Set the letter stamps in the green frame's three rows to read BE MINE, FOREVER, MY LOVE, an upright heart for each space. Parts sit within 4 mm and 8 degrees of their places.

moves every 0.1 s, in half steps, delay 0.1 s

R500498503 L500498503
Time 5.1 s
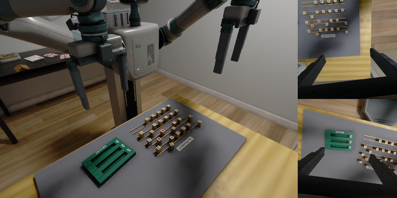C534 R466567352500600500570500572128e384507375 L564553375500600500570500572128e574501458

B500500494
B500500479
L498498504 B500500462
B500500452
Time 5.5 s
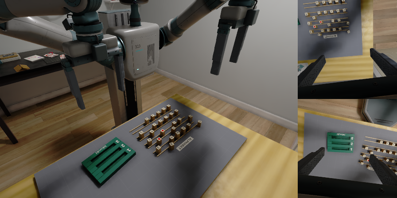C534 R461567352500600500572500569128e381507377 L559553371500600500573500569128e573502455

B500500455
B500500468
hold
hold
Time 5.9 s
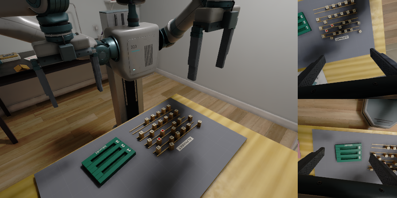C534 R444567354501600500579499561128e366507389 L543552362500600501580499560128e566502443

hold
hold
hold
hold
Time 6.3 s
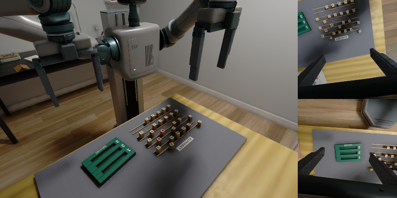C534 R444567355500600500580500561128e366507389 L544553362500600500580500560128e566502443

hold
hold
L509498519
L519498534
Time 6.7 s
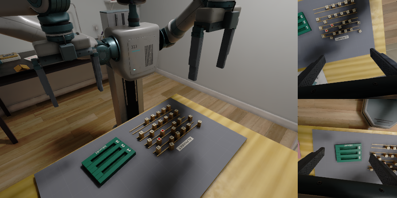C534 R444567354500600500580500561128e366507389 L544552362500600500580500560128e566502443

L537498562
L552498586e583476570
L565498606e597472590
L572498619e599476601
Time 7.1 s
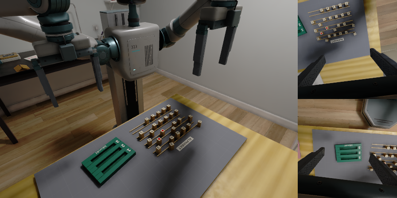C534 R444567354500600500580499561128e366507389 L550553372500600500580500560128e576499451

L575498625e598482606
L575498625e594490607
L576498623e587496608
L576498623e579502609
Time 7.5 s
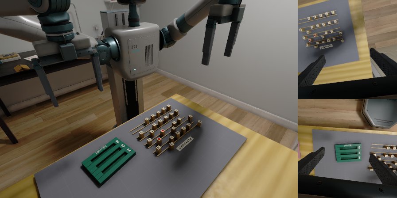C534 R444567355500600500580499561128e366507389 L563553393500600499580500560128e593494469

L578498625e574506612
L576498626e568510615
L576498626e564516616
L575498622e557522615
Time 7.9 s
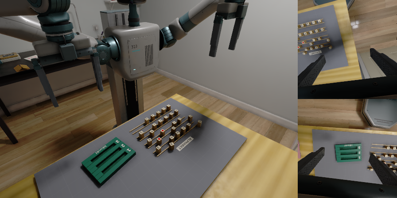C534 R444567355500600500580499561128e366507389 L576553413500600499580500560128e606495490

L567498608e547524602
L557498592e535522586
L539500567
L526500544
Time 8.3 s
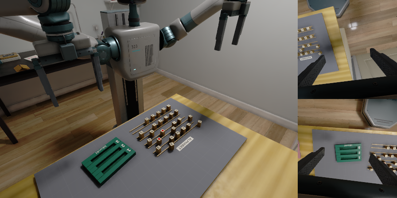C534 R444567355500600500580500561128e366507389 L587552431500600500580500560128e615498509

L512498524
L505498511
hold
hold
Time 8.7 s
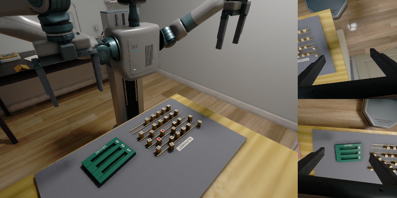C534 R444567355500600500580500561128e366507389 L589553435500600500580500560128e617500514

hold
hold
R498496504 L501498504
R500496506
L500496506
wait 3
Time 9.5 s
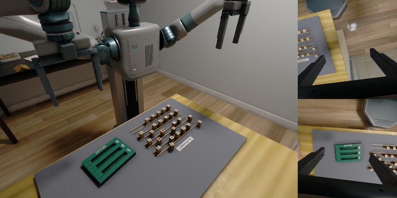C534 R444567355500600500580500561128e366507389 L589552435500600500580500560128e617500514

hold
R497498503
R496498501500504500500
R493500501500506497500
R490502501500510497500
R486504500502514496500
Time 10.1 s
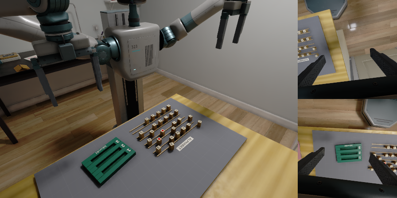C534 R443567355501600500581499559128e366508389 L589552435500600500580500560128e617500514

R483506500502520496500
R479508498502524496500e481518507
R476510498503528494500e479520509
R476514498503530494500
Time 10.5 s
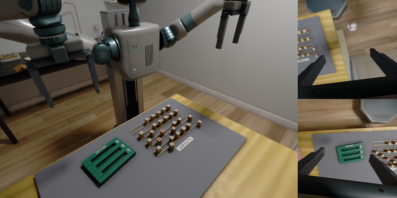C534 R440569354504600501587496549128e362512390 L589552435500600500580500560128e617500514

R476516498504532493500
R476520498506536492500
R476522498509538492500
R477528499509540492500e472548505
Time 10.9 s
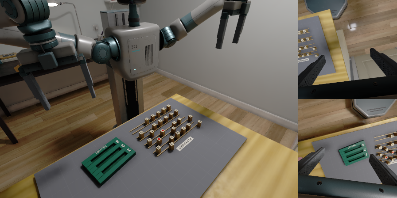C534 R436572353509600503595491531128e357518391 L589552435500600500580500560128e617500514

R480530500510542490500
R483534500512544492500
R489536500513546490500
R494540500514546492500e483564491
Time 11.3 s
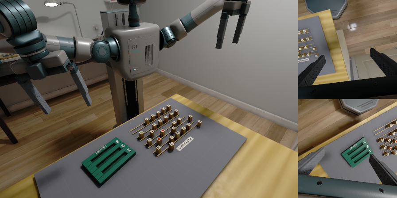C534 R433577353516599507599484505128e352527392 L589552435500600500580500560128e617500514

R501542501517546492500e485572487
R510544504519544493500e491576481
R517546506519544493500e495578480
R525546506520544495500e503578475
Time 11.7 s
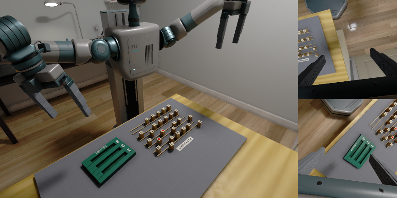C534 R433585352523597511595480477128e349539390 L589552435500600500580500560128e617500514

R534544506521542496500e508578470
R542542507523540498500e521578461
R551540507523540498500e526578458
R556538507523538501500e534574454 Le500502497
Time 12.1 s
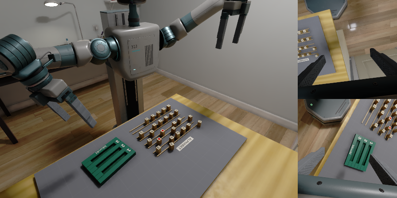C534 R439593353529594517586482451128e350551386 L589552435500600500580500560128e617500514

R562534510523536501500e542566454
R572528512523536503500e549560445
R585528513522536506500e565560435
R585522513520534509500e571546435 L501500501
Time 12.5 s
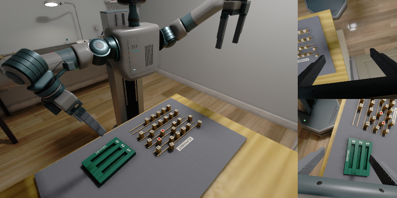C534 R447598354532592522575489435128e355562379 L589552435500600500580500560128e617500514

R580516515517530512500e566534442
R577510517515528513500e572520442
R577504517511526514500e573510444
R577500517510526516500e573500447
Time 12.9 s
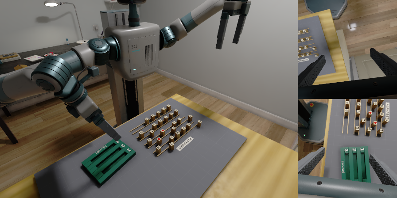C534 R461602356531591526562502422128e367568369 L589552435500600500580500560128e617500514

R575496517507526516500e576492449
R572494517505526517500e576482452
R566492517501526518500e576480455
R562488516500524520500e576470458
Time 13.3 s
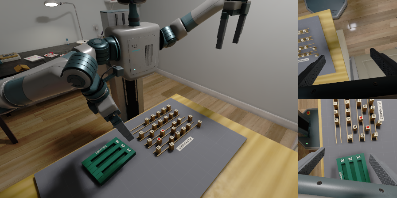C534 R476602359525593526547512412128e379568360 L589552435500600500580500560128e617499514

R556486515497524520500e574466462
R552484514495524518500e571458468 Le500500497
R546484511492524518500e566456473
R542484509491524517500e561454477
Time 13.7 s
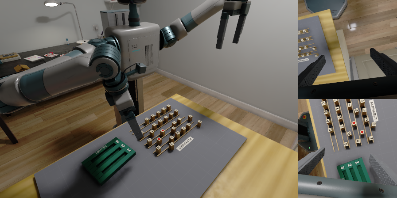C534 R485600361517596522532516407128e392562354 L589552435500600500580500560128e617499514

R538482508488522517500e561452480
R532482508490522515500e557454484
R528482506488522514500e553452489
R523482503488520514500e547454491
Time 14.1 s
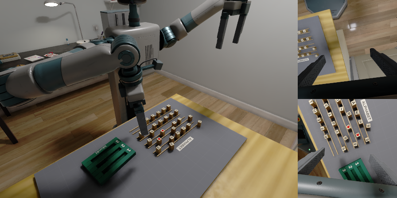C534 R492597362510598514518513402128e402554350 L589552435500600500580500560128e617500514

R520482503488518511500e544456494
R517484500488518511500e540460495
R514486500488516508500e531464498
R511488500490514507500e528462501
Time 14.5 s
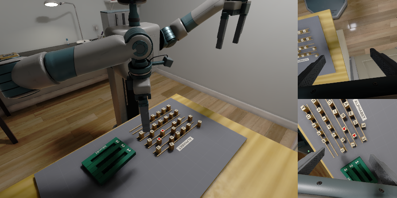C534 R495595362505600508507508401128e409546349 L589552435500600500580500560128e617499514

R508488500491512505500
R506488500493510504500
R504490502493508504500
hold
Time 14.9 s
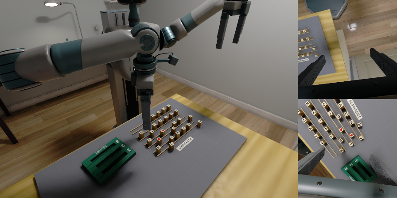C534 R497593362501600502498502400128e413540349 L589552435500600500580500560128e617500514

R501496501
hold
hold
hold
R519506515500516500460e523492498
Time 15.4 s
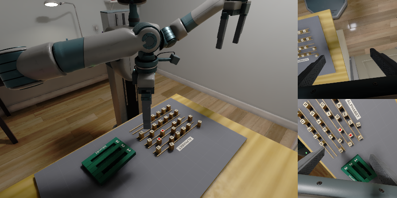C534 R497592362500600500497500400128e414539349 L589552435500600500580500560128e617500514

R542516526500534500460
R571540540500556500460
R588568549500568500460
R599600555499576499460
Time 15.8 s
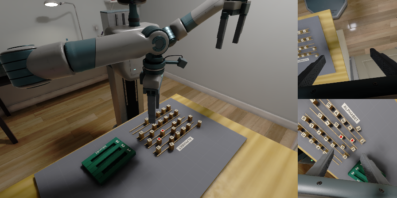C534 R505596366500600500476500403061e420538349 L589552435500600500580500560128e617500514

R598620556499576499469e616538491
R581610547499564499500
R557584534499546499500
R529548519500526497500
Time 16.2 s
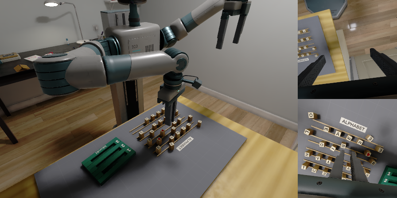C534 R521615374499600500439500421018e439543347 L590552435500600500580500560128e617499514

hold
R501504504
hold
R499498501500500500500
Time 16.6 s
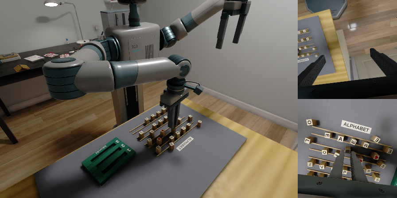C534 R523620376500600500433500426018e443546347 L589552435500600500580500560128e617499515

hold
R500500500
R500506500
R499510499
R497514500
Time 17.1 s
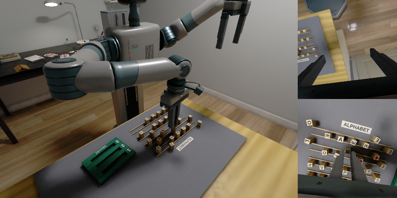C534 R523620376500600500433500426018e444547347 L590552435500600500580500560128e617500515

R497514500
R499514501
R499512501
R499512501
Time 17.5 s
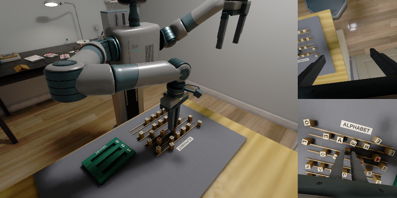C534 R523623375500600500433500426018e444548346 L590552435500600500580500560128e617500515

R499512501
R499512501
R499510501
hold
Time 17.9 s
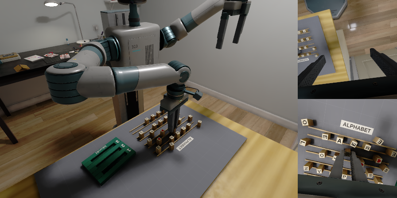C534 R523625376500600500433500426018e444550346 L590552435500600500580500560128e617500515

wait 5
R497498500
hold
hold
hold
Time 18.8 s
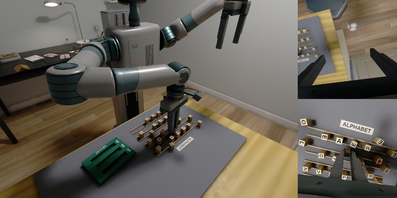C534 R523626375500600500433500426018e444550346 L590552435500600500580500560128e617500515

R499498501500500500492
hold
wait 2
R499498501500500500495
R499486501
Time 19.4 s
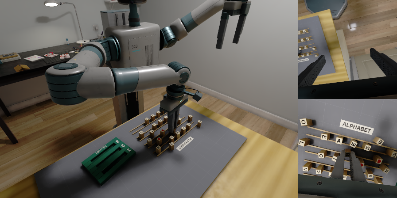C534 R523626375500600500433500426014e444550346 L590552435500600500580500560128e617500515

R499468501
R499448501
R497434500
R485436493500488500500
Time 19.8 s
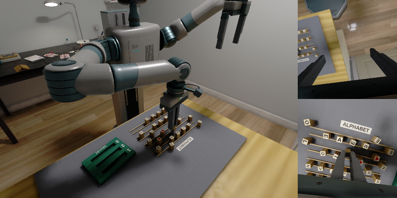C534 R523622375500600500433500426014e443548346 L590552435500600500580500560128e617500515

R467446479500470500500
R436462459500442500500e428488500
R405472438500416500500
R386480427500400500500
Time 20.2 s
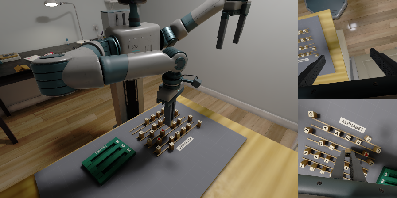C534 R519612372500600500445500417014e437544347 L590552435500600500580500560128e617500515

R379484425500394500500
R379492425499392501500
R382496425499392501500e379524521
R382500425500392503500e386524526
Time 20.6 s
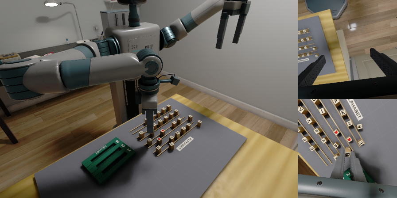C534 R497610358501600500509500400014e415547348 L589552435500600500580500560128e617500515

R389504429500398503500e390520530
R397510435501406501500
R419516450500426500500
R443522466499448501500
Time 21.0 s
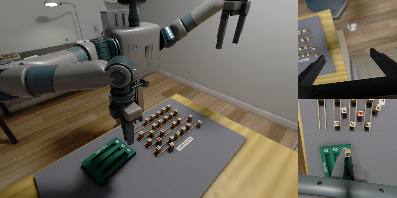C534 R478611346500600501562500422014e395550353 L589552435500600500580500560128e617500515

R468540481499470501500
R487556493
R496550498
hold
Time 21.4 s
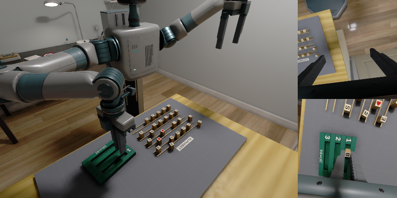C534 R472618342500600500575501434014e389554355 L589552435500600500580500560128e617500514

R500508503
hold
hold
hold
hold
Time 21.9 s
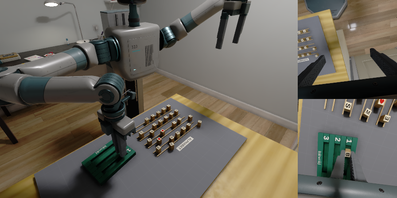C534 R472621342500600500575500434014e388556355 L589552435500600500580500560128e617500514

hold
hold
R503496503
hold
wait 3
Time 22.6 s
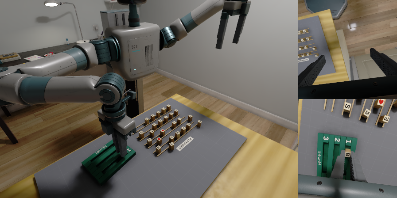C534 R473620342500600500575500434014e389556355 L589552435500600500580500560128e617500514

R500500506
R503502509
R504506510
R504508510
R501510507
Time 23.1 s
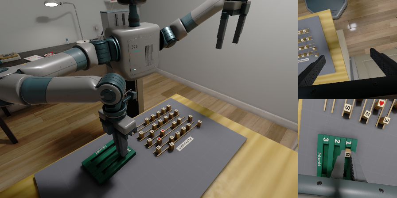C534 R473621343500600500575500434014e389556355 L589552435500600500580500560128e617500514

R501510504
R501510504
R501512504
R500510503
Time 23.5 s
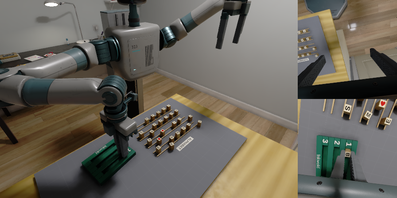C534 R473623344500600500575500434014e389557355 L589552435500600500580500560128e617500514

R500506503
hold
hold
R500500503500500500510
R500500503500498500507
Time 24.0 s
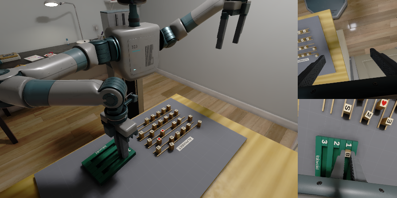C534 R474625344500600500575500434014e389557355 L589552435500600500580500560128e617500514

hold
hold
R499492501
R499472501
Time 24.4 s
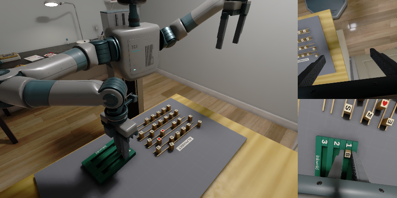C534 R474625344500600500576500435021e389557355 L589552435500600500580500560128e617500514

R506452503500502500500
R531442506499504499500e533472488
R559446513500508500500e561466477
R594460518500510500500
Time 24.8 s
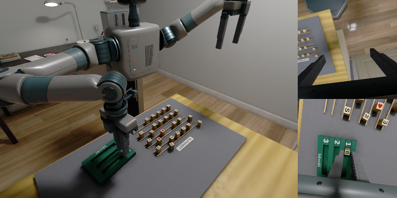C534 R475619344500600500575500434021e390555355 L589552435500600500580500560128e617500514

R618476523500514500500
R632494526500514500500
R630508526500514500500
R604526522500512500500
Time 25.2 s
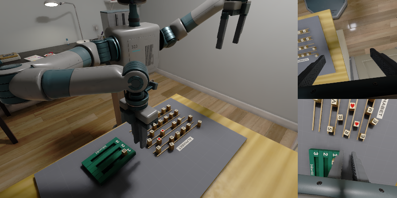C534 R493614347500600500571500429021e408551349 L589552435500600500580500560128e617500514

R573534516499508499500
R537528509
R513514505499502499500
R501502501
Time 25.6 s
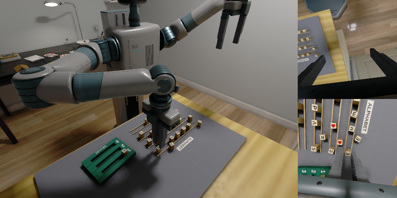C534 R507619350499600500567501425021e423553346 L590552435500600500580500560128e617500514

hold
hold
R501502501
R501514501
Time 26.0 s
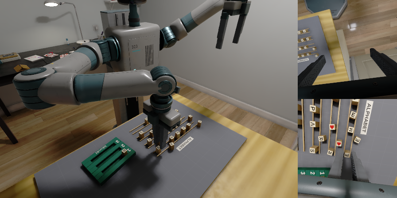C534 R508620350500600500566500425021e423553346 L589552435500600500580500560128e617500515

R500528503
R500532503
R500528503
R499516501
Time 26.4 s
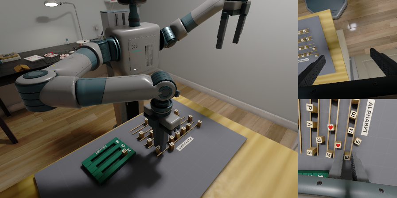C534 R508623350500600500566500425021e423555346 L589552435500600500580500560128e617500515

R499506501500500500489
hold
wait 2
R499496501
R499482501499500499495
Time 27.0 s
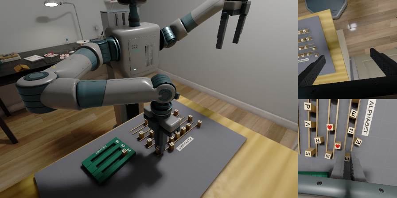C534 R508626350500600500566500425014e423556346 L589552435500600500580500560128e617500515

R499464501e501478501
R500444503
R499434501500502500500
R493442501501516501500
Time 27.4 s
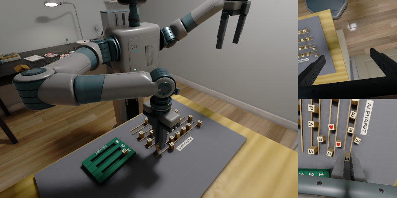C534 R508621350500600500566499425014e423553346 L589552435500600500580500560128e617500515

R483454497500536500500
R469470494500568500500
R456476489500596500500
R445482486500622500500e450488509
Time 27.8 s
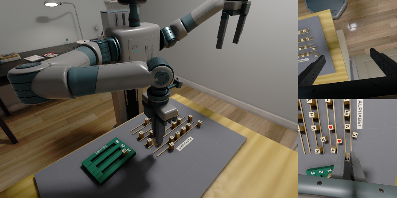C534 R505612349500600500545500411014e421549347 L590552435500600500580500560128e617500515

R440484486500634500500e445486511
R437488486500642500500e443490513
R437490486500644500500e442494514
R435494484500644500500e443494516
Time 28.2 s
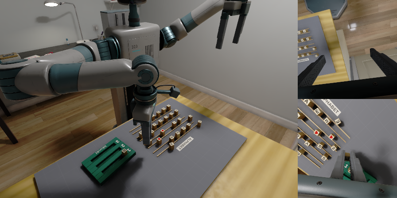C534 R495610346500600500469500405014e411547349 L589552435500600500580500560128e617500515

R435496484499644501500
R437498486499644501500
R437500486499646501500
R437502483500646500500
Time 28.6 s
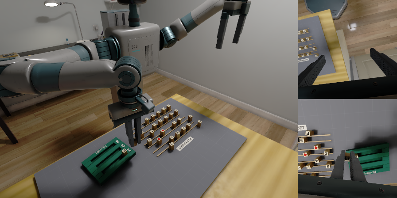C534 R484610343500600500408500460014e401547351 L589552435500600500580500560128e617500515

R438506484500642500500e447504520
R444508487500628500500
R452510490499608501500
R466512494499580501500
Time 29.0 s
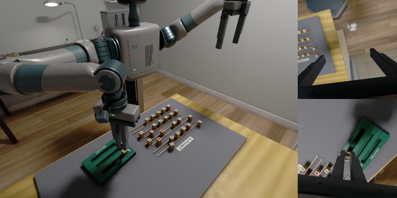C534 R474611340500600500408500539014e391548355 L589552435500600500580500560128e617500514

R479520495500552500500
R487538498500528500500
R494554500
R497546503
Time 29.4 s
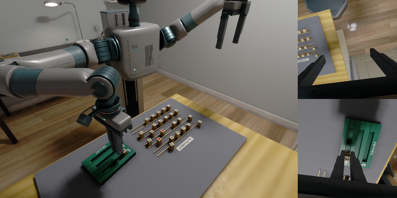C534 R470614339500600500423500564014e387550357 L589552435500600500580500560128e617500514

R500526503
hold
hold
hold
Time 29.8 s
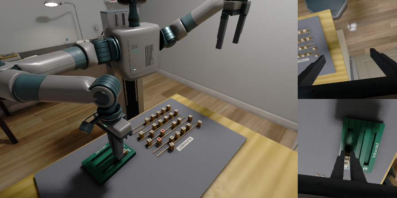C534 R470621339500600500424500565014e387552356 L589552435500600500580500560128e617500514

hold
R503498503
R506500506500502500500
R507504507
R504508507
R503510506
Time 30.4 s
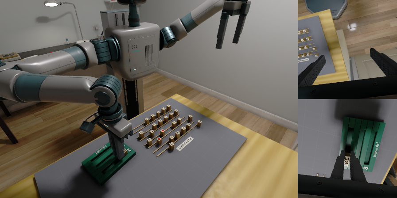C534 R470621340500600500425500566014e387552356 L589552435500600500580500560128e617500514

R501510504
R501512504
R500512503
R500510503
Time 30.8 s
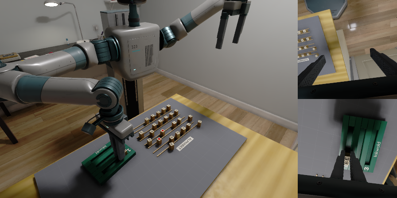C534 R471623340500600500425500566014e387553356 L589552435500600500580500560128e617500514

hold
hold
R500500503500500500510
R500500503500500500507
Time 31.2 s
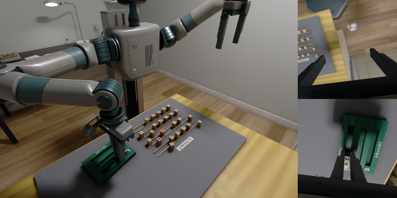C534 R471624340500600500425500566014e387554356 L589552435500600500580500560128e617500514

hold
hold
R501494501
R501476501
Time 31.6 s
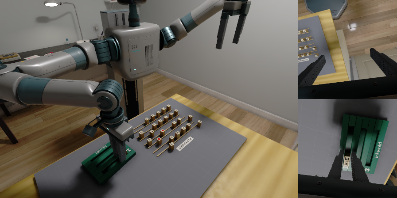C534 R471625340500600500425500566021e387554356 L589552435500600500580500560128e617500514

R501456501500498500500
R510446507500488500500e509476497
R525452515500472500500e524476491
R550462527500444500500e549476481
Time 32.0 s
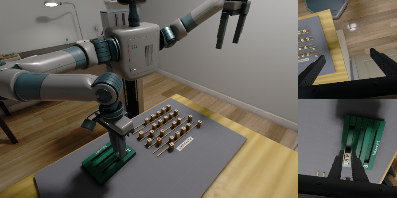C534 R472618341500600500422500563021e388552356 L589552435500600500580500560128e617500514

R573474536500420500500e571480473
R592482545500398500500e587480470
R603488551500386500500
R608494552500380500500
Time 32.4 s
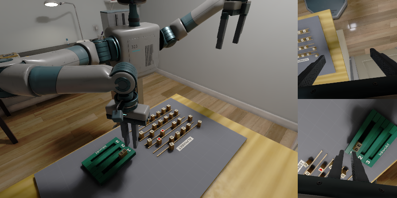C534 R484614346500600500402500521021e397548352 L589552435500600500580500560128e617500514

R608500552500378500500
R598508548500390500500
R584516542501404499500
R560524531500430497500e565512490
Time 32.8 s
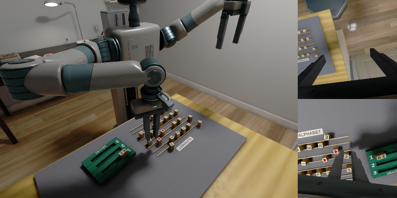C534 R502615355499600500411499454021e416547348 L590552435500600500580500560128e617500514

R539530521500454497500e541512494
R520524512500476497500
hold
hold
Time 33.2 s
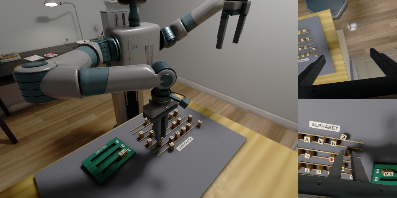C534 R509619358500600500427500432021e425549346 L589552435500600500580500560128e617500515

R499500501500500500500
hold
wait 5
R499514501500502500500
R497528503
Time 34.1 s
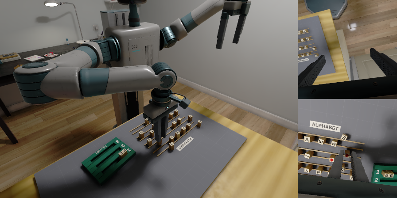C534 R509620358500600500427500431021e425549346 L589552435500600500580500560128e617500515

R497534503
R499528501
R499516501
R499506501500500500489
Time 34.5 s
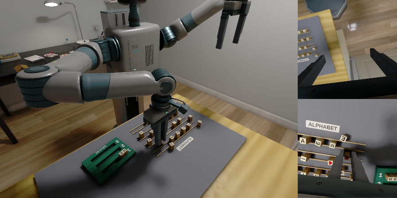C534 R509625358500600500427500432021e425551346 L589552435500600500580500560128e617500515

hold
R499498501
hold
R499496501
R499482501500500500495
R499464501
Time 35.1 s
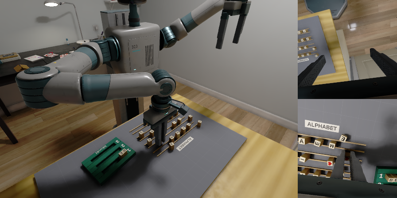C534 R509625358500600500427500432014e425552346 L589552435500600500580500560128e617500515

R499444501
R497434500500504500500
R486438494500514500500
R469450485499532501500
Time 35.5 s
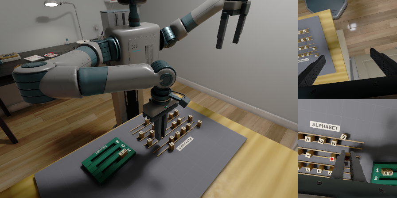C534 R509617358500600500426500433014e424549346 L589552435500600500580500560128e617500515

R443462472500558500500
R417472460500582500500e420486515
R397480449500602500500
R385486444499614501500
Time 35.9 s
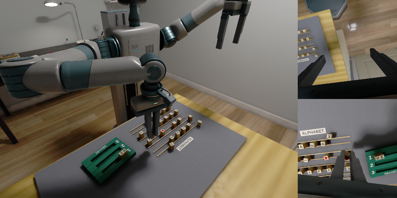C534 R499610353500600500407500463014e416546348 L590552435500600500580500560128e617500515

R383494441499618501500
R383500441499618501500
R394506447500608500500
R409510457500592500500e429510529
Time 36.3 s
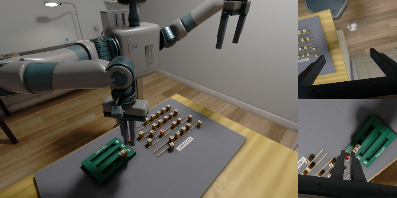C534 R479610342500600500405500530014e397547353 L589552435500600500580500560128e617500515

R434516469499566501500e453512520
R458526479499542501500e473510512
R479544490499522501500
R492558497
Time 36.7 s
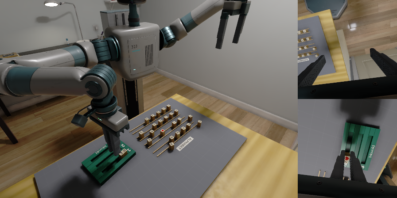C534 R468613337500600500423500564014e386549357 L589552435500600500580500560128e617500514

R497546503
hold
R500504503500500500500
hold
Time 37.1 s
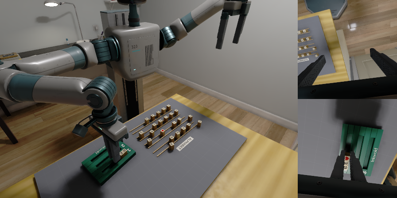C534 R467621336500600500424500565014e385552357 L589552435500600500580500560128e617500514

hold
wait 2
R500498503
R503500506
R505502509
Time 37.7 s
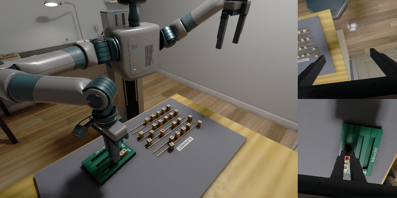C534 R467621336500600500424500566014e385552357 L589552435500600500580500560128e617500514

R507504510
R505508509
R503510506
R501510504
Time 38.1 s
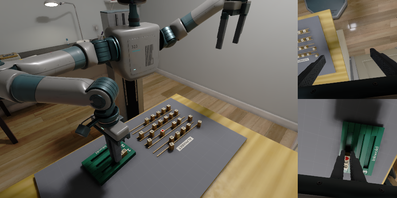C534 R468622338500600500424500566014e386552357 L589552435500600500580500560128e617500514

R501510504
R501510504
R500510503
hold
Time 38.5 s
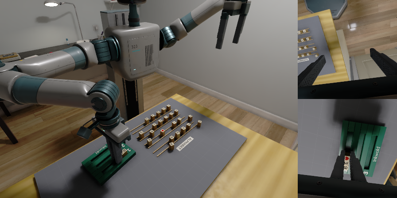C534 R469624338500600500424500566014e386553357 L589552435500600500580500560128e617500514

hold
R500500503500500500510
R500500503500500500507
hold
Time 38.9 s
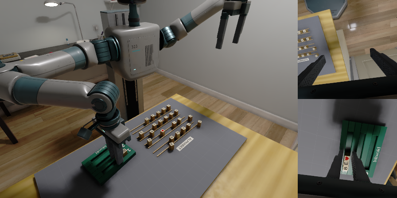C534 R469625338500600500424500566024e386553357 L589552435500600500580500560128e617500514

R500482503
R500460503
R517444512500480500500
R540442528500452500500
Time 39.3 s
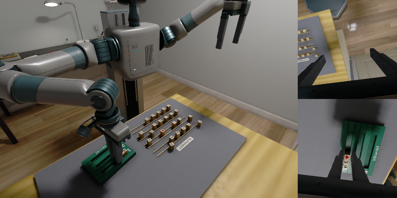C534 R469621338500600500424500565021e386553357 L589552435500600500580500560128e617500514

R572454547500416500500e561472475
R596470563500388500500e590472467
R613486572500370500500e608478463
R618500578500362500500e615486465
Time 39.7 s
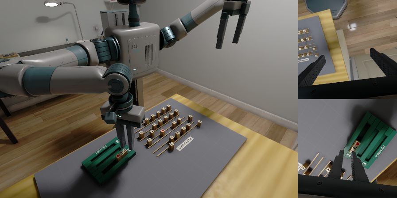C534 R478615344500600500405500531021e394548354 L589552435500600500580500560128e617500514

R602518569500380500500
R574534551500410500500
R543534531501448499500
R519522515501476499500
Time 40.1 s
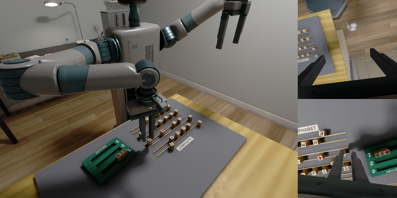C534 R497618356499600500410499457021e412547348 L590552435500600500580500560128e617500514

R506506506500492497500
hold
hold
hold
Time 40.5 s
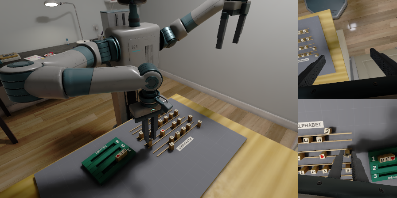C534 R499620357500600500413500451021e414549348 L589552435500600500580500560128e617500514

R500514500
R501528501
R500534503
R500528503
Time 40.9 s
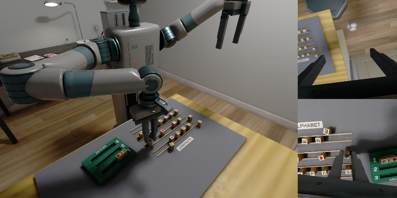C534 R499622357500600500413500451021e414550348 L589552435500600500580500560128e617500515

R499516501
R499506501500502500489
R499500501
hold
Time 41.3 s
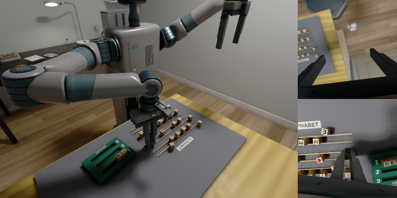C534 R499626357500600500413500451014e414552347 L589552435500600500580500560128e617500515

hold
R499496501500500500495
R499482501
R499464501
R500444503
R496432498500504500500
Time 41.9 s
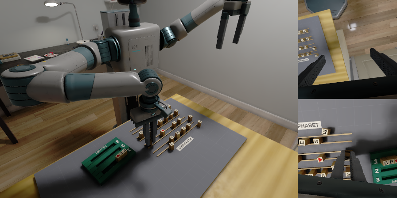C534 R499624357500600500412500452014e414551348 L589552435500600500580500560128e617500515

R474434484500526500500
R444442462500556500500e446474516
R409458440500592500500e413484525
R384472422500618500500e393494533
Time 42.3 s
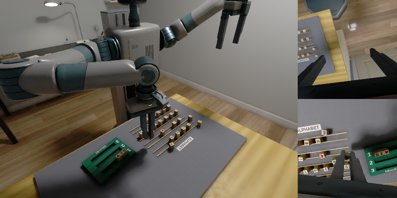C534 R495613355500600500407500463014e410546349 L590552435500600500580500560128e617500514

R369488415500634500500
R369502415499634501500
R391516430500610503500
R423530451500578503500
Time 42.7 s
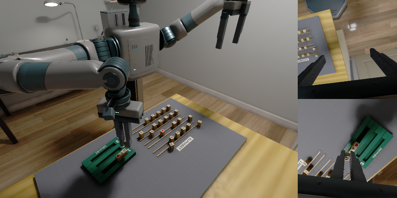C534 R475610340501600500406501535014e391547355 L589552435500600500580500560128e617500515

R460548472499544501500
R485560490499520501500
R496546498
R500526503
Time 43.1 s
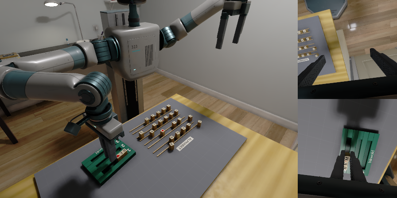C534 R465617334500600500424500565014e383551358 L589552435500600500580500560128e617500514

hold
hold
hold
hold
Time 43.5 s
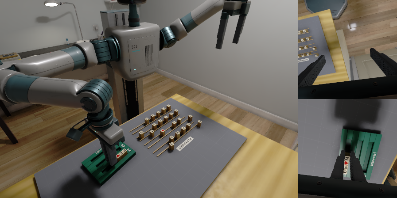C534 R465621334500600500425500566014e383553358 L589552435500600500580500560128e617500514

hold
hold
R500496503
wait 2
R503498506
R505500509
R507502510
R505506509
R504508504
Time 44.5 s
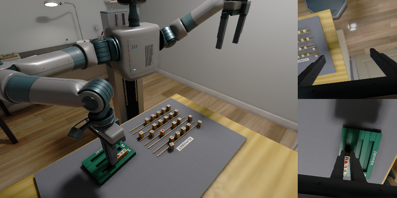C534 R466621334500600500425500566014e384553358 L589552435500600500580500560128e617500514

R503510503
R501510501
R500512503
R500510503
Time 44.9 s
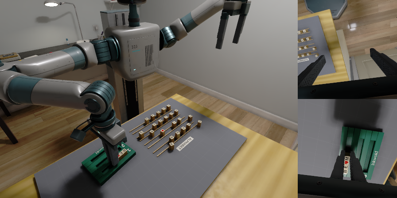C534 R466623335500600500425500566014e384553358 L589552435500600500580500560128e617500514

hold
hold
hold
R500498503500500500510
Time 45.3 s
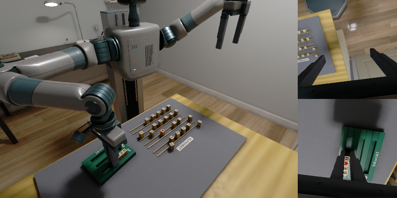C534 R466624335500600500425500566014e384554358 L589552435500600500580500560128e617500514

R500498503500500500507
hold
hold
hold
R500482503
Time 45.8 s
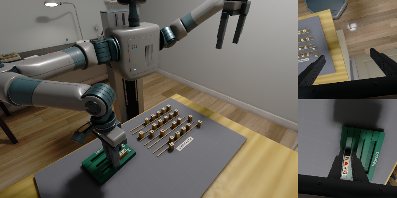C534 R466624335500600500425500566021e384554358 L589552435500600500580500560128e617500514

R500460503e503480500
R510450510500494500500
R525452520500486500500
R550466541500472500500
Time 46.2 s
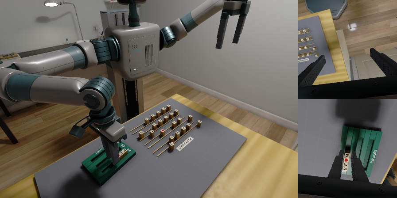C534 R467619336500600500424500564021e384552358 L589552435500600500580500560128e617500514

R575474558500458500500
R596482574500444500500
R610484586500436500500e601476464
R615488592500434500500
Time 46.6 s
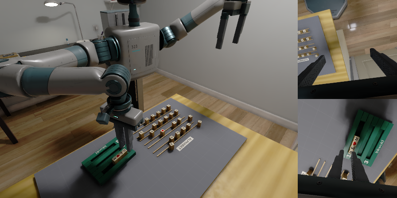C534 R480615345500600500410500543021e393549354 L589552435500600500580500560128e617500514

R617490593500432500500
R617496593500432500500
R618500595501432499500e635486479
R618504595501432499500
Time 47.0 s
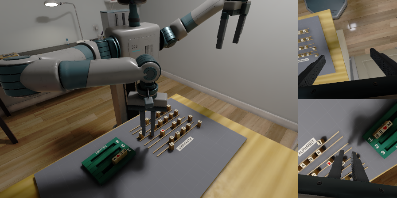C534 R500614361499600500400499505021e413545349 L589552435500600500580500560128e617500514

R617506593501432499500
R607510586501438499500
R593514574500446497500
R569520558500460497500
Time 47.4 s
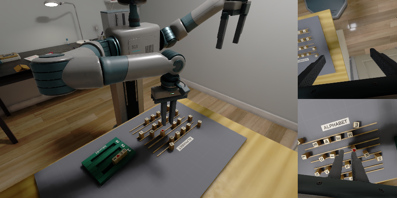C534 R517615374499600500405499470021e437543347 L590552435500600500580500560128e617500514

R546524539500472497500
R524522522500484500500
hold
R503504503
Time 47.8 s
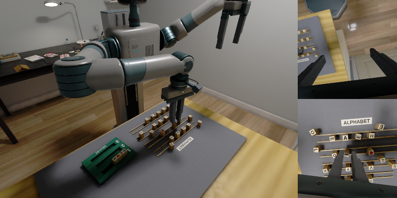C534 R527619382500600500413500451021e449546348 L590552435500600500580500560128e617500515

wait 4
R497498500
R496498498
hold
hold
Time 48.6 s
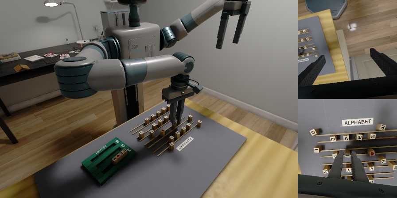C534 R527620382500600500413500451021e450546348 L590552435500600500580500560128e617500515

hold
R497514503
R497530503e500514497
R497536503
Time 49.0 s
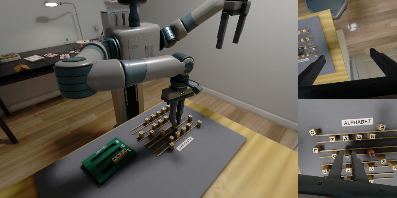C534 R527621382500600500413500451021e450546348 L590552435500600500580500560128e617500515

R499530501
hold
R499506501499500499489
R499500501
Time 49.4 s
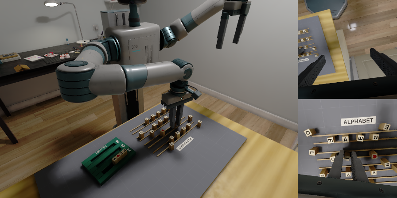C534 R527626382499600500413500451021e450549347 L590552435500600500580500560128e617500515

hold
hold
R499496501
R499482501500500500495
R499464501
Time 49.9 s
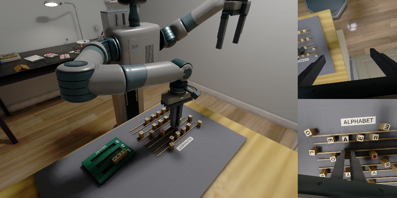C534 R527626382500600499413500451014e450549347 L590552435500600500580500560128e617500515

R499444501
R496434498
R485442490501508501500
R467454477501518501500
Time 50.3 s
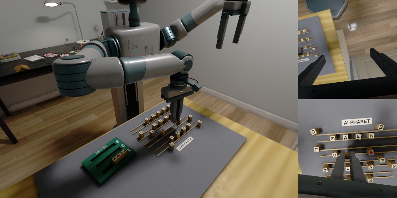C534 R527617382500600499413500451014e449545348 L590552435500600500580500560128e617500515

R439470453500532500500
R414476433501546499500e390492495
R392480415500558500500e366496498
R379484408500564500500e358502505
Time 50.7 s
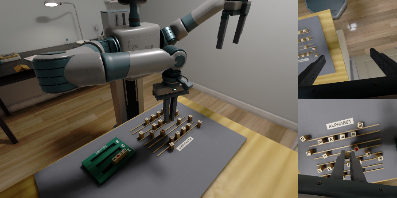C534 R517611374500600500405500469014e438542347 L590552435500600500580500560128e617500515

R374488405499566501500e357510512
R374492405499568501500e361514519
R375496404499568501500e369518525
R375498404499568501500e379522530
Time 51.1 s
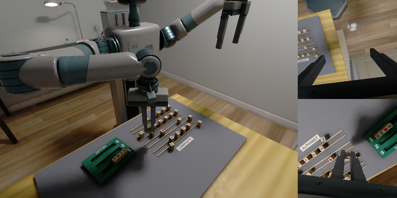C534 R498610359501600500400501503014e413543349 L589552435500600500580500560128e617500515

R374502402499568501500e386522534
R376506405499568501500e399522536
R387508414500562500500
R407510428499552501500
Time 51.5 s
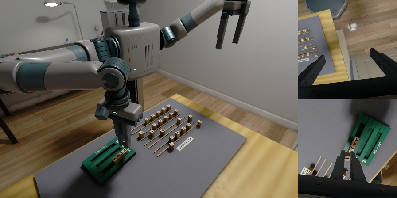C534 R477610342501600500409501542014e392546355 L589552435500600500580500560128e617500515

R433514447499536501500
R458522468499524501500
R478540485
R490554496
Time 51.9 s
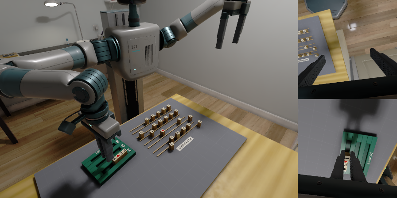C534 R464613332500600500423500564014e383550359 L589552435500600500580500560128e617500514

R497544500
R500524503
hold
hold
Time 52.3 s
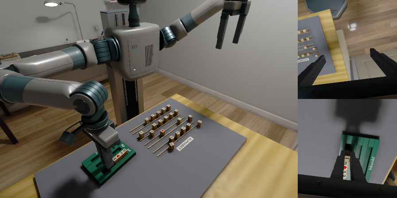C534 R462621331500600500424500566014e382553359 L589552435500600500580500560128e617500514

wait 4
R503498503
hold
hold
hold
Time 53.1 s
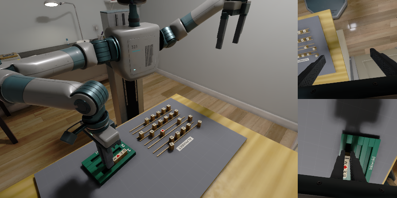C534 R463621331500600500424500565014e382553359 L589552435500600500580500560128e617500514

hold
R503498506
R504502510
R505504511
R505508509
R503510506
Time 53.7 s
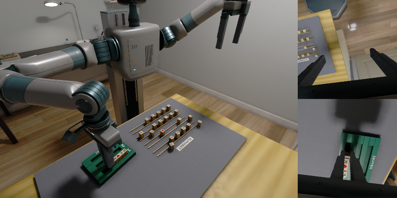C534 R463621332500600500424500565014e382553359 L589552435500600500580500560128e617500514

R501510504
R500510503
R500510503
R500508503
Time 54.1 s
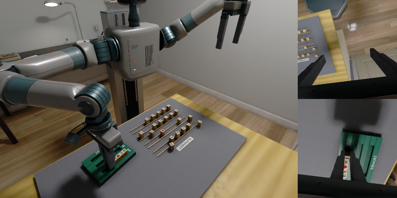C534 R464623332500600500424500565014e382554359 L589552435500600500580500560128e617500514

hold
hold
hold
R500498503500500500510
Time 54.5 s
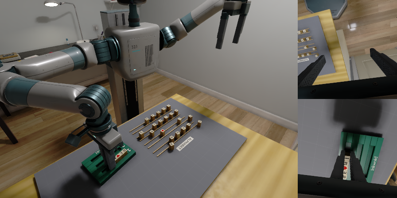C534 R464624332500600500424500565014e382554359 L589552435500600500580500560128e617500514

R500498503500500500507
hold
R501498501
R501486501
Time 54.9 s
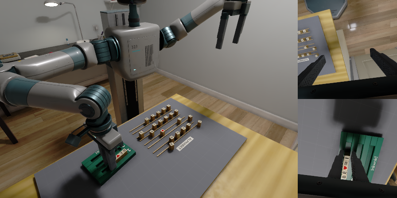C534 R464625332500600500424500565021e382554359 L589552435500600500580500560128e617500514

R501464501e509482497
R507450510500496500500
R519452523500488500500
R540464548500472500500
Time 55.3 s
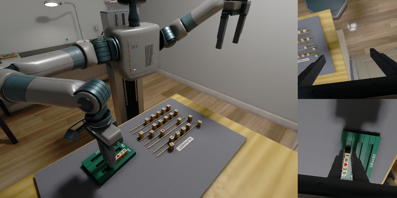C534 R464619333500600500424500565021e383552359 L589552435500600500580500560128e617500514

R565474574500456500500
R587480597500442500500
R601484614500432500500e589476465
R609488623500426500500e608472463
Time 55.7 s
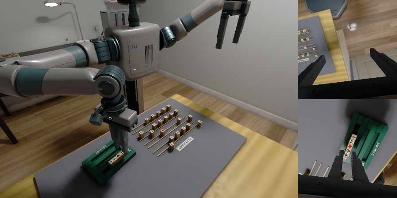C534 R475615345500600500410500543021e389549356 L589552435500600500580500560128e617500514

R610490627500424500500e621470465
R610492627500424500500
R612494626501424499500
R612498626503424500500
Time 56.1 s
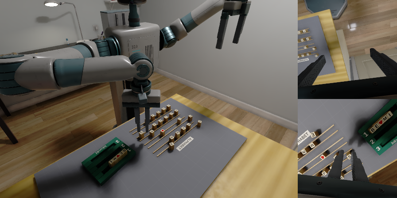C534 R494614366500600499400500500021e408544350 L589552435500600500580500560128e617500514

R612502626503424500500e663486488
R610506627501426499500
R610508627501426499500
R602510618501430499500
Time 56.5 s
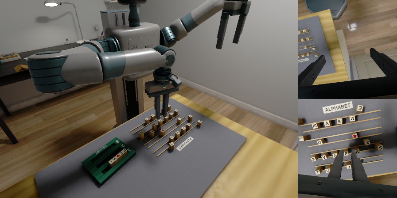C534 R513614387500600500410499456021e436541347 L590552435500600500580500560128e617500514

R591514604501438499500
R572518581501450499500
R548522556501466499500e575510517
R526522533501480499500e544512511
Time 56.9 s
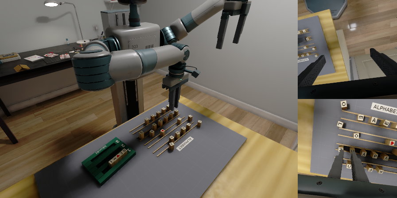C534 R528617404499600500431499428021e461542351 L590552436500600500580500560128e617500514

hold
hold
R499500501
hold
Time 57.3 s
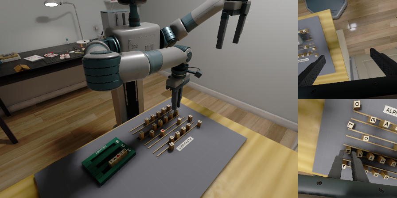C534 R531620407500600500435500424021e467544352 L590552435500600500580500560128e617500515

hold
hold
hold
R496498498
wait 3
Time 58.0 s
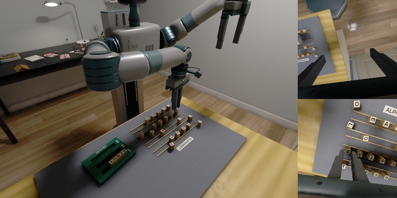C534 R531620407500600500435500424021e467544352 L590552435500600500580500560128e617500515

hold
R497514500
R497530500
R496536501
R499530501
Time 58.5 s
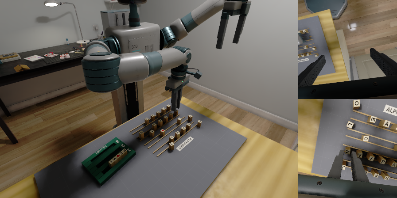C534 R531622407500600500435500424021e467545352 L590552436500600500580500560128e617500515

hold
R499506501499498499489
hold
hold
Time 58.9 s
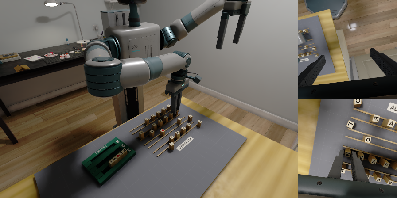C534 R531626407500600500435500424016e467548351 L590552435500600500580500560128e617500515

hold
R497496500
R499484501500502500495
R499466501
R499444501
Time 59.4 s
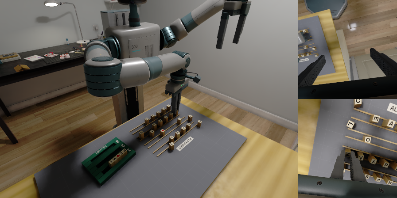C534 R530625407500600500436500423014e467547351 L590552435500600500580500560128e617500515

R496434498500498500500
R483442485500490500500
R468456467500480500500
R442470439501464501500
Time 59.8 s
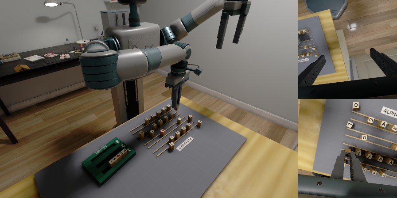C534 R530615406500600500437500423014e465542352 L590552436500600500580500560128e617500515

R419476412501450501500e375504473
R398482390500438500500
R387486378500432500500
R381488373499428501500
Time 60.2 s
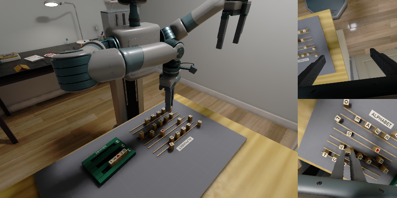C534 R519611393500600500459501409014e446542348 L590552435500600500580500560128e617500515

R380490371499426501500
R380494371499424501500e341524516
R381496373499424501500
R381500373499424501500
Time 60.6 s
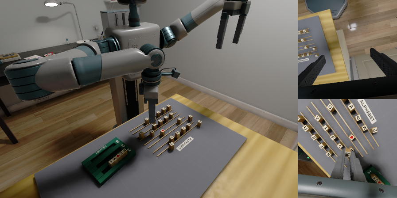C534 R499610371501600501500501400014e417547348 L589552435500600500580500560128e617500515

R383502371499424501500
R381504370499424501500
R384506373499426501500
R395506387497434500500e424512534
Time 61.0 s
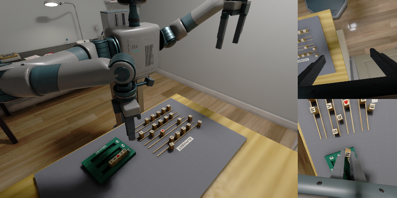C534 R481610352501600501538501407014e394552353 L589552435500600500580500560128e617500515

R412510405497444500500e447510526
R437512431497458500500
R460520455499472501500
R481538477499484501500
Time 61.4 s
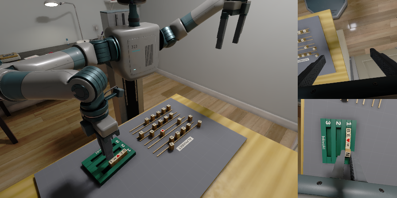C534 R463612331501600501571500430014e382554359 L589552435500600500580500560128e617500514

R493554493
R500546500
hold
hold
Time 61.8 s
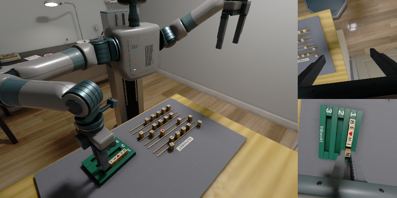C534 R460620328500600500576500435014e381557359 L589552435500600500580500560128e617500514

R500498503
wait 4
R503496503
hold
hold
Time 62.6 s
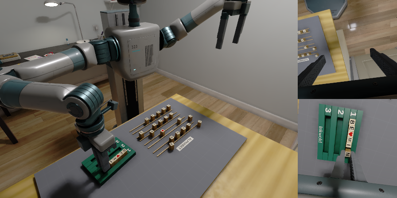C534 R460621328500600500576500435014e381557359 L589552435500600500580500560128e617500514

hold
R501498504
R501500507
R504504510
R504506510
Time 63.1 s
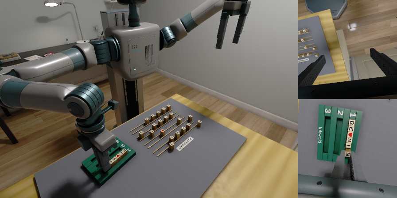C534 R461620328500600500576500435014e381557359 L589552435500600500580500560128e617500514

R504510507
R501510504
R503510503
R501510504
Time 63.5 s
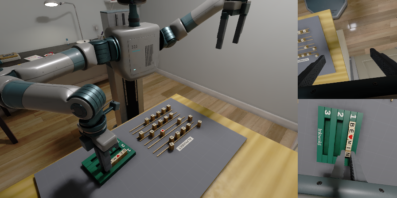C534 R461622329500600500576500435014e381558359 L589552435500600500580500560128e617500514

R501510504
R501508504
hold
hold
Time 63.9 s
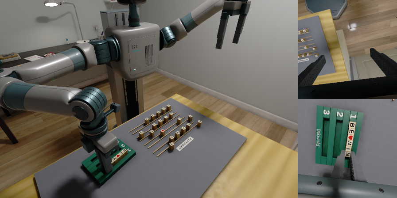C534 R461624329500600500576500435014e381559359 L589552435500600500580500560128e617500514

R500500503500500500510
R500500503500500500507
hold
R500484503
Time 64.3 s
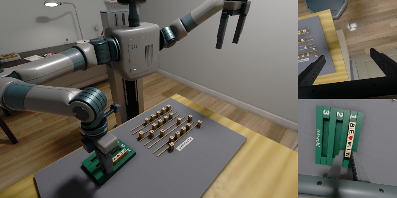C534 R461625330500600500576500435023e381559359 L589552435500600500580500560128e617500514

R500462503
R510448507500496500500
R525450515500488500500
R552462528500474500500e543482478
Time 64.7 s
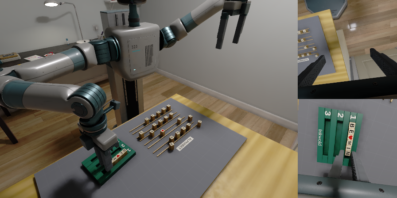C534 R461622330500600500576500435021e382558359 L589552435500600500580500560128e617500514

R580472546500460500500e563478470
R603480559500446500500
R619484566499438501500
R627488572500434500500
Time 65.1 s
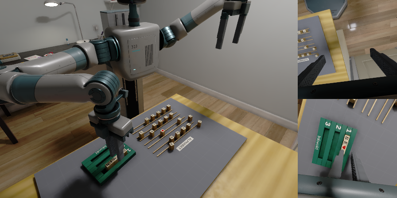C534 R473615336500600500588500452021e390554355 L589552435500600500580500560128e617500514

R631490574500432500500
R630496575501432499500
R630498572500432500500e632494473
R630502572501432499500e635490482
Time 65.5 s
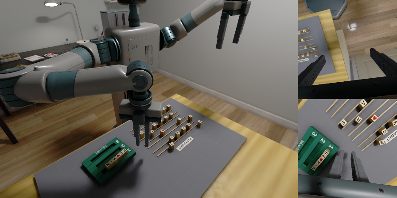C534 R492614346499600500599501484021e410553348 L589552435500600500580500560128e617500514

R630506572499432499500
R621512569500436497500
R605512560499444499500
R580518546501458499500
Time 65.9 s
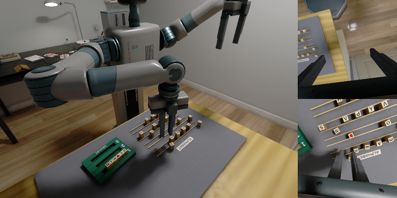C534 R514615358499600500597501524021e433552346 L590553435500600500580500560128e617500514

R553524532500472500500
R529524519501484499500
hold
hold
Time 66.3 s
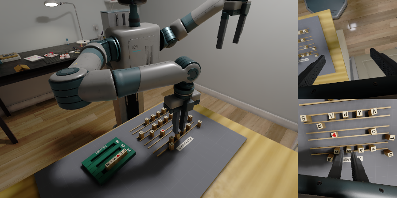C534 R528618366499600500588501547021e446554346 L590552435500600500580500560128e617500515

hold
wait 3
R497500500
hold
hold
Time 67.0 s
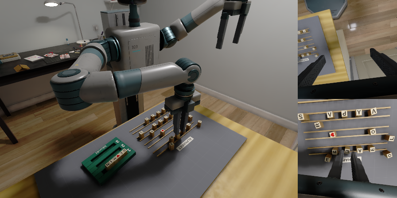C534 R529619366500600500587500549021e446555346 L590552435500600500580500560128e617500515

hold
R497512500
R497526500
R497534500
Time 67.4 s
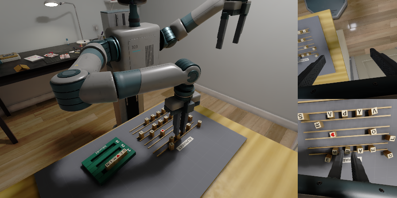C534 R529621366500600500587500549021e446555346 L590552435500600500580500560128e617500515

R499530501
hold
R499506501499500499489
hold
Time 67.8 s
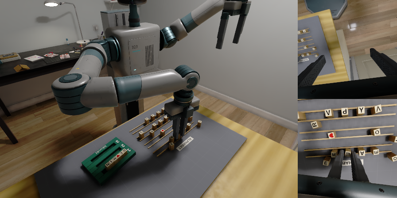C534 R528625366500600500587500549018e446558346 L590552435500600500580500560128e617500515

hold
hold
R499496501500500500495
R499484501
R499466501
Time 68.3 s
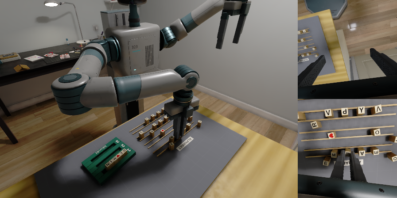C534 R528625366501600500587500549014e445558346 L590552435500600500580500560128e617500515

R499444501
R497432500
R483438494500508500500
R464454482501518501500e469472499
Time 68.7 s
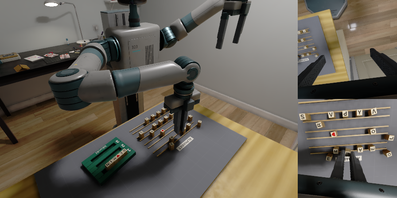C534 R528617366501600500587499549014e445554346 L590552435500600500580500560128e617500515

R433468464501532501500
R405476447500546500500
R381482434500558500500
R367484428500564500500
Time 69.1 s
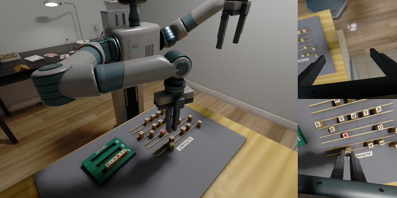C534 R519612361500600500594500534014e436550346 L590552435500600500580500560128e617499515

R363488426500566503500
R362492425500568503500e369502522
R363496423499568501500e371504529
R363498423499568501500e373506535
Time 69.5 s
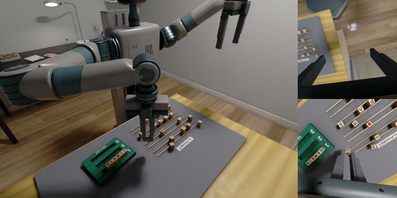C534 R497610348500600500600500497014e412551348 L589552435500600500580500560128e617499515

R362502425499568501500
R365504425500566500500
R379508433500560500500
R397510444499552501500
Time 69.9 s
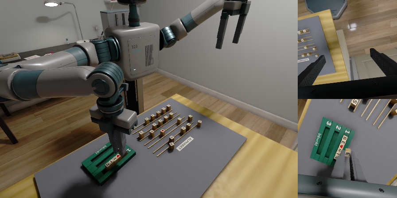C534 R471610333501600500588500453014e391553354 L589552435500600500580500560128e617500515

R426514460499538501500
R453522473499524501500
R475540488499512501500
R490554496
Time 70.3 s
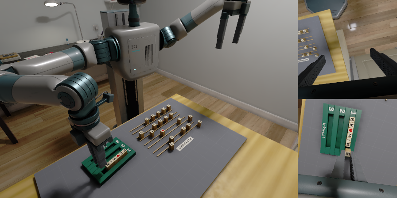C534 R458613326500600500576500435014e381555359 L589552435500600500580500560128e617500514

R499546501
R500524503
hold
hold
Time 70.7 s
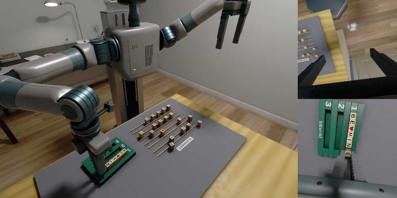C534 R458621325500600500575500434014e380558360 L589552435500600500580500560128e617500514

hold
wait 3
R503496503
hold
hold
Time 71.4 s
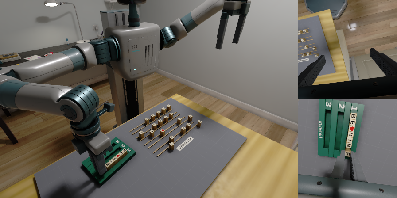C534 R458620325500600500576500434014e380558360 L589552435500600500580500560128e617500514

hold
R500498503
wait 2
R501498504
R503500506
R504504507
R503508506
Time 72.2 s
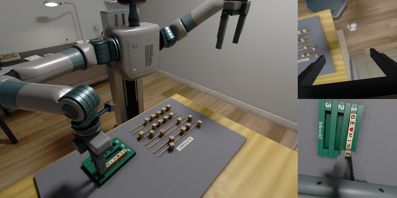C534 R458621326500600500576500434014e380558360 L589552435500600500580500560128e617500514

R501510504
R501512504
R501512504
R501512504e506498497
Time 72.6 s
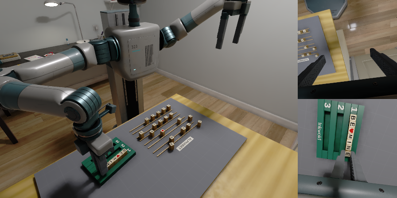C534 R458622326500600500576500435014e380558360 L589552435500600500580500560128e617500514

R501510504
hold
hold
hold
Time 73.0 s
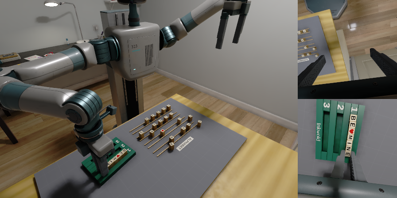C534 R459624326500600500576500434014e380558360 L589552435500600500580500560128e617499514

R500498503
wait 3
R500498503500500500510
R500498503500500500507
hold
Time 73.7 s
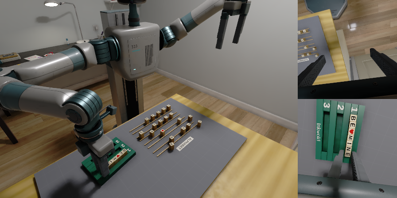C534 R459624327500600500576500434024e380558360 L589552435500600500580500560128e617499514

hold
R500494500
R499478501
R501460504
R508452517
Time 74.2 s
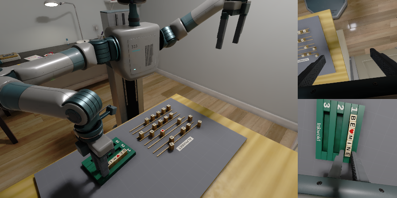C534 R459624326500600500576500434021e380558360 L589552435500600500580500560128e617499514

R522456534500502500500
R539466565500504500500
R559474593500504500500
R574480618500506500500
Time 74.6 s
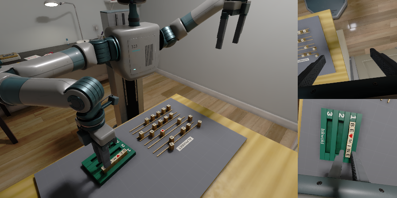C534 R461617330500600500575500434021e381556359 L589552435500600500580500560128e617499514

R582484632500506500500e559480472
R584488638500508500500
R586492642501508499500
R586496642501508499500
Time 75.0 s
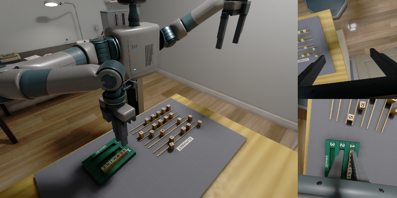C534 R475614352500600499572499431021e390553355 L589552435500600500580500560128e617499514

R587500641503506500500
R587506641503506500500e639480467
R587508641503506500500
R578512628501508499500
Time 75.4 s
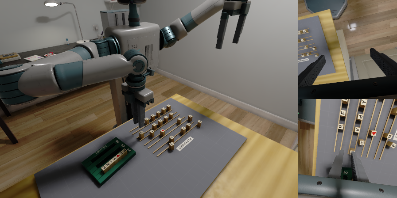C534 R487614372500600499570499428021e409551349 L589552435500600500580500560128e617499514

R567516611
R548522582501504499500
R533526555501502499500
R515520530
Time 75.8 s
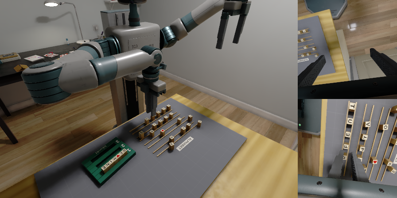C534 R501617394500600499567500426021e432549346 L590552435500600500580500560128e617499514

R505512514
hold
hold
hold
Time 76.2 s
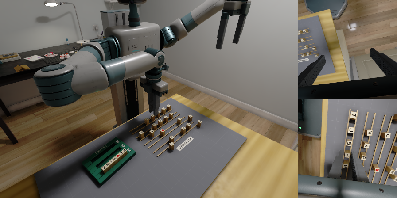C534 R503620398500600500566500425021e437551346 L589552435500600500580500560128e617499514

hold
hold
R497500500
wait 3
R500514500
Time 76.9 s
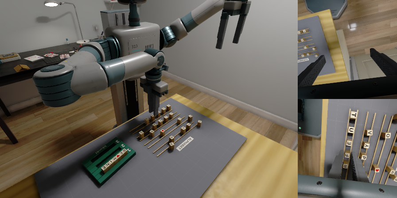C534 R503620398500600500566500425021e437551346 L590552435500600500580500560128e617499515

R500526500500502500500
R500534500
R499528501
R499516501
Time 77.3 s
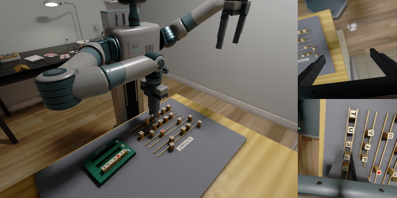C534 R503623397500600500566500425021e437554345 L590552435500600500580500560128e617499515

R499506501500500500489
hold
hold
hold
R499496501500500500495
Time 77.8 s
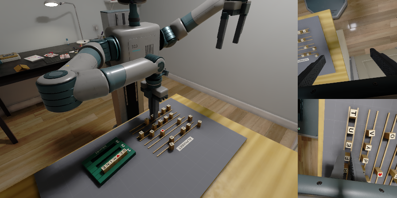C534 R503625397500600500566500425014e437555345 L590552435500600500580500560128e617499515

R499484501
R499466501e500472503
R499446501
R497434500500502500500
R492440491500516500500
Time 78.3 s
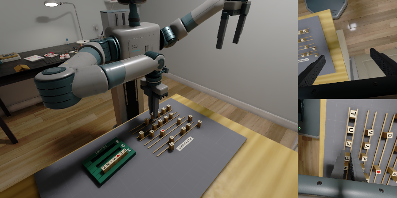C534 R503621397500600500566500425014e437551346 L590552435500600500580500560128e617499514

R484454480500536500500
R470468462500568500500
R456478445500596500500e421486507
R445482431499622499500e399488510
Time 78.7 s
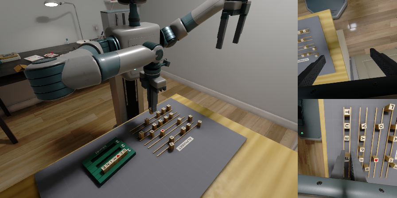C534 R501613395500600500551500414014e431546346 L590552435500600500580500560128e617499514

R440486425497634500500e392494512
R438488421499642501500e394498516
R437490419499644501500e400500520
R438492418499644501500e405504522
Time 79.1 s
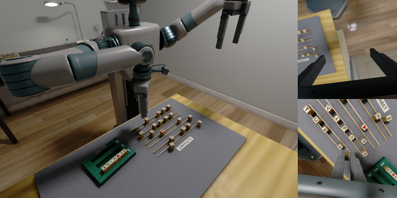C534 R493610384500600500489500401014e414545348 L589552435500600500580500560128e617499515

R437496419497644500500e410508525
R437498419497644500500e417508526
R437502419499644501500
R437504419499644501500
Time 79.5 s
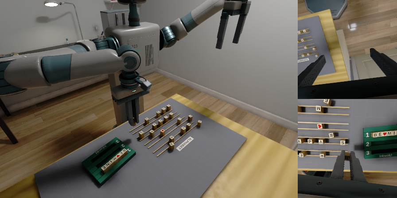C534 R483609370500600500418500442014e398546353 L589552435500600500580500560128e617499515

R438506421499642501500
R444508429497628500500
R452510441497608500500e456510520
R466514458499578501500
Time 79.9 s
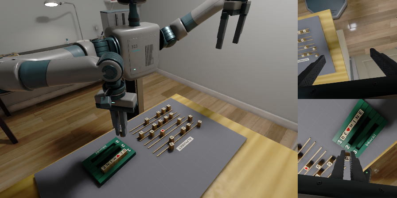C534 R471611354500600500405500532014e386549357 L589552435500600500580500560128e617499514

R479520473500552500500
R490540487500528500500
R496554496
R499546501
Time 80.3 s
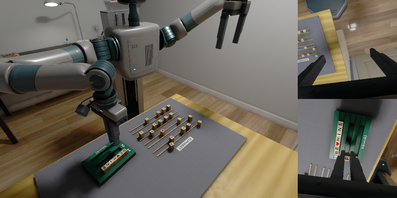C534 R466614348500600500424500565014e382550359 L589552435500600500580500560128e617499514

hold
hold
hold
hold
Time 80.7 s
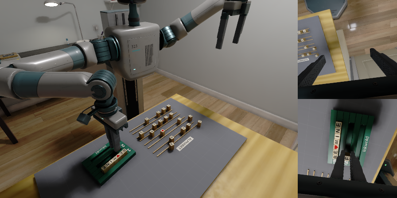C534 R466621348500600500425500566014e382553359 L589552435500600500580500560128e617499514

hold
hold
R501498504
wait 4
R503498503
R506502506
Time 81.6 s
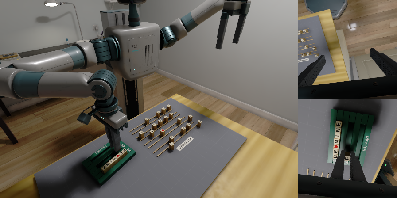C534 R466621348500600500425500566014e382553359 L589552435500600500580500560128e617499514

R506504506
R504508507
R501510504
R501510504
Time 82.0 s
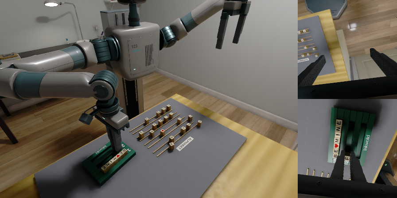C534 R467621349500600500425500566014e382553359 L589552435500600500580500560128e617499514

R501510504
R501510504
R501510504
hold
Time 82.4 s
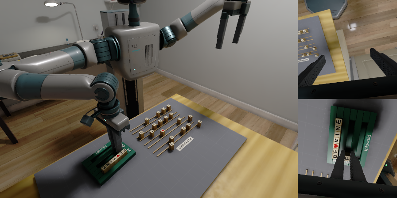C534 R467623349500600500425500566014e383553358 L589552435500600500580500560128e617499514

hold
R500500503500500500510
R500500503500500500507
hold
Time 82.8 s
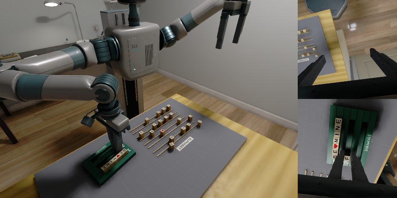C534 R467624349500600500425500566024e383554358 L589552435500600500580500560128e617499514

R499478501
R500458503500498500500
R510448507500486500500
R524456516500468500500e526476489
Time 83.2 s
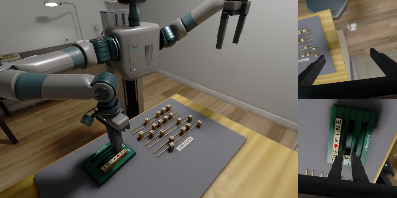C534 R467622349500600500424500565021e383553359 L589552435500600500580500560128e617499514

R545470527500438500500
R563478540500412500500
R581484550500388500500
R588486557500374500500e596484464
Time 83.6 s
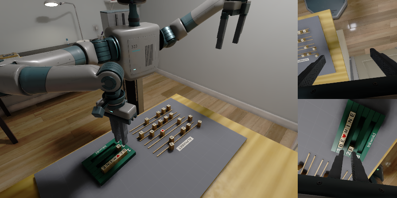C534 R472616352500600500412500547021e388550356 L589552435500600500580500560128e617500514

R593488560500368500500e603482466
R595490559500366500500e608486469
R595492559500364500500e610488473
R595494559501364499500e611494477
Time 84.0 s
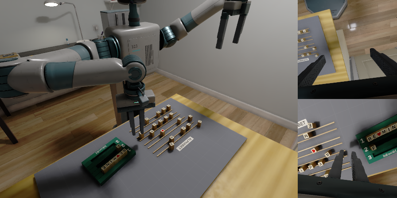C534 R489614362499600500406499467021e405547350 L589552435500600500580500560128e617499514

R595498559501364499500e614494483
R593500560501364499500
R595502559501364499500
R596504560501364499500
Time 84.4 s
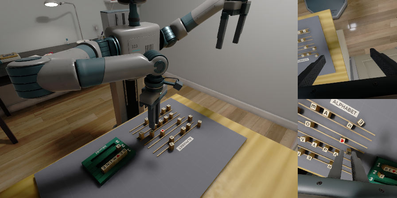C534 R505614372499600500459500409021e424545347 L589552435500600500580500560128e617499514

R595508559500366500500
R592510559499366499500e614510507
R584512553499378499500
R571514546501396499500
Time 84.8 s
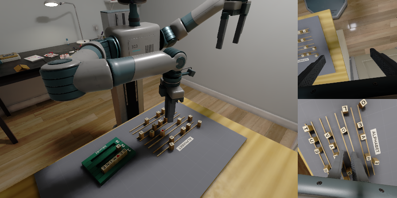C534 R521615381499600500536500407021e444547347 L590552435500600500580500560128e617499514

R552518534501424499500
R533522523501450499500
R517518512500472500500
hold
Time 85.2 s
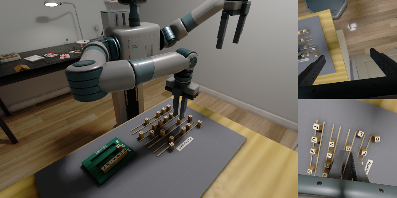C534 R531618388500600500575500434021e457550348 L590552436500600500580500560128e617499515

hold
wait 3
R496498501
hold
hold
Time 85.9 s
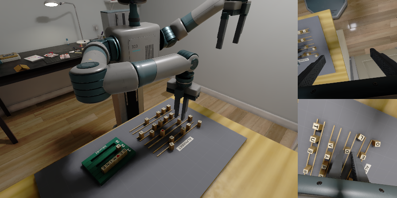C534 R533620388499600500581500441021e458551349 L590552435500600500580500560128e617499515

R497498500
hold
hold
R497514500
R497528500
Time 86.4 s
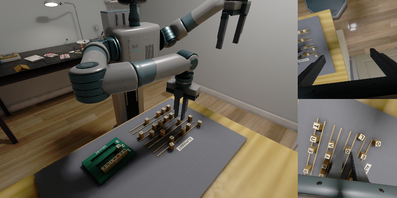C534 R532620388499600500581500441021e458551348 L590552435500600500580500560128e617499515

R497536500501502499500
R499530501
R499518501
R499506501499500499489
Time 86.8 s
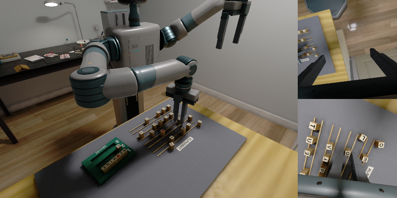C534 R532625388500600500580500440021e457554348 L590552435500600500580500560128e617499515

hold
hold
hold
R499496501
R499482501500500500495
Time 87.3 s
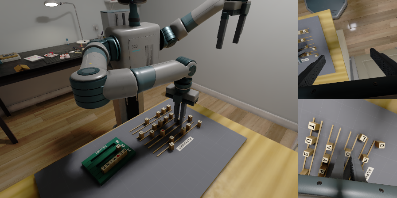C534 R532626388500600500580500440014e457555348 L590552435500600500580500560128e617499515

R499464501
R499444501
R494434500
R483440491
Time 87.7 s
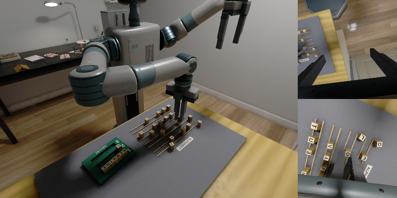C534 R532621388500600500580500440014e457552348 L590552435500600500580500560128e617499515

R464454479e459474495
R434468460500502500500e424480490
R408476444
R384482431500504500500
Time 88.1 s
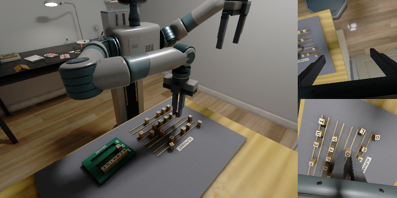C534 R529613386500600500580499440014e451547348 L590552436500600500580500560128e617499515

R372486423501504501500
R365488419500504503500
R363492418500504503500e344514513
R366496418499506501500e348512523
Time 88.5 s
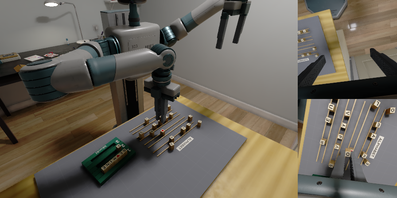C534 R510610374501600500579499439014e426548346 L589552435500600500580500560128e617499515

R366500418e354516532
R366502418499504501500e358522539
R368504419499504501500e369522545
R380506429e390522544
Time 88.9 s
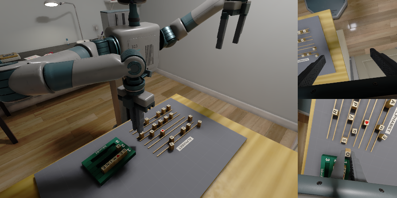C534 R485610358501600500577499436014e400550351 L589552435500600500580500560128e617499515

R400510441500504503500e413514539
R429514457e438514528
R454522472
R476540487
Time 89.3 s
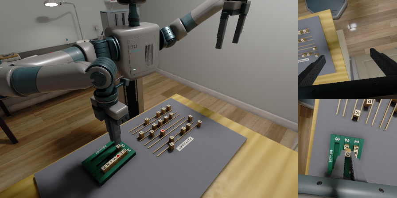C534 R466612347500600500576500435014e383553359 L589552435500600500580500560128e617500514

R490556496
R497546500499500499500
R500524503
hold
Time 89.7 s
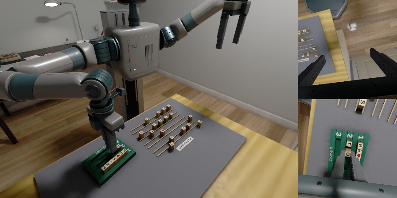C534 R463620345499600500576501435014e380556360 L589552435500600500580500560128e617499514

hold
hold
hold
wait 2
R503498503
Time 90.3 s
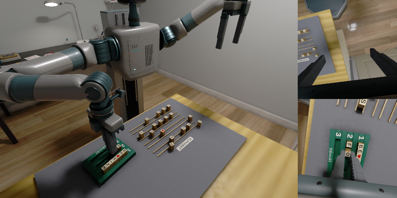C534 R463621345500600500576500435014e379557360 L589552435500600500580500560128e617499514

hold
R503498503
hold
hold
R501498504
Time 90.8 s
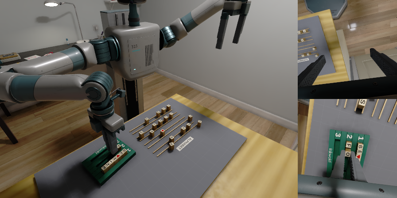C534 R464621345500600500576500435014e380557360 L589552435500600500580500560128e617499514

R504500507500502500500
R505504509
R505508509
R503510506
R501510504
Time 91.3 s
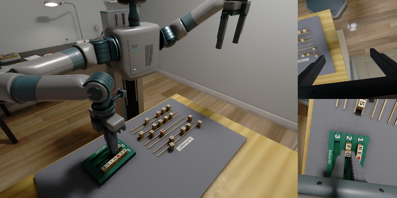C534 R465621346500600500575500434014e380557360 L589552435500600500580500560128e617499514

R501510504
R501512504
R501510504
hold
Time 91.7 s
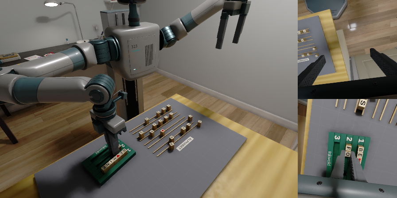C534 R465624346500600500575500434014e381558359 L589552435500600500580500560128e617499514

hold
hold
R500498503500500500510
R500498503500500500507
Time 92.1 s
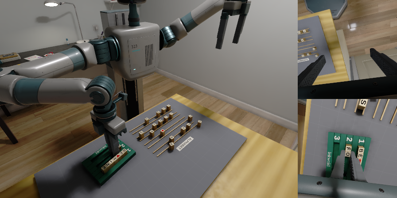C534 R465625346500600500575500434014e381558359 L589552435500600500580500560128e617499514

R500496503
R500480503
R500458503
R508448509500512500500
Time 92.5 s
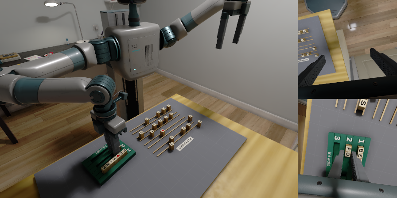C534 R465623346500600500575500434021e381558359 L589552435500600500580500560128e617499514

R522450518500528500500
R546462534500554500500e547478477
R565472548500578500500e563474470
R581480559500596500500
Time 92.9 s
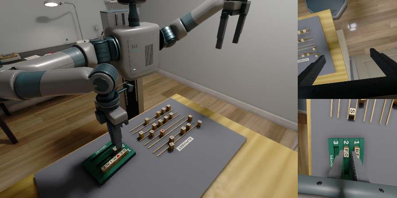C534 R468616349500600500565500424021e383555358 L589552435500600500580500560128e617499514

R586488564500606500500
R588494566500610500500
R588500566500610500500
R585504563500608500500e597486471
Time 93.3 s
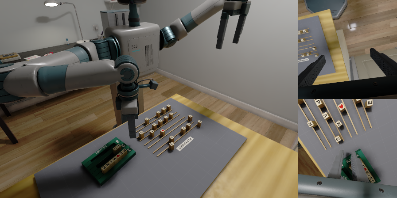C534 R484614360500600500504500400021e398551352 L589552435500600500580500560128e617500514

R578510558500600497500e594484480
R567516550500586497500e578494483
R547526538499562499500e561502489
R532528525500540500500e544512491
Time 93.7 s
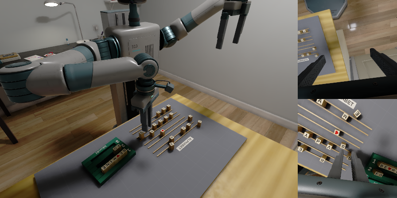C534 R496616368500600500455500411021e413549348 L590552435500600500580500560128e617499514

R515522513500520500500
hold
hold
hold
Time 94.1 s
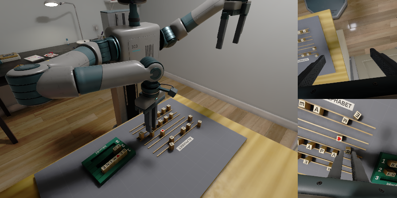C534 R500620371500600500440500420021e419550347 L589552435500600500580500560128e617499515

hold
R499498501
hold
hold
R496498501
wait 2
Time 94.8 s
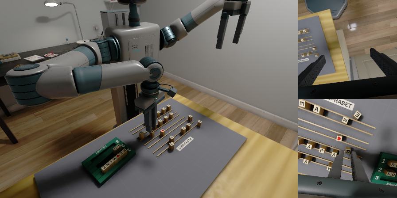C534 R500620371500600500440500420021e419550347 L589552435500600500580500560128e617499515

hold
R500514500
R500528500500502500500
R500536500
R500528500
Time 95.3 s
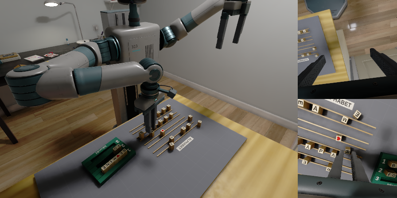C534 R499621371500600500440500420021e418552347 L589552435500600500580500560128e617499514

R499516501
R499506501499500499489
hold
hold
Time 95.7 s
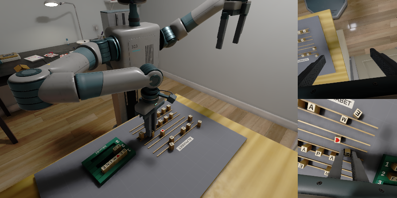C534 R499626371500600500439500421019e418554347 L589552435500600500580500560128e617499514

hold
R500496503
R500482503500500500495
R500464503
R499444501
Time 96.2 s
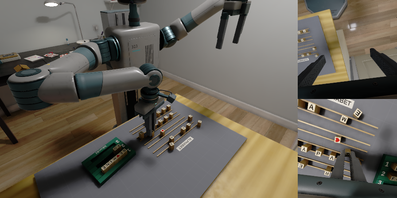C534 R499625371500600500439500421014e418554347 L589552435500600500580500560128e617499514

R497434500500498500500
R486438491501486501500
R471450481501468501500e469478508
R446464461501440501500e437490513
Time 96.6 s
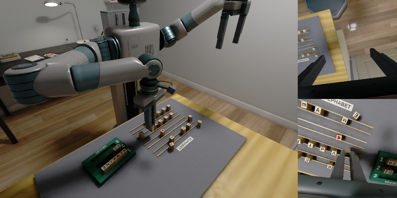C534 R499615371500600500441500419014e417549347 L589552435500600500580500560128e617499515

R423474446500416500500e413504519
R410482437500402500500e399514524
R407488434500396500500e400516529
R405492433500394500500
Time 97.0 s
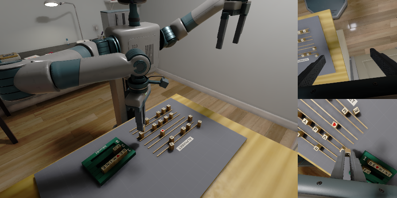C534 R490611364500600500472500404014e404549350 L590552435500600500580500560128e617499515

R407496431499394501500
R410500434499396501500
R415506440499404501500
R425512447499416501500
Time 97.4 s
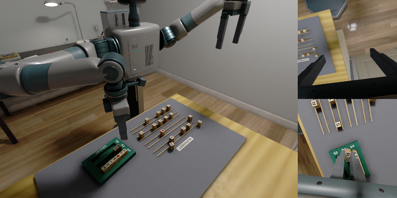C534 R474610352501600500532500405014e388552356 L589552435500600500580500560128e617500514

R444518462499438501500
R464530477499458501500
R483546488
R494556497
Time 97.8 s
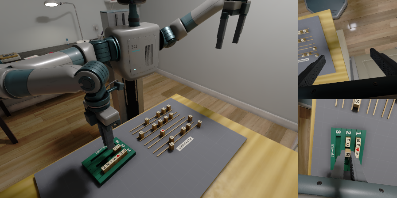C534 R462613343500600500573500431014e379555360 L589552435500600500580500560128e617500514

R499542501500498500500
R500520503
hold
hold
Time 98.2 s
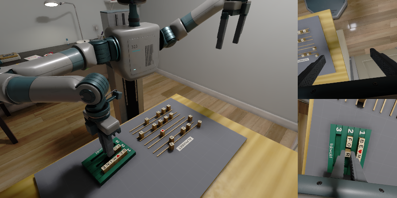C534 R461621342500600500575500434014e378558361 L589552435500600500580500560128e617500514

hold
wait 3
R503498503e506490497
Re503494497
hold
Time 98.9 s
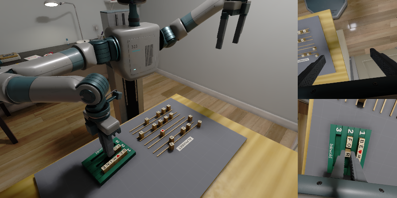C534 R461621342500600500575500434014e378558361 L589552435500600500580500560128e617500514

hold
hold
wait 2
R503500506
R505502509
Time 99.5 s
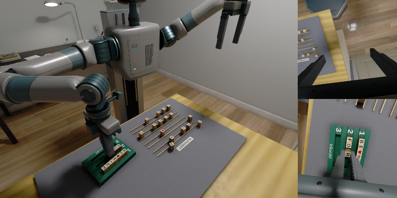C534 R461621342500600500575500434014e378557361 L589552435500600500580500560128e617499514

R505506509500498500500
R504508507
R503510506
R501512504
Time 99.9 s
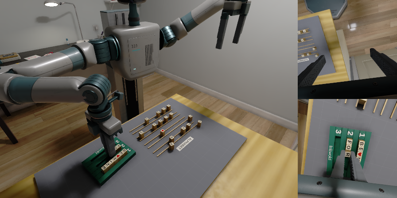C534 R462622343500600500576500435014e379558360 L589552435500600500580500560128e617499514

R501512504
R500510503
hold
hold
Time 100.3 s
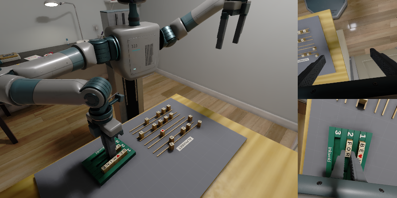C534 R462624343500600500576500435014e379558360 L589552435500600500580500560128e617499514

hold
R500498503500500500510
R500498503500500500507
hold
hold
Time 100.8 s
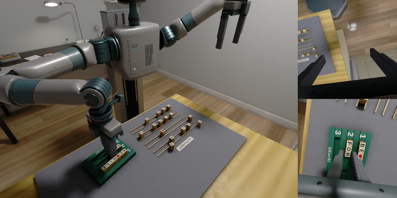C534 R462624344500600500576500435024e379558360 L589552435500600500580500560128e617499514

R500486503
R500466503
R505452509
R515452522500502500500
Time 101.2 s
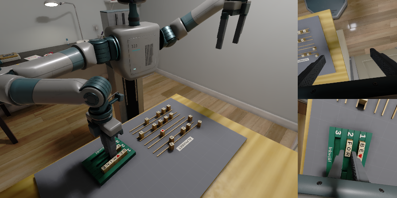C534 R462624344500600500576500435021e379558360 L589552435500600500580500560128e617499514

R534462545500504500500
R555472569500506500500e550484474
R574480592500508500500e567478466
R585484607500510500500
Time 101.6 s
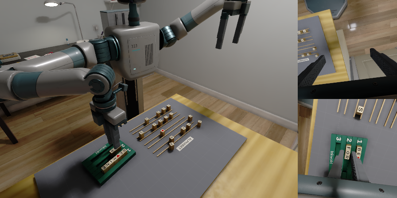C534 R466616348500600500575500434021e383556358 L589552435500600500580500560128e617499514

R591486615500510500500
R592490620500510500500
R593496621500510500500
R592500620501510499500e644480468
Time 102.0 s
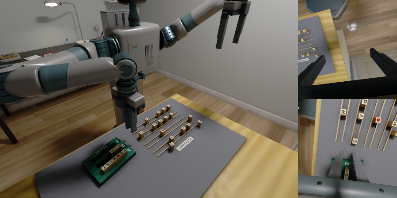C534 R482614368500600499571500429021e399552351 L589552435500600500580500560128e617499514

R593504618501510499500e649478474
R593506618501510499500
R588510612501510499500
R575514599501510499500
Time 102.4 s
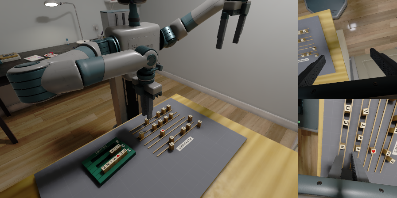C534 R496614385500600499567499426021e424548346 L589552435500600500580500560128e617499514

R558518578
R540524553501504499500
R522522532
R510516516501502499500
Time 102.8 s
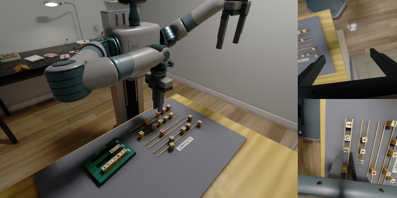C534 R509617401500600499563500422021e446548347 L590552435500600500580500560128e617499514

hold
hold
R499498501500500500500
hold
R497500500
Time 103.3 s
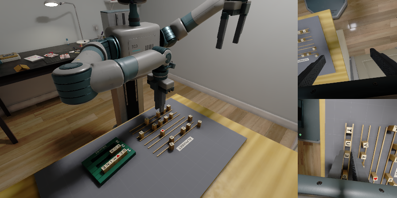C534 R511620404500600500562500422021e448550347 L590552435500600500580500560128e617499515

R497514500
R496528498e500518500
R496532501e497518497
R497528500
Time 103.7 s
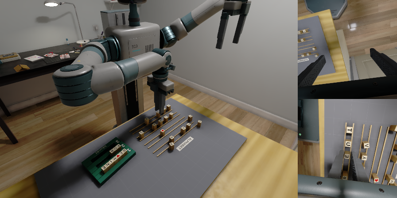C534 R510623404500600500562500422021e448551347 L590552435500600500580500560128e617499515

hold
R499508501500500500489
hold
hold
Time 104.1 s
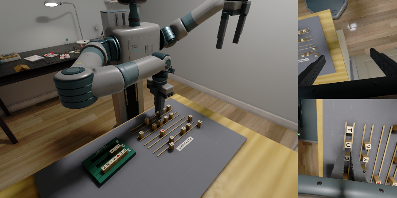C534 R510625404500600500562500422014e448553346 L590552435500600500580500560128e617499515

hold
R499496501500500500495
R499482501
R499464501
R499444501
R497436500500502500500
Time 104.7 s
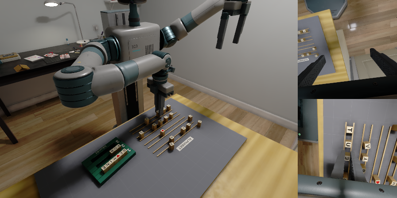C534 R510623404500600500562500422014e448552347 L590552435500600500580500560128e617499515

R489442488500516500500
R478456474500536500500
R457468449500568500500e419478497
R439476428500596500500e387484497
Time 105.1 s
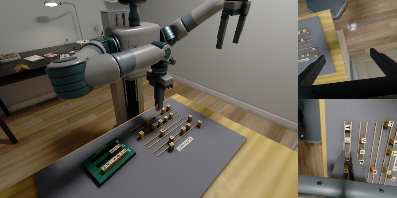C534 R509614402500600500556500417014e445546347 L590552436500600500580500560128e617499515

R426482411500618500500e364490502
R417486402500632500500e354498509
R413488397499638501500e358504516
R413490395499642501500e362506524
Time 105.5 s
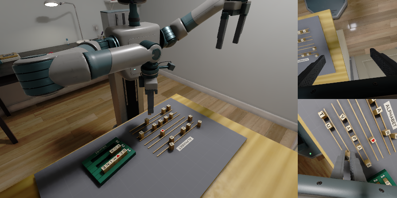C534 R498610388500600501496501400014e423544347 L589552435500600500580500560128e617499515

R412494396499642501500
R413496395499642501500
R412500396499642501500
R413502395499642501500e404518536
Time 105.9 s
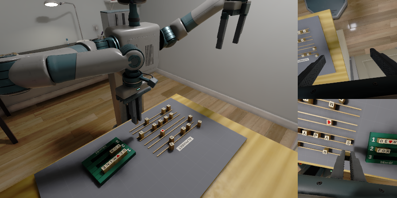C534 R483609370501600501423501436014e400545352 L589552435500600500580500560128e617499515

R413504395497642503500e413514536
R416504398497638503500
R423508408497626503500
R434510422499606501500
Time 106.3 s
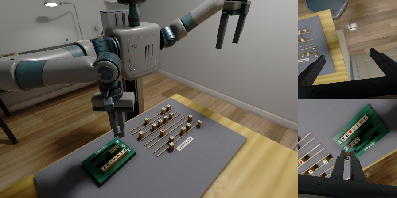C534 R469610352500600501401500514014e384548358 L589552435500600500580500560128e617499514

R453514445499576501500
R471520464497550500500
R486538483497526500500
R494554494
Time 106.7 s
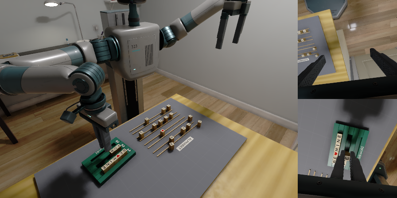C534 R459613340500600501421500562014e377551362 L589552435500600500580500560128e617499514

R497546500
hold
R500506503500500500500
hold
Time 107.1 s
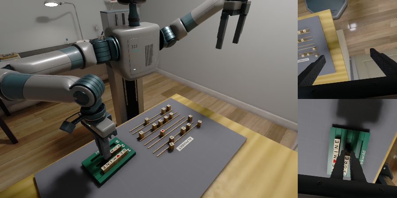C534 R459620339500600500425500566014e376554362 L589552435500600500580500560128e617499514

hold
R503498506
R504500507
R507502510
R508506509
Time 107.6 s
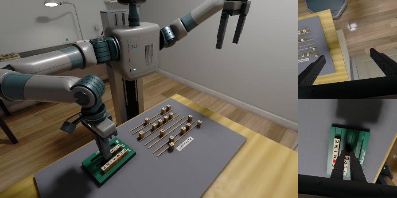C534 R459621340500600500425500566014e377554362 L589552435500600500580500560128e617499514

R506508506
R501510504
R501510504
R501512504
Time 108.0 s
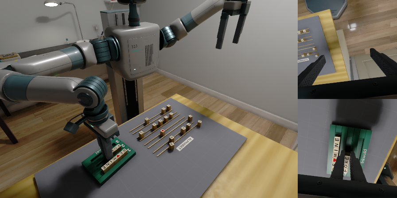C534 R460622341500600500424500566014e377554361 L589552435500600500580500560128e617499514

R501512504
hold
hold
hold
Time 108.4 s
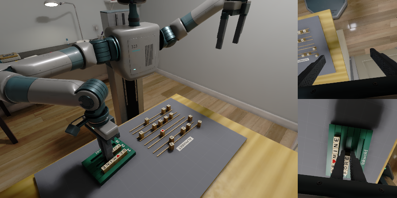C534 R460624341500600500425500566014e377555361 L589552435500600500580500560128e617499514

R500500503500500500510
R500500503500500500507
hold
hold
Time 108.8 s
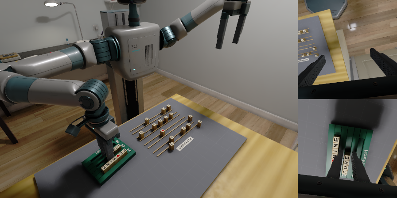C534 R460625341500600500424500566021e377555361 L589552435500600500580500560128e617499514

R501490501e506492497
R501472501e504482499
R503454503500496500500e504478499
R508452512500482500500e510482496
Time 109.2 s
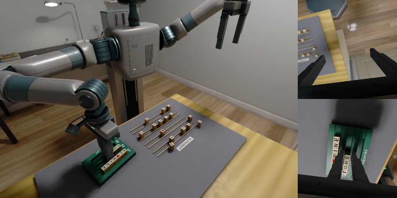C534 R460623341500600500424500566021e377554361 L589552435500600500580500560128e617499514

R519460520500462500500
R535472533500434500500
R548480545500410500500
R557484554500390500500
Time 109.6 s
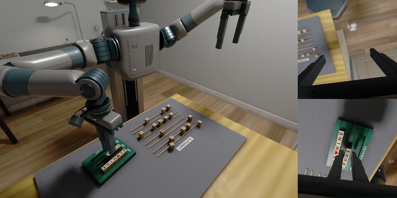C534 R463617343500600500414500550021e379551361 L589552435500600500580500560128e617500514

R562486559500378500500
R564488561500374500500e562484472
R565490562500372500500e567482472
R565494562500372500500
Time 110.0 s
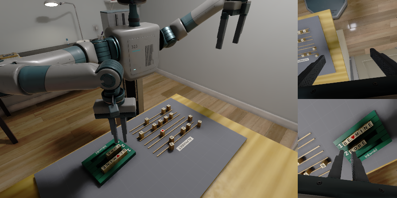C534 R473614352500600500401500485021e388550356 L589552435500600500580500560128e617500514

R565496562500370500500
R565498562503370500500
R565500562501372499500e580494476
R565504562501372499500e581496478
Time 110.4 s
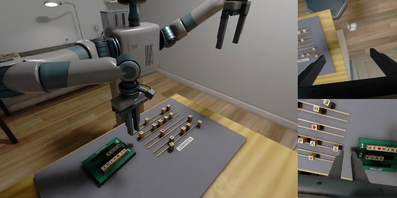C534 R484614363500600499439499421021e400548351 L589552435500600500580500560128e617500514

R565506562500372500500e585494479
R564508561500372500500
R562508559500376500500
R555510552501388499500
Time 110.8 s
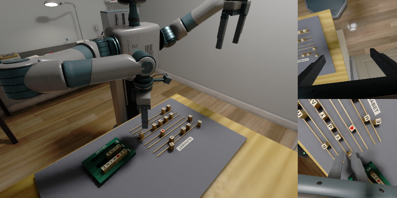C534 R495615373500600499510500401021e414547348 L589552435500600500580500560128e617499514

R546514545501408499500
R532520530501436499500
R519522520500460500500
R510516510500480500500
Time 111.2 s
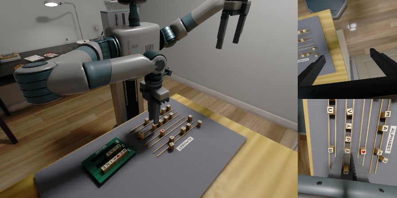C534 R504617381500600500563500422021e426549346 L590552435500600500580500560128e617499514

hold
hold
hold
hold
hold
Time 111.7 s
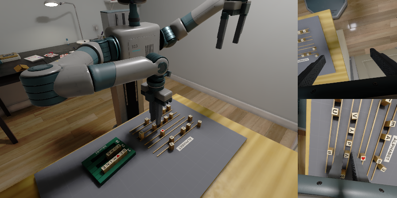C534 R505620382500600500569500428021e428551346 L589552435500600500580500560128e617499515

hold
R496498501
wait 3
R500516500e503502500
R500530500e504514499
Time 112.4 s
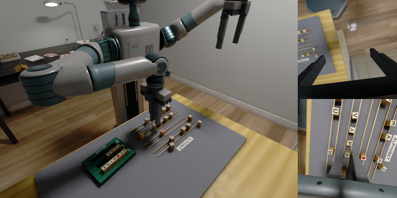C534 R505620382500600500569500428021e428551346 L589552435500600500580500560128e617499515

R499536501e504518499
R499528501
R499516501
R500506503500498500489
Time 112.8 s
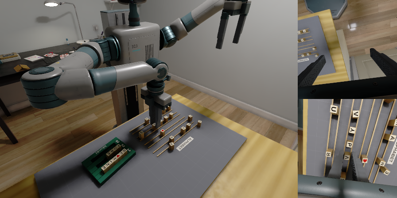C534 R505625382500600500569500428021e428553346 L589552435500600500580500560128e617499515

hold
hold
hold
R499496501500500500495
R499484501
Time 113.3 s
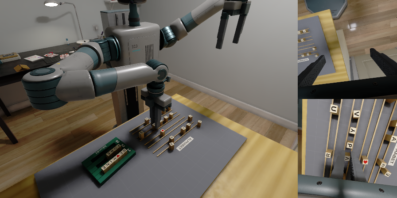C534 R505626382500600500570500429014e428553346 L589552435500600500580500560128e617499515

R499466501
R500444500
R497434500500504500500
R490440493500516500500
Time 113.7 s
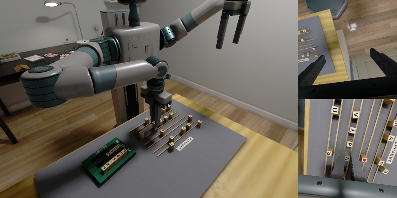C534 R505621382500600500570500429014e428551346 L590552435500600500580500560128e617499515

R481456485500532500500
R465470469500560500500
R451480458500586500500e435486510
R439482445500608500500
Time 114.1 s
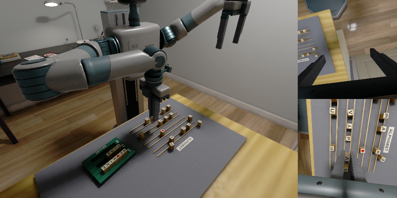C534 R503613380500600500561500421014e424547347 L590552435500600500580500560128e617499515

R432486440500620500500
R429488437499626501500
R428490436499628501500e413498522
R428492436499628501500
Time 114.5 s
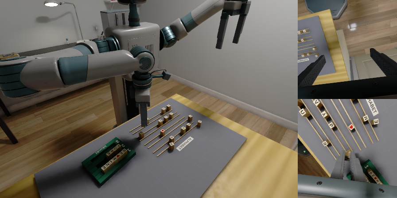C534 R493611371500600501503501400014e409546349 L589552435500600500580500560128e617499515

R428492436499628501500
R429496437499628501500
R428498436499628501500
R429500437497628500500e433508528
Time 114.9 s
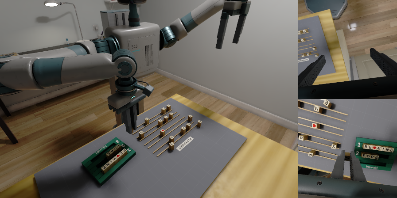C534 R481610359500600501434501425014e395546354 L589552435500600500580500560128e617500515

R428502436497628500500
R429504437499628501500
R431506439499626501500
R438508443499614501500
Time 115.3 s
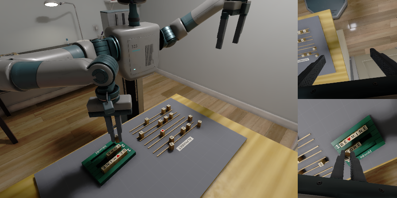C534 R467610347500600500400500500014e383548359 L589552435500600500580500560128e617499514

R446510452499598501500
R461512465499570501500
R475518480500546500500
R489536491500524500500
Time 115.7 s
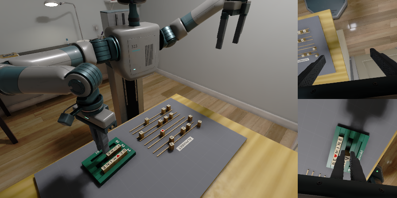C534 R458612339500600500415500553014e377551362 L589552435500600500580500560128e617499514

R496552498e496510501
R499546501
hold
hold
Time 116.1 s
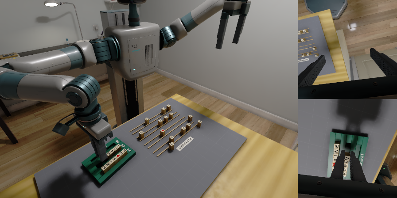C534 R456620336500600501425500566014e375553363 L589552435500600500580500560128e617499514

hold
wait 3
R503498503
hold
hold
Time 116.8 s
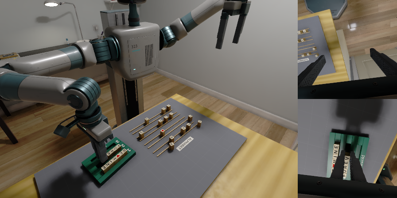C534 R456621336500600500425500566014e375553363 L589552435500600500580500560128e617499514

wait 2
R503500506
R504502510
R504506510
R503508506
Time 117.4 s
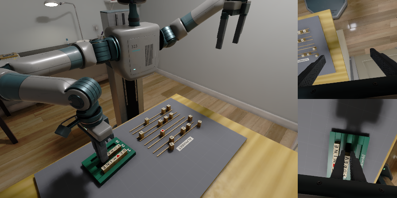C534 R457621337500600500425500566014e376553363 L589552435500600500580500560128e617499514

R501510504
R501510504
R501510504
R501510504
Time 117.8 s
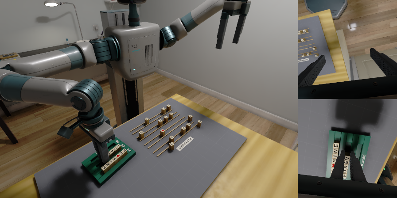C534 R457623338500600500424500566014e376554362 L589552435500600500580500560128e617499514

hold
hold
hold
hold
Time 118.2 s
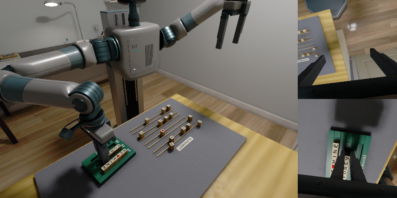C534 R457624338500600500425500566014e376554362 L589552435500600500580500560128e617499514

R501498501500500500510
R501498501500500500507
hold
R500498503
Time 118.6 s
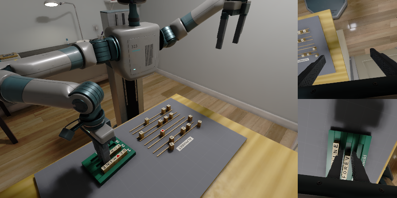C534 R457624338500600500425500566023e376554362 L589552435500600500580500560128e617499514

R500486503
R500464503
R508450506499496499500
R525452515499488499500
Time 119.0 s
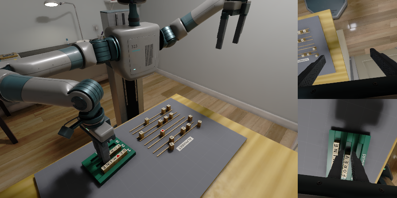C534 R457623338500600500424500566021e376554362 L589552435500600500580500560128e617499514

R550464529499474501500
R581474544499458501500e570472463
R608482558500444500500
R624484567500434500500
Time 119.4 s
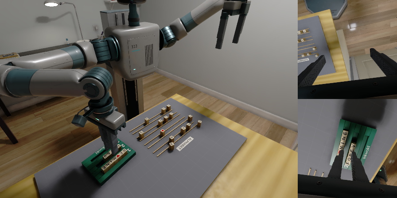C534 R467616343500600500415500552021e381551359 L589552435500600500580500560128e617499514

R634486571500430500500
R638490575500428500500
R638494575500428500500e648480461
R638496575501428499500e651482470
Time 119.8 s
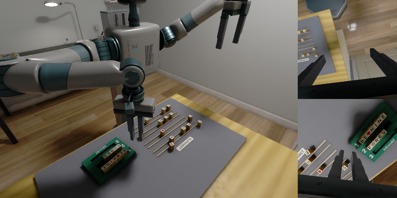C534 R489614354500600499401500514021e402546351 L589552435500600500580500560128e617500514

R640498574501428499500e653484478
R640502574501428499500e656492487
R637506574501428499500e657496497
R637508574501428499500
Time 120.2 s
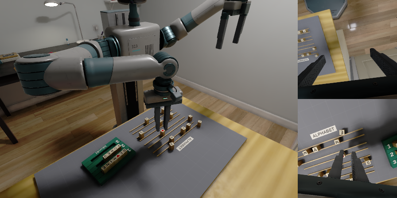C534 R513614367499600500404499471021e428543347 L589552435500600500580500560128e617499514

R628510571500432497500
R615512562499440499500
R588516549499454499500
R560522531499468499500
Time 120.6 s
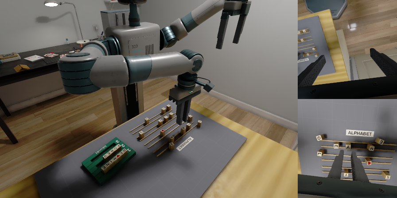C534 R535616378499600500423499437021e453544348 L590552435500600500580500560128e617499515

R534520518500482497500
R514514509
hold
hold
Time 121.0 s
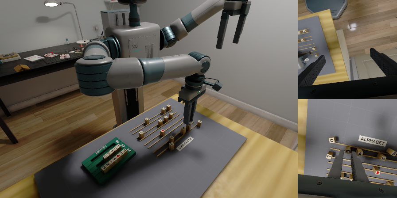C534 R541619381500600500430500429021e462546350 L590552435500600500580500560128e617499515

R499498501500500500500
hold
R497500500
R496514498500498500500
R496528498
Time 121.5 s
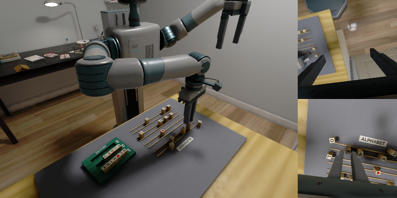C534 R541620381500600500430500429021e462546350 L590552435500600500580500560128e617499515

R496534498
R497528500
R499516501
R499506501500500500489
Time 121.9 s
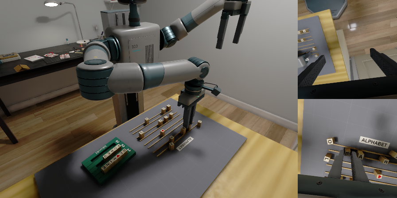C534 R541625381500600500431500428021e462549350 L590552435500600500580500560128e617499515

hold
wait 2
R499496501500500500495
R499482501
R499464501
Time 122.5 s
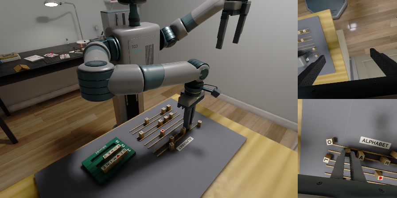C534 R541626381500600500431500428014e462550350 L590552435500600500580500560128e617499515

R499444501
R494434500
R480440491500492500500
R461454482500480500500
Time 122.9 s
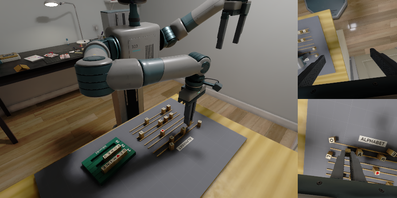C534 R541620381500600500431500428014e462546350 L590552435500600500580500560128e617499515

R429470463500462500500e423486485
R401478448500448500500
R374484435500436500500
R362486427501428501500
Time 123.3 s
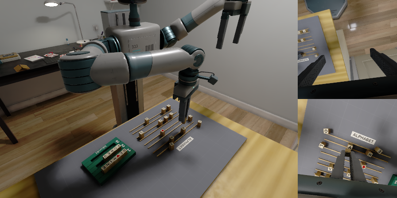C534 R531612376500600499445500417014e451543348 L590552435500600500580500560128e617499515

R356488424501424501500
R353490424501422501500
R353494424501422501500e344518516
R353496424499422501500
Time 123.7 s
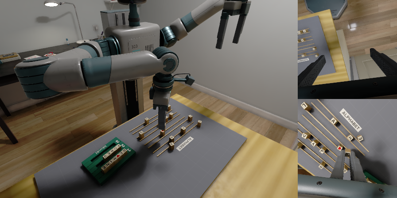C534 R508610363501600500485500401014e424546347 L589552435500600500580500560128e617499515

R355498423499422501500
R356500424499420501500
R355504423500422503500
R357506426500422503500
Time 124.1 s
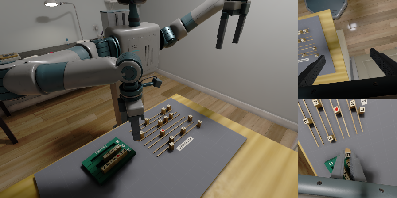C534 R486609351501600500525500403014e398550352 L589552435500600500580500560128e617499515

R370508433499430501500
R391510444499440501500e421516542
R423514460499458501500e448508530
R451520475499472501500
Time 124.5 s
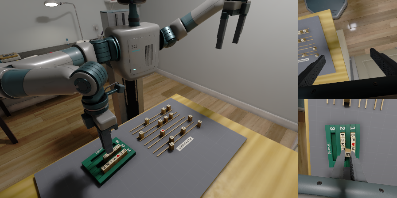C534 R460611337501600500567500425014e379554361 L589552435500600500580500560128e617500514

R475538488
R490552496
R496546501500498500500
hold
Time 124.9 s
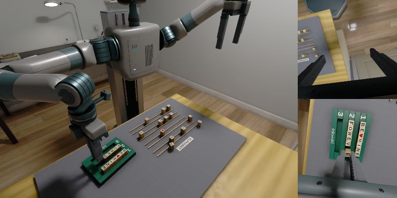C534 R454616334500600500575500434014e374556363 L589552435500600500580500560128e617500514

hold
hold
hold
R503498503
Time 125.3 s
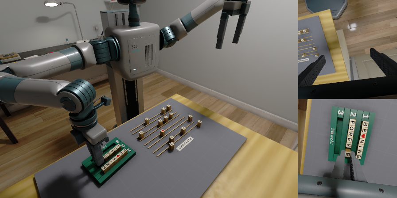C534 R454620334500600500575500434014e374557364 L589552435500600500580500560128e617499514

R504500504
R507502507
R508504509
R505508509
R503510506
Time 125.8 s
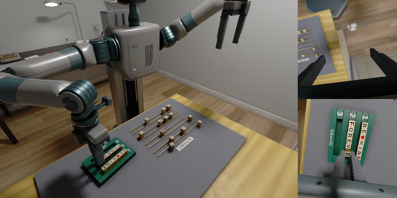C534 R455621334500600500575500434014e374557363 L589552435500600500580500560128e617499514

R501510504
R503510503
R503510503
R503510503
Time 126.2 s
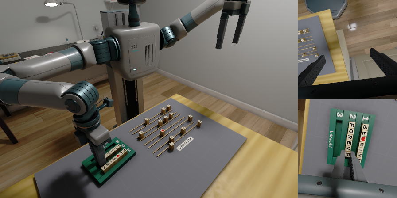C534 R455623335500600500575500434014e375558363 L589552435500600500580500560128e617499514

hold
hold
hold
R500498503500500500500
hold
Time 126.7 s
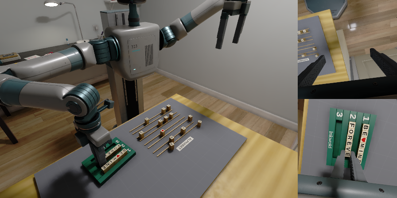C534 R455624335500600500576500434014e375558363 L589552435500600500580500560128e617500514

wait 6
R500498503500500500510
R500498503500500500507
hold
hold
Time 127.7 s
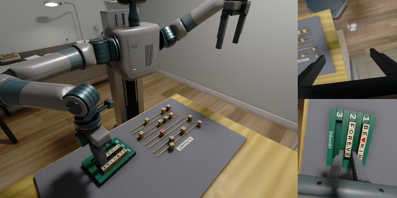C534 R455624335500600500576500434021e375558363 L589552435500600500580500560128e617500514

R500494503
R501476501
R503456503
R512450516
R525456535500502500500
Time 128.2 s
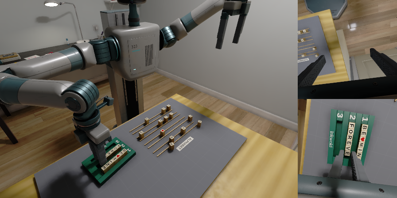C534 R455620335500600500576500434021e375557363 L589552435500600500580500560128e617499514

R547466566500504500500
R566474592500506500500
R581482614500508500500e562482466
R589486625500508500500e580480459
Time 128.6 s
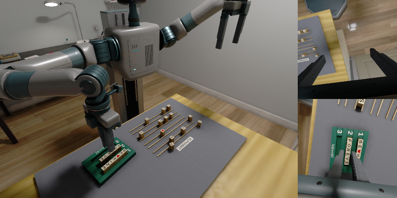C534 R462615344500600500574500433021e379556361 L589552435500600500580500560128e617499514

R594492631500508500500e597480454
R596496635500508500500e613476453
R596502635501510499500
R593506632501510499500
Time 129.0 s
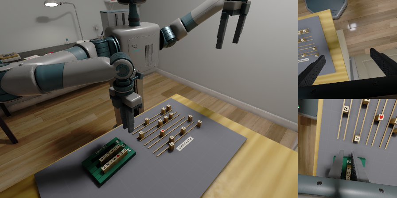C534 R479614368500600499570500429021e394552353 L589552435500600500580500560128e617499514

R585510618501508499500
R573516602501506499500
R552524575
R534528550
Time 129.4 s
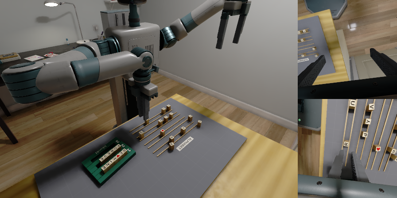C534 R492616385500600499567499426021e417549347 L590552435500600500580500560128e617500514

R515522527501502499500
hold
hold
hold
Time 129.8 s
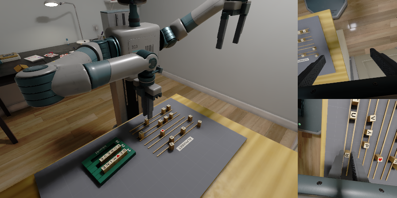C534 R496620391500600499566500425021e425551346 L589552435500600500580500560128e617500514

hold
hold
hold
R500500500
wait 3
R499512501
R499526501e501512499
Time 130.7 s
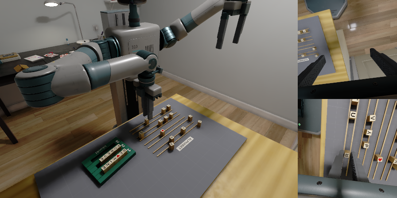C534 R496620391500600500566500425021e425551346 L590552435500600500580500560128e617500514

R497534503
R499528501
R499518501
R499506501500500500489
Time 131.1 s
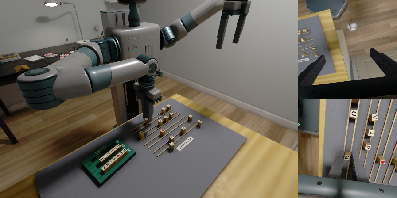C534 R496625391500600500566500425021e425554346 L589552435500600500580500560128e617500514

hold
R499498501
hold
R499496501
R499482501500500500495
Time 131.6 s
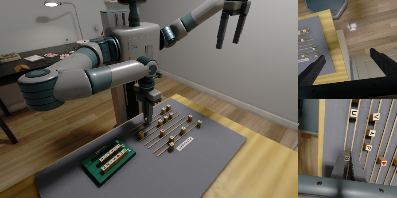C534 R496626391500600500566500425014e425554346 L589552435500600500580500560128e617500514

R499464501
R499444501
R497434500500502500500
R492442491500516500500
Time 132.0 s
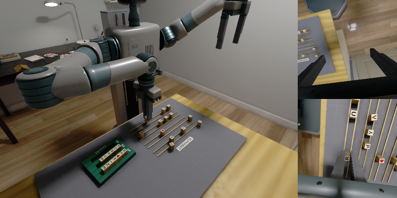C534 R496621391500600500566500425014e425552346 L589552435500600500580500560128e617500514

R481456477500536500500
R464470454500568500500e436484511
R449476432500598500500e408488516
R436482415500622500500e392496523
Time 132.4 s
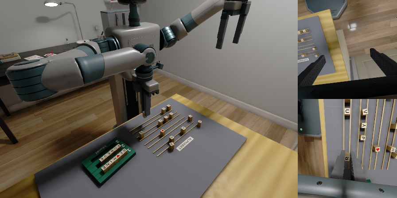C534 R494613388500600500552500414014e419547347 L590552435500600500580500560128e617500514

R429486408500634500500e389502528
R424488403499640501500e392506531
R423490402499644501500e400508534
R425492401499644501500
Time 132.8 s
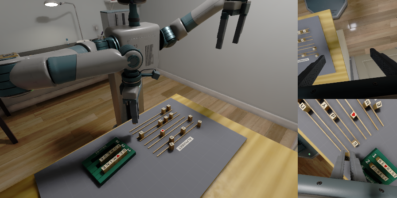C534 R482610372500600501479501402014e400547352 L589552435500600500580500560128e617500514

R425496401499644501500
R426500402499644501500
R425502401497644503500
R426504402497644503500e448512527
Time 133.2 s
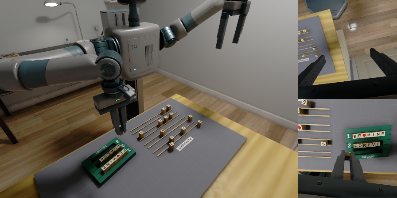C534 R470609355500600501413501451014e385549358 L589552435500600500580500560128e617500514

R426506405497642503500e457510524
R433506415497628500500e466504522
R444510427497608500500e476510515
R460512447497578500500e484508510
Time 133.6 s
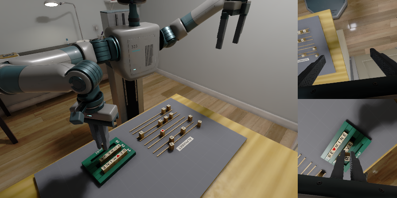C534 R457611339500600501405500532014e376552363 L589552435500600500580500560128e617500514

R474522467499552501500
R488540484499528501500
R494554494
R499544501
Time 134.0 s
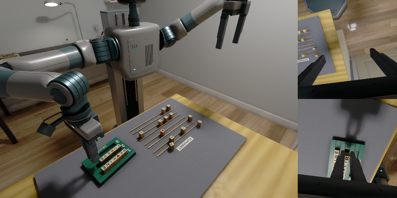C534 R452615331500600500424500565014e373553364 L589552435500600500580500560128e617499514

R500524503
hold
hold
hold
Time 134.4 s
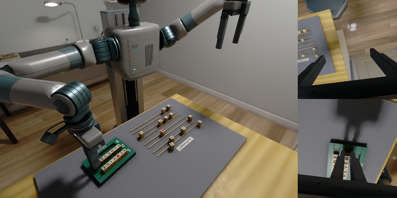C534 R451621331500600500425500566014e373555364 L589552435500600500580500560128e617499514

hold
hold
hold
R501496504
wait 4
R503498506
R505500509
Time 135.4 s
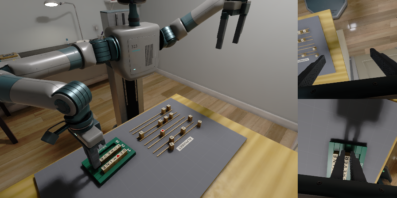C534 R452621331500600500425500566014e373555364 L589552435500600500580500560128e617499514

R505504509
R504508504
R503512503
R500512503
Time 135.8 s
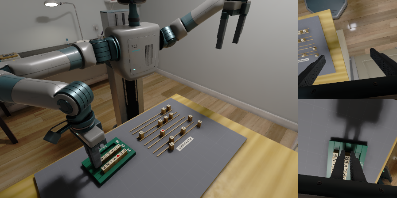C534 R452621332500600500425500566014e373555364 L589552435500600500580500560128e617499514

R501512504
R500510503
R500508503
hold
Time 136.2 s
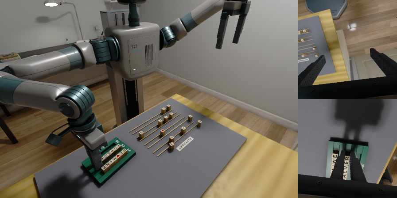C534 R452624332500600500425500566014e373556364 L589552435500600500580500560128e617499514

hold
R500500503500500500510
R500500503500500500507
R501498501
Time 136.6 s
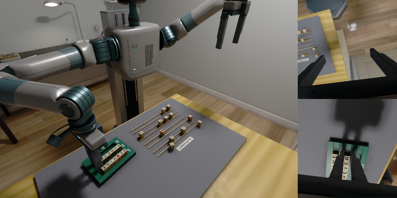C534 R452624332500600500425500566024e373556364 L589552435500600500580500560128e617499514

R501482501
R501460501
R510448507
R525452515500502500500
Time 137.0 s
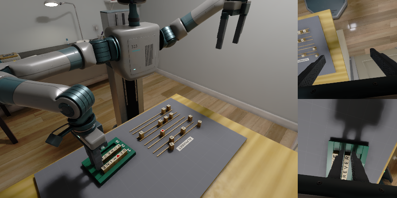C534 R452623332500600500425500566021e373556364 L589552435500600500580500560128e617499514

R553464527500504500500
R581474536500508500500e563472465
R608480546500510500500e585468455
R623484557500510500500e604472450
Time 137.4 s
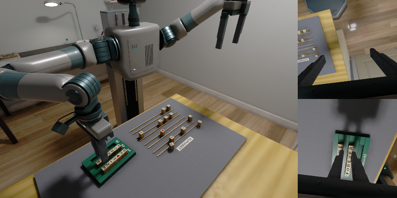C534 R460616335500600500426500567021e379553361 L589552435500600500580500560128e617499514

R632488560500512500500e613476450
R633492561500512500500
R634494560500512500500
R636498561500512500500
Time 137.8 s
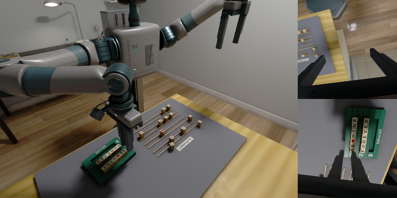C534 R481614344500600500431500572021e397548353 L589552435500600500580500560128e617499514

R636502561500512497500
R634508563500512497500e639484481
R623510557500512497500e632490488
R608512549500510500500e618496493
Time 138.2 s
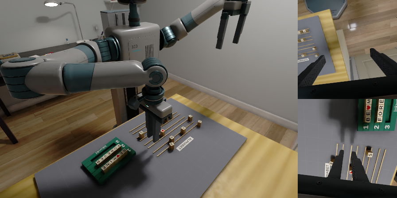C534 R504614354500600500436500577021e420545347 L589552435500600500580500560128e617499514

R583518537500508500500e591506497
R556526527
R532522516
hold
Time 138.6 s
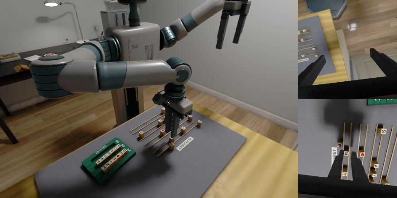C534 R520618361499600500440499580021e437545346 L590552435500600500580500560128e617499515

R503504503
hold
hold
hold
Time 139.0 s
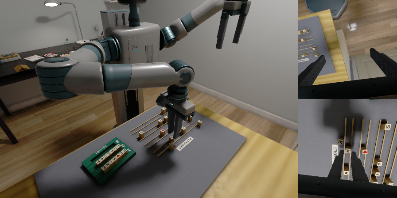C534 R522620362499600500440500580021e439546346 L589552435500600500580500560128e617499515

hold
hold
R497498500
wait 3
R497514503
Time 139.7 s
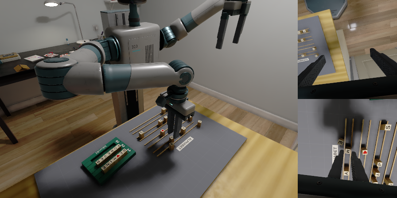C534 R522620362500600500440500580021e439546346 L590552435500600500580500560128e617500515

R497528503
R497534503
R497528500
R499518501
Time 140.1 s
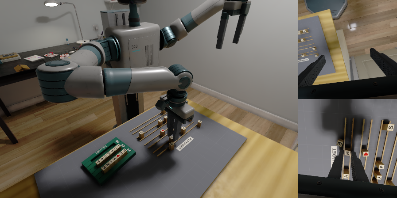C534 R522623362500600500440500580021e439548346 L590552435500600500580500560128e617500515

R497508503499502499489
R499500501
hold
R499498501500500500500
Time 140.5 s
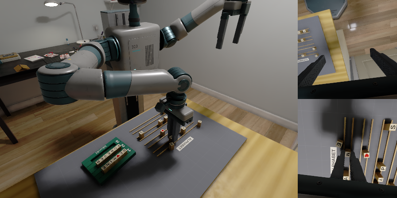C534 R522626362500600500441500581014e439549346 L590552435500600500580500560128e617500515

R499496501
R499482501500500500495
R499464501
R499444501500500500500
R496434501500498500500
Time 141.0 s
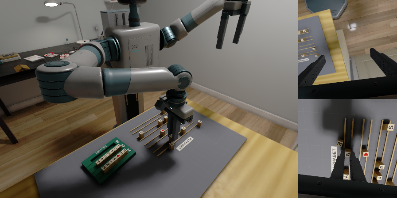C534 R522623362500600500441500581014e438548346 L590552435500600500580500560128e617500515

R489440500500484500500
R476456498500464500500
R456472495501432501500
R438478493501406501500e442500500
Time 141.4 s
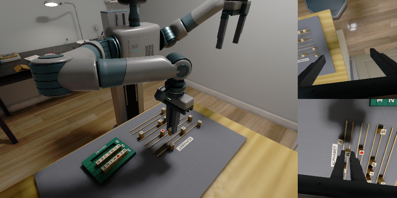C534 R520614362500600500434500576014e436544347 L590552435500600500580500560128e617500515

R422482491501384501500e426506501
R417486491500372500500e418508504
R413488489500366500500e415514506
R413490489500366500500e415518509
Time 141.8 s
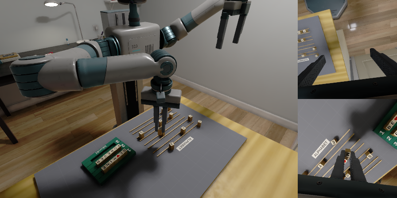C534 R507611360500600500401500514014e425544347 L589552435500600500580500560128e617499515

R413492489501366501500e418518512
R413494489501366501500e418520515
R415496489501366501500e420516518
R417498491500368500500
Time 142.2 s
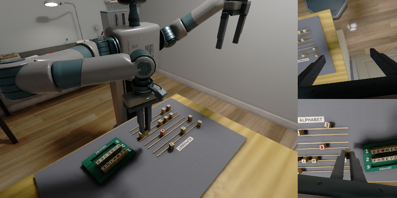C534 R492609358500600500420500440014e409547349 L589552435500600500580500560128e617499515

R417500491500368500500
R417502491500370500500
R417502491500372500500
R418504490499374501500e426514532
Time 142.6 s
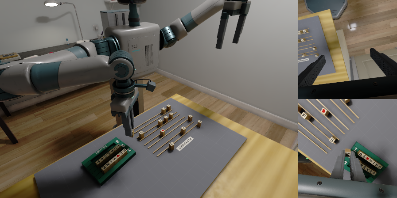C534 R480610356501600500476500403014e395551353 L589552435500600500580500560128e617499515

R421504490499376501500
R428508491500386503500
R436508494501398501500
R452512496501424501500
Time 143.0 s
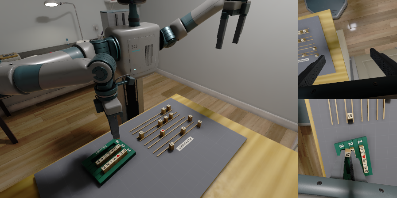C534 R465611354500600500552500415014e382553359 L589552435500600500580500560128e617500514

R468520498500448500500
R483538500
R494554503
R500546503
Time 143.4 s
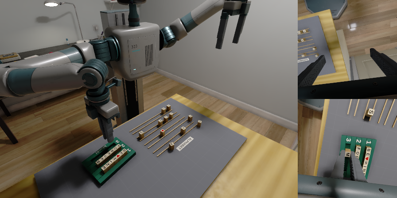C534 R460616353500600500575500434014e376556363 L589552435500600500580500560128e617500514

R500526503500498500500
hold
hold
hold
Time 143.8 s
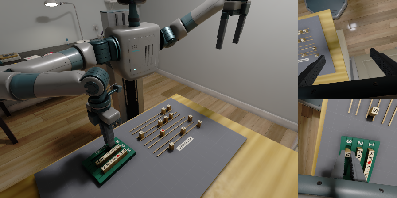C534 R459621353500600500576500435014e375558363 L589552435500600500580500560128e617500514

hold
hold
hold
R503496503
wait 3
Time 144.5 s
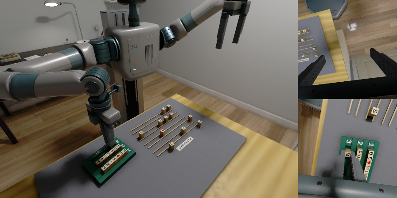C534 R460620353500600500576500435014e375558363 L589552435500600500580500560128e617500514

hold
R503500506
R505504509
R505506509
R504508507
R501510504
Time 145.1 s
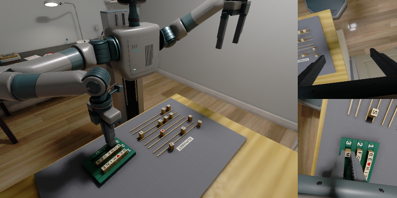C534 R460621354500600500576500435014e376558362 L589552435500600500580500560128e617500514

R501512504
R501512504
R501510504
R501508504
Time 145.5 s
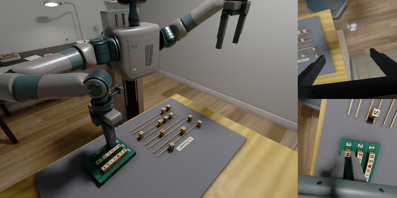C534 R461623355500600500576500435014e376559362 L589552435500600500580500560128e617500514

R500504503
hold
hold
R500500503500502500510
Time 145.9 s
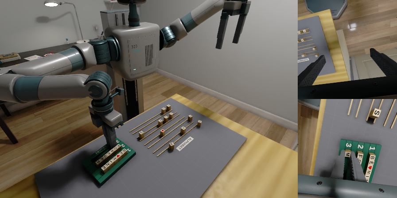C534 R461625355500600500576500435014e376559362 L589552435500600500580500560128e617500514

R500500503500502500507
hold
hold
R500484503
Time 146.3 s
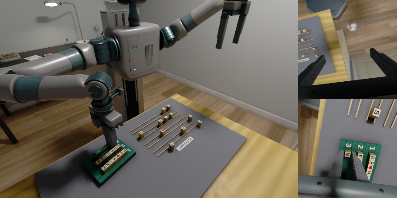C534 R461625355500600500575500434021e376559362 L589552435500600500580500560128e617500514

R500464503e504482499
R508450506
R524450516
R550460535499502501500
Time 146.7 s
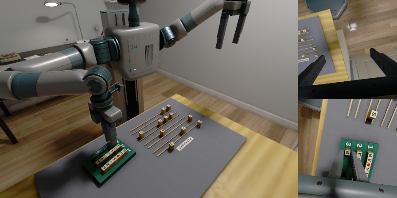C534 R461621355500600500575500434021e376557362 L589552435500600500580500560128e617500514

R579470554499504501500
R606480573500506500500
R622484585500508500500e637478441
R629490592500508500500e655474446
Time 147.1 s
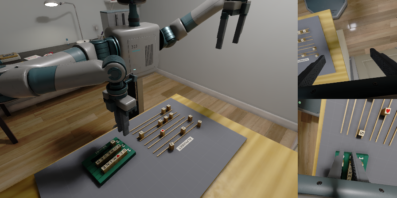C534 R472615362500600500574500432021e388554356 L589552435500600500580500560128e617500514

R634494594500510500500e668476453
R634500594501510499500e675482466
R636502594501510499500e680486477
R627508589501508499500e670492490
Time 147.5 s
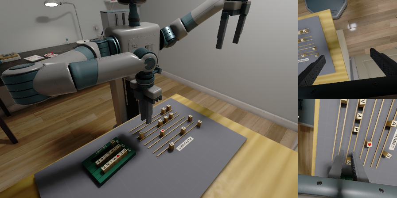C534 R498614379499600500569500428021e416550347 L590552435500600500580500560128e617499514

R611512579499506499500e651496499
R585518560500504497500
R557526542500504497500
R532526525
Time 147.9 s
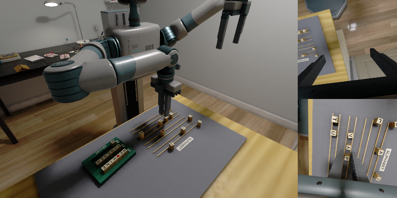C534 R515616391499600499567500426021e443548346 L590552435500600500580500560128e617499514

hold
R504506504
hold
hold
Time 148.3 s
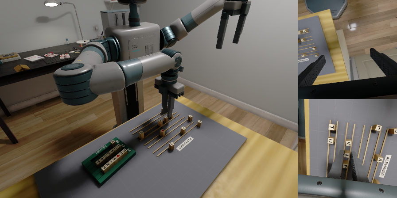C534 R519620394500600500566500425021e449551347 L590552435500600500580500560128e617499515

hold
hold
hold
R497498500
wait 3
R499514501
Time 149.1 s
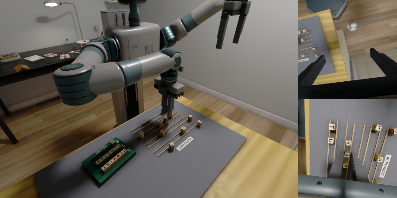C534 R519620394500600500566500425021e449551347 L590552435500600500580500560128e617499515

R499528501
R497536503
R499530501
hold
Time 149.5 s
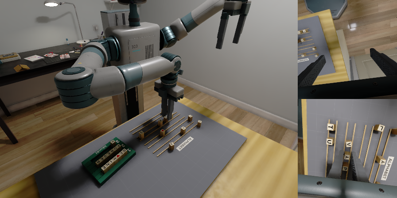C534 R519624394500600500566500425021e449553347 L590552435500600500580500560128e617499515

R499506501500500500489
hold
hold
hold
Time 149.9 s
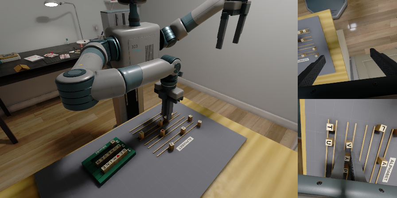C534 R519626394500600500566500425014e449555346 L590552435500600500580500560128e617499515

R497496500
R497484500500500500495
R497466500
R499446501
R497434500500502500500
R489440494500516500500
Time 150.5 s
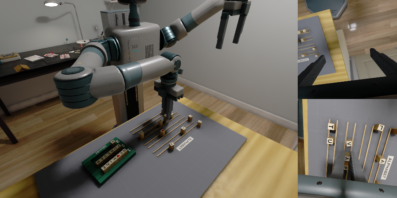C534 R519621394500600500566500425014e448552347 L590552435500600500580500560128e617499515

R474454484500536500500e463468499
R448468466500568500500e431474497
R429476452500596500500e402480496
R409482440500622500500e383484501
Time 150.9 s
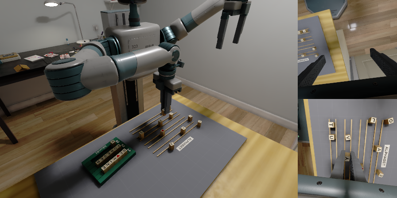C534 R515613391500600500551500414014e443546347 L590552435500600500580500560128e617499515

R401486434499634501500
R397488430499642501500
R397490430499644501500
R397494430500644500500
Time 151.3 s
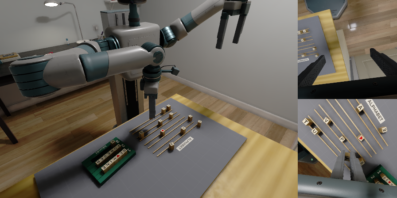C534 R500610380500600500479500402014e421544347 L589552435500600500580500560128e617500515

R396496431500644500500e371508532
R396498431499644501500e377508537
R397500430499646501500e384512541
R397504430499646501500e393518544
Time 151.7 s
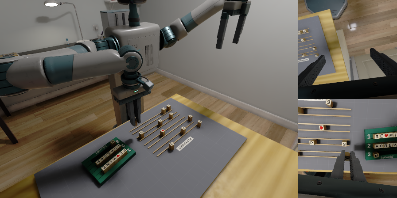C534 R482609368501600500413501451014e398546352 L589552435500600500580500560128e617499515

R400506430499642501500
R408508438499628501500
R423510449499608501500
R443514463499578501500
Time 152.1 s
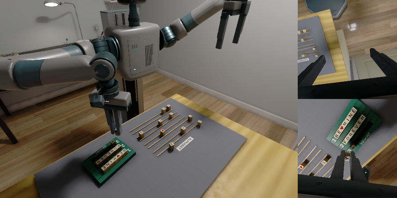C534 R465611356501600500405501532014e380549360 L589552435500600500580500560128e617500514

R464520477499552501500
R482538490
R493554496500512500500
R499546501
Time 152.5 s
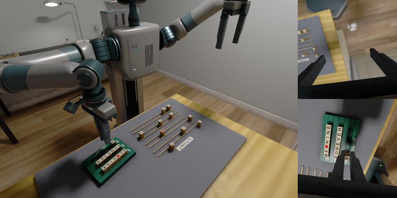C534 R457614351500600500424500565014e374553364 L589552435500600500580500560128e617500514

R500526503500500500500
hold
hold
hold
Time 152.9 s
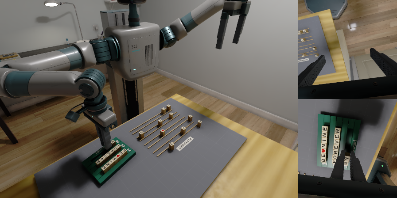C534 R457621350500600500425500566014e373555364 L589552435500600500580500560128e617499514

hold
hold
R501496501
R503496503
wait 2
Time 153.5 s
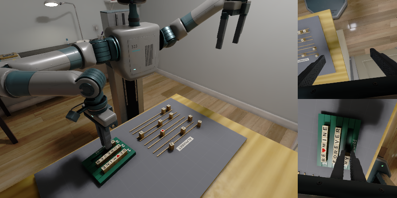C534 R457621351500600500424500566014e373555364 L589552435500600500580500560128e617499514

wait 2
R503500506
R504504507
R505508509
R503510506
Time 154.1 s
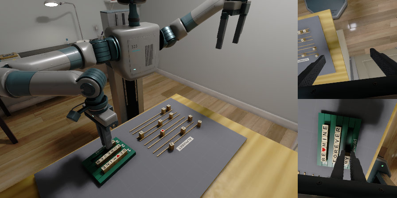C534 R458621351500600500424500566014e374555364 L589552435500600500580500560128e617499514

R501510504
R501510504
R501510504
R501510504
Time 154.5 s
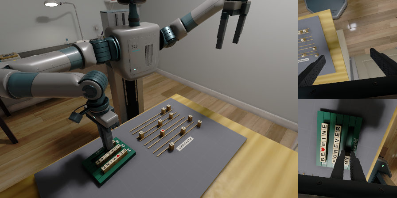C534 R458623351500600500424500565014e374555363 L589552435500600500580500560128e617499514

R500508503
hold
hold
R500500503500500500510
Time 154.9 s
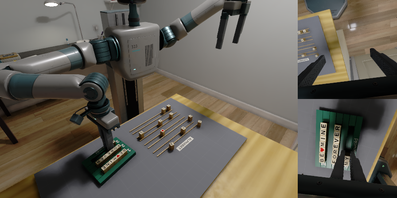C534 R458624352500600500424500566014e374556363 L589552435500600500580500560128e617499514

R500500503500500500507
hold
hold
R499496501
R499480501
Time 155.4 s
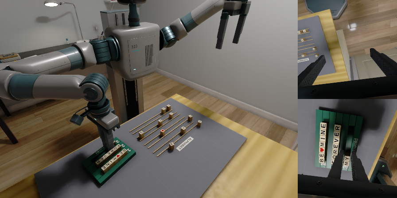C534 R458625352500600500424500565021e374556363 L589552435500600500580500560128e617500514

R501458501e504480499
R515448507500488500500
R535450514500472500500
R570462524500442500500
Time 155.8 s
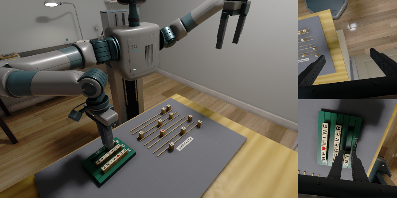C534 R459620352500600500424500565021e374554363 L589552435500600500580500560128e617500514

R602470535500416500500
R632480546500392500500
R649488552500378500500e654472439
R657496555500370500500e668478445
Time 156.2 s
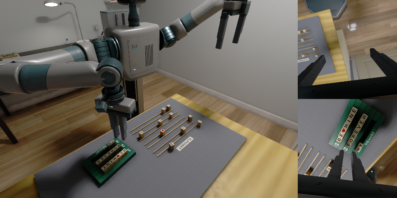C534 R474614357500600500404500527021e389549356 L589552435500600500580500560128e617500514

R657500555500368500500e674482456
R645506550501380499500e658496468
R625514544500396497500e636504481
R593522533500424497500
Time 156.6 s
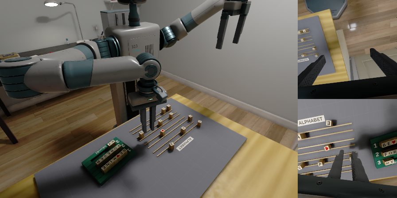C534 R500614365499600500412499453021e418546348 L590552435500600500580500560128e617499514

R560530523500448497500
R532524513500472497500
hold
R503504503499496499500
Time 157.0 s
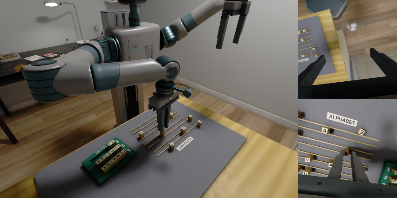C534 R513619370500600500435500424021e432548346 L590552435500600500580500560128e617499515

R499500501
R499500501500500500500
hold
R499504501
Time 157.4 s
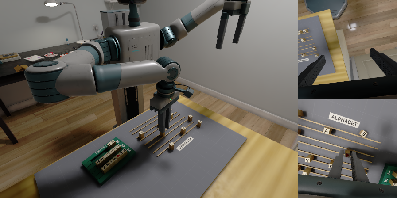C534 R514619370500600500436500423021e432548346 L589552435500600500580500560128e617499515

R497518500
R497530500
R497534500
R499526501
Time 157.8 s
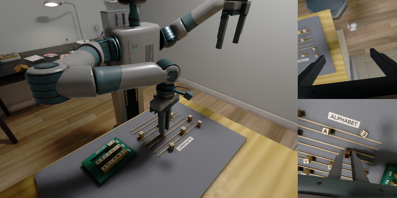C534 R513622370500600500436500423021e432550346 L590552435500600500580500560128e617499515

hold
R499504501500500500489
hold
hold
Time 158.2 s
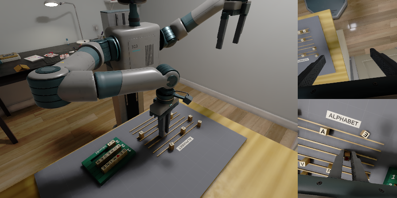C534 R513626370500600500436500423014e432552346 L590552435500600500580500560128e617499515

hold
R499492501500500500495
R499476501
R499458501
R500440503
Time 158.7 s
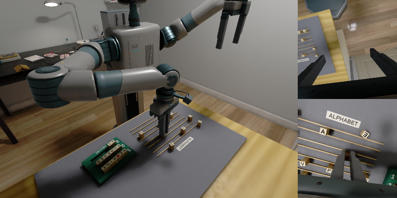C534 R513625370500600500436500423014e432551346 L590552435500600500580500560128e617499515

R494434500500506500500
R480442494500516500500e480466505
R455456485500534500500
R426470474500556500500
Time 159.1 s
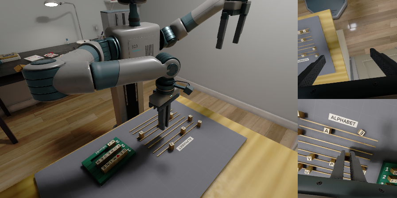C534 R513616370500600500435500424014e431546346 L590552435500600500580500560128e617499515

R398476465500578500500
R378482456500592500500
R367486453500602500500
R365492452500604503500e361510536
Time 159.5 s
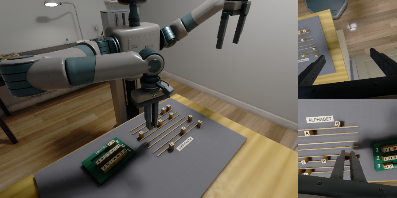C534 R500611365501600500413500451014e413545348 L590552435500600500580500560128e617499515

R365496452500606503500e367514544
R365500452500606503500e371516551
R370504453499602501500
R384508459499590501500
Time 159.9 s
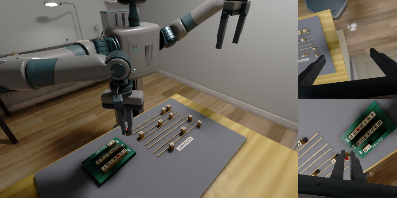C534 R475610355500600500402500518014e390547356 L589552435500600500580500560128e617500515

R406512468499572501500
R434516477500550503500
R461528488501532501500
R480546494500516500500
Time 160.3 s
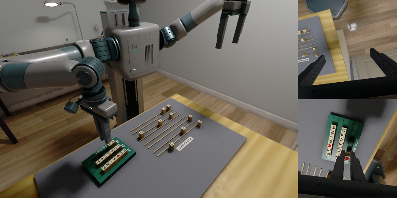C534 R457612349500600500420500560014e374551364 L589552435500600500580500560128e617500514

R494554500
R497540503
R500518503
hold
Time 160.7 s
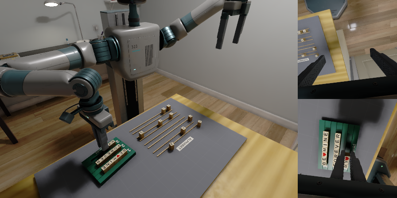C534 R455620348500600500425500566014e372554365 L589552435500600500580500560128e617500514

hold
hold
R504500504
R504504507
R505506509
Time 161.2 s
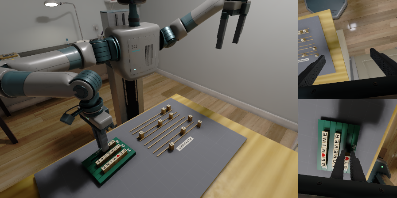C534 R455620348500600500425500566014e371555365 L589552435500600500580500560128e617500514

R504508507
R503510506
R501512504
R501512504
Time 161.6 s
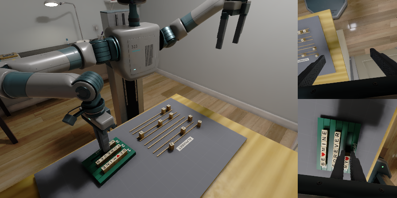C534 R456622348500600500425500566014e372555365 L589552435500600500580500560128e617500514

R501510504
R501508504
hold
hold
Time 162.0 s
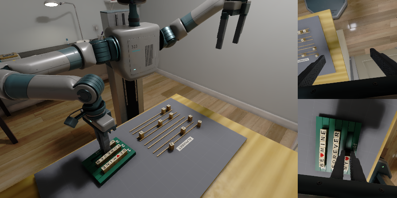C534 R456624349500600500425500566014e372556365 L589552435500600500580500560128e617500514

hold
R501500501500500500510
R501500501500500500507
hold
hold
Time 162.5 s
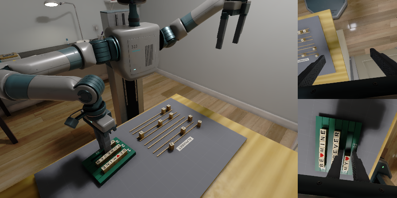C534 R456625349500600500424500566023e372556365 L589552435500600500580500560128e617500514

R500486503
R500466503
R507450507500496500500
R522452515499490501500e524478485
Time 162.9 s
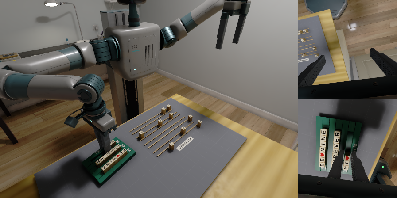C534 R456623349500600500424500566021e372555365 L589552435500600500580500560128e617500514

R552462528499480501500e549472470
R585472546500466500500e579468455
R615480559500454500500e609468443
R634484571500446500500e637466438
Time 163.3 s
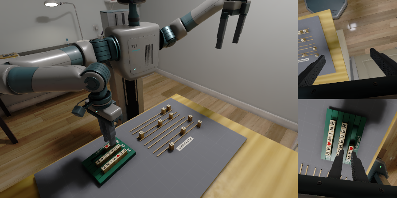C534 R463616353500600500418500558021e379551361 L589552435500600500580500560128e617499514

R645486577500442500500e656466440
R649490581500438500500e668468447
R649492581501438499500e674476459
R649496581501438499500e679482470
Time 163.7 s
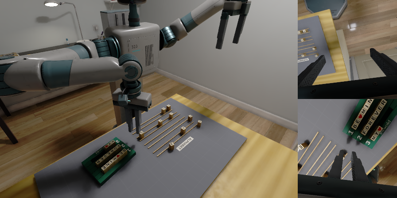C534 R487614364499600499404500528021e403545351 L589552435500600500580500560128e617500514

R649498581501440499500e679488482
R648502580501440499500e680494494
R649504579500438497500e678498507
R649508579500438497500e676502520
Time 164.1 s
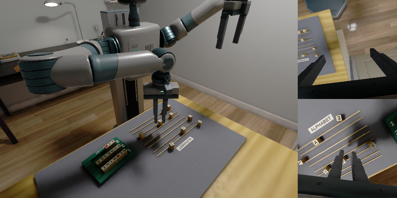C534 R512614378499600500400499492021e434542347 L589552435500600500580500560128e617499514

R641510576500442497500
R624514567501450499500
R598516553500460497500
R567522536500472497500
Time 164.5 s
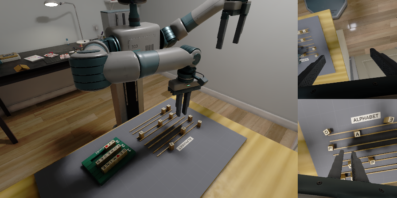C534 R537616391499600500409499458021e463542351 L590552435500600500580500560128e617499515

R539522521500482497500
R517514509
hold
hold
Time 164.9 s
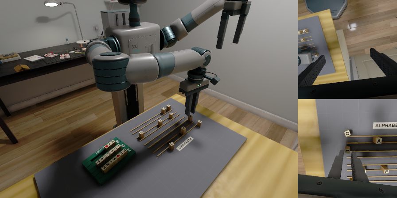C534 R546619396500600500416500446021e473545354 L590552436500600500580500560128e617499515

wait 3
R497500500
R496500498
hold
R497498500
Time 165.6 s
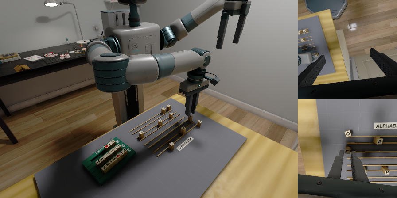C534 R546620396500600500416500446021e472546354 L590552436500600500580500560128e617499515

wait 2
R499512501
R497526503
R497534503
R497528500
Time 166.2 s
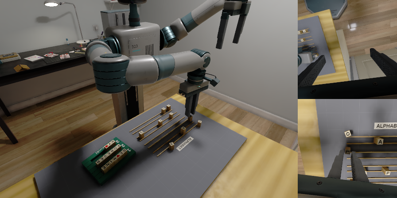C534 R546622396500600500416500446021e473547353 L590552436500600500580500560128e617499515

R497518500
R497508500500500500489
R499500501
hold
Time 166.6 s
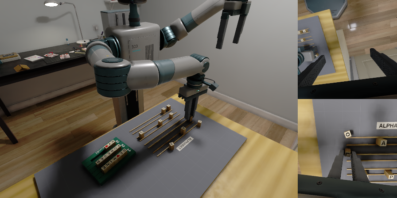C534 R546626396500600500416500446016e473549353 L590552435500600500580500560128e617499515

hold
R499496501
R497482500500500500495
R497464500
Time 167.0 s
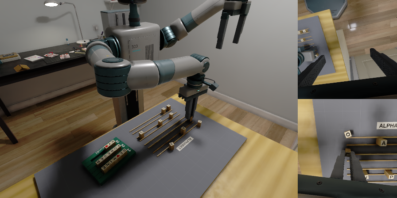C534 R546625396500600500416500446014e473549353 L590552435500600500580500560128e617499515

R497444500
R494434500500498500500
R482442492500490500500
R464456482500480500500
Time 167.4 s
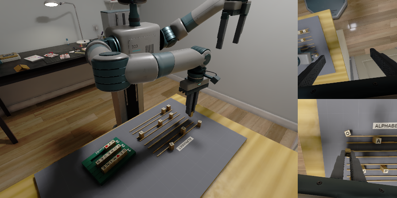C534 R546617396500600500416500446014e472545354 L590552436500600500580500560128e617499515

R433472464500464500500
R405478450500448500500e399494472
R381482439500436500500
R369484432500428500500
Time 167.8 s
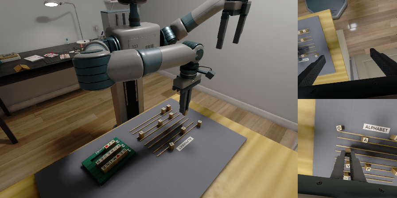C534 R535612389500600500430500428014e462542351 L590553435500600500580500560128e617499515

R363488429500424503500
R362490427500422503500
R360494429500422503500
R360494429501422501500e340522509
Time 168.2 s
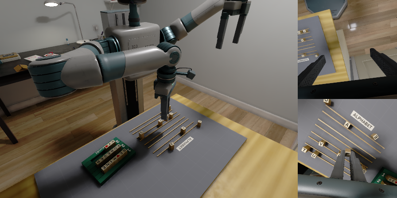C534 R512610377500600500468500405014e436544347 L589552435500600500580500560128e617500515

R360496429499422501500e341524519
R362498427499422501500e345524529
R363502429499420501500e353528538
R362502427500422503500e359524546
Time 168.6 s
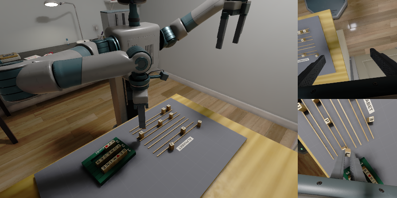C534 R491609366501600500508500400014e408549349 L589552435500600500580500560128e617499515

R363504429501422501500
R366506429500424503500
R378508436499430501500
R398510448499440501500
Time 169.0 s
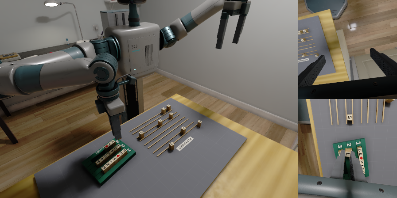C534 R465610352500600500555500417014e383553358 L589552435500600500580500560128e617500515

R426514463499456501500
R452520476499470501500
R476538490
R490552496
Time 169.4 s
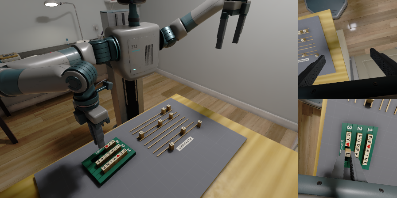C534 R453613346500600500574500432014e371556365 L589552435500600500580500560128e617500514

R499544501500498500500
R500524503
R500506503
hold
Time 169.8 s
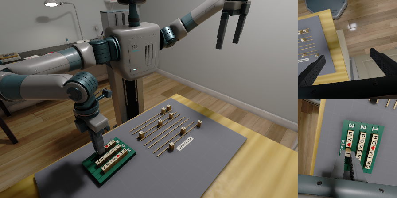C534 R452620345500600500576500434014e370559366 L589552435500600500580500560128e617500514

hold
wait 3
R503498503
R504498504
hold
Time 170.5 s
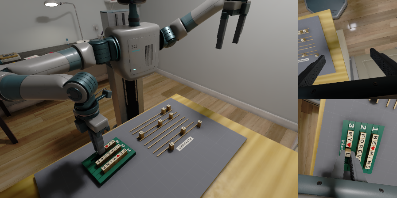C534 R452621345500600500576500434014e370559366 L589552435500600500580500560128e617500514

hold
R500496503
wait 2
R501500504
R504502507
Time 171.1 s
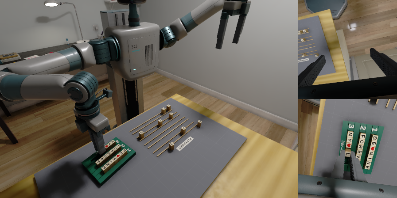C534 R452620345500600500576500434014e370559366 L589552435500600500580500560128e617500514

R504506510
R504508507
R503510506
R501510504
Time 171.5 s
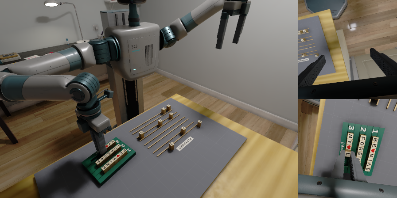C534 R453622346500600500576500434014e370559366 L589552435500600500580500560128e617500514

R501510504
R501510504
R500508503
hold
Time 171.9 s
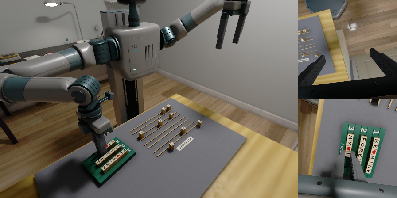C534 R453624346500600500576500434014e371560366 L589552435500600500580500560128e617500514

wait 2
R500498503
hold
R500498503500500500510
R500498503500500500507
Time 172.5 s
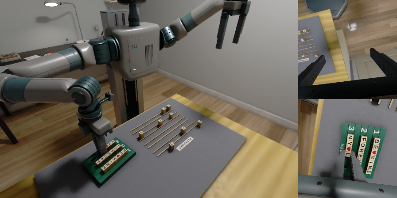C534 R453625346500600500576500434014e371560366 L589552435500600500580500560128e617500514

R500496503
R500478503
R503458503
R517450509500506500500e517478489
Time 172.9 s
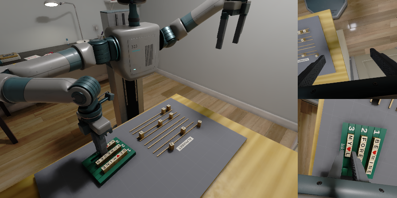C534 R453624346500600500576500434021e370560366 L589552435500600500580500560128e617500514

R536458515500514500500e532478478
R567470527500526500500
R597478538500538500500
R622482550500546500500
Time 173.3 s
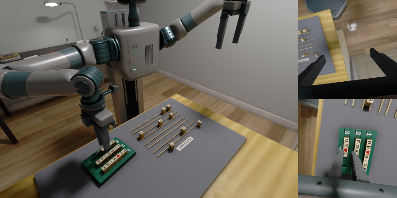C534 R458617348500600500571500429021e375556363 L589552435500600500580500560128e617500514

R637486557500552500500
R644488559500556500500
R647490559500556500500e655476449
R647492559499558499500
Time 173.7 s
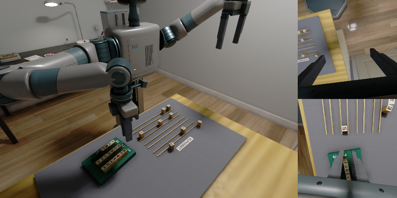C534 R480615356500600500548500412021e396554352 L589552435500600500580500560128e617500514

R646494560499556499500
R646496560499558499500
R646500560499556499500
R647502559500558497500e664490501
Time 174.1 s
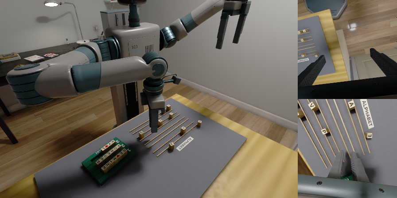C534 R505614366499600500516500401021e423550346 L589552435500600500580500560128e617500514

R647506559500556497500e660488511
R646506557500558497500
R643508557499556499500
R630512553499552499500
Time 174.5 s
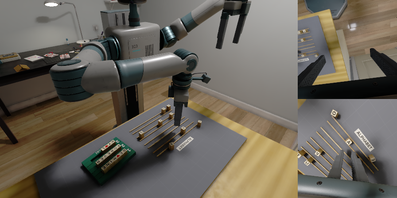C534 R530615376499600500483500402021e451548347 L590552435500600500580500560128e617499514

R611514546499544499500
R580520532500532497500
R550522521500520497500
R525518509500510497500
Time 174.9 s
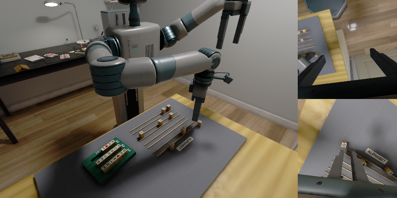C534 R549617384499600500459500409021e472548353 L590552436500600500580500560128e617499515

hold
R501500501499502499500
hold
hold
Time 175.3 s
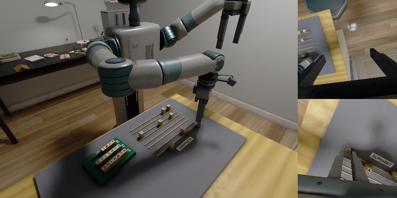C534 R554620385500600500452500412021e475550354 L590552435500600500580500560128e617499515

R497498500
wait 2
R496498498
R494498497
hold
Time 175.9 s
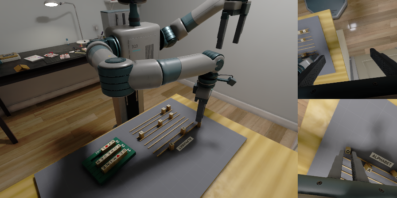C534 R554620385500600500452500412021e475550354 L590552436500600500580500560128e617499515

hold
hold
R497514503
R497530503500498500500
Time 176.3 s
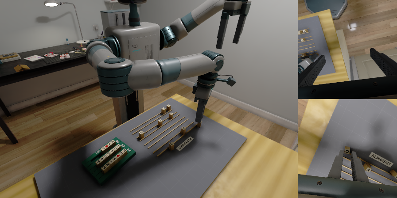C534 R554620385500600500452500412021e475550354 L590552435500600500580500560128e617499515

R497536503
R499530501
R499516501
R499506501500500500489
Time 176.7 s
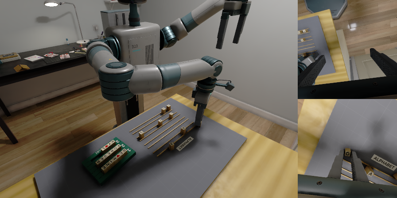C534 R554625385500600500453500412021e475553354 L590552435500600500580500560128e617499515

hold
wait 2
R497496500500500500495
R497482500
R497464500
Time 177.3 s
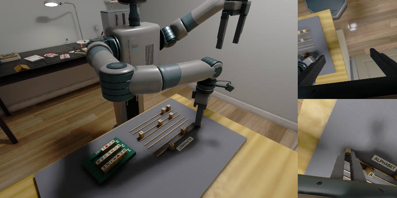C534 R554626385499600500453500412014e475553354 L590552435500600500580500560128e617499515

R499444501
R494434500
R480442494500494500500
R458456485500486500500
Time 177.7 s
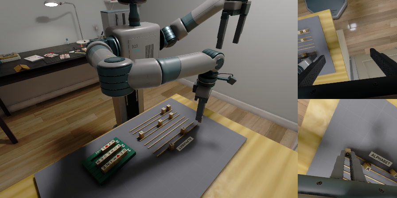C534 R554617385500600500453500412014e475549354 L590552436500600500580500560128e617499515

R424472470500474500500
R395478459501462499500e396490469
R370482447501452499500
R354484443501446501500
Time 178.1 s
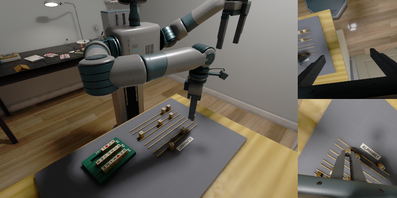C534 R541612380500600500468500405014e464546351 L590553435500600500580500560128e617499515

R347488438501444501500
R346490440500444503500
R344494438500444503500
R346494440500444503500
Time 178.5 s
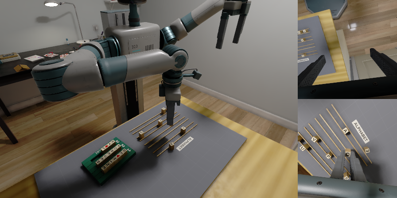C534 R519610371501600500496500400014e437547346 L589552435500600500580500560128e617500515

R346496440501444501500e337514520
R346498440501444501500
R346500440500444500500
R347502438499444501500
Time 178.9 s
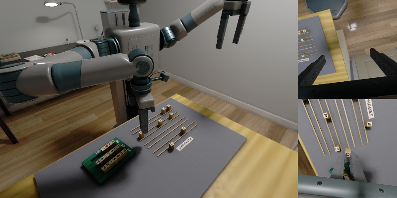C534 R490610358501600500533500406014e409550349 L589552435500600500580500560128e617500515

R347506438499444501500
R350506441500444503500
R364508447500450503500e391516560
R386508456500458503500
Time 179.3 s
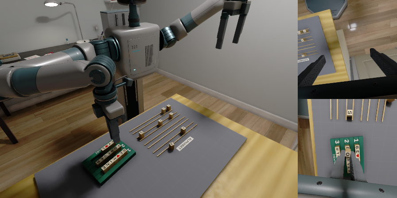C534 R464611348501600500562500421014e383555358 L589552435500600500580500560128e617500515

R419514470499468501500
R448520480499478501500
R473538489
R489552497
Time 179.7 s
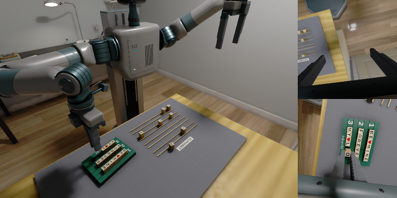C534 R450614342500600500575500434014e370557366 L589552435500600500580500560128e617499514

R497544500
R500524503
hold
hold
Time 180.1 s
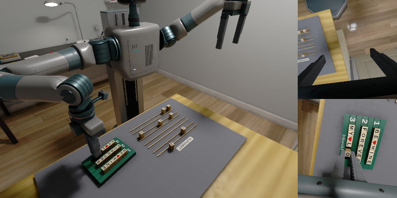C534 R449621342500600500575500434014e369559367 L589552435500600500580500560128e617499514

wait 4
R504498504
hold
hold
hold
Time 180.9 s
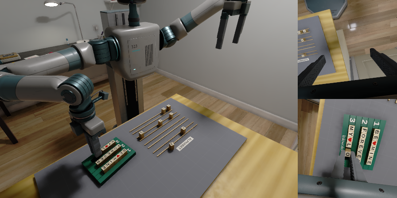C534 R450621342500600500575500434014e369559367 L589552435500600500580500560128e617499514

hold
R501498504
R504500507
R505502509
R504506507
R503508506
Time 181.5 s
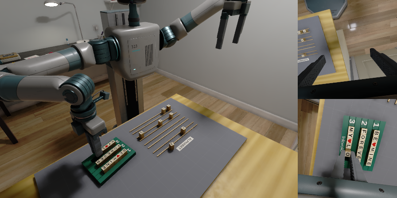C534 R450621343500600500575500434014e369559367 L589552435500600500580500560128e617499514

R501510504
R501510504
R501510504
R501510504
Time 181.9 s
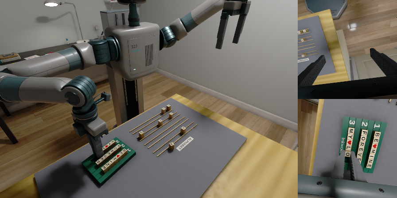C534 R451623343500600500575500434014e369559367 L589552435500600500580500560128e617499514

hold
hold
hold
R500498503500500500510
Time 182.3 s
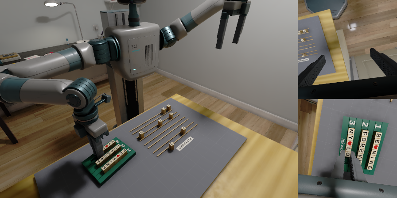C534 R451624343500600500575500434014e369560367 L589552435500600500580500560128e617499514

R500498503500500500507
hold
R501484501
R501462501
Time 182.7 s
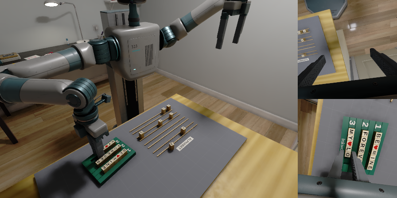C534 R451625343500600500575500434021e369560367 L589552435500600500580500560128e617499514

R510450507
R522454520
R547466538500498500500
R574474557e557480462
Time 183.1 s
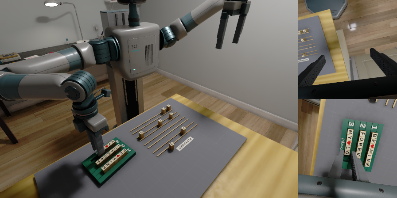C534 R452618344500600500575500434021e370558366 L589552435500600500580500560128e617499514

R597482573500496500500
R611484585500496500500
R618488592500496500500
R619490593500496500500
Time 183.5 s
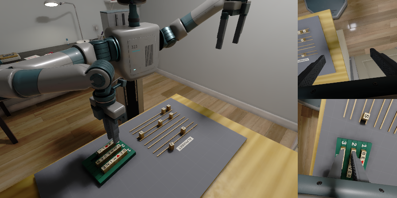C534 R467615355500600500577500436021e382555359 L589552435500600500580500560128e617500514

R621494595501496499500
R621496595501496499500e648482455
R621498595501496499500e654480464
R621502595e663482474
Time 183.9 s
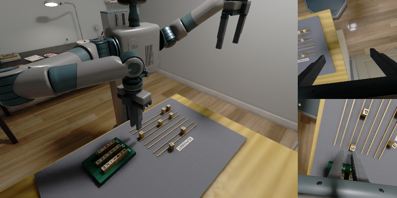C534 R485614368499600500578500437021e406553349 L589552435500600500580500560128e617500514

R621506595500496500500e666488483
R621508592
R613510586500496497500
R597514576500496497500
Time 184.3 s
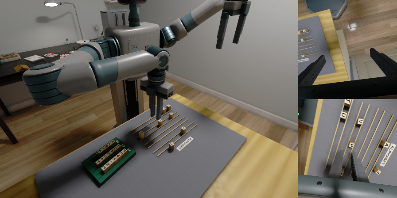C534 R508615386499600500579501439021e434550346 L590552435500600500580500560128e617499514

R574518560
R550522541
R528520523
hold
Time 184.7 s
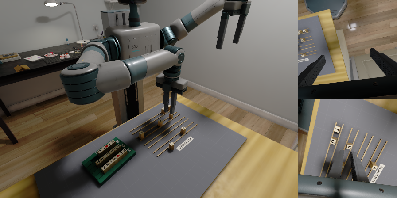C534 R522618397499600499580500440021e454551348 L590552435500600500580500560128e617499514

hold
hold
hold
hold
hold
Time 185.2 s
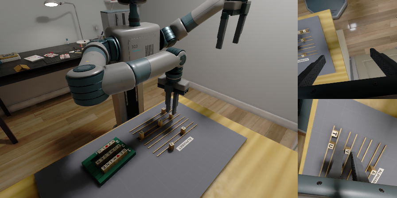C534 R524620398500600500580500440021e456552348 L590552435500600500580500560128e617499515

R496498498
hold
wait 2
R499502501
R499516501
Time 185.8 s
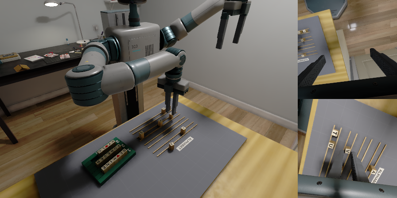C534 R524620398500600500580500440021e456552348 L590552435500600500580500560128e617499515

R499530501
R499534501500498500500
R499528501
R499516501
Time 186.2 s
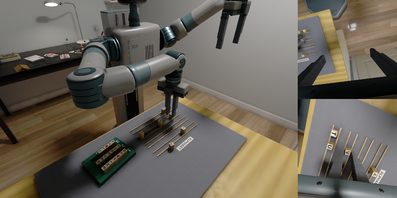C534 R524623398500600500580500440021e456555348 L590552435500600500580500560128e617499515

R499506501500500500489
hold
hold
hold
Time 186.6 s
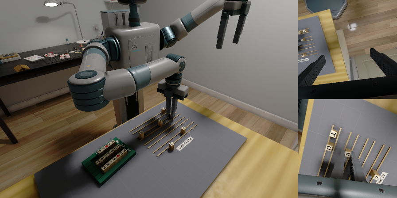C534 R524626398500600500581500441014e456557348 L590552435500600500580500560128e617499515

R499496501
R499482501500500500495
R499464501e497474500
R499444501e496458501
R496434498
R483442491
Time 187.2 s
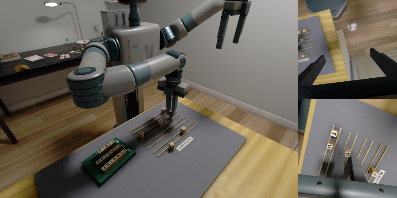C534 R524621398500600500581500441014e456553348 L590552435500600500580500560128e617499515

R467454477
R437470455500502500500
R412478434500504500500
R389482418
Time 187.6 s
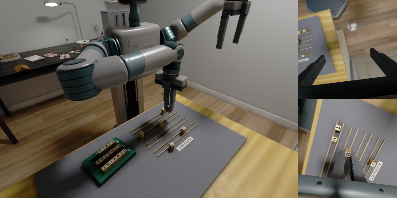C534 R521613396500600500581500441014e449548347 L590552436500600500580500560128e617500515

R378484409500504500500e333510499
R372488406e327512510
R371490405499504501500e333514521
R371494405499504501500e338516533
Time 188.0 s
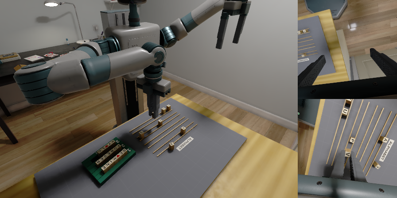C534 R500610380501600500579499439014e422549347 L589552435500600500580500560128e617499515

R372496404499504501500e346518542
R372500404499504501500e359518549
R372502404500504503500
R371504405500504503500
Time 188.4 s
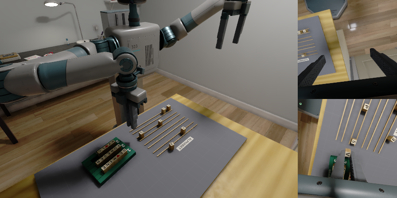C534 R481610365501600500578499438014e394552353 L589552435500600500580500560128e617499515

R375506406499504501500
R386508415499504501500
R404510428499504501500
R432512449
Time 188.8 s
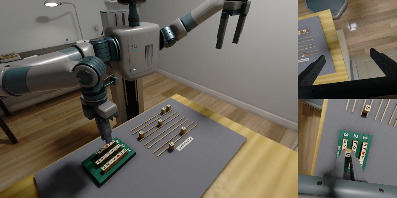C534 R457611347501600501576500436014e374556363 L589552435500600500580500560128e617499514

R455518468
R478538485
R490554496
R499546501
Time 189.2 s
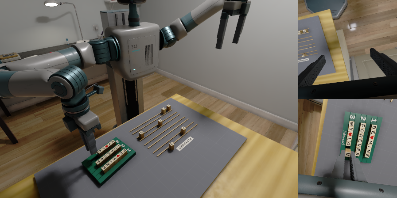C534 R447614339500600501576500435014e368558368 L589552435500600500580500560128e617499514

hold
hold
hold
hold
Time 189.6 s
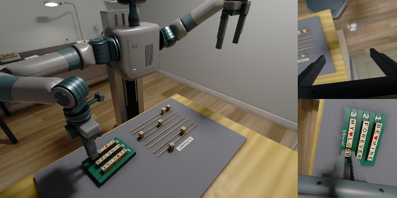C534 R447621339500600500576500435014e368559368 L589552435500600500580500560128e617499514

hold
R501498501
R503498503
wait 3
R501496504
R504500507
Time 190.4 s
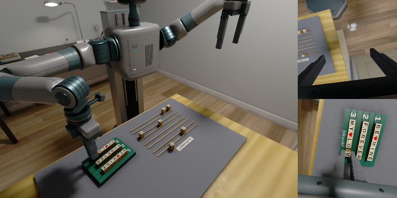C534 R447621339500600500576500435014e368559368 L589552435500600500580500560128e617499514

R505502509
R507506507
R504508504
R503510506
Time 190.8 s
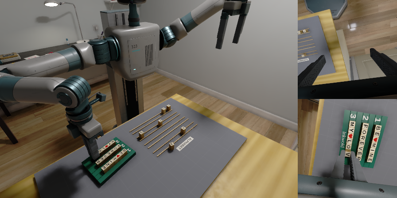C534 R448621340500600500576500435014e368560368 L589552435500600500580500560128e617499514

R501510504
R501510504
R501510504
hold
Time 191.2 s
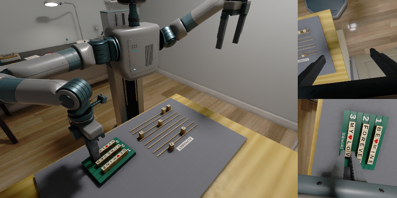C534 R449623340500600500576500435014e368560368 L589552435500600500580500560128e617499514

hold
hold
hold
R500498503499500499510
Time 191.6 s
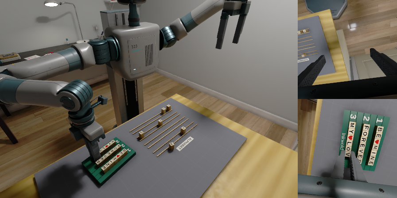C534 R449624341500600500576500435014e368560368 L589552435500600500580500560128e617499514

R500498503499500499507
hold
R501498501
R501488501
R501468501
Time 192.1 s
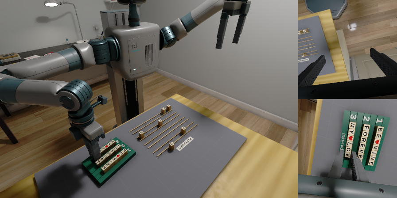C534 R449624341500600500576500435021e368560368 L589552435500600500580500560128e617499514

R510450504500502500500e514484492
R527450508500506500500e530480480
R556458513500510500500
R594470518500516500500
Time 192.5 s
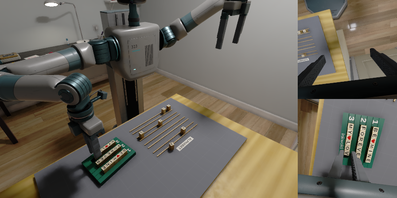C534 R449619341501600500575499434021e369558367 L589552435500600500580500560128e617500514

R628478524500522500500
R652484529500526500500e638484427
R663490532500528500500e657480430
R668494534500530500500e663482439
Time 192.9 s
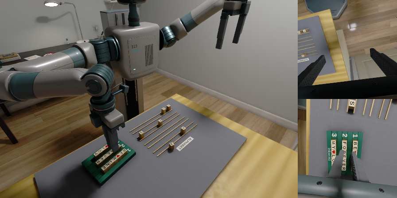C534 R469614344500600500567500426021e385556357 L589552435500600500580500560128e617499514

R668498534500530500500e667488449
R668502534499530499500e668488462
R659508531499528499500
R642512527499524499500
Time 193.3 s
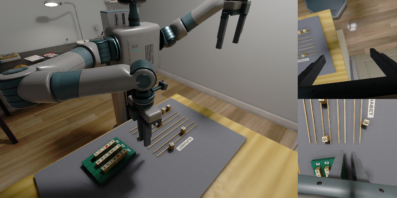C534 R498614349499600500553501415021e413553347 L589552435500600500580500560128e617499514

R613516522499518499500
R576524516499512499500
R545526510500508497500
hold
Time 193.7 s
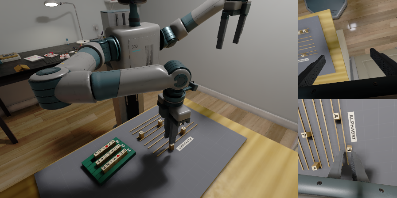C534 R517616353499600500543501410021e435553346 L590552435500600500580500560128e617499515

hold
R500500503499500499500
R499498501
hold
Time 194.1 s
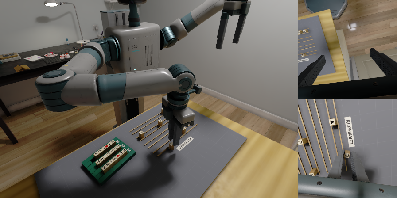C534 R521619354500600500540500408021e437555345 L589552435500600500580500560128e617499515

hold
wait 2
R497498500
hold
hold
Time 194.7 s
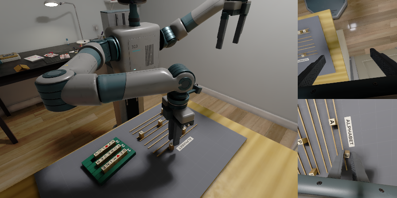C534 R521619353500600500540500409021e437555345 L590552435500600500580500560128e617499515

hold
R497516503
R497530503
R497536503
R499530501
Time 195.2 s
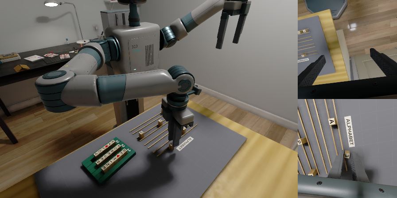C534 R521621353500600500540500408021e436556345 L590552435500600500580500560128e617499515

R499516501
R499506501500500500489
hold
hold
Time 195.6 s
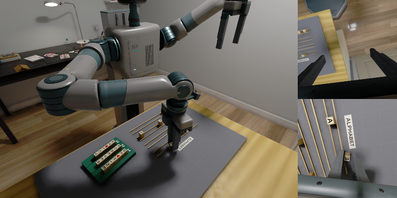C534 R521626353500600500540500409021e436558345 L590552435500600500580500560128e617499515

hold
R499496501
R499482501500500500495
R499464501
R499444501
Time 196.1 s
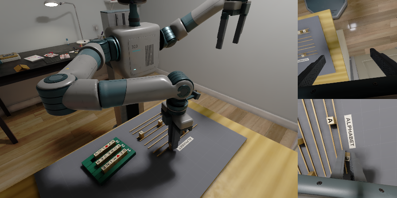C534 R521624353500600500540500409014e436558345 L590552435500600500580500560128e617499515

R496434501500502500500
R484440498500516500500
R468454495500534500500
R438470487500562500500e442478503
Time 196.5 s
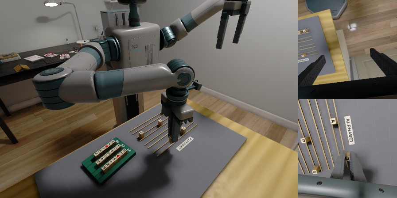C534 R520615353500600500536500407014e436553346 L590552435500600500580500560128e617499515

R413478484500586500500e416484505
R392482479500608500500
R380484476500620500500
R373488474500628500500
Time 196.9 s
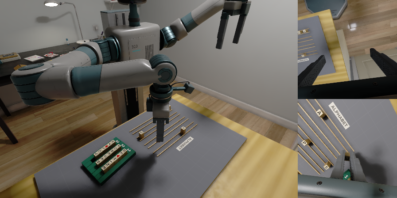C534 R505611350500600500486500401014e423550346 L589552435500600500580500560128e617499515

R373490474500630500500
R373492474500630500500e385502533
R373496474501630501500e385504538
R372498476501630501500e387506544
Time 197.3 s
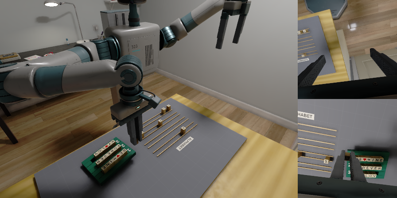C534 R484610345501600500421500438014e401551351 L589552435500600500580500560128e617499515

R373502474501630501500e391510548
R373502474500630503500
R376506474500626503500
R387506478499614501500
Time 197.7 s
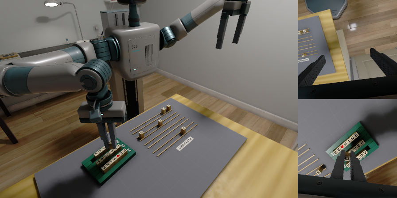C534 R462610340500600500401500510014e382552359 L589552435500600500580500560128e617500514

R406510482499596501500
R431512488499570501500
R456520492499546501500
R477538497500524500500
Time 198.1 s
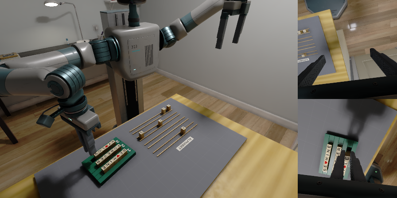C534 R447612337500600500420500560014e369555367 L589552435500600500580500560128e617500514

R492554500500510500500
R497546503
hold
hold
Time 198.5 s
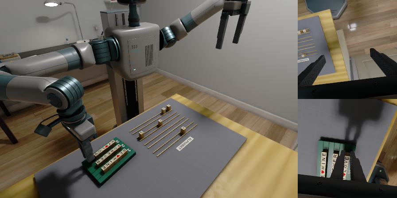C534 R445620336500600500424500565014e366558369 L589552435500600500580500560128e617500514

hold
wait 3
R503498503
hold
hold
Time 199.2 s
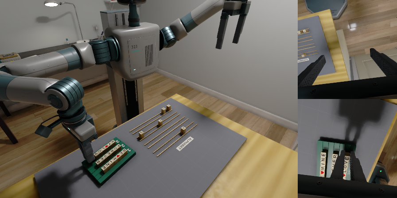C534 R445621337500600500424500565014e366558369 L589552435500600500580500560128e617500514

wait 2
R504498504500502500500
R507500507
R507504507
R504508507
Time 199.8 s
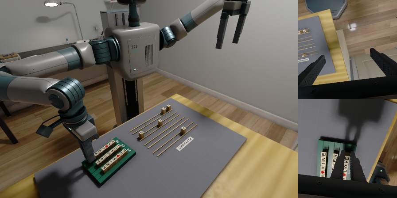C534 R445621337500600500425500566014e367558369 L589552435500600500580500560128e617500514

R501512504
R501512504
R501512504
R501510504
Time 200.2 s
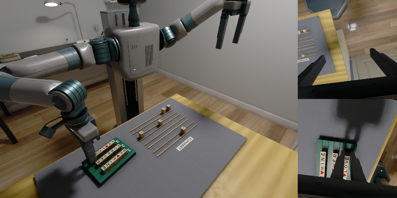C534 R446623337500600500425500566014e367558369 L589552435500600500580500560128e617500514

R500508503
hold
hold
hold
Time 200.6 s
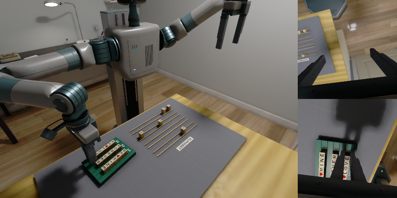C534 R446624338500600500425500566014e367559369 L589552435500600500580500560128e617500514

hold
R500498503500500500510
R500498503500500500507
hold
hold
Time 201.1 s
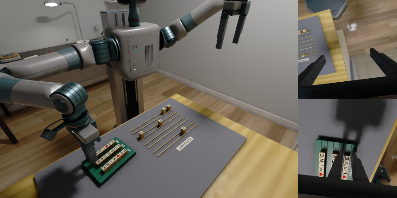C534 R446625338500600500425500566021e367559369 L589552435500600500580500560128e617500514

R501492501
R501474501
R501450501
R501426504e507480496
R504406504499500501540e512474492
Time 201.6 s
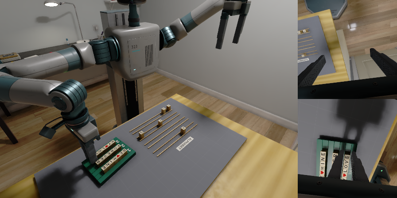C534 R446621338500600500425500566021e367558369 L589552435500600500580500560128e617500514

R507384507499500501540e519466488
R511368512500500500540e526464484
R515364516500500500540e532458481
R517370517501500501540e536454480
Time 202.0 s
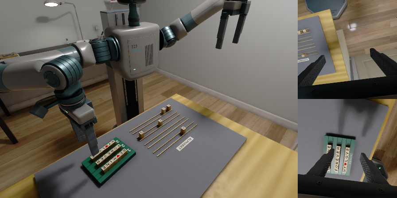C534 R447604338500600500425501566076e369553367 L589552435500600500580500560128e617499514

R518384519501500501527e540456478
R518404519
R517428517
R512450513
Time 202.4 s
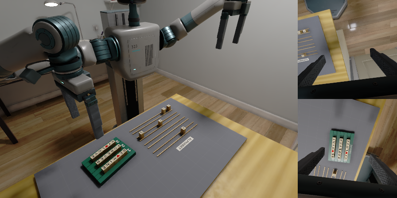C534 R450585341500600500425500566128e374546365 L589552435500600500580500560128e617500514

R508472509
hold
hold
hold
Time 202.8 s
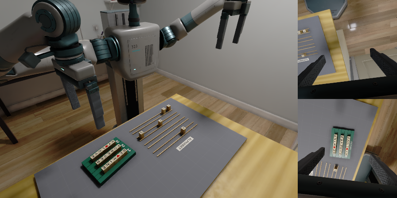C534 R452577342500600500425500566128e377544363 L589552435500600500580500560128e617499514

hold
hold
hold
hold
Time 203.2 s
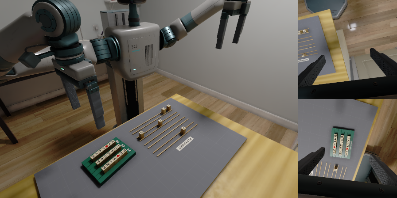C534 R452577342500600500425500566128e377544363 L589552435500600500580500560128e617499514

hold
hold
hold
hold
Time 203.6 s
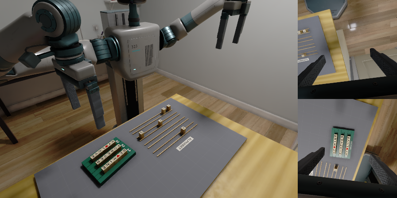C534 R452577342500600500425500566128e377544363 L589552435500600500580500560128e617499514

done
